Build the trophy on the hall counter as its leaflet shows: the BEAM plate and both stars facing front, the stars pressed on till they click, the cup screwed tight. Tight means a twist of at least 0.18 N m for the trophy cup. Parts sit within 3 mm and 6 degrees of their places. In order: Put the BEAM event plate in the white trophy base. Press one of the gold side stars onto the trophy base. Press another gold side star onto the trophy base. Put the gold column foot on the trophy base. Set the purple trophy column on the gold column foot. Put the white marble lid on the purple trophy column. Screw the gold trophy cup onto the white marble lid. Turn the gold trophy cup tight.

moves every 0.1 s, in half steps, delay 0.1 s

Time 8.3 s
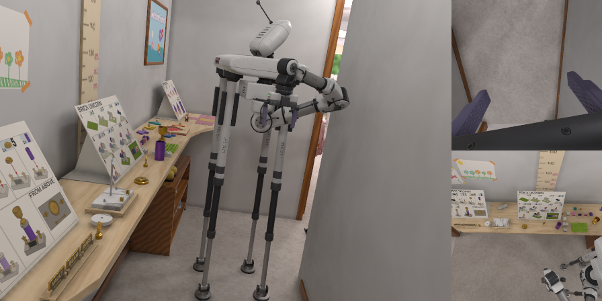C514 R560555609500600500599500517110e630525659

hold
B502501497
B508502490
B516505480
B525507469
B533510459
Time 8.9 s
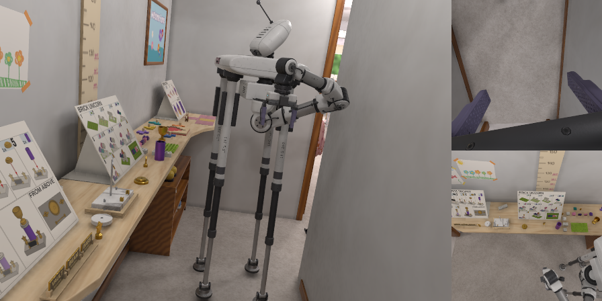C514 R558555606500600500599500515110e629525654

B540511449
B547512441
B553513433
B558515427
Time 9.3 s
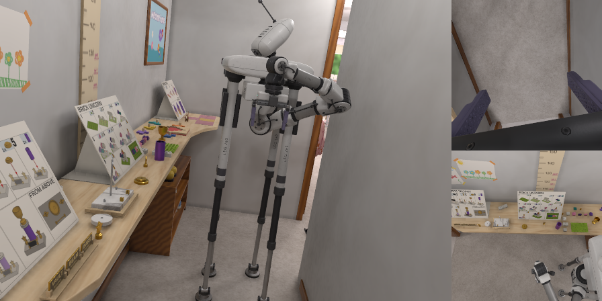C514 R546555591500600500600500501110e622525629

B562516422
B565516418
B567516416
B568516414
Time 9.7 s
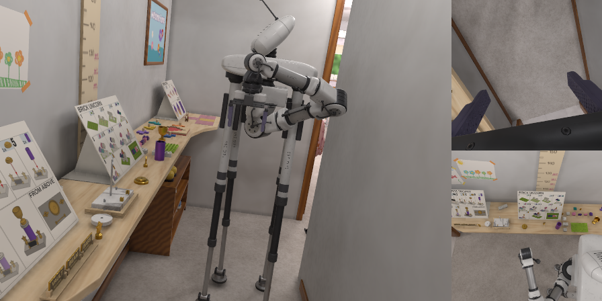C514 R522555571500600500598500480110e605524592

B567516415
B566515417
B563515421
B560514425
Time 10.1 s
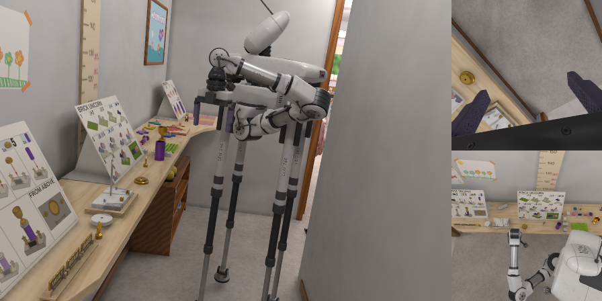C514 R491555555500600500591500458110e576524556

B555514430
B549513437
B542512446
B535510455
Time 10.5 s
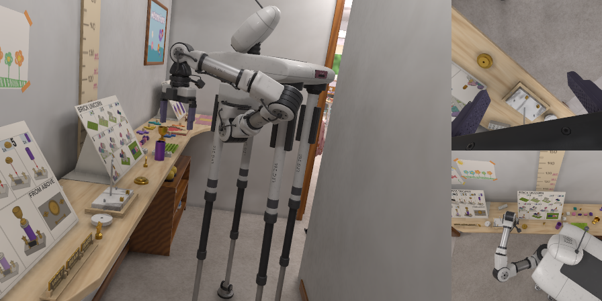C514 R463556547500600500581500441110e547524532

B528508465
B520506474
B511503485
hold
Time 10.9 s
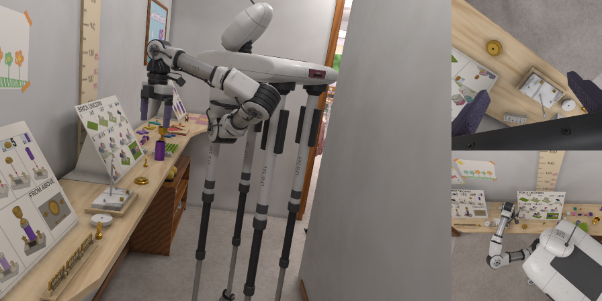C514 R447556545500600500574500433110e529524521

hold
hold
hold
hold
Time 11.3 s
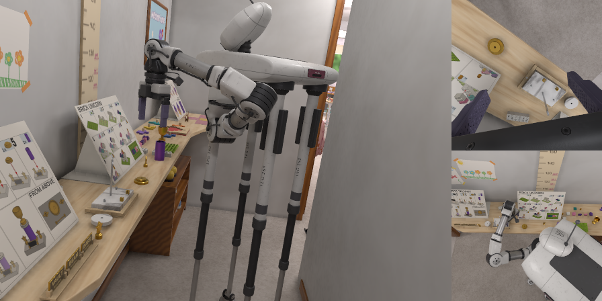C514 R446555546500600500573500432110e528524521

hold
R502502490500492500500
R502504478502484498495
R504506466504476498500
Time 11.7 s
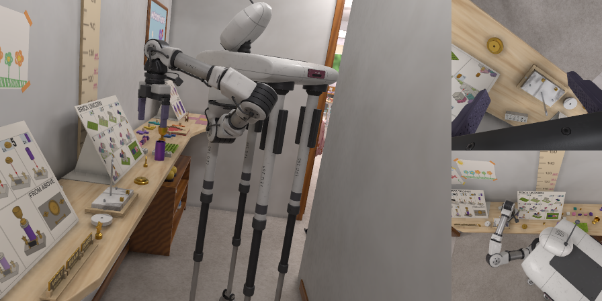C514 R446556545500600500575500434110e528525521

R504506460504470496492
R503508452504466498500
R503508448504462496496
R503508446506460498500
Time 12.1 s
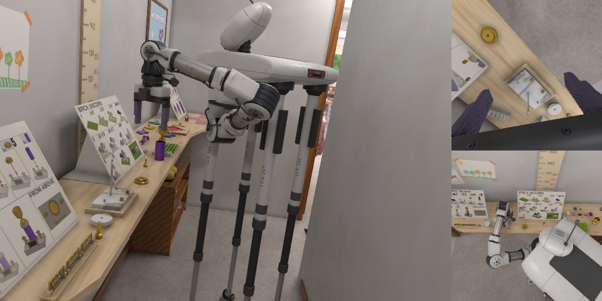C514 R447557536502600504587500451098e530524522

R503508446506460498496e512494508
R503510446506460498500e512494508
R503510446504460498496
R503510446504460500500
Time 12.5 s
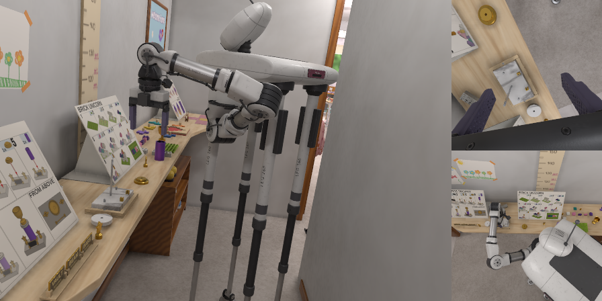C514 R447559526502600509597500477090e533524523

R503508446506460500496
R503508446506460500500
R501508446506460500497
R501510446506460500500
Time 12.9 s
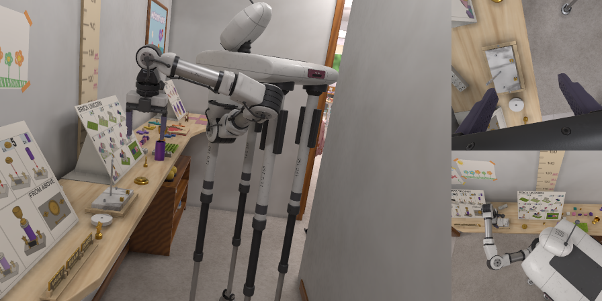C514 R448560515499599513600500505083e534524523

R501510444506460502496
R501508444504460502500
R501508444504460502496e502498502
R501508446504460502500e502498502
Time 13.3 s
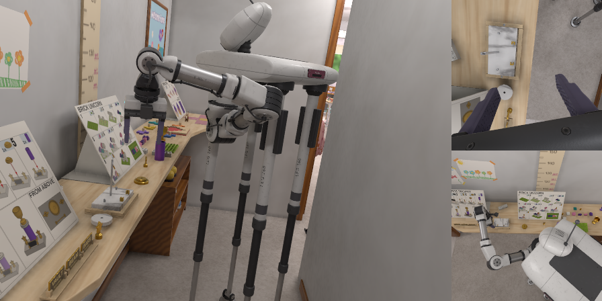C514 R448562504494598517595500533075e534525523

R501508446506460504496e500504498
R501508446506460504500e500528486
R499510444504460504496e498534482
R499510444504460504500
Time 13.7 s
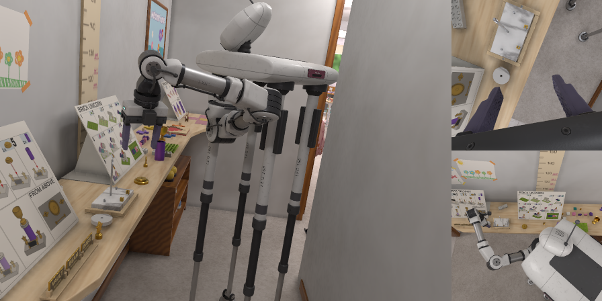C514 R448564493487597518582500557067e534527522

R501510444504460504497
R501508444504460504500
R501508442502460504496
R499508442502460506500
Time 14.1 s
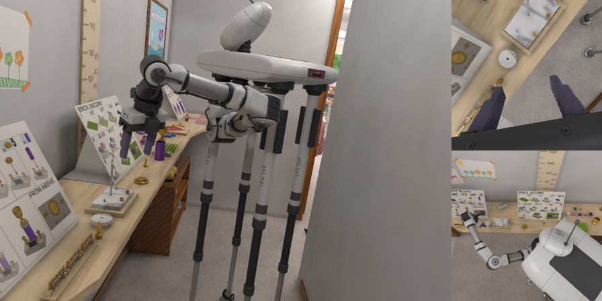C514 R448566481480597517563499578060e533531520

R501510442502460506496
R501508444502460506500
R501508442502460506496
R499508442500460506500
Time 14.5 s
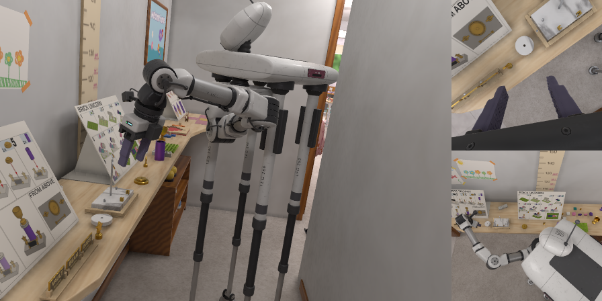C514 R448567470472595512539500592052e532532519

R501510442500460506496
R501508442500460506500
R501508440500460508497
R501508440500460508500
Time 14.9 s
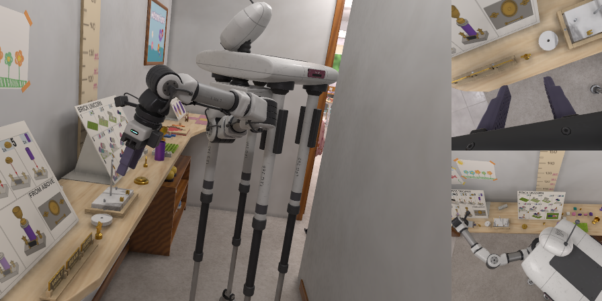C514 R449569458466594505512500599045e531533518

R503510440498460506496
R503508440498458506500
R501506440498458506496
R503508440498460506500
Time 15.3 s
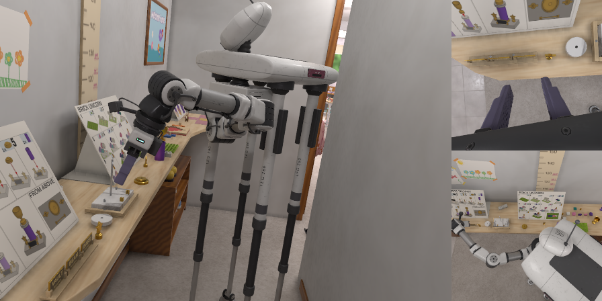C514 R449571446462592494484500599037e529534517

R503508440496460506496
R503508440496460506500
R503506440496460506496
R503508440496460506500
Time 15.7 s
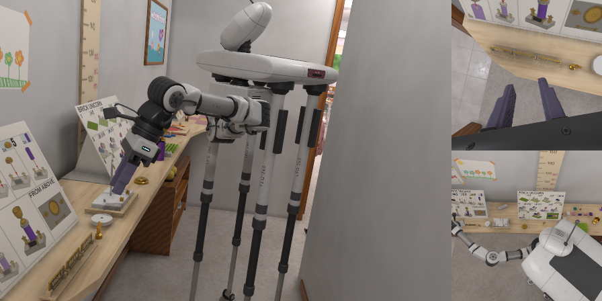C514 R450572434462591482457500590029e526535516

R505508440494460506497
R505508440494460506500
R505508440494460504496
R505508444494462504500
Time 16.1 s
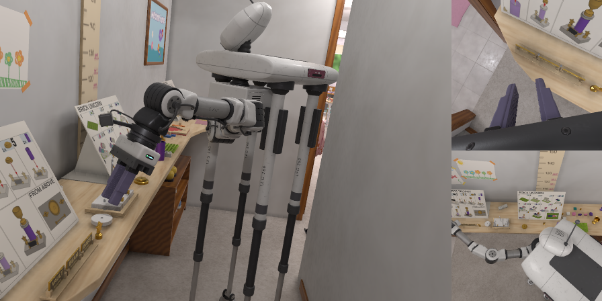C514 R450574422465588469434500575022e521536514

R505510450494466504500
R506520466496478502500
R502526482498488500500
R500522494
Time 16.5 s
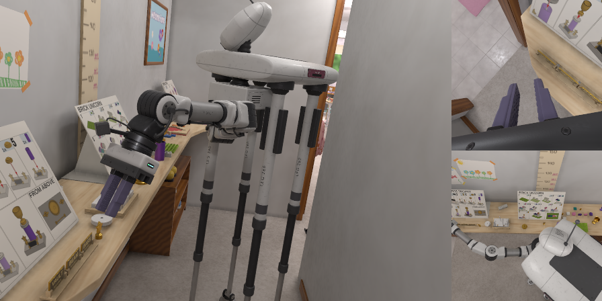C514 R452577413470587461420500561022e515537513

hold
hold
hold
hold
R494504504500494500500
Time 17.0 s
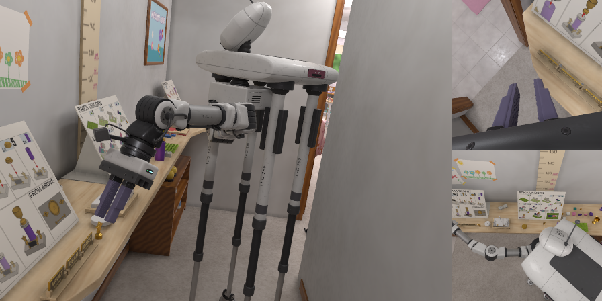C514 R451579413471587460420500560022e515538513

R486508508500488502500
R474516516500478502500e496480506
R466520522500472500500
R458522528500466500500
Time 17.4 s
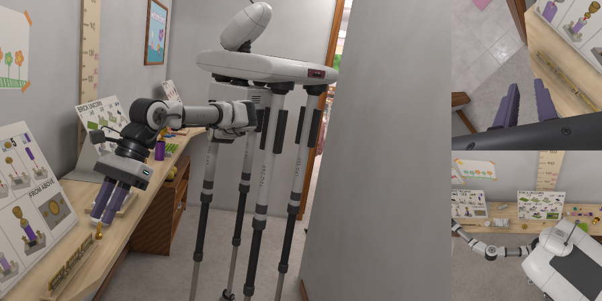C514 R448581415475587457414500551022e515536513

R456524528500464500500
R456526528500462500500
R454528529500462500500e462502496
R456530530500462500500e460508494
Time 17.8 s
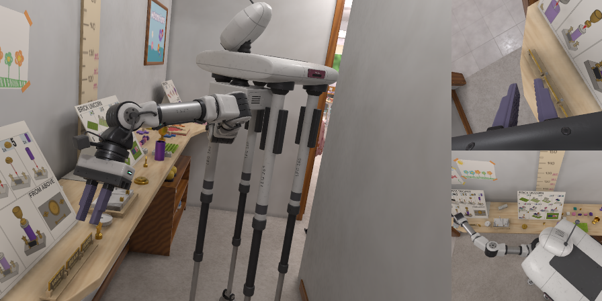C514 R439586421486587452404500528022e510532514

R458540528500462500500
R466554522500470500500
R476568516500480500500
R490562508500490500500
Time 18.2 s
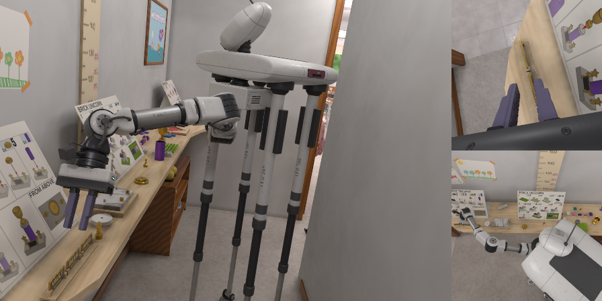C514 R432595426497587451400500505022e502534514

R496544504
R500520502
hold
hold
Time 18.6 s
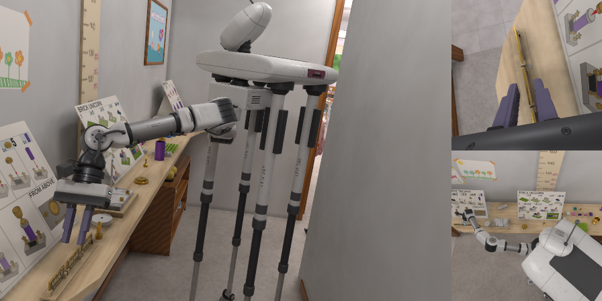C514 R431603427499587450400500502022e500537512

hold
R502512500
R502524500
R504536500
R502536500
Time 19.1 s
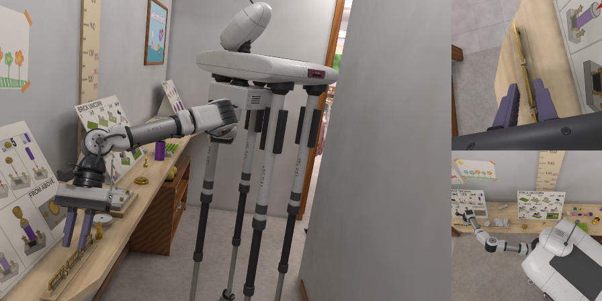C514 R431606427499587451400500502022e500538512

R502532500
R500524500
R500514500
hold
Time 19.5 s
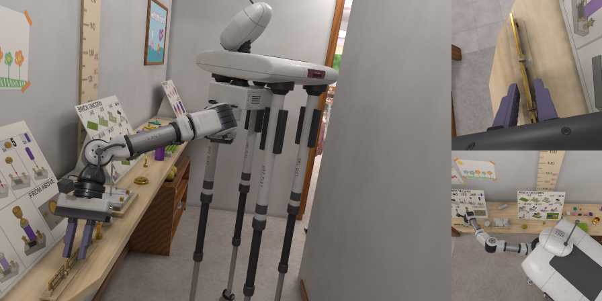C514 R432612427499587450400500502022e500541511

hold
R500500500500500500478
hold
hold
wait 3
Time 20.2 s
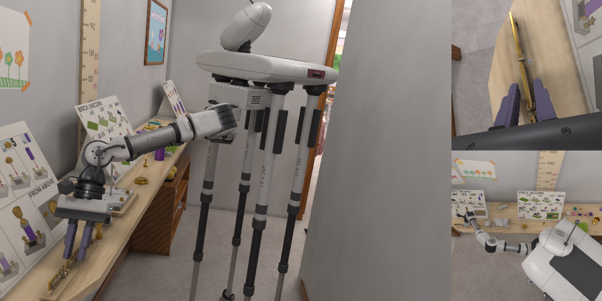C514 R432612427499587450400500502013e500541511

hold
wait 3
R500482500
R500460502
R500432510
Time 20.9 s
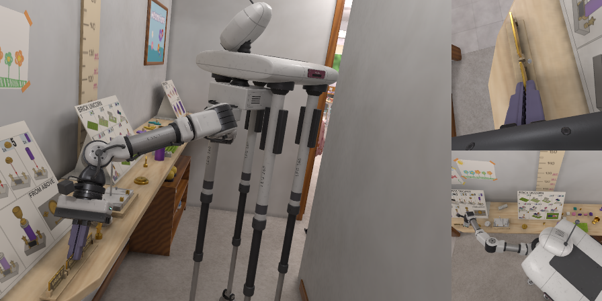C514 R432611427499587450400500502002e500541511

R502420522
R503418546502500500500e532462512
R503432572504500500500e552482507
R503456596506500500500e564504501
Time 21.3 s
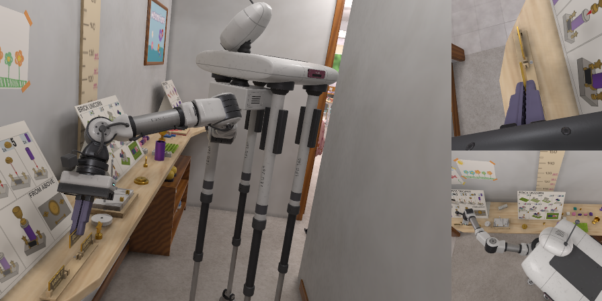C514 R432597431499587451400500502002e504533514

R505476608506498500500e564518499
R505488616506498500500e556512503
R505492618506500500500e548514503
R505492620506500500500e540504506
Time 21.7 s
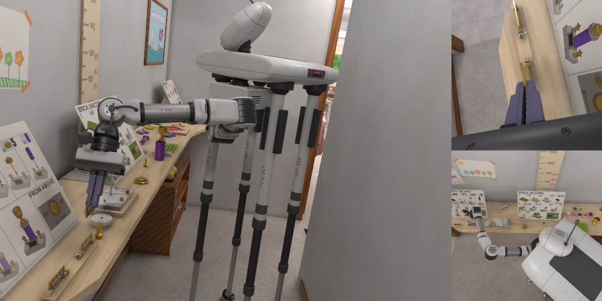C514 R433590452499588453400500502002e516534514

R505494620508500500500
R505496620e524500506
R505496620508500498500e520514500
R505496620e514510500
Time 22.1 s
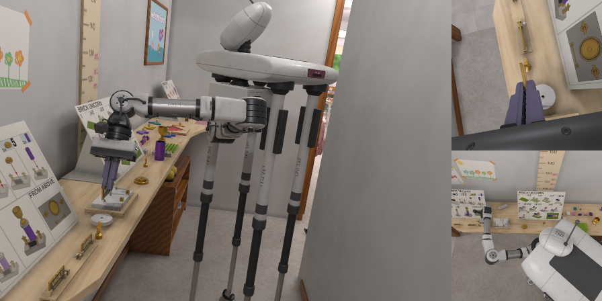C514 R434588475499590456400500502002e523534516

R505494620508500500500
R505496622
R505502616506500500500
R503528594506500500500
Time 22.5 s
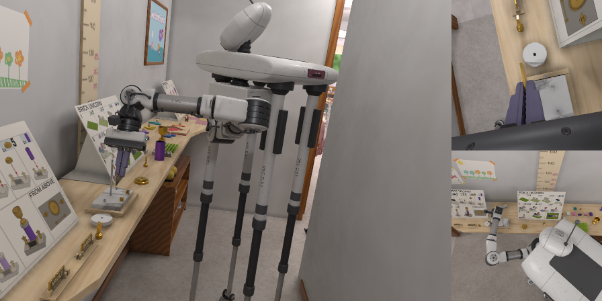C514 R435587499499591459400500503002e526534516

R503552570
R500560538
R500546516
R500524504
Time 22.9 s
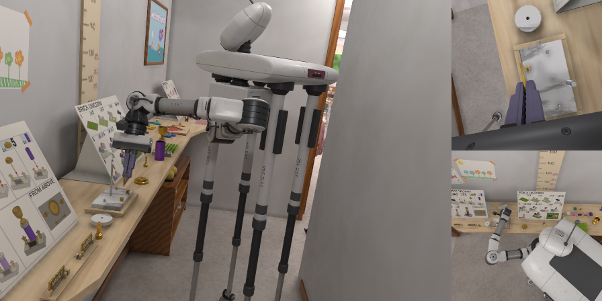C514 R436594513499592461400500503002e524535515

R500510500502500500500
hold
hold
hold
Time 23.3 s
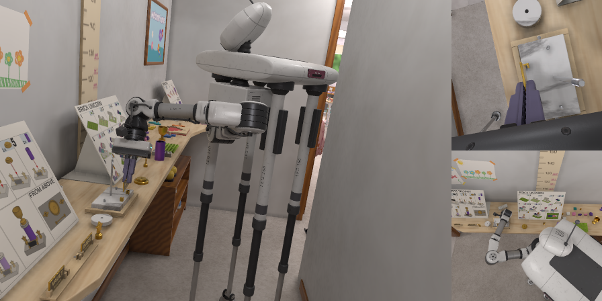C514 R436598514499593462400500502002e524536515

hold
R498504500
R498508500
R498512500
R498512502
R498510502
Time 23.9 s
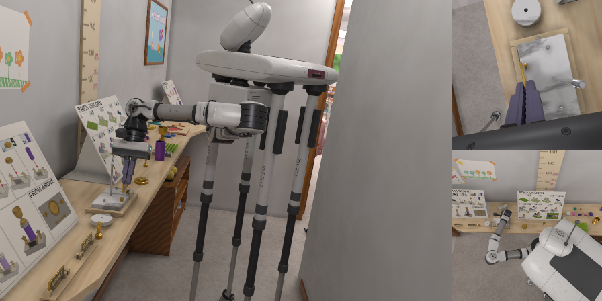C514 R436599514499593462400500502002e523537515

R498510500
R500510498
R500510500
R500510500
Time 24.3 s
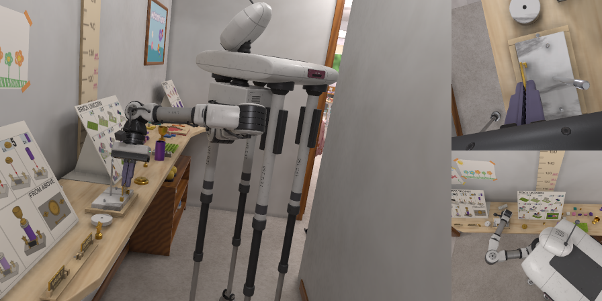C514 R435601514499593462400500503002e523538514

R498510500500500498500
R500510500
R500506498
R500504496
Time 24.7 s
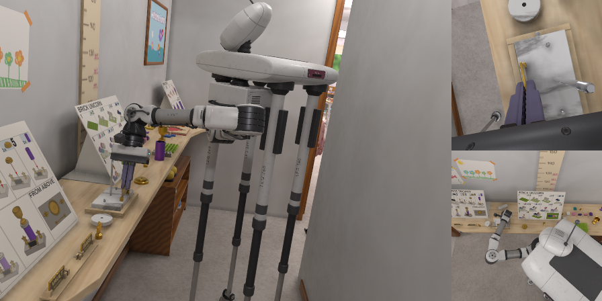C514 R435603514500593462400501502002e522538514

R500504496496500502500
R500506498490500500500
R500508500484500500500
R500510500484500500500
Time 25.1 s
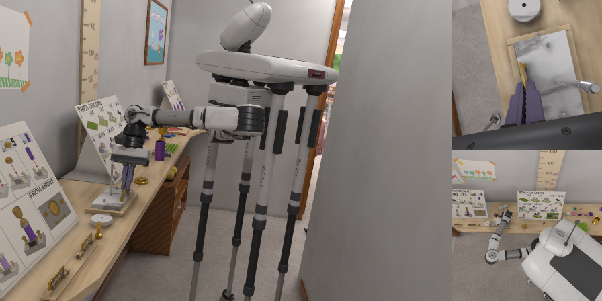C514 R435604513499591460400500503002e522538514

R500510502486500500500
R500510502490500500500
R500510502
R500508500
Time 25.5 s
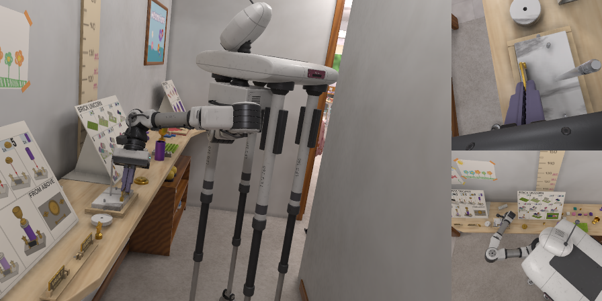C514 R435606514499587451400501502002e519537514

hold
R500500500500500500500
hold
hold
hold
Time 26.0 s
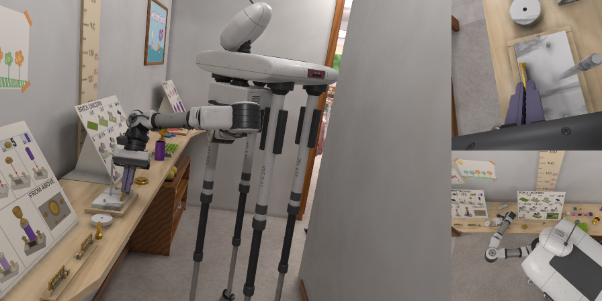C514 R435606514499587450400500502002e519537514

hold
hold
R500502500
R502506500
R502508500
R502510500
hold
R500500500
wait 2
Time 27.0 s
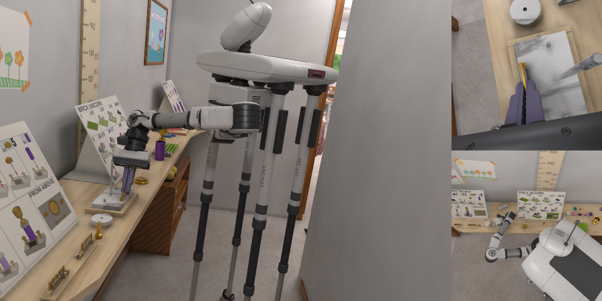C514 R435606514499587450400500502002e519537514

hold
hold
hold
R500502500500500500510
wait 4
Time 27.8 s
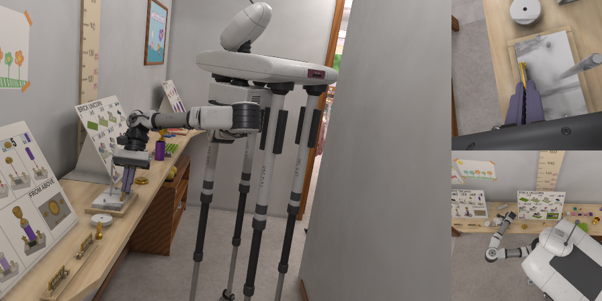C514 R435606514499587450400500502004e519537514

hold
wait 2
R500480500
R502460496502500500500
R512438482506500500500
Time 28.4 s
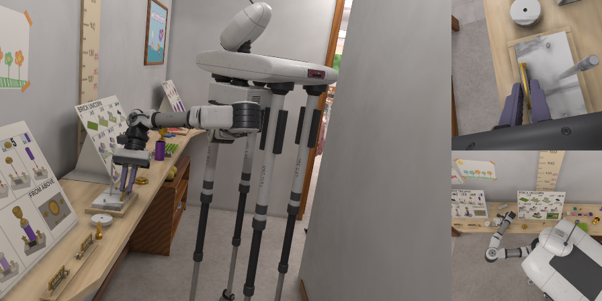C514 R435604514499587450400500502012e519537514

R522434464510502500504
R537452438516504500500
R547484415522506500506
R547506401528508498500
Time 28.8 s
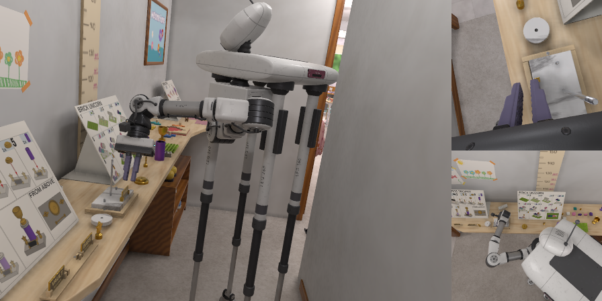C514 R441593505498591458400500504018e528534517

R535514398528508498503
R515514394528508498500
R495516394528508498503
R471514398528510496500
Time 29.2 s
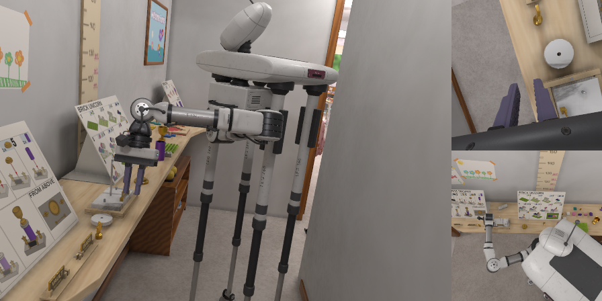C514 R446596485498597477400500510024e536541517

R453514405526508496500
R443512413524508496500
R447512425520506496500
R463518450512504498500
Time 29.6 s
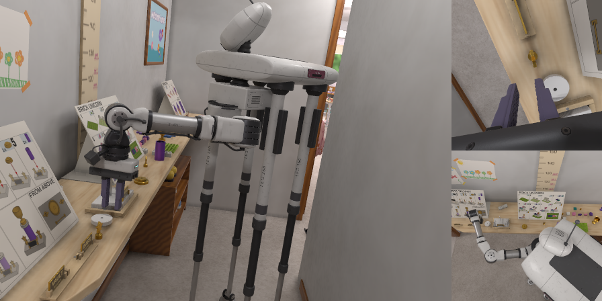C514 R437598466499600496401500516024e519547511

R480524478504502498503
R494518494
hold
hold
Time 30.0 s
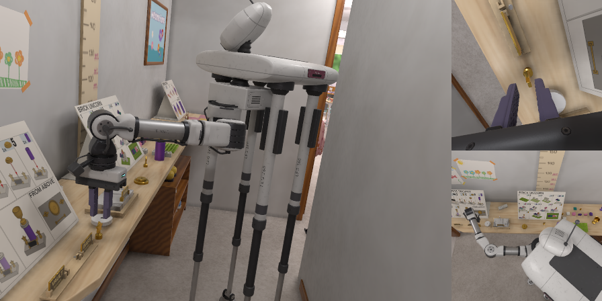C514 R434602461501600500401501517024e509550509

hold
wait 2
R498512500500496500500
R498524502500492502500
R498538502502492500500
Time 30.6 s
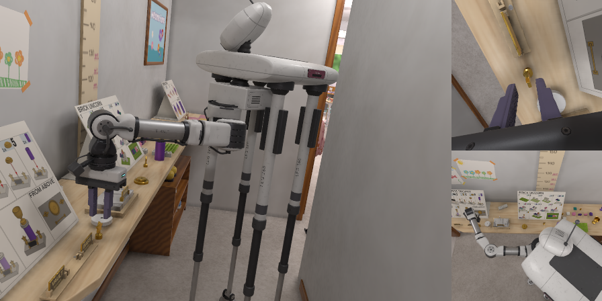C514 R434602461500600499401501516027e509550509

R500542500500494500500
R498538500500496500500
R500528500
R500514500
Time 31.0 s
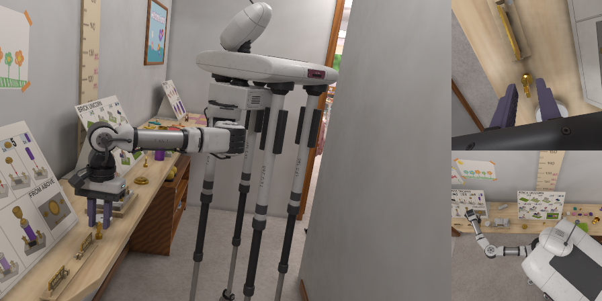C514 R434610462500600500401500512027e510554509

hold
R500500500
R500500500500500500473
hold
hold
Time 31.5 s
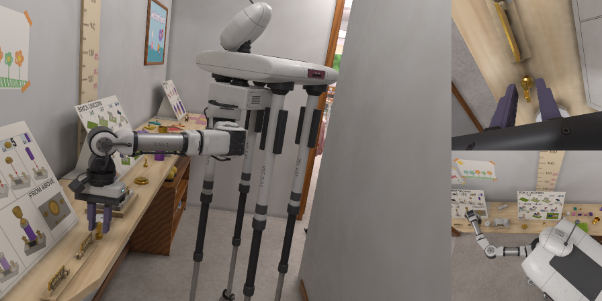C514 R433612462500600500401500511027e510555509

hold
hold
hold
hold
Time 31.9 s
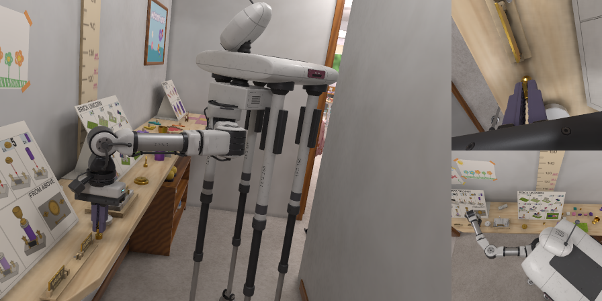C514 R434612461500600500401500511006e510555509

hold
R498482500
R498462506
R494442524500498500500e506476504
R489438548500496500500e510476504
R481452576500494500500e518476506
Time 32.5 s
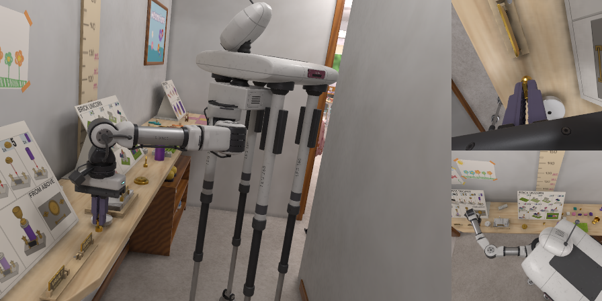C514 R433606463500600500401500511006e510552509

R477472598500494500500
R473488610502492500500
R473490610502492500500
R473492606502492500500
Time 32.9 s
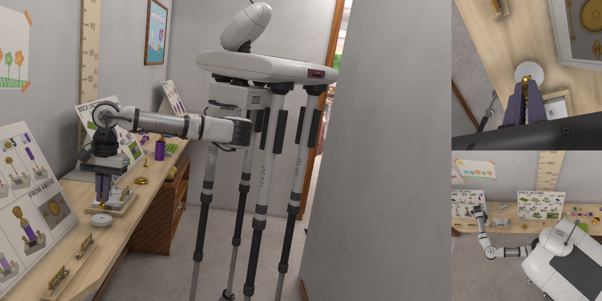C514 R429599481500600499400500507006e513548510

R477496594502494500500
R485508562502496500500
R492520530
R498518508
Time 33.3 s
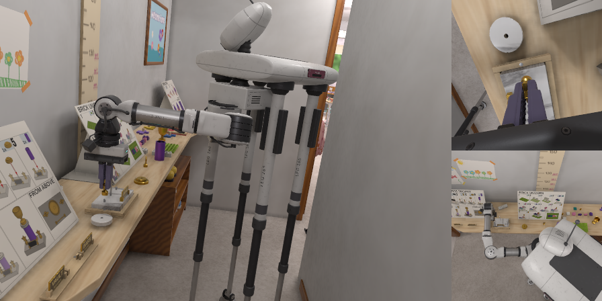C514 R424598499500600499400500502006e513545511

hold
hold
R500500500
R498504502
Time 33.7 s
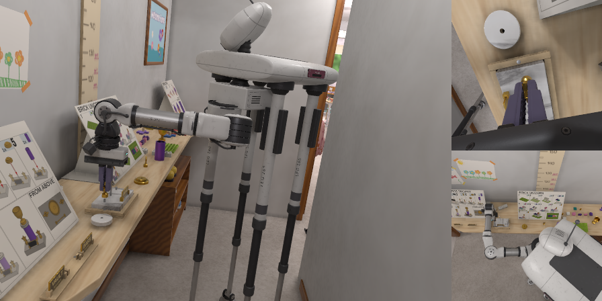C514 R424600500500600500400500502006e513546510

R498510504
R498512502
R500512500
R500512500
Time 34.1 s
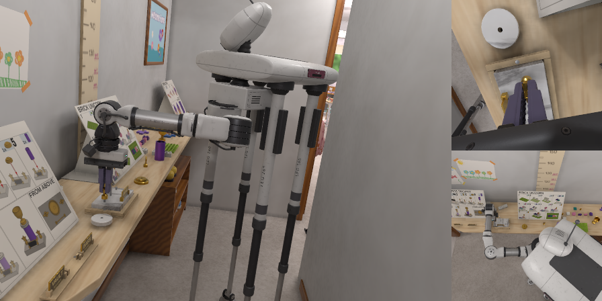C514 R424602500500600500400500502006e513547510

R500512500
R500512500
R500512500
R500512500
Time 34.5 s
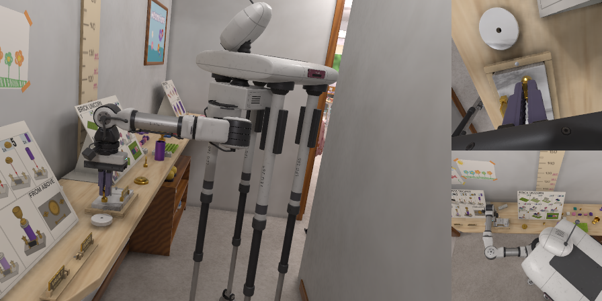C514 R424604500500600500400500502006e513548510

R500514500
R500520500
R500522500
R500518500
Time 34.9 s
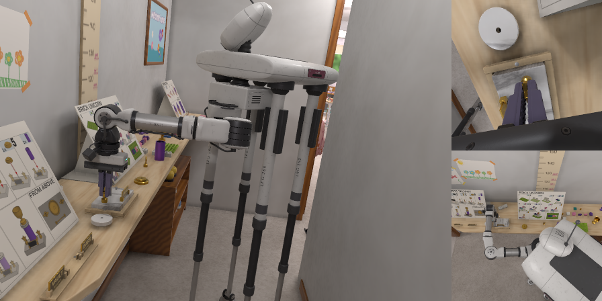C514 R424604500500600500400500502006e513548510

R500512500
R500508500
R500502500
R500500500
R500496500
hold
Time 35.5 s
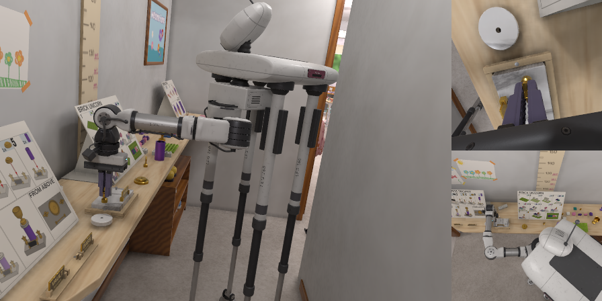C514 R424604500500600500400500502006e513548510

hold
R500498500500500500512
R500500500
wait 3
R500502500
hold
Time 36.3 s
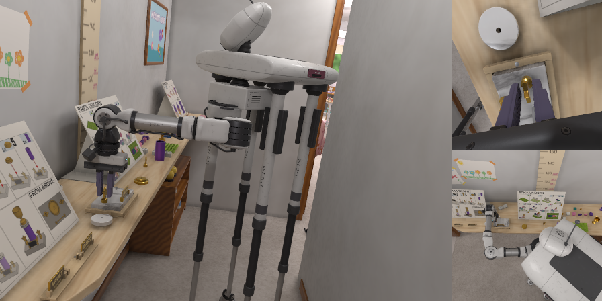C514 R424604500500600500400500502018e513548510

hold
hold
R500480500
R500458500
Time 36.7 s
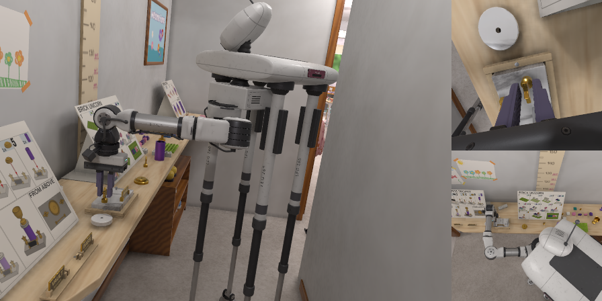C514 R424605500500600500400500502018e513548510

R500426500
R500406502
R500388508500506500500e494452512
R500388520500514500500e492456512
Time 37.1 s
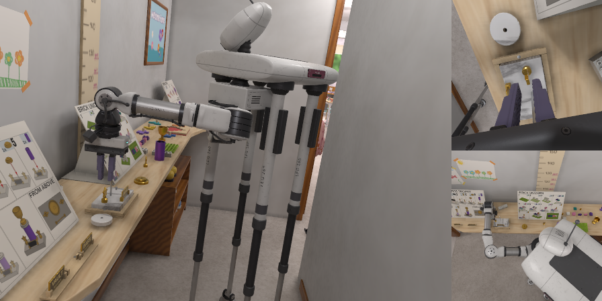C514 R424589501500600500400500502018e513542511

R502410536500526500500
R503438552500534500500
R503472560500540498500
R503494560500542498500
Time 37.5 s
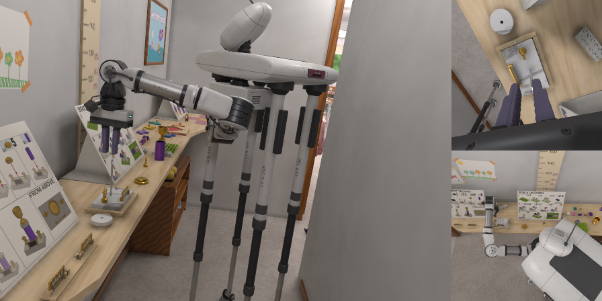C514 R424573509500600500402500521018e512535513

R503510560500542500500
R503514560502540500500
R503516562502540500500
R503516562502542500500
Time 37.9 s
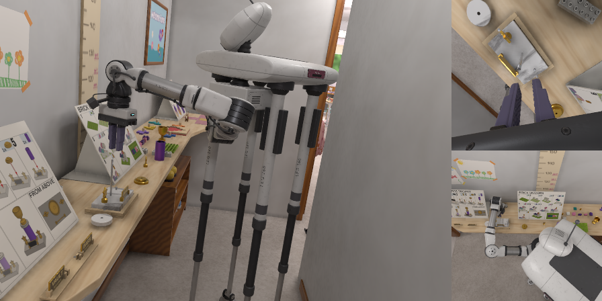C514 R425574520500600500412500548018e512536513

R503516562500542500500
R503514560500542500503
R503514560500540500500
R503516560502540500500
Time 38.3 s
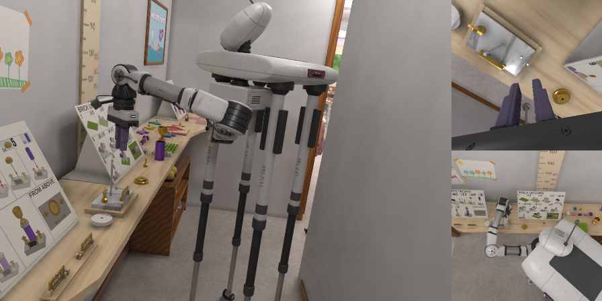C514 R426577533500600499430500571019e511538512

R503516562500540500500
R503516562500542500500
R503514562500542500500e484490502
R503516560502542498500e484482504
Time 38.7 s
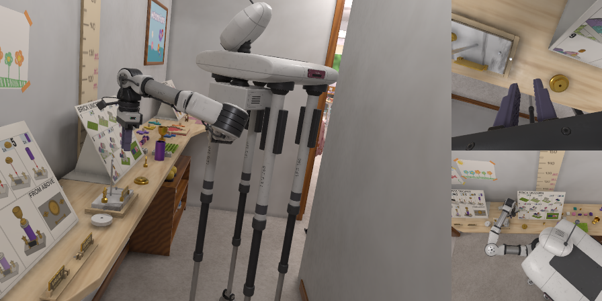C514 R426580545500600499452500588021e508540512

R503514560500540498500
R503516562500540500500
R503516562500540500500
R503516562502542500503
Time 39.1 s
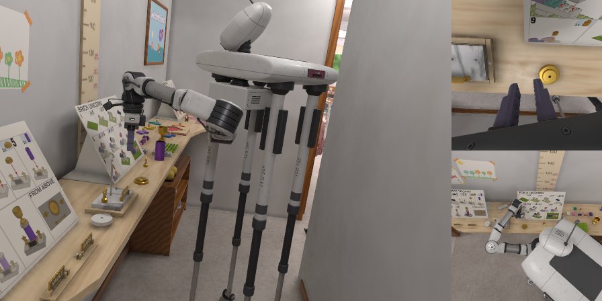C514 R427584557500600499479501598021e504538512

R503514560502542500500
R503514560502542500500
R503516560500540500500
R503516562500540500500
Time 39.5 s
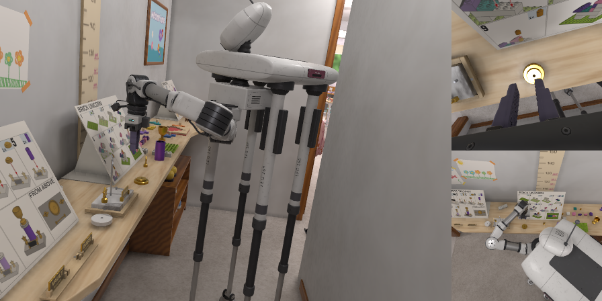C514 R427586569500600500508500600024e496540512

R503516562500540500500
R503514562500542500500
R503514560500542500500
R505516560502542500500
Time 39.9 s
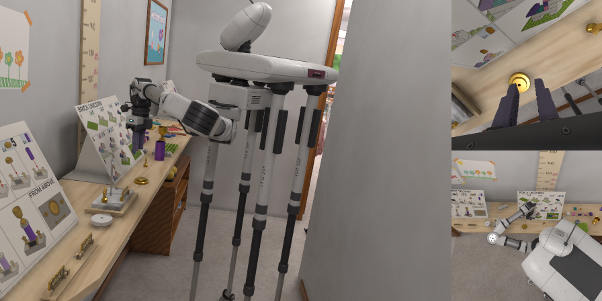C514 R428590581500600499536501593024e486541513

R505516560502540500500
R503516562502540500500
R503514562500540500500e434512521
R503516560500540500500
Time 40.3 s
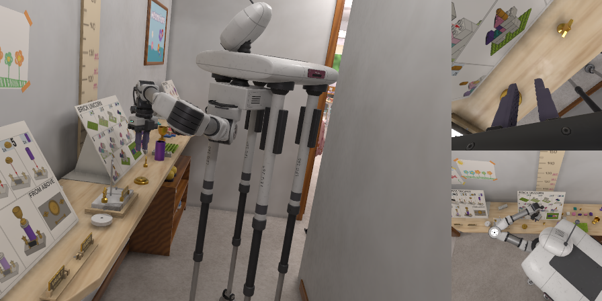C514 R429593594500600500560500580024e475543516

R503516560500542500500
R503516560500542500500
R503514562500542500500
R503514560500540500503
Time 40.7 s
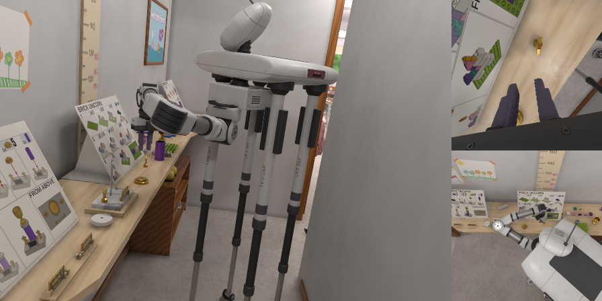C514 R429596606500600500581500559024e462545521

R503514558502538500500
R505514552502534500500
R502520534500522500500
R500524516500512500500
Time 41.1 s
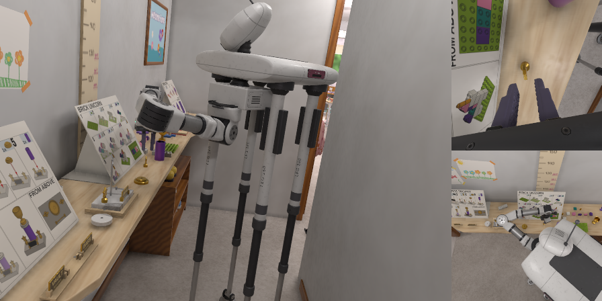C514 R430599617500600500593500537026e451546528

R500518504
hold
hold
R500500500
hold
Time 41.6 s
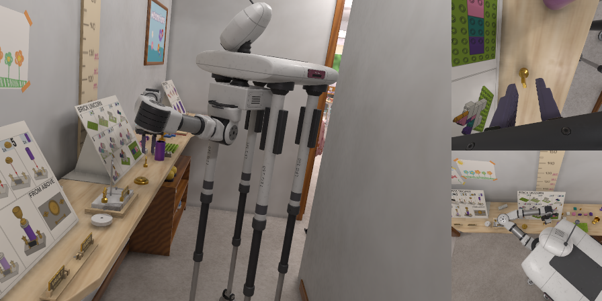C514 R430602618500600500594500534027e448547530

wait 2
R496504500500506500500
R494512498500512500500
R494530498500516500500
R496546498500514500500
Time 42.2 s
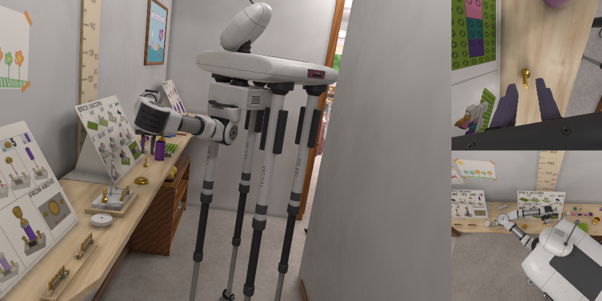C514 R429603617500600500596500530027e448548530

R496548500
R498536498500504500500
R500520500
hold
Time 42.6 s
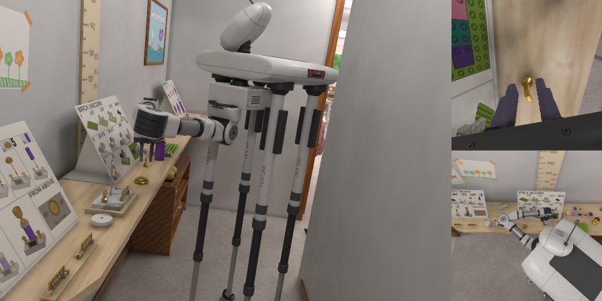C514 R429612617500600500597500524027e447552529

hold
R500500500500500500474
hold
hold
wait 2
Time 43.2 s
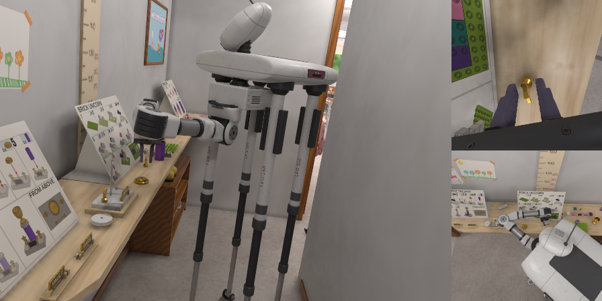C514 R429612617500600500597500524023e447553529

hold
hold
hold
R500480498
R498460494
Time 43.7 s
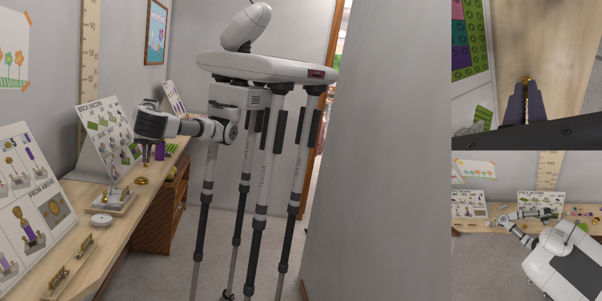C514 R429612617500600500597500524006e447553529

R498442472500502500500e528486482
R497440444500504500500
R497456412500506500500
R495480392498508500500
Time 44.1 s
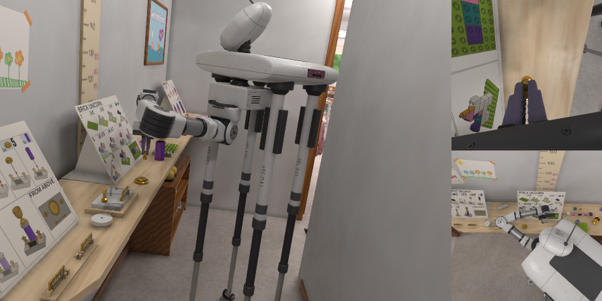C514 R428601610500600501597500522006e453550525

R495494382498510500500
R495496380498512500500
R497496378498510500500e618496463
R495496378498510500500e614492471
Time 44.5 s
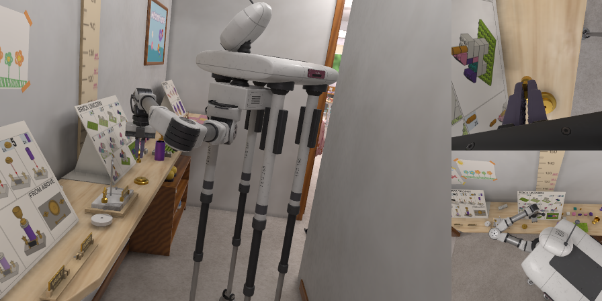C514 R427599587500600501599500515006e474555514

R495496378498510500500e602504479
R495498380500510500500e594500487
R495498380500510500500e588480495
R495496380498510500500
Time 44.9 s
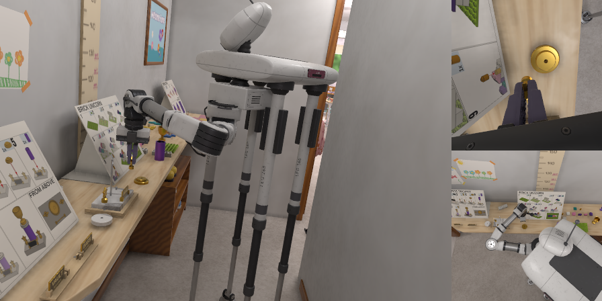C514 R426599563500600501600500509006e495555509

R495496380498510500500
R495496380498510500500
R497496386498510500500
R497498400498510500500e528476506
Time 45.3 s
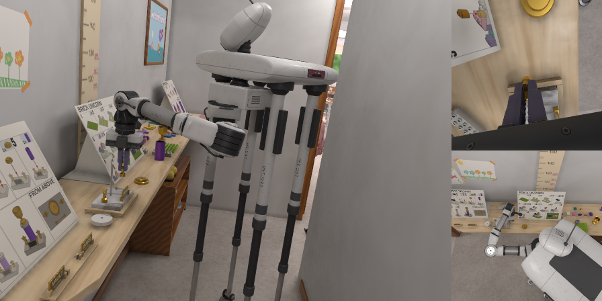C514 R425598539500600501600500502006e508554509

R497510434e518472506
R498518466
R498518492
R500508498
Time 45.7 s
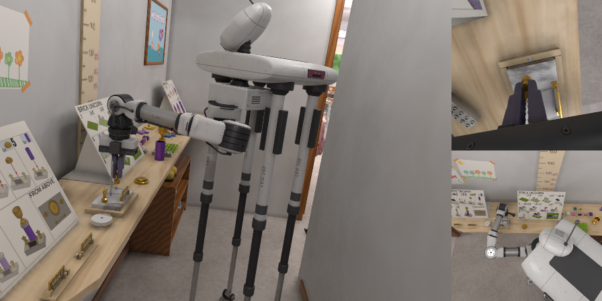C514 R425600527500600500600500498006e512551509

hold
hold
hold
R500502500500502500500
R500508500
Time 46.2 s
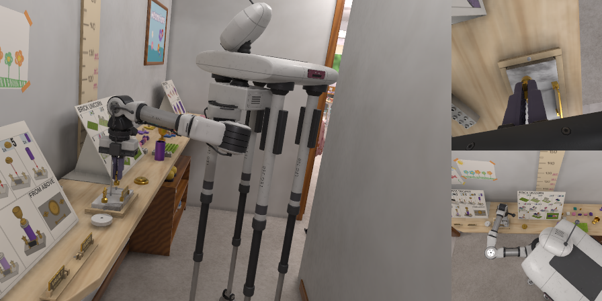C514 R425600527500600500600500498006e512552509

R500512500
R498512500
R498510500
R500512500
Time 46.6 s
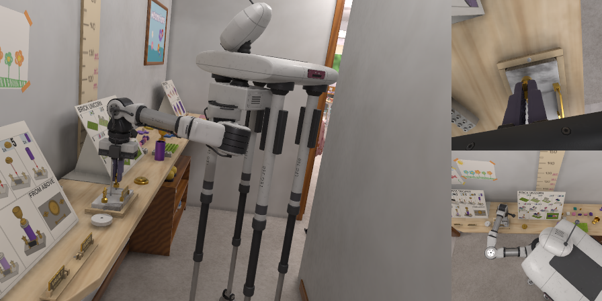C514 R425602527500600500600500497006e512553509

R500514500
R500518500
R500512500
R500514500
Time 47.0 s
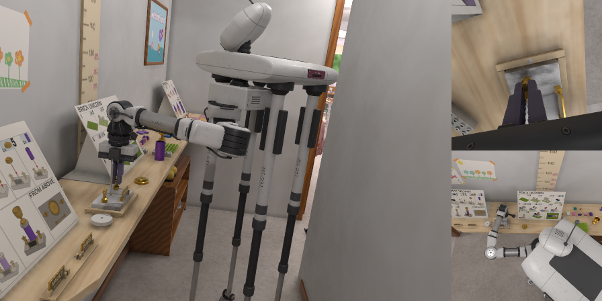C514 R425604527500600500600500497006e512554509

R500518500
R500522500
hold
R500516500
R500512500
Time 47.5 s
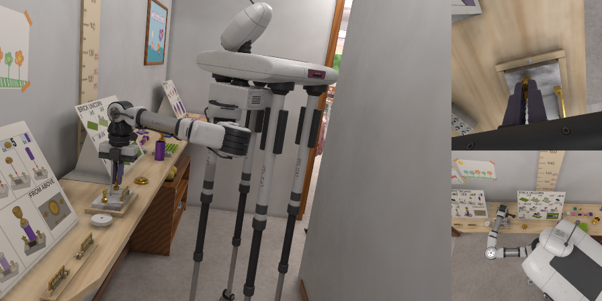C514 R425605527499600500600501497006e512554509

R500506500
R500502500
R500498500
hold
hold
R500500500500500500512
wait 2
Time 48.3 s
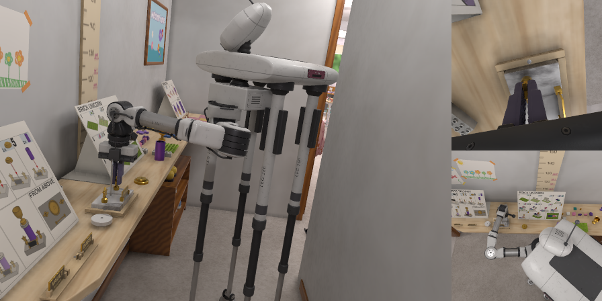C514 R425604527500600500600500497006e512554509

hold
hold
R500502500
hold
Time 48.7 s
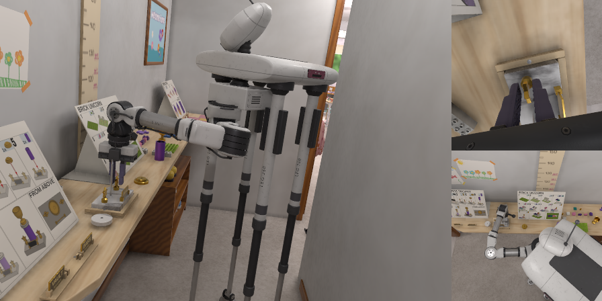C514 R425604527500600500600500497018e512554509

hold
hold
R500480500
R500462504502500500506
R506450530510500500500
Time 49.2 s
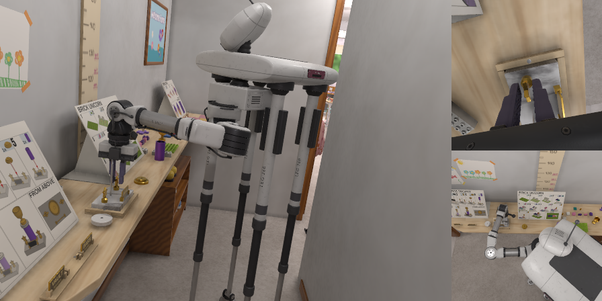C514 R425602527500600500600500497018e512554509

R515456562520500500516
R523480594530500500500
R527508612536500498511
R529526624540500498500
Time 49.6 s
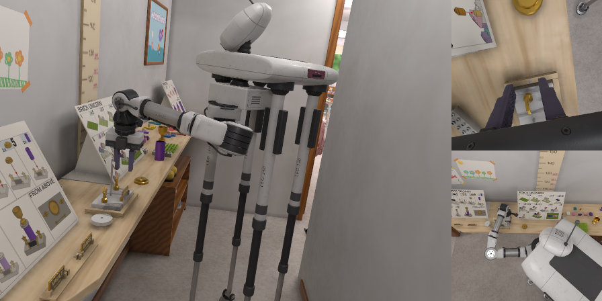C514 R428596540500599515600501497040e513552509

R529530624542500498508
R529526620540500500500
R525524606536500500500
R519526572526500500500
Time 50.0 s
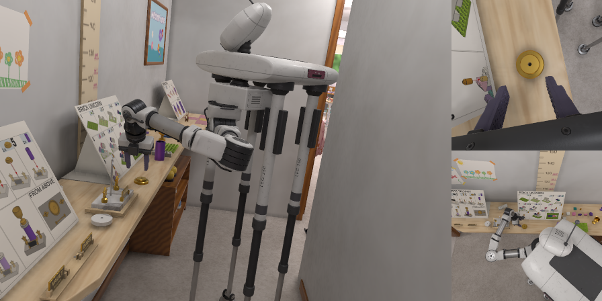C514 R434601564501592540600500497053e515564509

R508530536
R502520510
R500508504502500500500
hold
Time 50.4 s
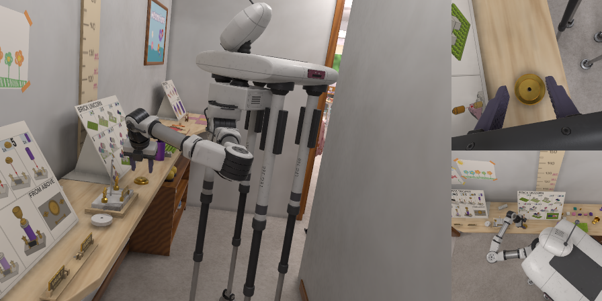C514 R435606571501588547600500497053e516571509

hold
hold
R500518498
R500534498
R500540498
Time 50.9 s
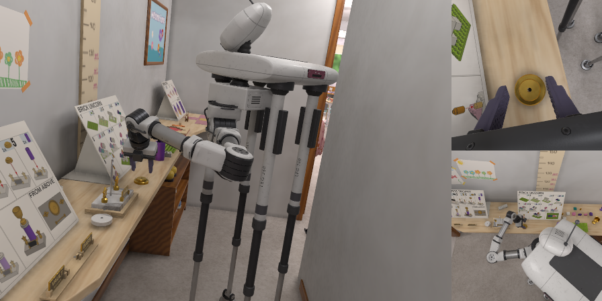C514 R435607571501588548600500497053e516572509

R500532500
R500520500
hold
R500502498
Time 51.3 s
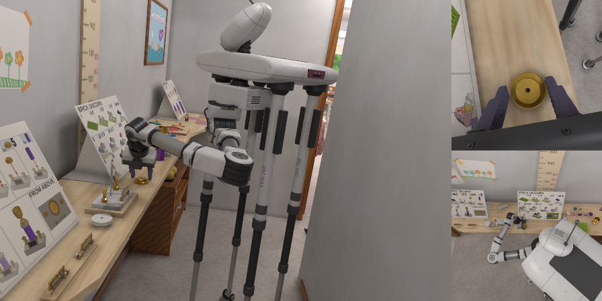C514 R435613571501588548600500497053e517576510

R500500498500500500471
hold
hold
hold
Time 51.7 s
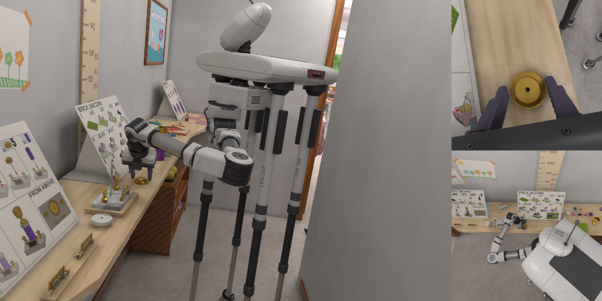C514 R435613571501588548600500497053e517576510

hold
hold
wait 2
R500482500
R500462498
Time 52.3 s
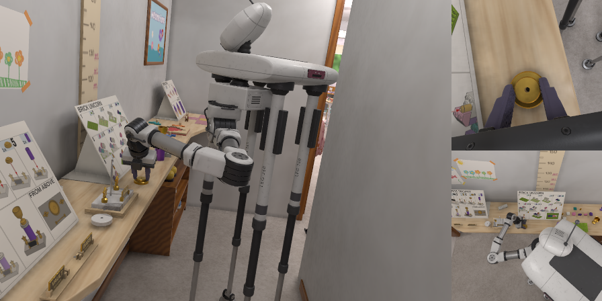C514 R435613571501588548600500497035e517576510

R498436490
R496422480
R492414460
R487418442
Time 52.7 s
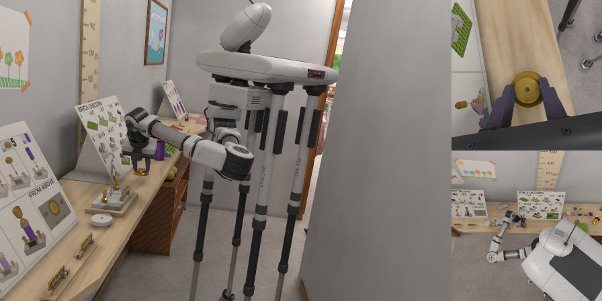C514 R435602569501588548600500497035e516570509

R481430422
R479442410
R477448402
R479452398e490446502
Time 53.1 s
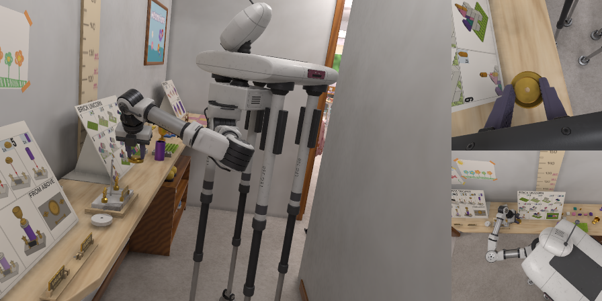C514 R432588555501587549600500497035e515563509

R479452396498500498500e490426504
R479454398e488414508
R479454404e480420510
R481464414e480432512
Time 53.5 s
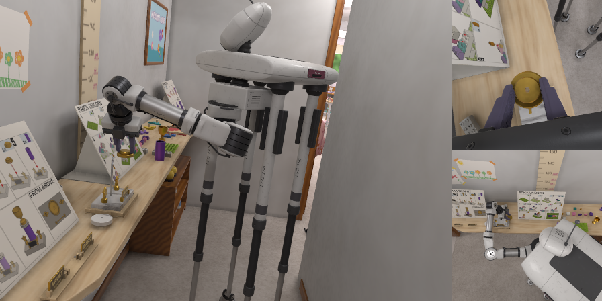C514 R427577534502587549600500497035e513551510

R487486444e484466506
R494510474e494490502
R498516494e500508498
R500508498e502502500
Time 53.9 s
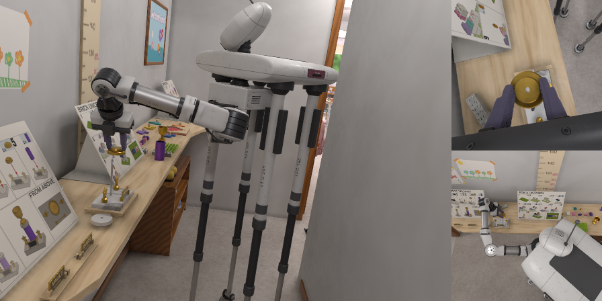C514 R425574523502588548600500497035e510543511

Re502502500
hold
hold
R498500484
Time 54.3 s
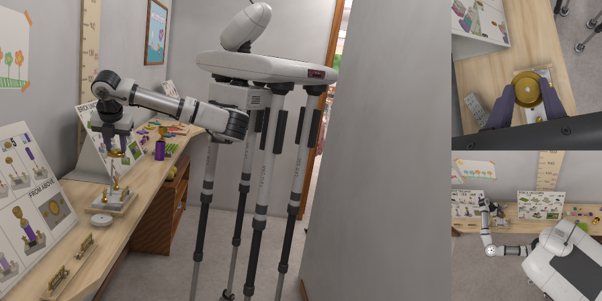C514 R425575522501588548600500497035e510543511

R498500468
R498502460
R500502464
R500500478
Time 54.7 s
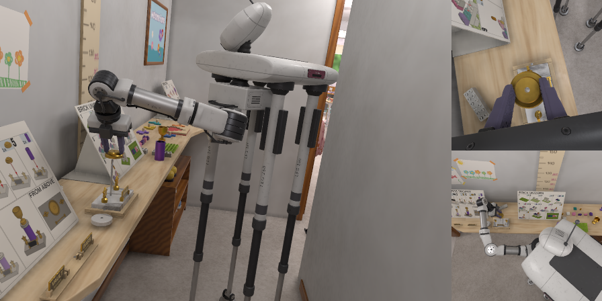C514 R424575517502587548600500497035e508544511

hold
hold
R500500500
hold
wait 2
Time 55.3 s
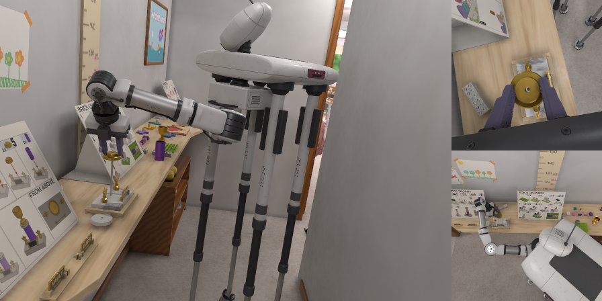C514 R424575514501588548600500497035e507544511

R500502500
R500506500e502490502
R500510500e506484504
R500510500e504484504
R500510500e506490504
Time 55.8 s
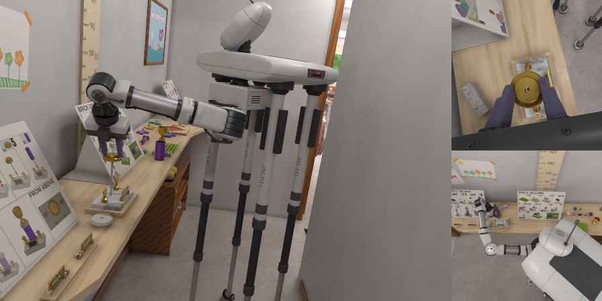C514 R424576515501588548600500497035e508542511

R500510500
R500508500
hold
hold
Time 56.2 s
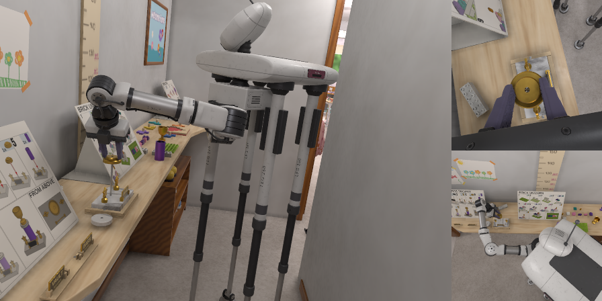C514 R424578515501588548600500497035e508541511

hold
R500518500
R500536500
R500556500
R500566500
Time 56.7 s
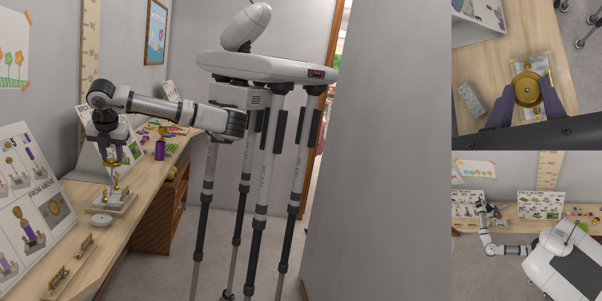C514 R424582515501588548600500497035e509543511

R500572500
R500574500
R500568500e506528496
R500562502e506520498
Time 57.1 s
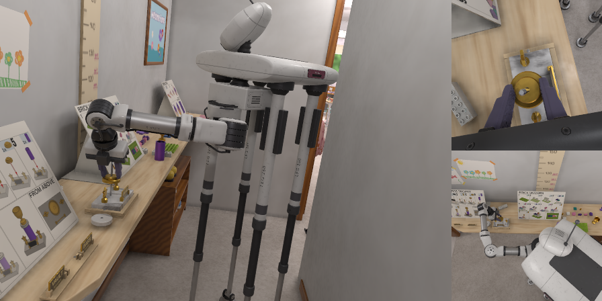C514 R424595514502588548600500497035e510550509

R500546502e502516498
R500532502
R500516500
hold
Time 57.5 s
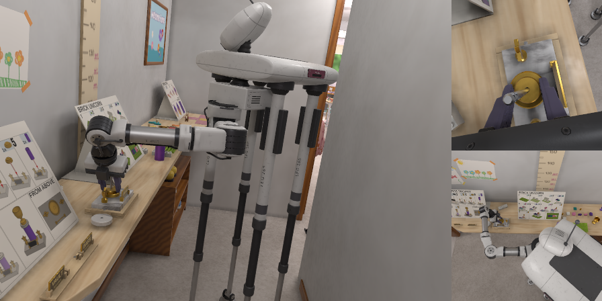C514 R424605515501588548600500497035e510554509

hold
R500502500500500500510
R500502500500500500509
hold
hold
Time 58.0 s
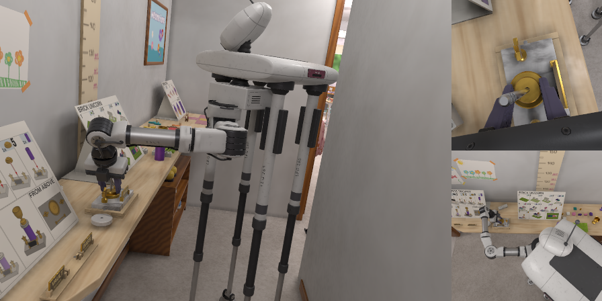C514 R424606515501588548600500497037e510555509

R500500500
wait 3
R500482500
R500460500
R500428500
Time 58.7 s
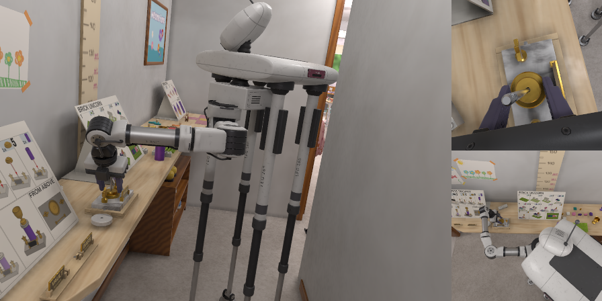C514 R424604515501588548600500497044e510554509

R500408502
R500394506498498500500
R500394518498492500500
R503418550496482500500e524444516
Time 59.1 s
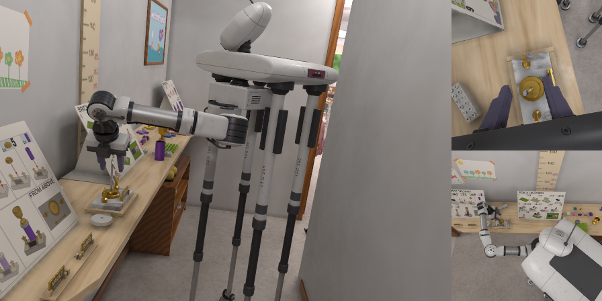C514 R424585516501588547600500498044e510546510

R505452584492472498503e544446520
R507484606490466498500e556450523
R507502612490464498505e550462521
R507512614490462498500e538486514
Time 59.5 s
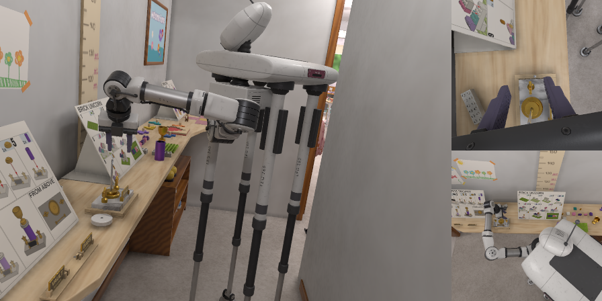C514 R425577532493591541598500517049e517535514

R507514614490462498500e526498506
R507514614490462498500e512502502
R509512614490462496504e498496500
R509512614490462494500e478494498
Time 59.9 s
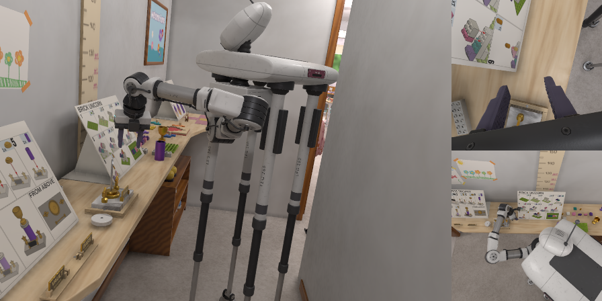C514 R427579554485594531591500542053e523533516

R509512614492462494500e462490496
R509512614492462494500e440494493
R511512614492462492504e416500489
R511512614494462492500e392502493
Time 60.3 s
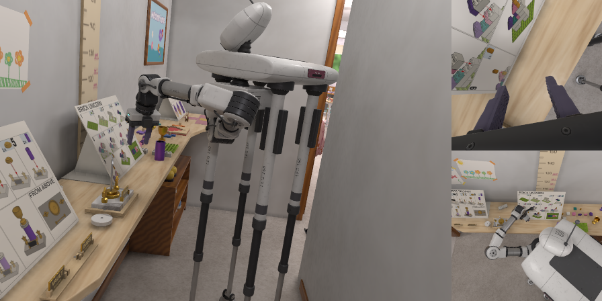C514 R429582577483597520577501564057e515531515

R511512614494462492500e374498501
R511510614494462492500e356494516
R513510614494462490503e342494530
R513512614496462488500e335496548
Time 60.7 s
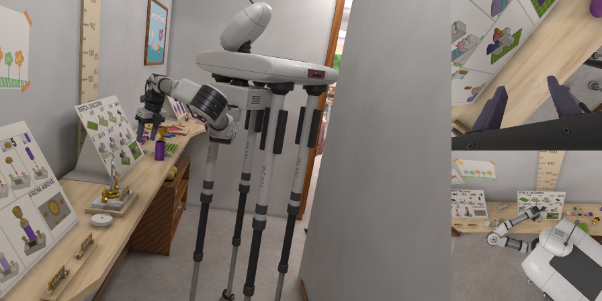C514 R431584600484598510557501582061e491530516

R511512614496462488500e331502568
R511512614496462490500e333512584
R513512614496462490504e345514600
R513512616498462488500e361514612
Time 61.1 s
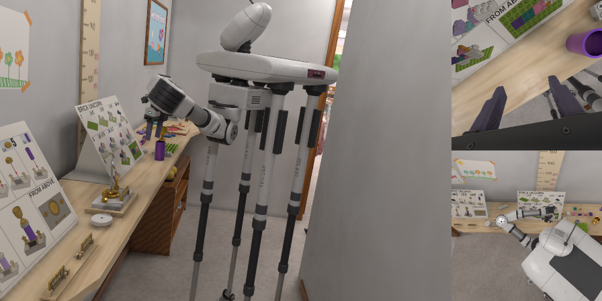C514 R434586622490599503534500594064e458530529

R515512614498462488500e385506617
R515510608500464488500e405512615
R513510596500468490500e425518603
R509518564500478494500e451520569
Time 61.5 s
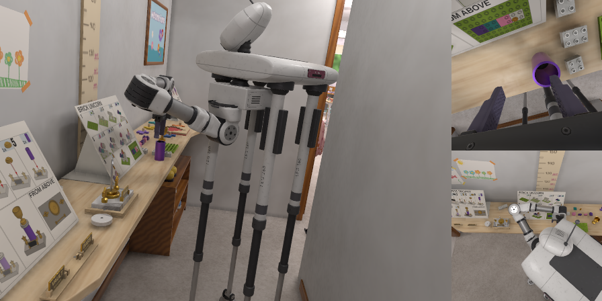C514 R437589644498600500510500600064e434532552

R504524530500490498500
R500518508
hold
hold
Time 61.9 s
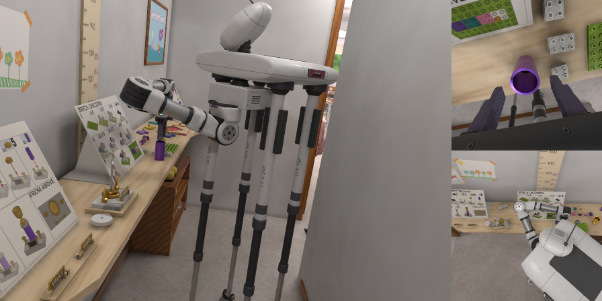C514 R437592650500600499503501600064e427535562

hold
R500512498
R500526496
R500540494
R500544496
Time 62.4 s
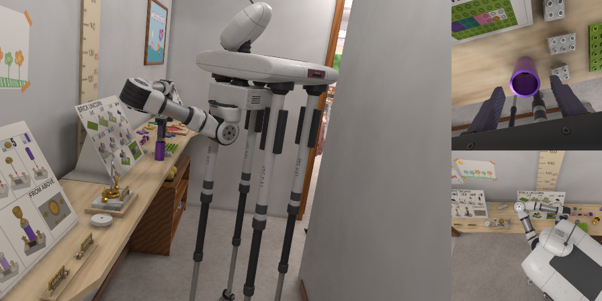C514 R437595650500600500503500600064e427536561

R500538498
R500528500
R500514500
hold
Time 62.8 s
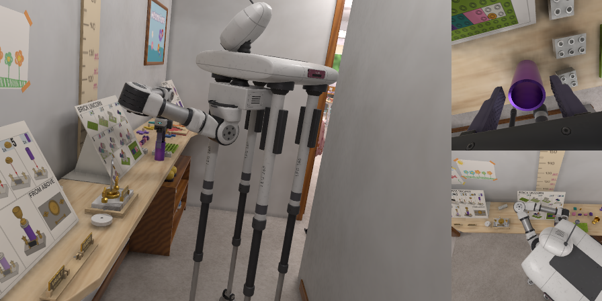C514 R437602650500600500503500600064e426538561

hold
R500500500500500500468
hold
hold
hold
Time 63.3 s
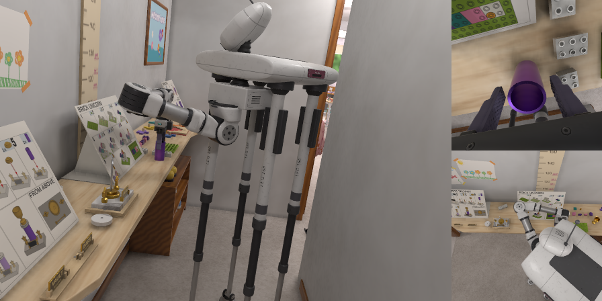C514 R437603650500600500503500600059e426539561

hold
hold
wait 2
R500482500
R500462494500498500500
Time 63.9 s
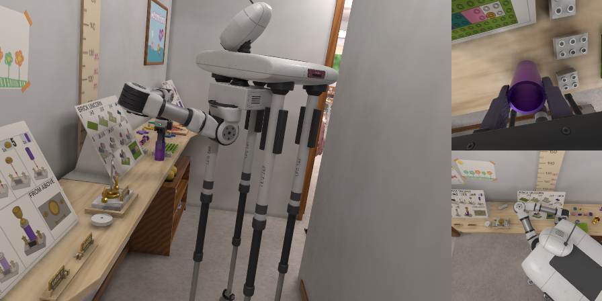C514 R437603650500600500503500600044e426539561

R498438476500496500500
R495430454500492500500e535482450
R491438424500488500500e551494421
R491456400500484500500
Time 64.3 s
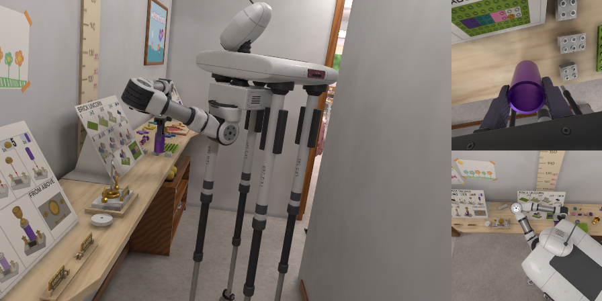C514 R437591644499600500499500600044e430535556

R489468388500480498500
R489472386498480498500
R489472384498480498500e591524409
R489472384498482500500e595526417
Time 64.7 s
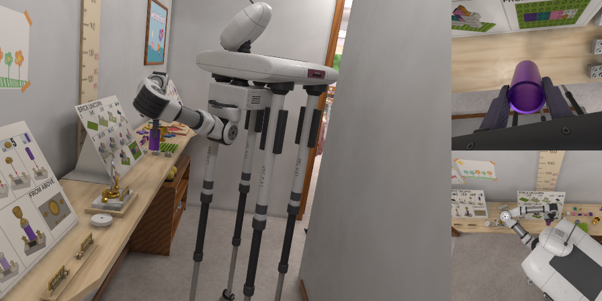C514 R434584622500600500486500599044e445537536

R491472384500482500500e609510427
R489472384498482500500e619488439
R489472384498480500500e625478451
R489470384498480500500e622478463
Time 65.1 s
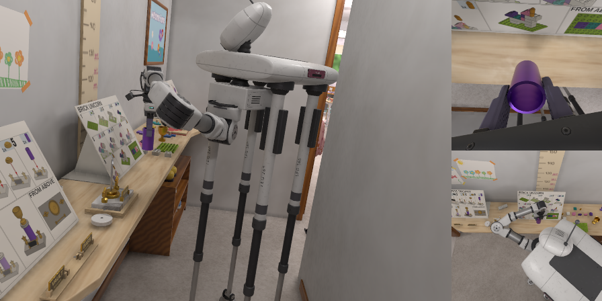C514 R432578599500600500474500597044e466539520

R489470384500480500500e610488473
R489470384500480500500e606482483
R489472386498482500500e592486489
R491472386498482500500
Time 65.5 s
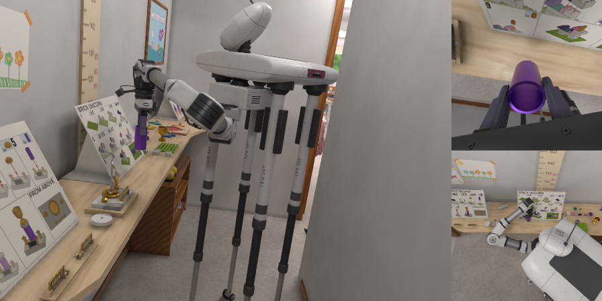C514 R430572576500600501461499592044e489536514

R489472386498482500500e566490499
R489472384498480500500e564476507
R489470384498480500500e550478507
R489472386498480500500
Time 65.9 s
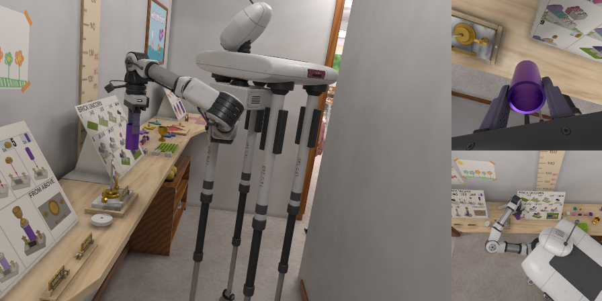C514 R428566553500600500449500586044e504533514

R489472386500482500500
R489474384498482500500
R489474386498480500500
R489484390498480500500
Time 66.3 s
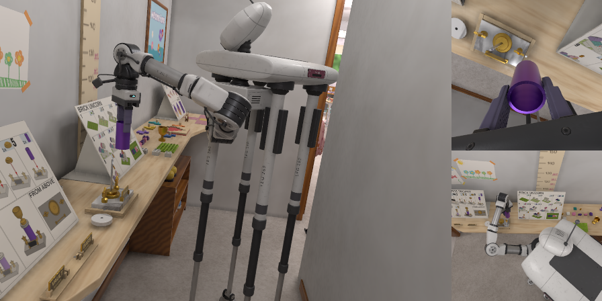C514 R426561530500600500439500579044e509532514

R491520412498486500500
R493558440498490500500e512506500
R496586470e518512498
R498592490
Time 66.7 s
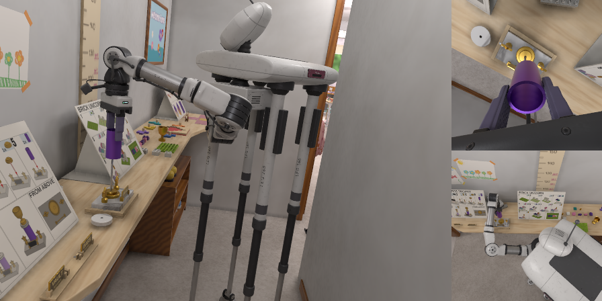C514 R425567514501600500431500572044e510533514

R498592500
R500590502
R500570502
R500548502
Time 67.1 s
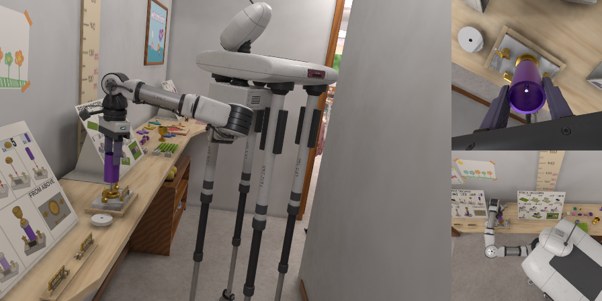C514 R424585514500600499431501572044e513539512

R500522500
R500508500
hold
hold
R500502502
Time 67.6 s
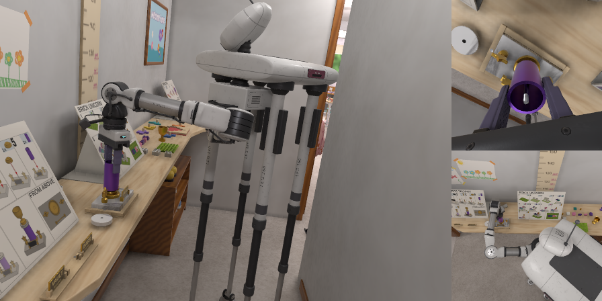C514 R424589514500600499431500572044e513542511

R500506502
R500510500
R500510500
R500510500
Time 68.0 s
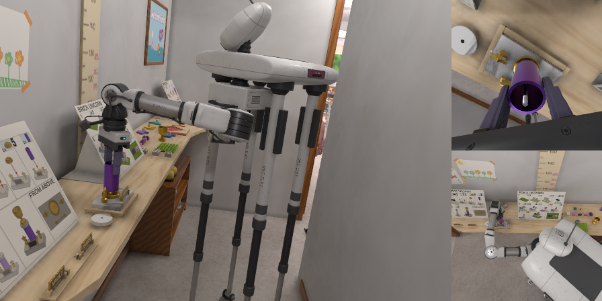C514 R424590514500600500431500572044e513543511

R500508500
R500510500
R500510500
hold
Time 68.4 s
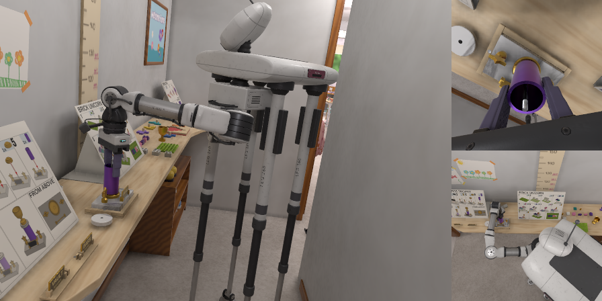C514 R424592514500600499431500572044e513544511

R500504500
hold
hold
R500502500500500500513
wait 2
R500500500
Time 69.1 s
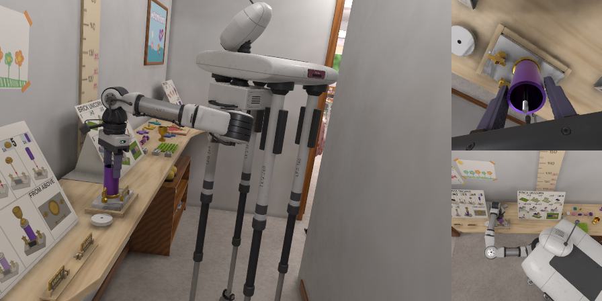C514 R424593514500600500431500572056e514544511

hold
hold
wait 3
R500484500
R500466500
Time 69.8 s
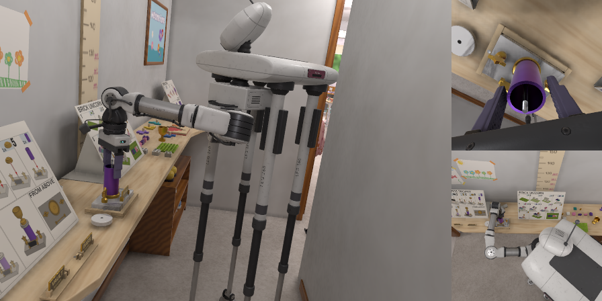C514 R424593514500600500431500572057e514544511

R500438494
R502426484500498500506
R506430458500490500500
R509456430500484500511
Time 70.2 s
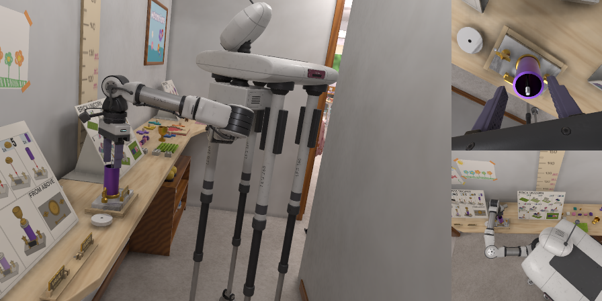C514 R425582513500600499431500572057e513539512

R513494410500480500500
R513528404500478500505
R513550408500480500500
R511560416500482500500
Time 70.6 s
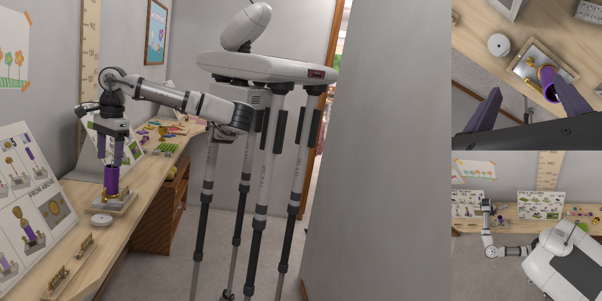C514 R427579497500600500422500563073e513538512

R509572430500486500500
R507580446498488500503
R504582466498492500500
R502578480
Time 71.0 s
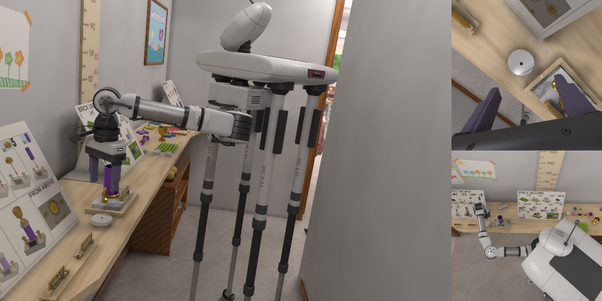C514 R429593483500600501416500554076e513545511

R502562492500498500500
R502542498
R500520500
hold
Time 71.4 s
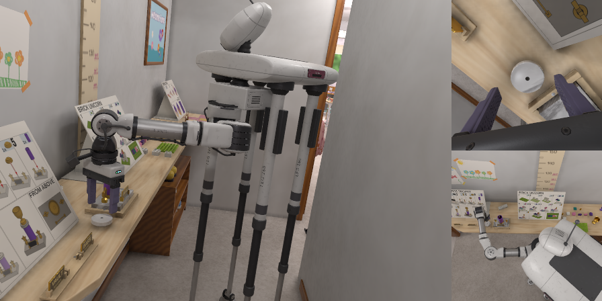C514 R429605480500600500415500552076e513551510

hold
hold
R500512502
R500526504e504522498
R500540504e506528498
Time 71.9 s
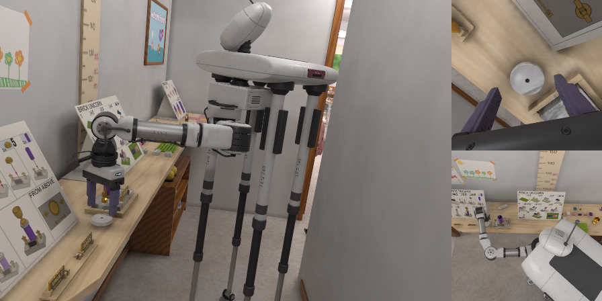C514 R429607480500600500415500552076e513552509

R500542502
R502536500
R500526500
R500514500
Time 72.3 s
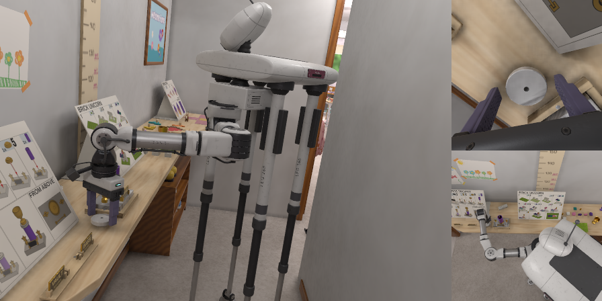C514 R429614480500600500415500552076e514557509

hold
hold
R500500500500500500467
hold
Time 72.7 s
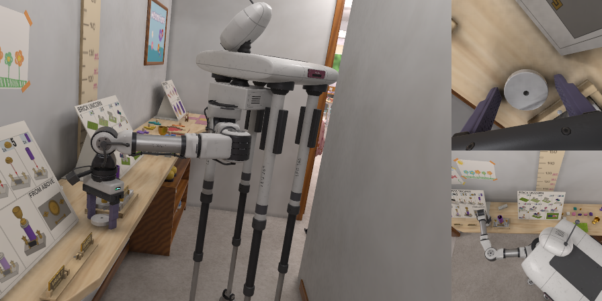C514 R429616480500600500415500552076e514558509

hold
hold
hold
hold
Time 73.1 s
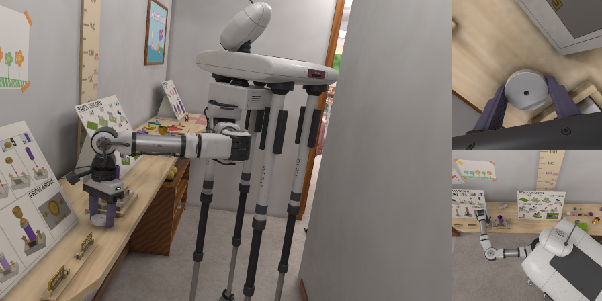C514 R429616480500600500415500552055e514558509

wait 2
R500484500
R500462500
R500436504
R498418510
R496408520
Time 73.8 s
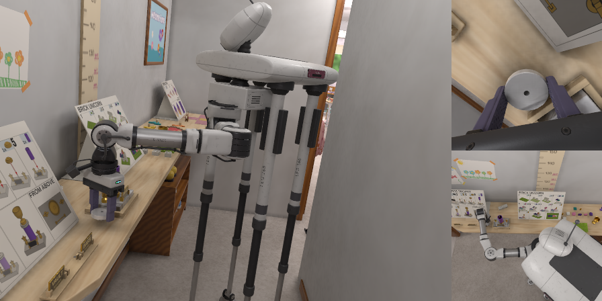C514 R429610481500600500415500552055e514554509

R494404530
R494408544
R493410556
R491418568
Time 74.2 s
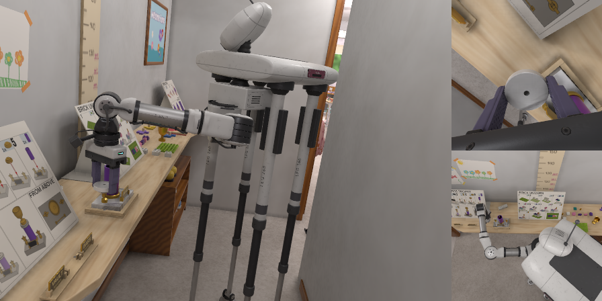C514 R428591486500600500415500552055e514545511

R489422576
R489428584
R489436586
R491472576
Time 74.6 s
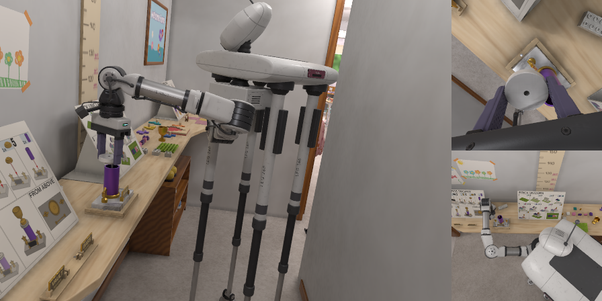C514 R426576501500600500415500552055e513536513

R491510560
R494534536
R496534514
R500522502
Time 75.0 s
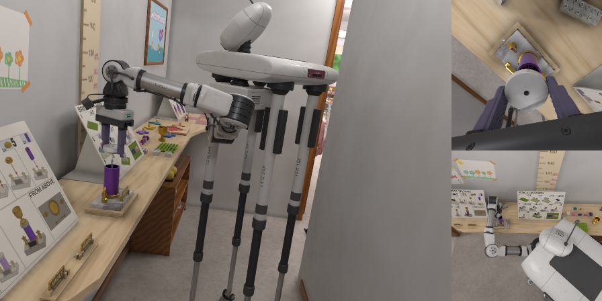C514 R425575514500600500415500552055e512533514

hold
hold
hold
R500502500
R500506500
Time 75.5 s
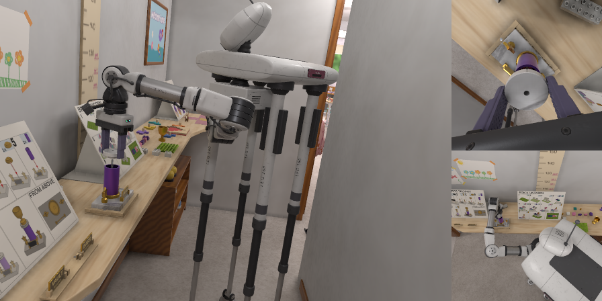C514 R425577514500600500415500552055e513535514

R500510500
R500510500
R500510500
R500512500
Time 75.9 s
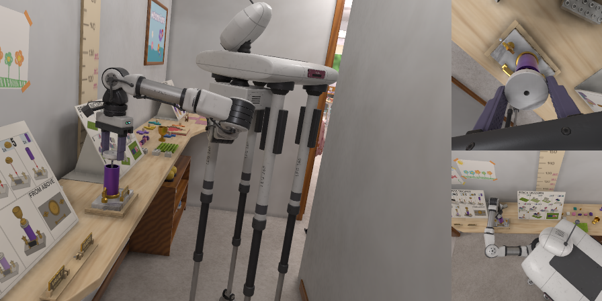C514 R424579514500600500415500552055e513535513

R500512500
R500512500
R500510500
R500512500
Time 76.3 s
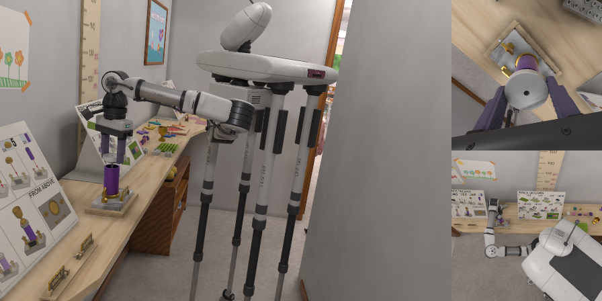C514 R424582514500600500415500552055e513536513

R500512500e502512496
R500512500e502512496
R500510500e502508498
R500510500e500508498
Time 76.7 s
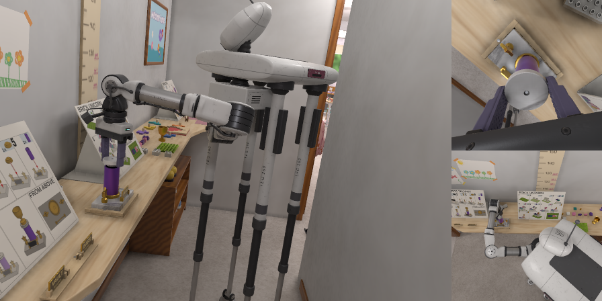C514 R424584514500600500415500552055e513538512

R500510500e502508498
R500512500
R500510500
hold
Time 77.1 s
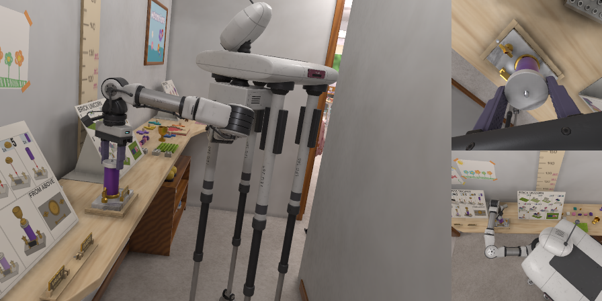C514 R424586514500600500415500552055e513540512

hold
hold
R500500502500500500513
hold
hold
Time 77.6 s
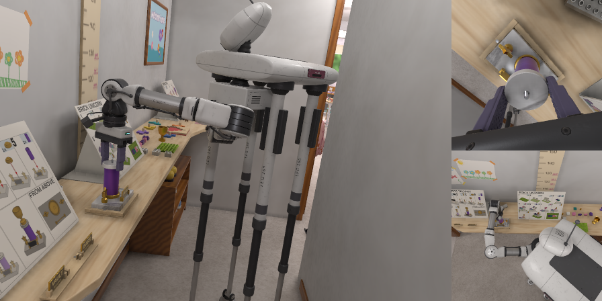C514 R424587514500600500415500552055e513540512

hold
hold
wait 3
R500482500
R500462502
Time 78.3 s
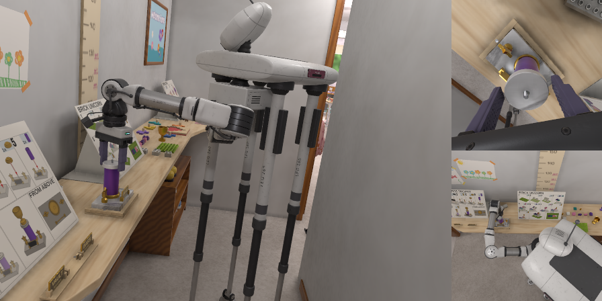C514 R424587514500600500415500552068e513540512

R500440522
R499432546
R499452580
R499480602
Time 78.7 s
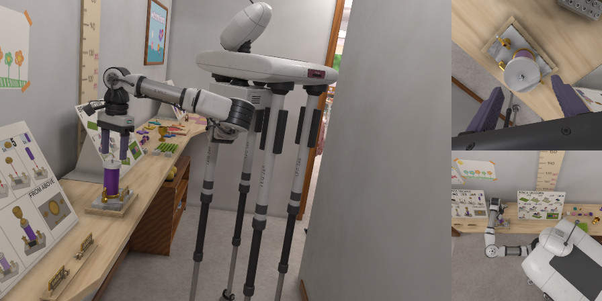C514 R424577518500600500415500552068e513535514

R501502616
R499508618
R499510618
R499510618e458500498
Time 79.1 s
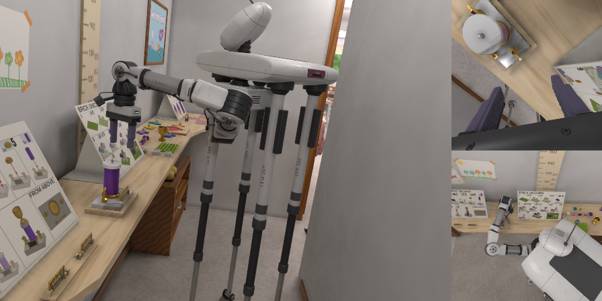C514 R425575540500600499415501552068e510529515

R499510618e444514493
R499510618502500500503e438506499
R499510618e428502503
R501510618e418506507
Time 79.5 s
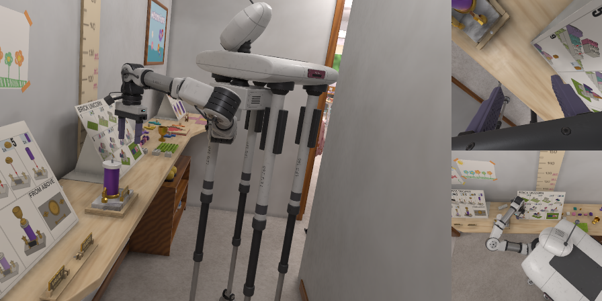C514 R424577563500600499415501552068e499529515

R499510618e410502513
R499508618e400508517
R499508618e398498529
R501510618e390504537
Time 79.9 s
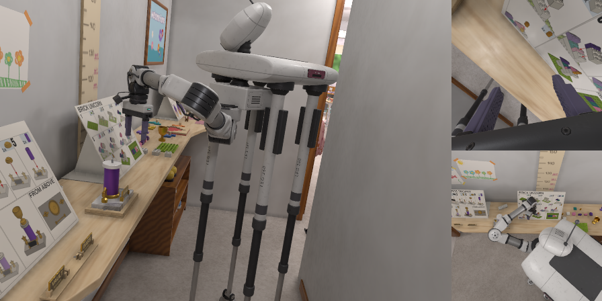C514 R424579586500600499415501552071e482529518

R499510618e391502547
R499508618e387508557
R499510618e393500569
R499508618e391512577
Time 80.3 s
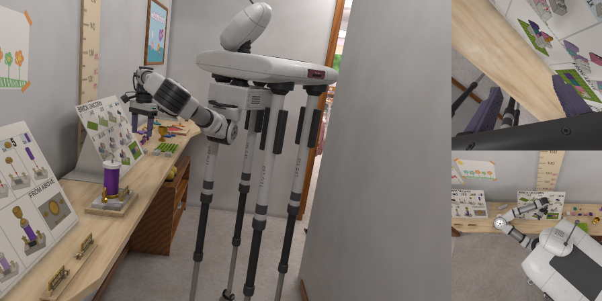C514 R425581610501600499415501552071e459530528

R499510618e399508585
R499510618e413496593
R501510616e429480599
R501508616e429500603
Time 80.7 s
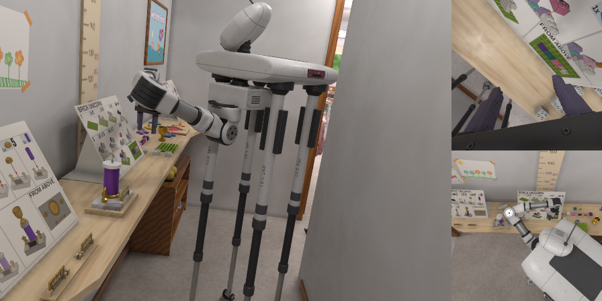C514 R424583633501600499415501552071e439530546

R499508618502500502500e429518607
R499510618502500502503e439516611
R499510618e453502615
R499510616
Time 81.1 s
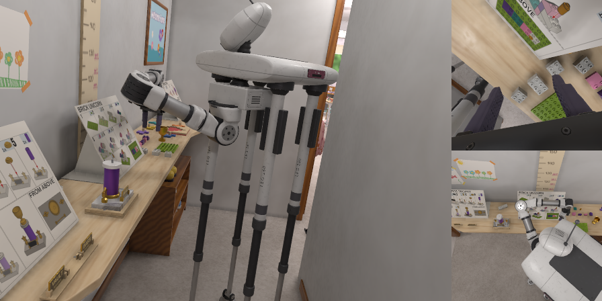C514 R425584657500600500415500552071e426531568

R497510616
R497510616
R499508618
R499508618
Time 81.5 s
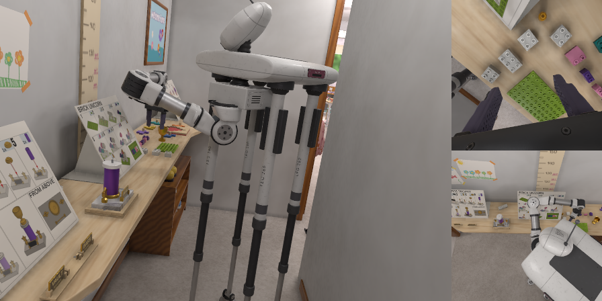C514 R425586680500600499415500552074e421530591

R497508616
R497510616
R497510616
R497508616
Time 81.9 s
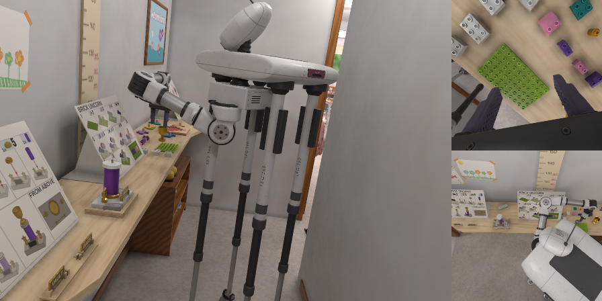C514 R425588704500600499415501552074e421532614

R497508616
R497508616
R497508610
R497510596
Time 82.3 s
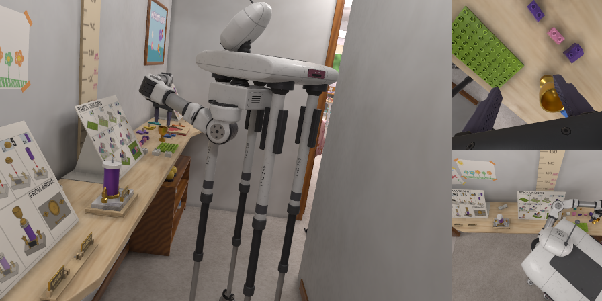C514 R425590727501600499415501552074e427536638

R497516564
R494522530
R494518506
hold
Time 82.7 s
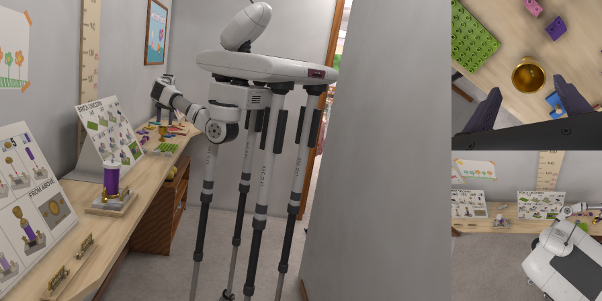C514 R425593741500600499415501552074e435541652

hold
hold
hold
R498510500
R496524498
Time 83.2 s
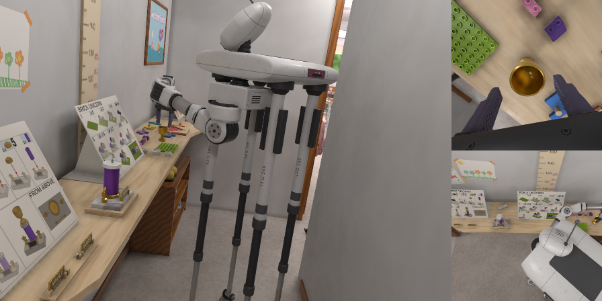C514 R425594741500600500415500552074e435541652

R496538498
R496542498
R500538500
R500526500
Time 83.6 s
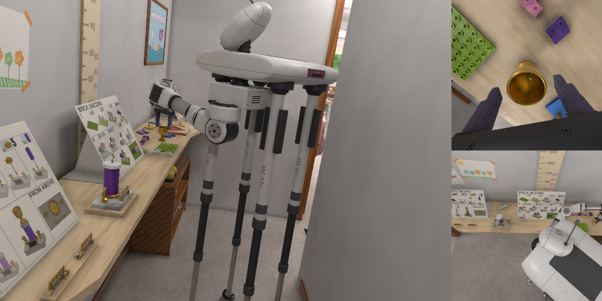C514 R424600741500600500415500552074e433544651

R500512500
hold
hold
R500500500500500500466
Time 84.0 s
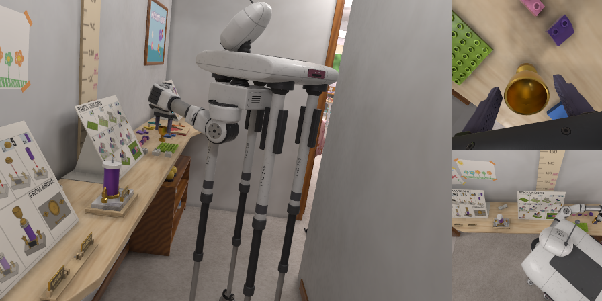C514 R424604741500600500415500552074e433546651

hold
hold
hold
hold
hold
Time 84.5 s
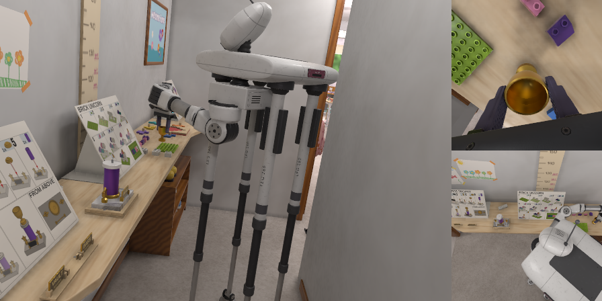C514 R424604741500600500415500552052e433546651

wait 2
R500482498
R500462494
R500440474500496500500
R499434450500492500500
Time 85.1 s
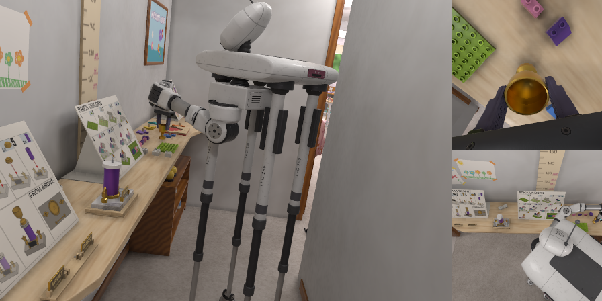C514 R424599740500600500415500552052e433544651

R499446418500486500500e463462418
R501464396500482498500
R501478384498480498500
R501482382498480498500
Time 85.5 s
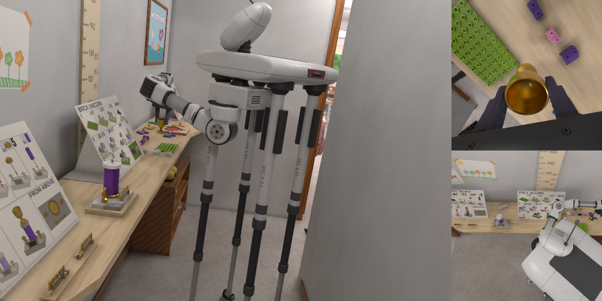C514 R424589723500600501410499543052e427536636

R503482382498480498500
R501484380500480498500
R501482380500480498500
R501482380498482500500
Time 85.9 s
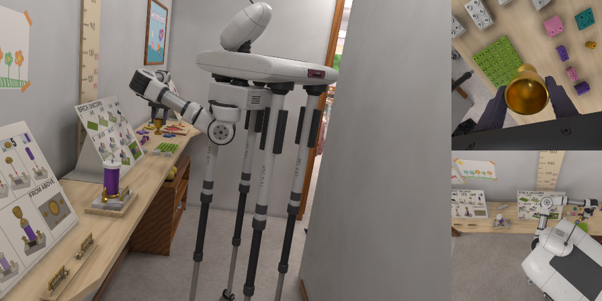C514 R424586700500600501405500530052e422530613

R501482380498482500500e529442386
R501482380498480498500e549424385
R501482380500480498500e559426387
R499482382500480498500e555452389
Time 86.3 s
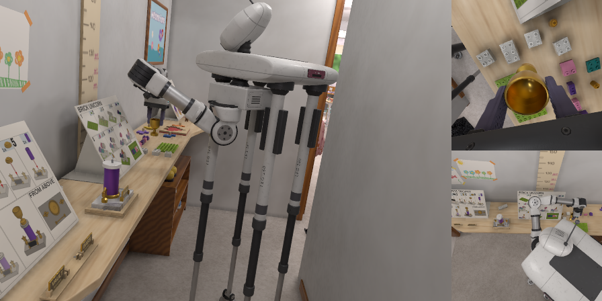C514 R424582676500600500402500518052e426520589

R497482380500482498500e553476387
R499482380500480498500e555490389
R501482380498480498500e561494391
R503482382498480500500e567496397
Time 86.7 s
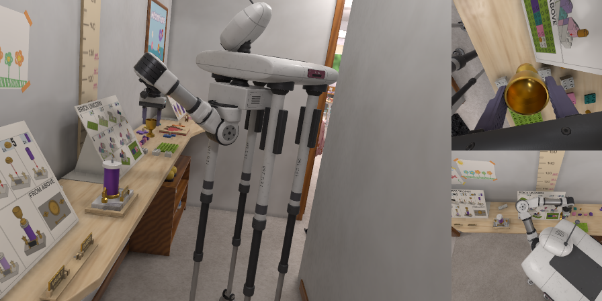C514 R424579652500600501400500504052e437513566

R501482384498480500500e567510399
R501482382500480500500e565528399
R501482382500480498500e561546401
R501482380500480498500e567544409
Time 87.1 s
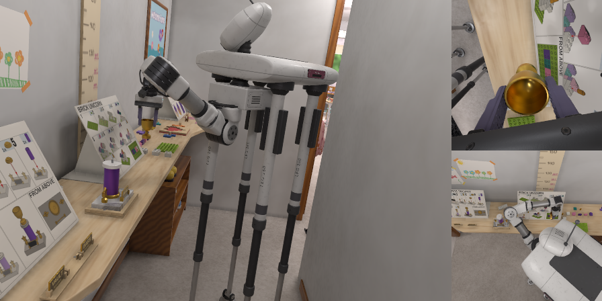C514 R424575629500600500400500491052e450515546

R499482382498480500500e577536419
R499482382498480500500e585528429
R499482380498480500500e587528437
R499482380500480498500e589528445
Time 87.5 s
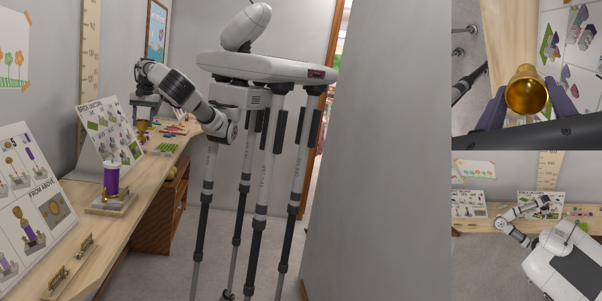C514 R425572606500600500403500477052e465523529

R499482380500480500500e587528453
R501482380500480500500e584530461
R499480380498480500500e578526469
R499482380498480500500e584504483
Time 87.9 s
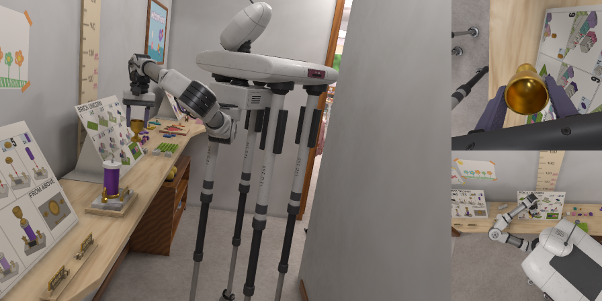C514 R425568582500600501407500464052e483528518

R499482380498480500500e586488493
R501482380500480500500e576492495
R501482380500482500500e558508493
R499484380498480500500
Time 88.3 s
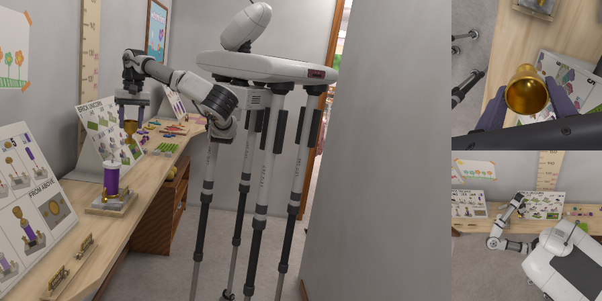C514 R425565558500600501412500452052e499529516

R499484382498480500500
R501482382498480500500
R501482382500480500500
R501486384500480500500
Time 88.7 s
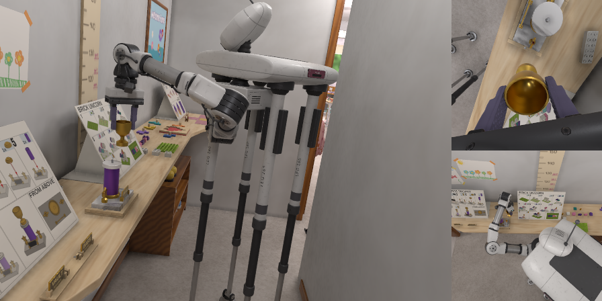C514 R425561535500600500420500440052e507530515

R499496394498484500500e506512496
R499508410498486500500
R499524444
R500532476e508502500
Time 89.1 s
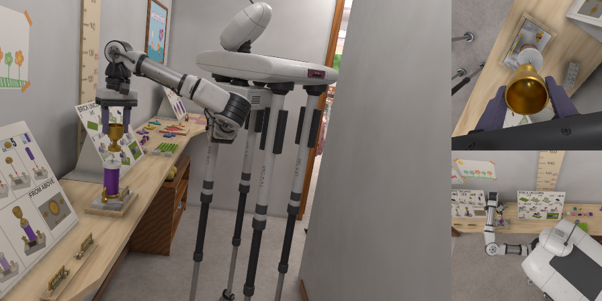C514 R425561515500600501427500432052e509533514

R498524498e508496502
hold
hold
R500500500500498500500
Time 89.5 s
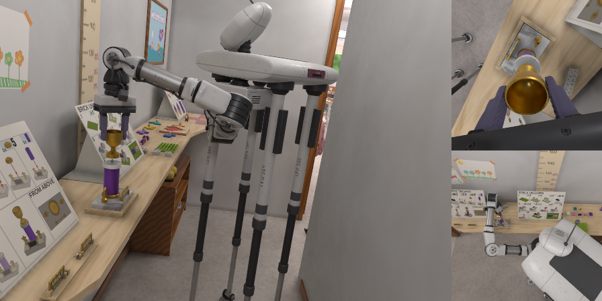C514 R425565514500600500427500432052e510533514

hold
hold
R500502500
R500506500
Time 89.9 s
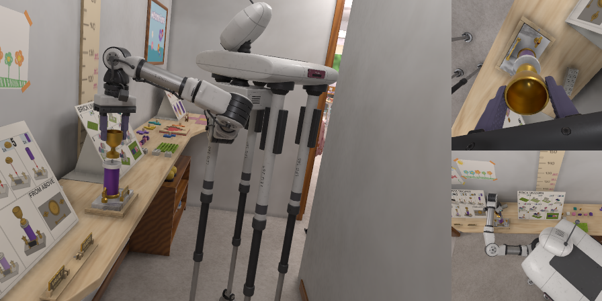C514 R425565514500600500428500431052e510533514

R500510500
R500512500
R500512498
R500510498
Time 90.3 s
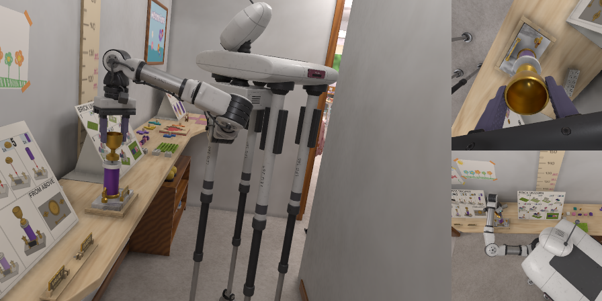C514 R425567514500600500428500431052e511533514

R500510500
R500510500
R500508500
hold
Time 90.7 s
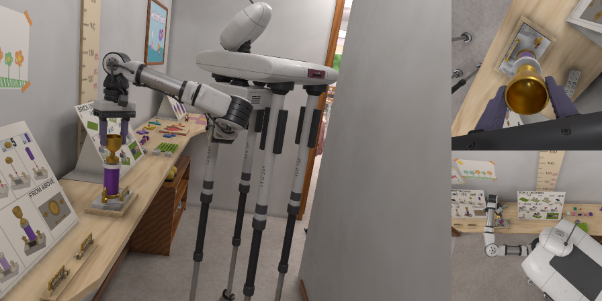C514 R424568514500600500428500431052e511534514

hold
R500500500
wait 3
R500504500500516500504
R500506500500536500500
R500508500500570498500e502500500
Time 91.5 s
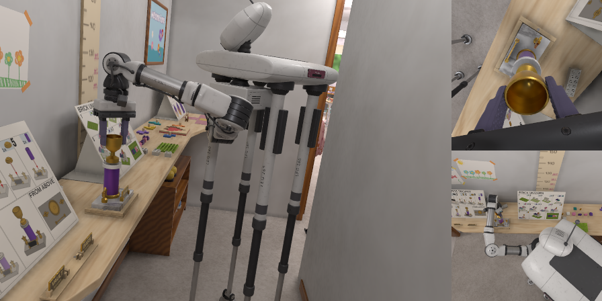C514 R424568514500600500423500436052e511534513

R500508500500598498500e500500500
R500508500500614498500e500500500
R500508500502618498500e500506498
R500506500500618498500e502506498
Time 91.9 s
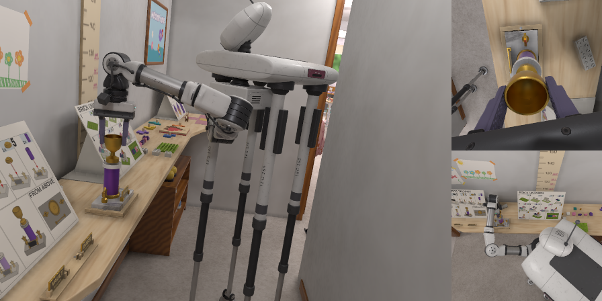C514 R424569514500600500400500496052e511535513

R500506500500618498500e500500500
R500506500500618498500
R502506500500618498500e502496502
R502506500500620498500e502500500
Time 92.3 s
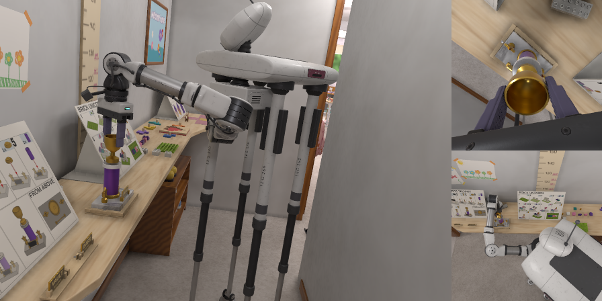C514 R424569514499600500428500569052e511535513

R502506500500620498500e502494502
R500506500500618498500e500500500
R500506500500618498500
R500506500498618498500e500502500
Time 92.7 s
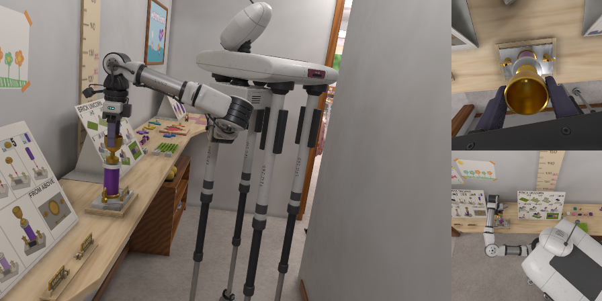C514 R424569514499600500500500600052e511535513

R500506500498618498500
R500506500498618500500e504496502
R500506500500620500500e502500500
R500506500500620500500e502500500
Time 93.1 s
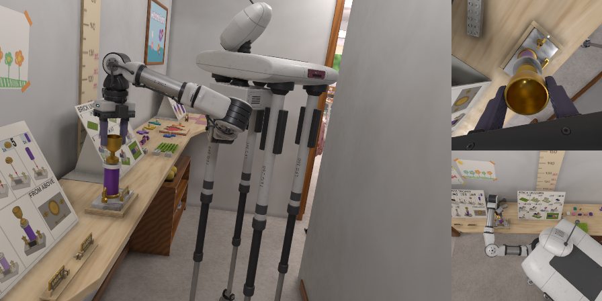C514 R424569514500600500572500569052e511536513

R500506500500618498500e502498500
R500506500500618498500
R500506500500618498500e502496502
R500506500500618498500
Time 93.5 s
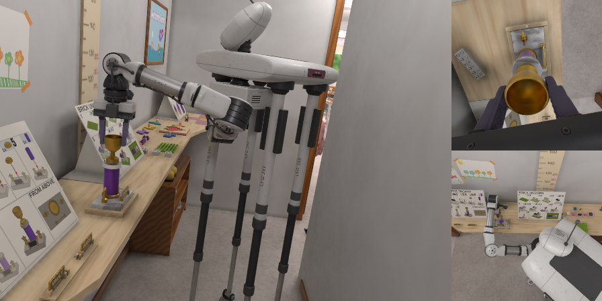C514 R424569514500600500600500496052e511535513

R502506500500618500500e502496502
R500506500500620498500e502500500
R500506500500618498510
R500506500500606498500
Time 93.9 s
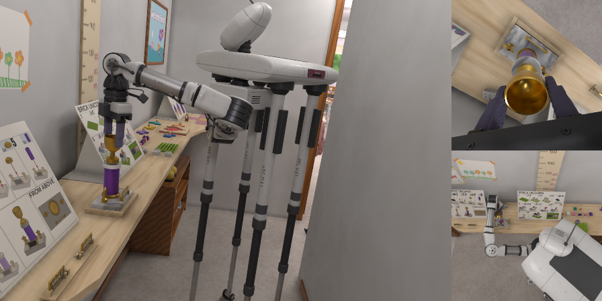C514 R424569514500600500566500425052e511535513

R500506500500584498500
R500506500500524500500
R500504500500458500500
R502500500500410500500
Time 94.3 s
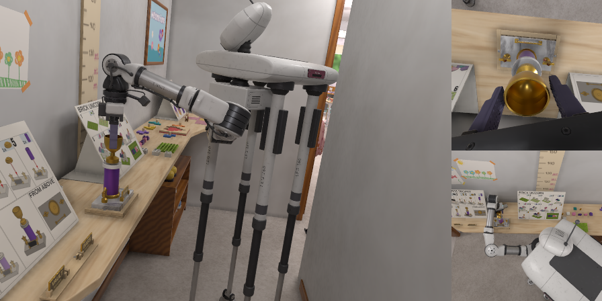C514 R424570514500600501533501406062e510539512

R502498500500390500500e512460514
R500500500500382500500
R500500500500380500500
R500500500500382500500
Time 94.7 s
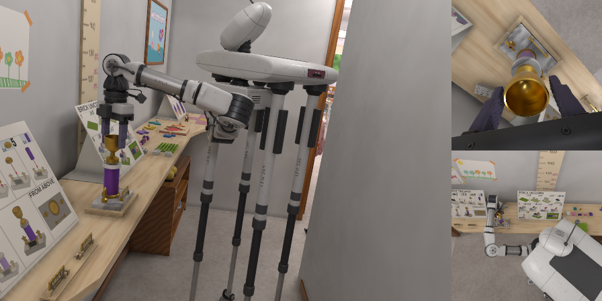C514 R425569514500600500589500454062e512532514

R500500498500382500500
R500500500500382502500e504484508
R500500500500380502500e502494504
R500500500500380500500e500504498
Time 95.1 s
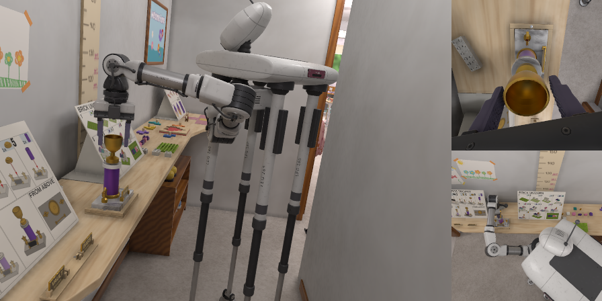C514 R425569514500600500594500533062e513526517

R500500498500382500500e498498500
R500500500500382500500e500504498
R500500500500382502500e500508496
R500500500500380502500e500504498
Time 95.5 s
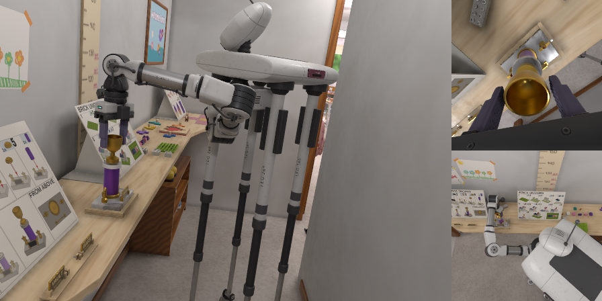C514 R425569514500600500540500592062e513526517

R500500500500380500500e502492504
R500500500500380500500e500496502
R500500500500382500500e500496502
R500500500500382500500e500504498
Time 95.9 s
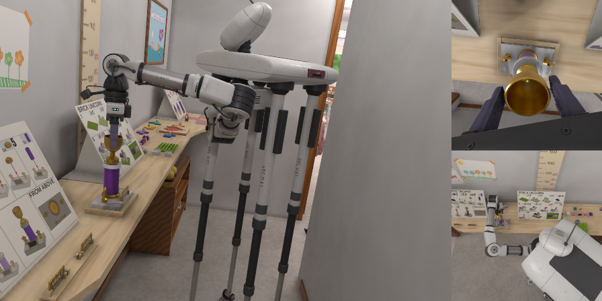C514 R424569514500600500460500592062e513526517

R500500500500382500500e500496502
R500500500500380500500e500504498
R500500500500380500500e502498502
R500500500500382500500e500504498
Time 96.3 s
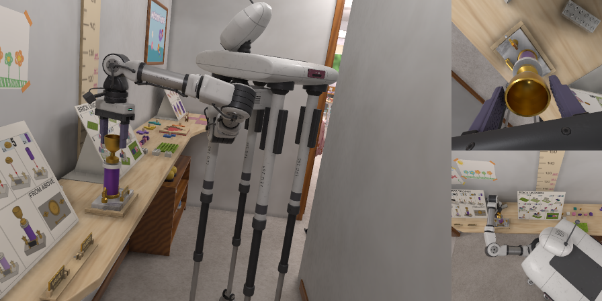C514 R425569514500600500406500534062e513526517

R500500500500382500500e502496502
R500500500500382500500e500502498
R500500500500380500500e502498502
R500500500500380500500e500504498
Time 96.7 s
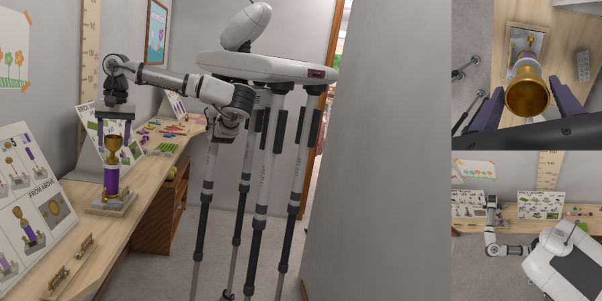C514 R425569514500600500411500455062e513526517

R500500500500386500500
R500500500500412500500
R500500500498442500500e502482510
R500500500500470500500
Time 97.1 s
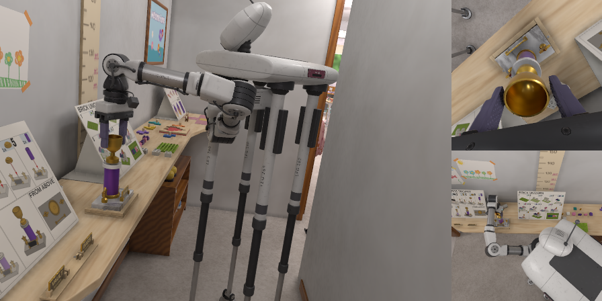C514 R425569514500600500461500408062e513524518

hold
hold
hold
R500502500500516500484
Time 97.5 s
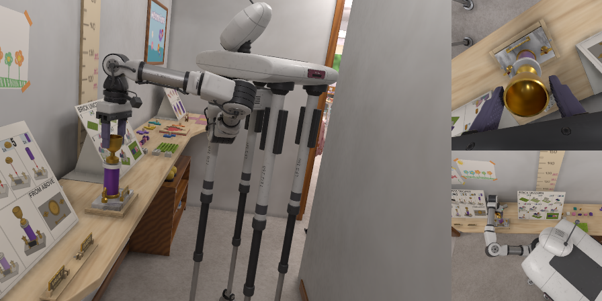C514 R425569514500600500469500405062e513523518

R500502500500536500500
R500502500500570500500
R500500500500598500500
R500502500500614500500
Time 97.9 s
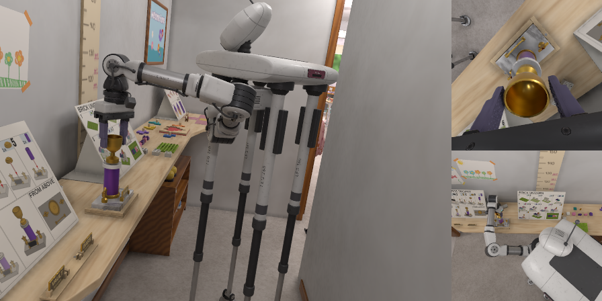C514 R425570514500600500440500420054e513526517

R500500500500618500500e492544480
R500500502500618500500
R500500502500618500500
R500500502500618500500e498508498
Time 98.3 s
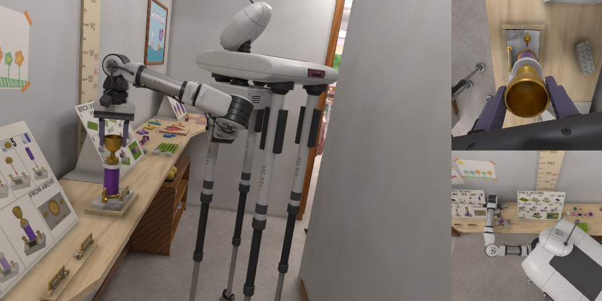C514 R424570514500600500401500488053e511534514

R500500502500618500500
R502500500500618500500e502490504
R500500500500618498500
R502500500498616500500e502494502
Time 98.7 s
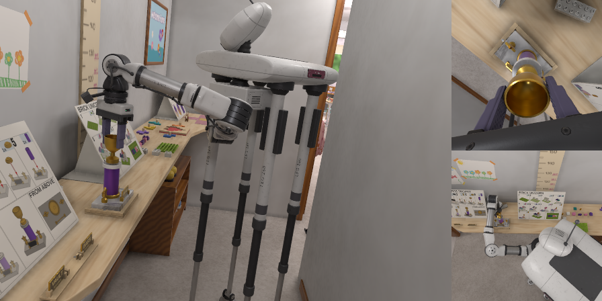C514 R424570514500600500423500564053e511536513

R502500500498616500500e502500500
R502500500500618500500e502500500
R502500500498618498500e500494502
R500500500498618498500
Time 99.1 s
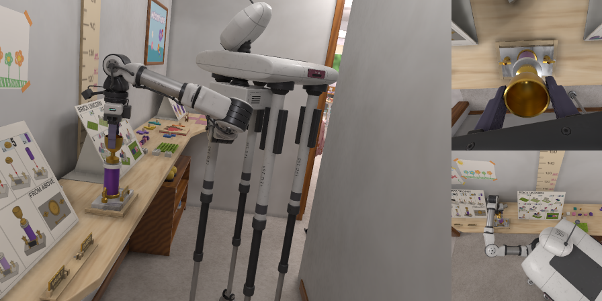C514 R424570514499600500493500600053e511536513

R502500500500618500500e500494502
R500500498500618500500e500500500
R502500498500616500500e506490504
R502500498500616500500e500500500
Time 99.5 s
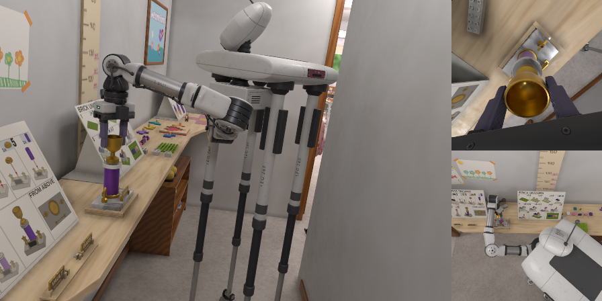C514 R424570514500600500568500574053e511535513

R502500498500618500500e500500500
R502500498500618500500e500500500
R500500498500618500500
R500500498500616500500e502494502
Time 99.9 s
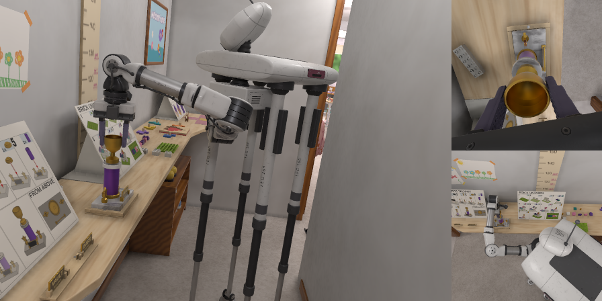C514 R424570514500600500600500502053e511535513

R500500498498618500500
R500500498498618500500e502490504
R500500498500616498510e500494502
R500500498500606498500
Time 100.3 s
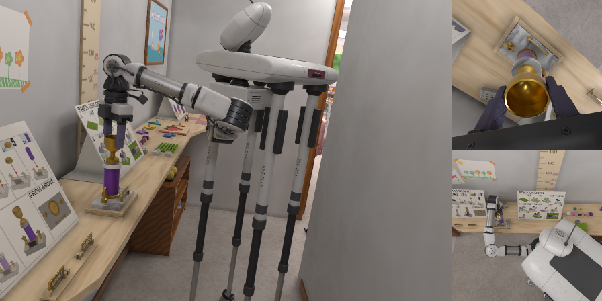C514 R425570514500600500570500429053e511536513

R500500498500584500500
R498500500500522500500
R500500500498456500500
R500498502498408500500
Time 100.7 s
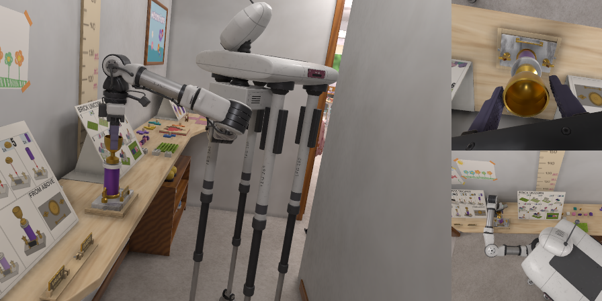C514 R424570514500600501539501408063e511537512

R502498500500388500500e510460516
R500500500500382500500
R500500498500380500500
R500500500500382502500e506478510
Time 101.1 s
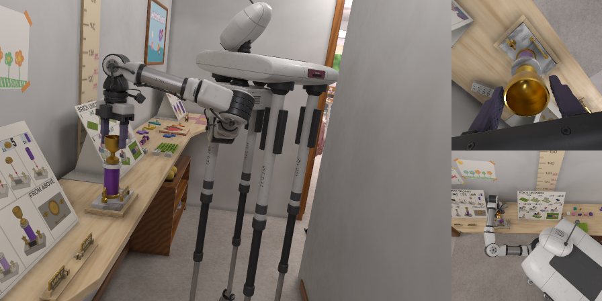C514 R425570514501600500591499459063e512530515

R500500500500380502500e506488506
R500500500500380502500e502500500
R500500500500380500500e500498500
R500500500500382500500e500504498
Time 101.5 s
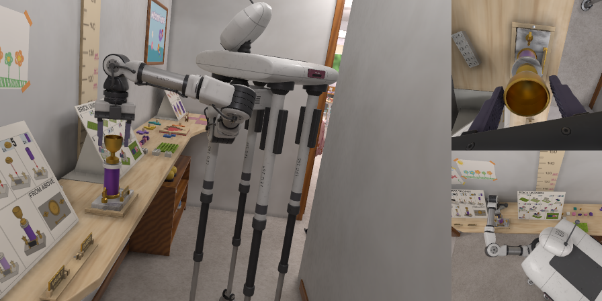C514 R425570514500600500592500540063e513527517

R500500500500382502500e500500500
R500500500500380502500e502504500
R500500500500380502500e502498502
R500500500500380500500e500500500
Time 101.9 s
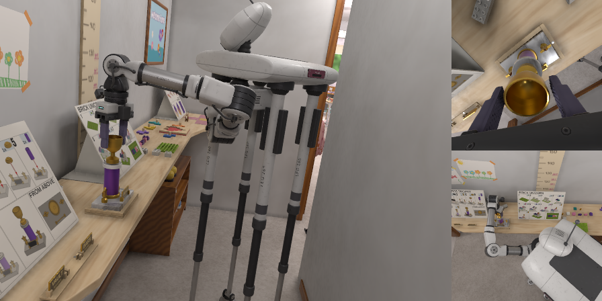C514 R425570514500600500533500594063e513527517

R500500500500380500500e500498500
R500500500500380500500e498502498
R500500500500382500500e500500500
R500500500500382502500e500502500
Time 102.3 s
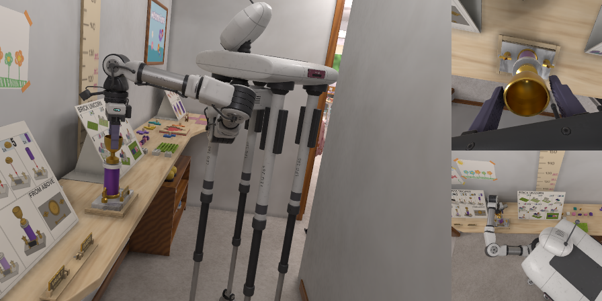C514 R425570514500600500453500589063e513527517

R500500500500380502500e502498502
R500500500500380500500e500502498
R500500500500380500500e498498500
R500500500500380500500e498502498
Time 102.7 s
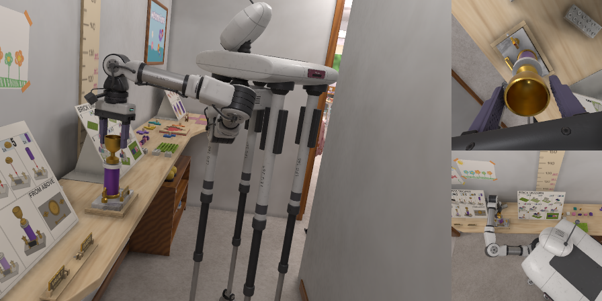C514 R425570514500600500404500526063e513527517

R500500500500380500500e500498502
R500500500500382500500e500502500
R500500500500382500500e498500500
R500500500500380500500
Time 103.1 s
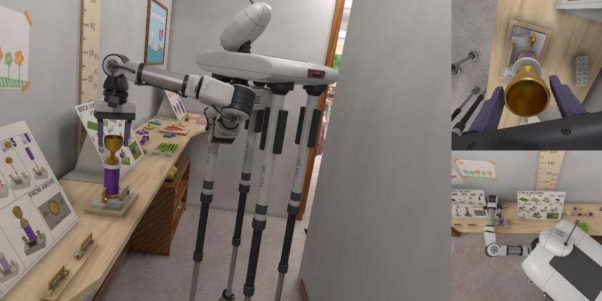C514 R425570514500600500415500447063e513527517

R500500500500384500500
R500500500500410500500
R500500500500442502500
R500500500500472500500
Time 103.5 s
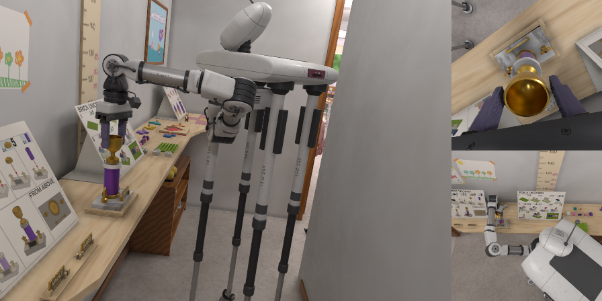C514 R424570514500600500469500405063e513522519

hold
hold
R500500500
hold
R500500500500508500484
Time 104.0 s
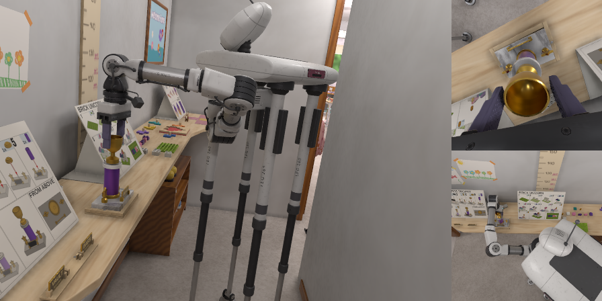C514 R425570514501600500477500403063e513520520

R500502500500524500500
R500502500500552500500e500526486
R500502500500584500500
R500502500500608500500
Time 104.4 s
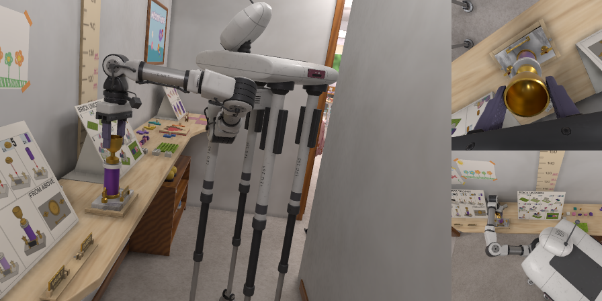C514 R425570514501600500461500408053e513522519

R500500500500618500500
R500500500500620500493
R500500500500620500504e490544482
R500500500500618500500
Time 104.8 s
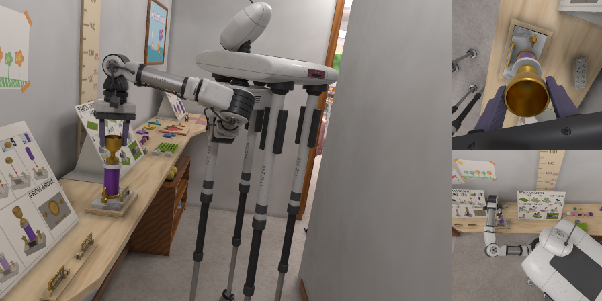C514 R425570514500600500408500462053e512530515

R500500500500618500500e496520492
R500500500500618500500e498506498
R500500500500620498500e498500500
R500500500500620498500e498498500
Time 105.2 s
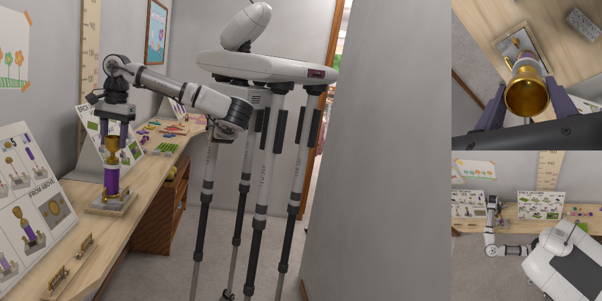C514 R425570514500600500409500541053e511535513

R500500500500620498500
R500500500500618498500e500494502
R500500500500618498500
R500500500498618500500e502490504
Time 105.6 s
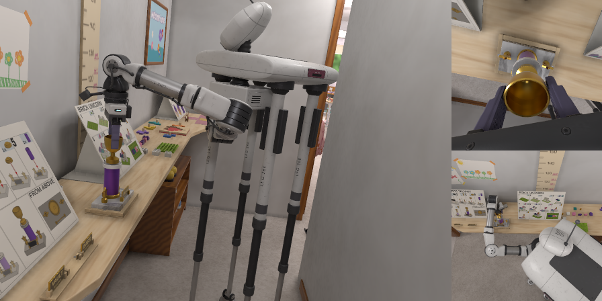C514 R425570514500600500468500595053e511536513

R500500500498620500500e500500500
R500500500500620500500e502496502
R500500500500620500500e500500500
R500500500500618500500e500500500
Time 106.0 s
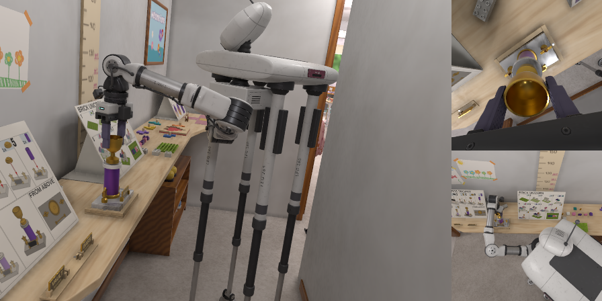C514 R425570514500600500547500588053e511536513

R500500500500618500500e502494502
R500500500500620500500
R500500500498620500500e500494502
R500500500500620500500e500500500
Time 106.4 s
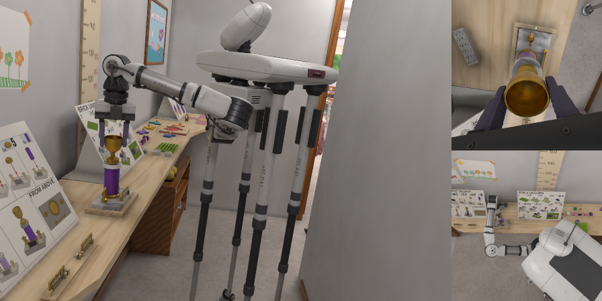C514 R425570514500600500597500526053e511536513

R500500500500618500500e500498500
R500500500500618500500e498500500
R500500500500620500500
R500500500500614500510e496512496
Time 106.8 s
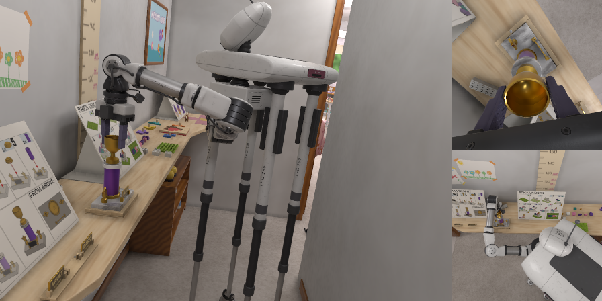C514 R425570514500600500585500447053e511535513

R500500500500602500509e500494502
R500500500498554500500
R500500500498488500500
R500500500500428500500
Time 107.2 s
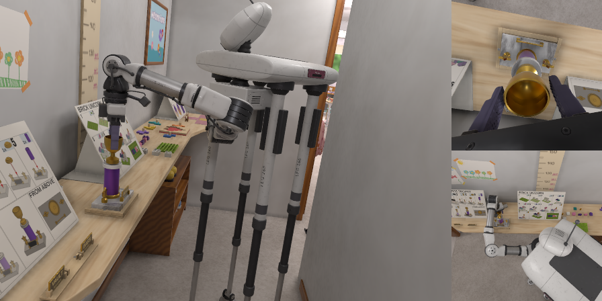C514 R425570514500600500535500406063e511535513

R500500500502396500500
R500498500500384500500e506476510
R500500500500382500500
R500500500500380500500
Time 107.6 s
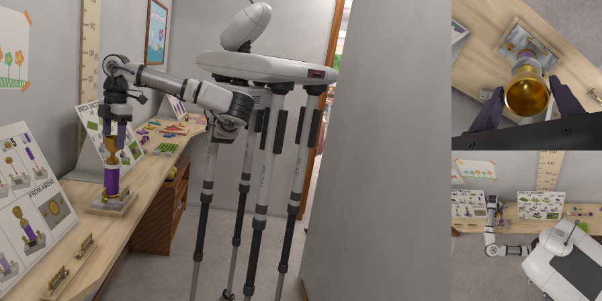C514 R425570514500600500582500443062e512531515

R500500498500380502500e506474512
R500500500500380502500e502500500
R500500500500380502500
R500500500500380500500e500504498
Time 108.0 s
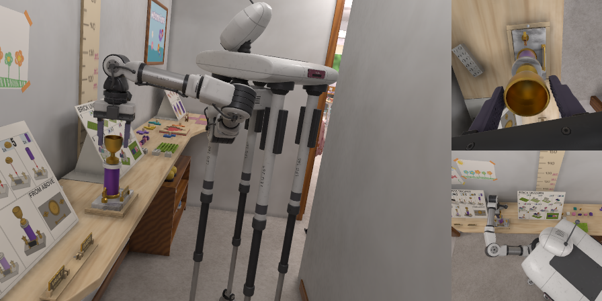C514 R425570514500600500598500522062e513527517

R500498500500380500500e500498500
R500500500500382500500e498512494
R500500498500380500500e498500500
R500500500500380502500e500506498
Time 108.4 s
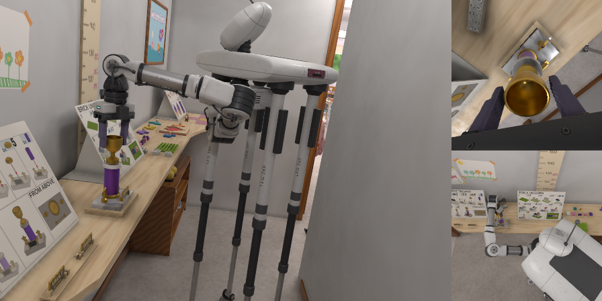C514 R425570514500600500550500587062e513527517

R500500500500380502500
R500500500500380500500e502500500
R500500500500380500500e500494502
R500500500500380500500e498504498
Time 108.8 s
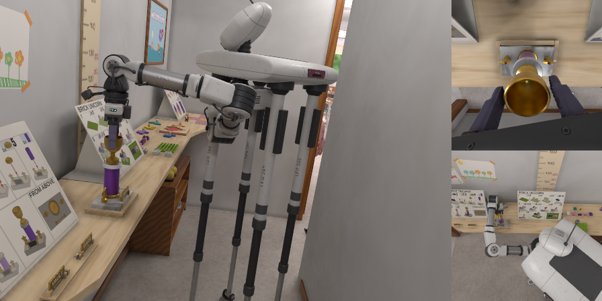C514 R425570514500600500470500595062e513526517

R500500500500380500500e502496502
R500500500500380500500e500506498
R500500500500382500500e500500500
R500500500500382500500e500510496
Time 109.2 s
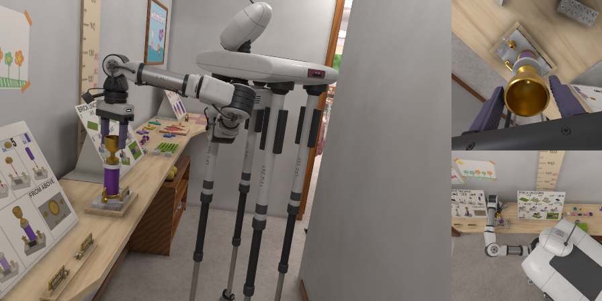C514 R425570514500600500410500543062e513526517

R500500500500380500500
R500500500500380500500e500500500
R500500500498380500500e502494502
R500500500500380500500e502500500
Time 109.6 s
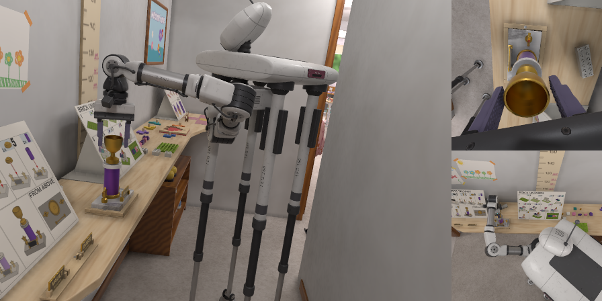C514 R425570514500600500407500463062e513526517

R500500500500380500500e502494504
R500500500500396500500
R500500500500426500500
R500500500500458500500
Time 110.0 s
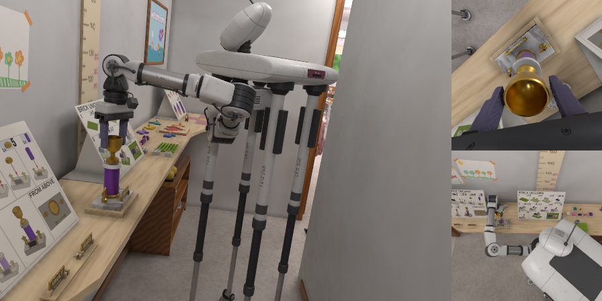C514 R425570514500600500461500408062e513525518

R500500500500482500500
hold
hold
R500500500500516500485
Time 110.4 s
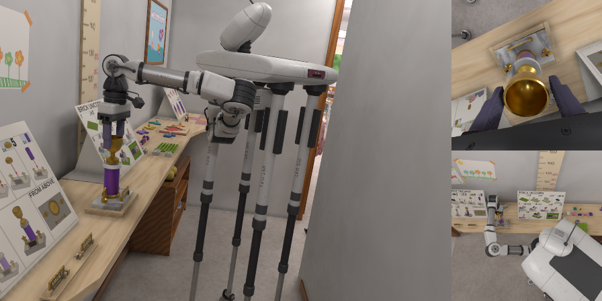C514 R424570514500600500480500402062e513523519

R500502500500536500500e500522488
R500502500500570500500
R500502500500600500500
R500500500500616500500
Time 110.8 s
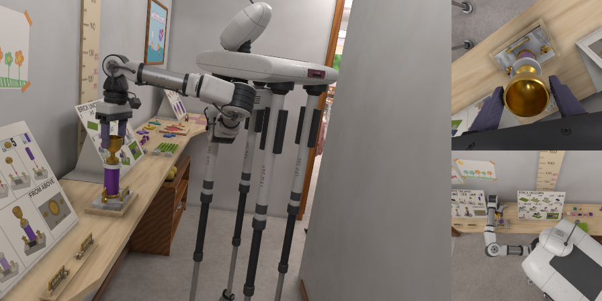C514 R424570514500600500457500410061e513526517

R500500500500620500500
R500500500500620500500e490540484
R500500500500620500494
R500500500500620500500e496512496
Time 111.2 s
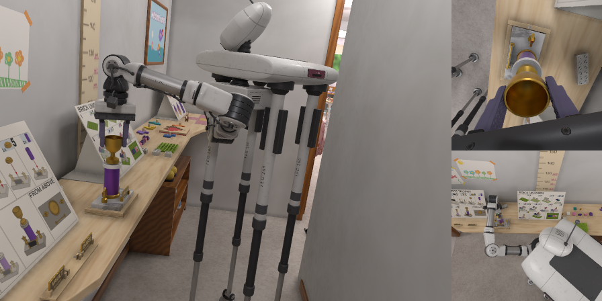C514 R425570514500600500405500469053e511534514

R500500500500620500500
R500500500500620500500e502492502
R500500500500620498500
R500500500500620500500e500494502
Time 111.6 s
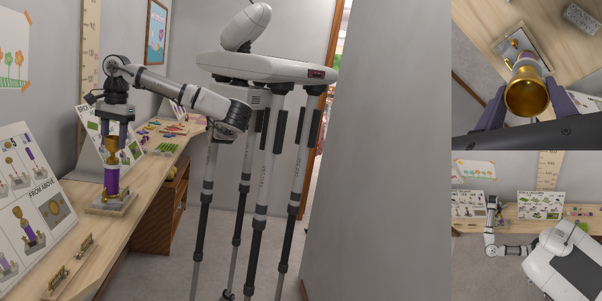C514 R425570514500600500413500549052e511536513

R500500500500620500500e500498502
R500500500500620500500e500500500
R500500500500620500500e498498500
R500500500498620500500
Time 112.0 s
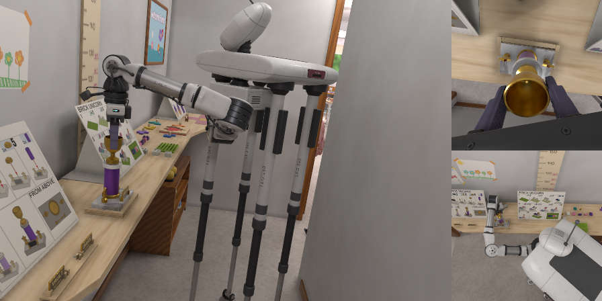C514 R425570514500600500477500597052e511536513

R500500500498620500500e502494502
R500500500500620500500
R500500500500620500500e500494502
R500500500500620500500e500496502
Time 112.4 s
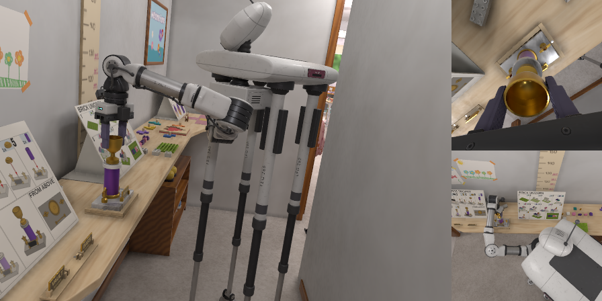C514 R425570514500600500556500583052e511536513

R500500500498620500500e502496502
R500500500498620500500e500496502
R500500500500622500500
R500500500500622500500e502494502
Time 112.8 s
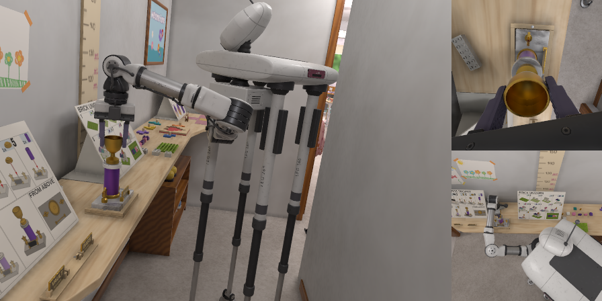C514 R425570514500600500599500515052e511536513

R500498500500620498500
R500498500500620500500e500494502
R500498500500618498510e498498500
R500498500498608500500
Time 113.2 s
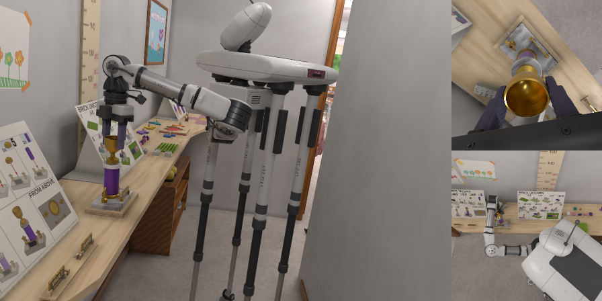C514 R425570514500600501578500437052e511536513

R500498500500584500500
R500498500500522500500
R500498500500456500500
R500500500500408500500
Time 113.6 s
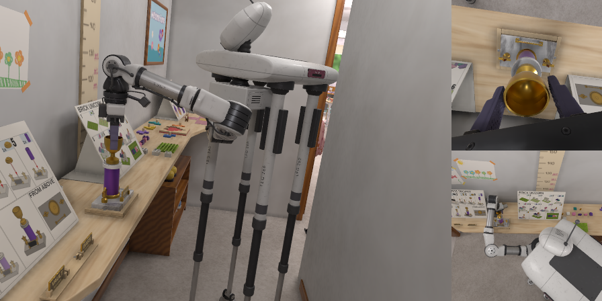C514 R425570514500600501535501406063e510538512

R500500500500390500500e510460516
R500500500500382500500
R500500500500380500500
R500500500500380500500
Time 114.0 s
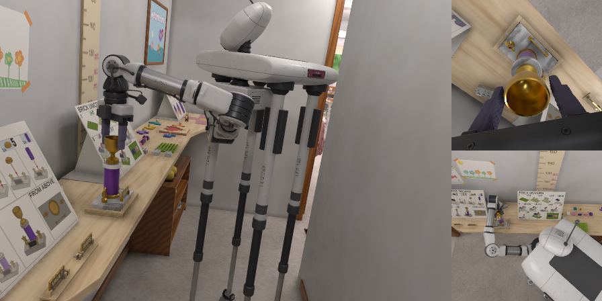C514 R424570514500600500587500451062e512531515

R500500500500382500500e504486506
R500500500500382502500e504496502
R500502500500380502500e502508496
R500500498500380500500e500500500
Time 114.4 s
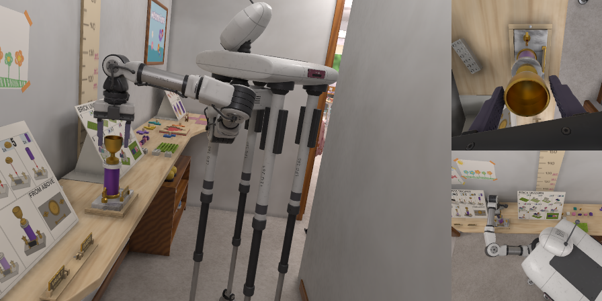C514 R424570514500600500595500530062e513527517

R500500500500380500500e500504498
R500500500500380500500e502496502
R500500500500382502500e502504498
R500498500500382502500e502498502
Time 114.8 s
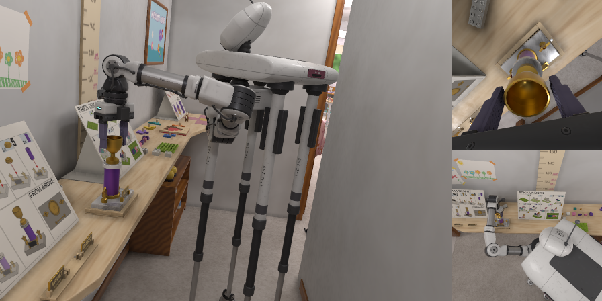C514 R424570514500600500542500591062e513527517

R500500500500380500500e500504498
R500500500500380500500e500496502
R500500500500380500500e500504498
R502500500500382500500e502498502
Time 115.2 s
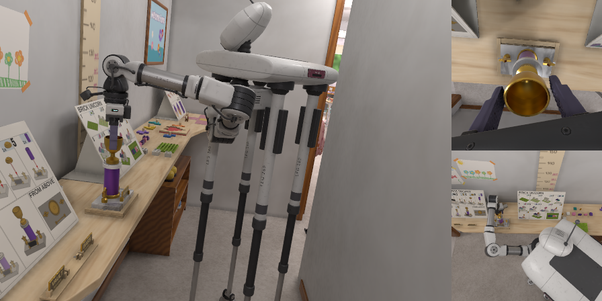C514 R424570514500600500463500593062e513527517

R500500500500382500500e500504498
R500500500500380500500e500496502
R500500500500380500500e500504498
R500500500500380500500e500496502
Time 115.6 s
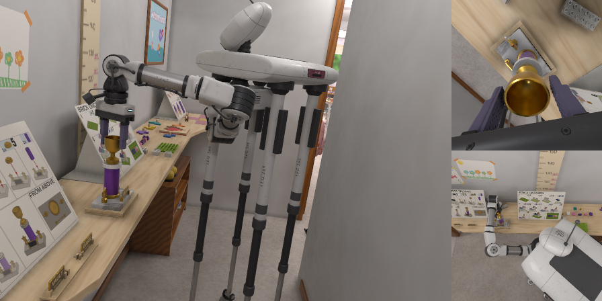C514 R425570514500600500407500536062e513527517

R500500500500380500500e500504498
R500500500500380500500e500496502
R500500500500382500500e500504498
R500500500498382500500
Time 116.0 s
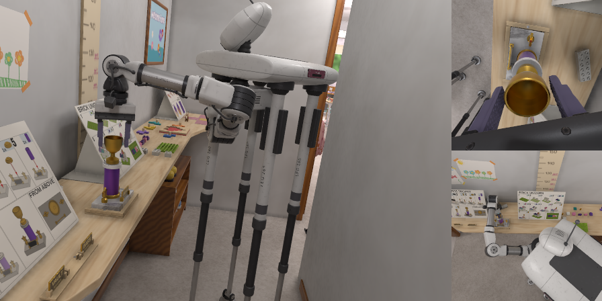C514 R425570514500600500410500456062e513527517

R500500500500386500500e504476512
R500500500500410500500
R500500500500440500500
R500500500500472500500
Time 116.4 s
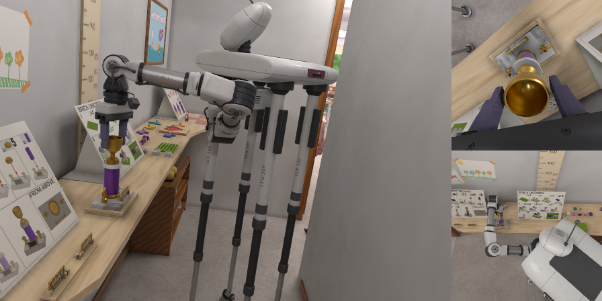C514 R425570514500600500464500407062e513523519

hold
hold
R500500500500516500484
R500502500500536500500
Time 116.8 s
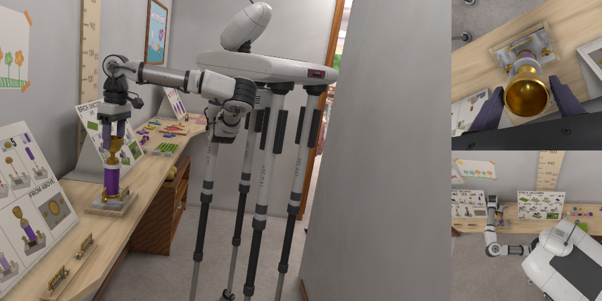C514 R425570514500600500476500403062e513522519

R500502500500570500500
R500502500500598500500e496540480
R500500500500616500500
R500500500500618500500
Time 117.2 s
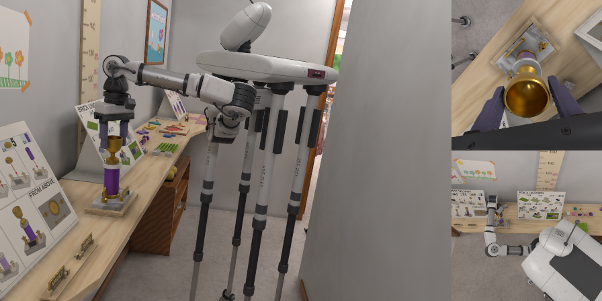C514 R425570514500600500438500421052e513526517

R500500500500618500500
R500500502500618500500e488542484
R500500502500620500500e494526490
R500500502500620500500e496510496
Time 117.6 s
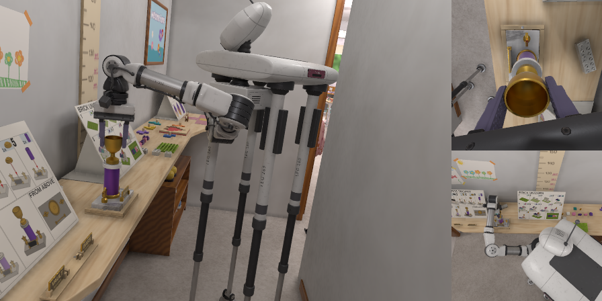C514 R425570514500600500400500491052e511534514

R500500502500620500500e500500500
R500500500500620500500e500496502
R500500500500620500500
R500500500500618500500e502494502
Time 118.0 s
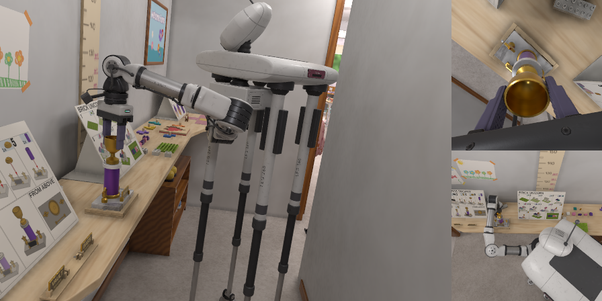C514 R424570514500600500426500567052e511536513

R500500500500618500500
R500500500498618500500e502494502
R500500500498620498500e500498500
R500500500498620498500e500498500
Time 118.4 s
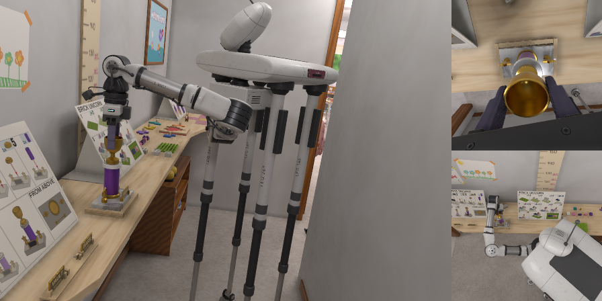C514 R424570514500600500498500600052e511536513

R500500500500620498500e500496502
R500500500500620500500
R500500500500618500500e504494502
R500500500500618500500
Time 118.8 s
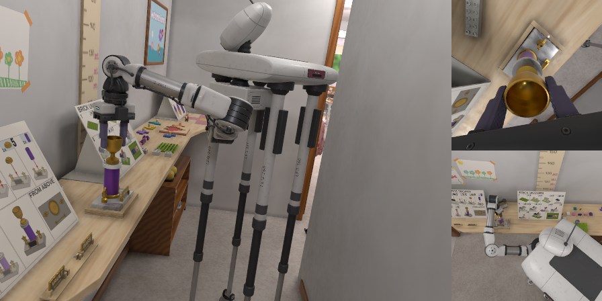C514 R424570514500600500572500569052e511536513

R500500500500618500500e502492502
R500500500500620500500e500498502
R500500500500620500500e500496502
R500500498500616500500e500496502
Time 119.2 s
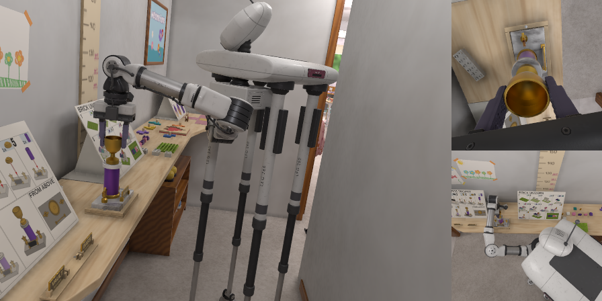C514 R425570514500600500600500495052e511535513

R500500500500590500500
R500500500500492500500e500502500
hold
hold
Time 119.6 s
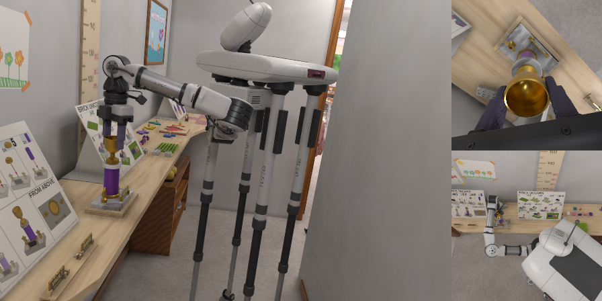C514 R424570514500600501586500448051e511536513

hold
hold
R500500500500504500500
R500500500500512500500
R500500500500518500500
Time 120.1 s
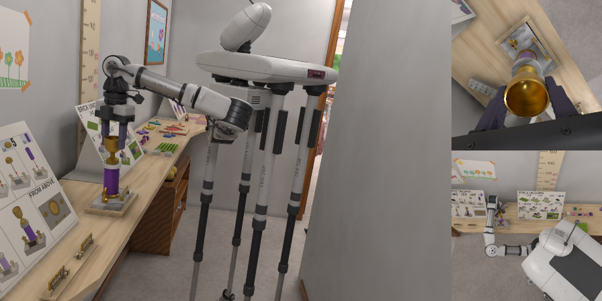C514 R424570514500600501590500457051e511536513

R500500500500520500500
R500500500500516500500
hold
hold
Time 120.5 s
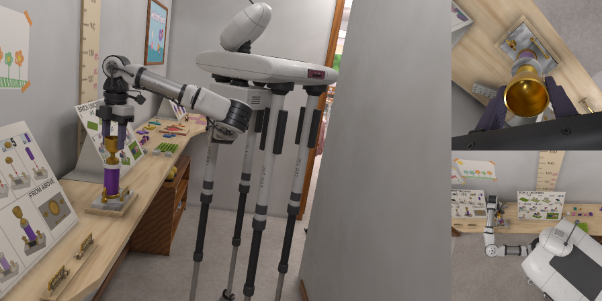C514 R425570514500600501586500449051e511537513

R500500500500504500524
hold
hold
R500500502500502500500
hold
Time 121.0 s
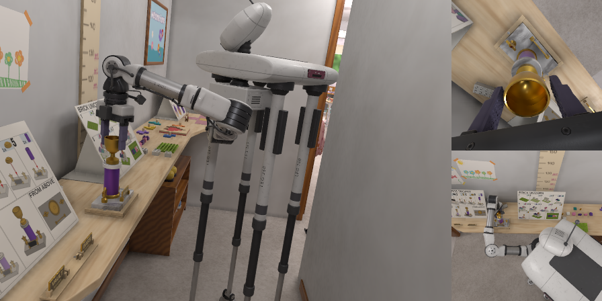C514 R425570514500600501585501448071e511537513

hold
R500496498
R500484498
R500466500
R504440504
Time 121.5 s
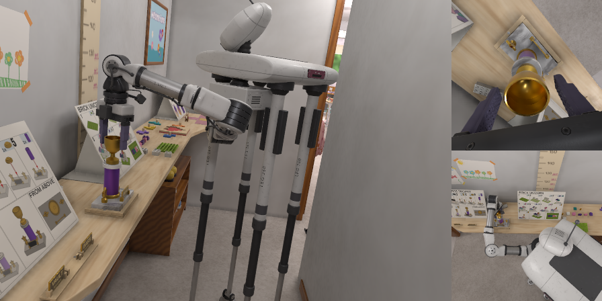C514 R425569514500600501585501447075e511536513

R508420510
R520420522
R532434536
R532456534
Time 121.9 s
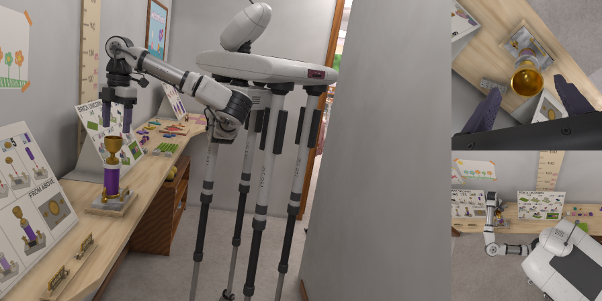C514 R426556516500600501585501447075e510530515

R524472524
R512488512
hold
hold
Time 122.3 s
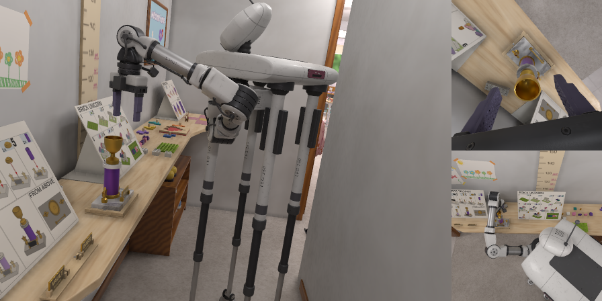C514 R431549521500600500585500447075e514527517

hold
hold
hold
hold
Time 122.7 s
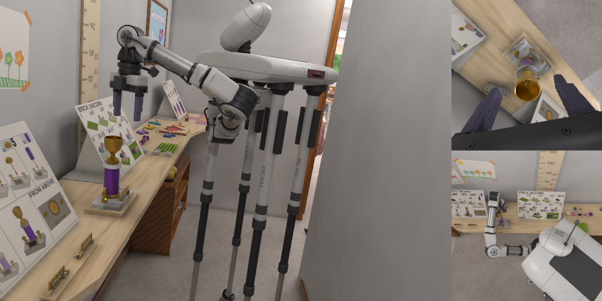C514 R432549521500600501585500447075e514527517

hold
hold
hold
hold
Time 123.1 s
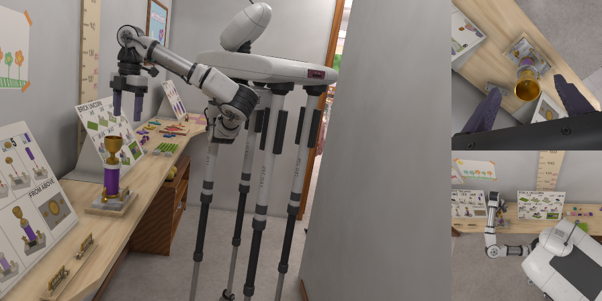C514 R432549521500600501585500447075e514527517

done
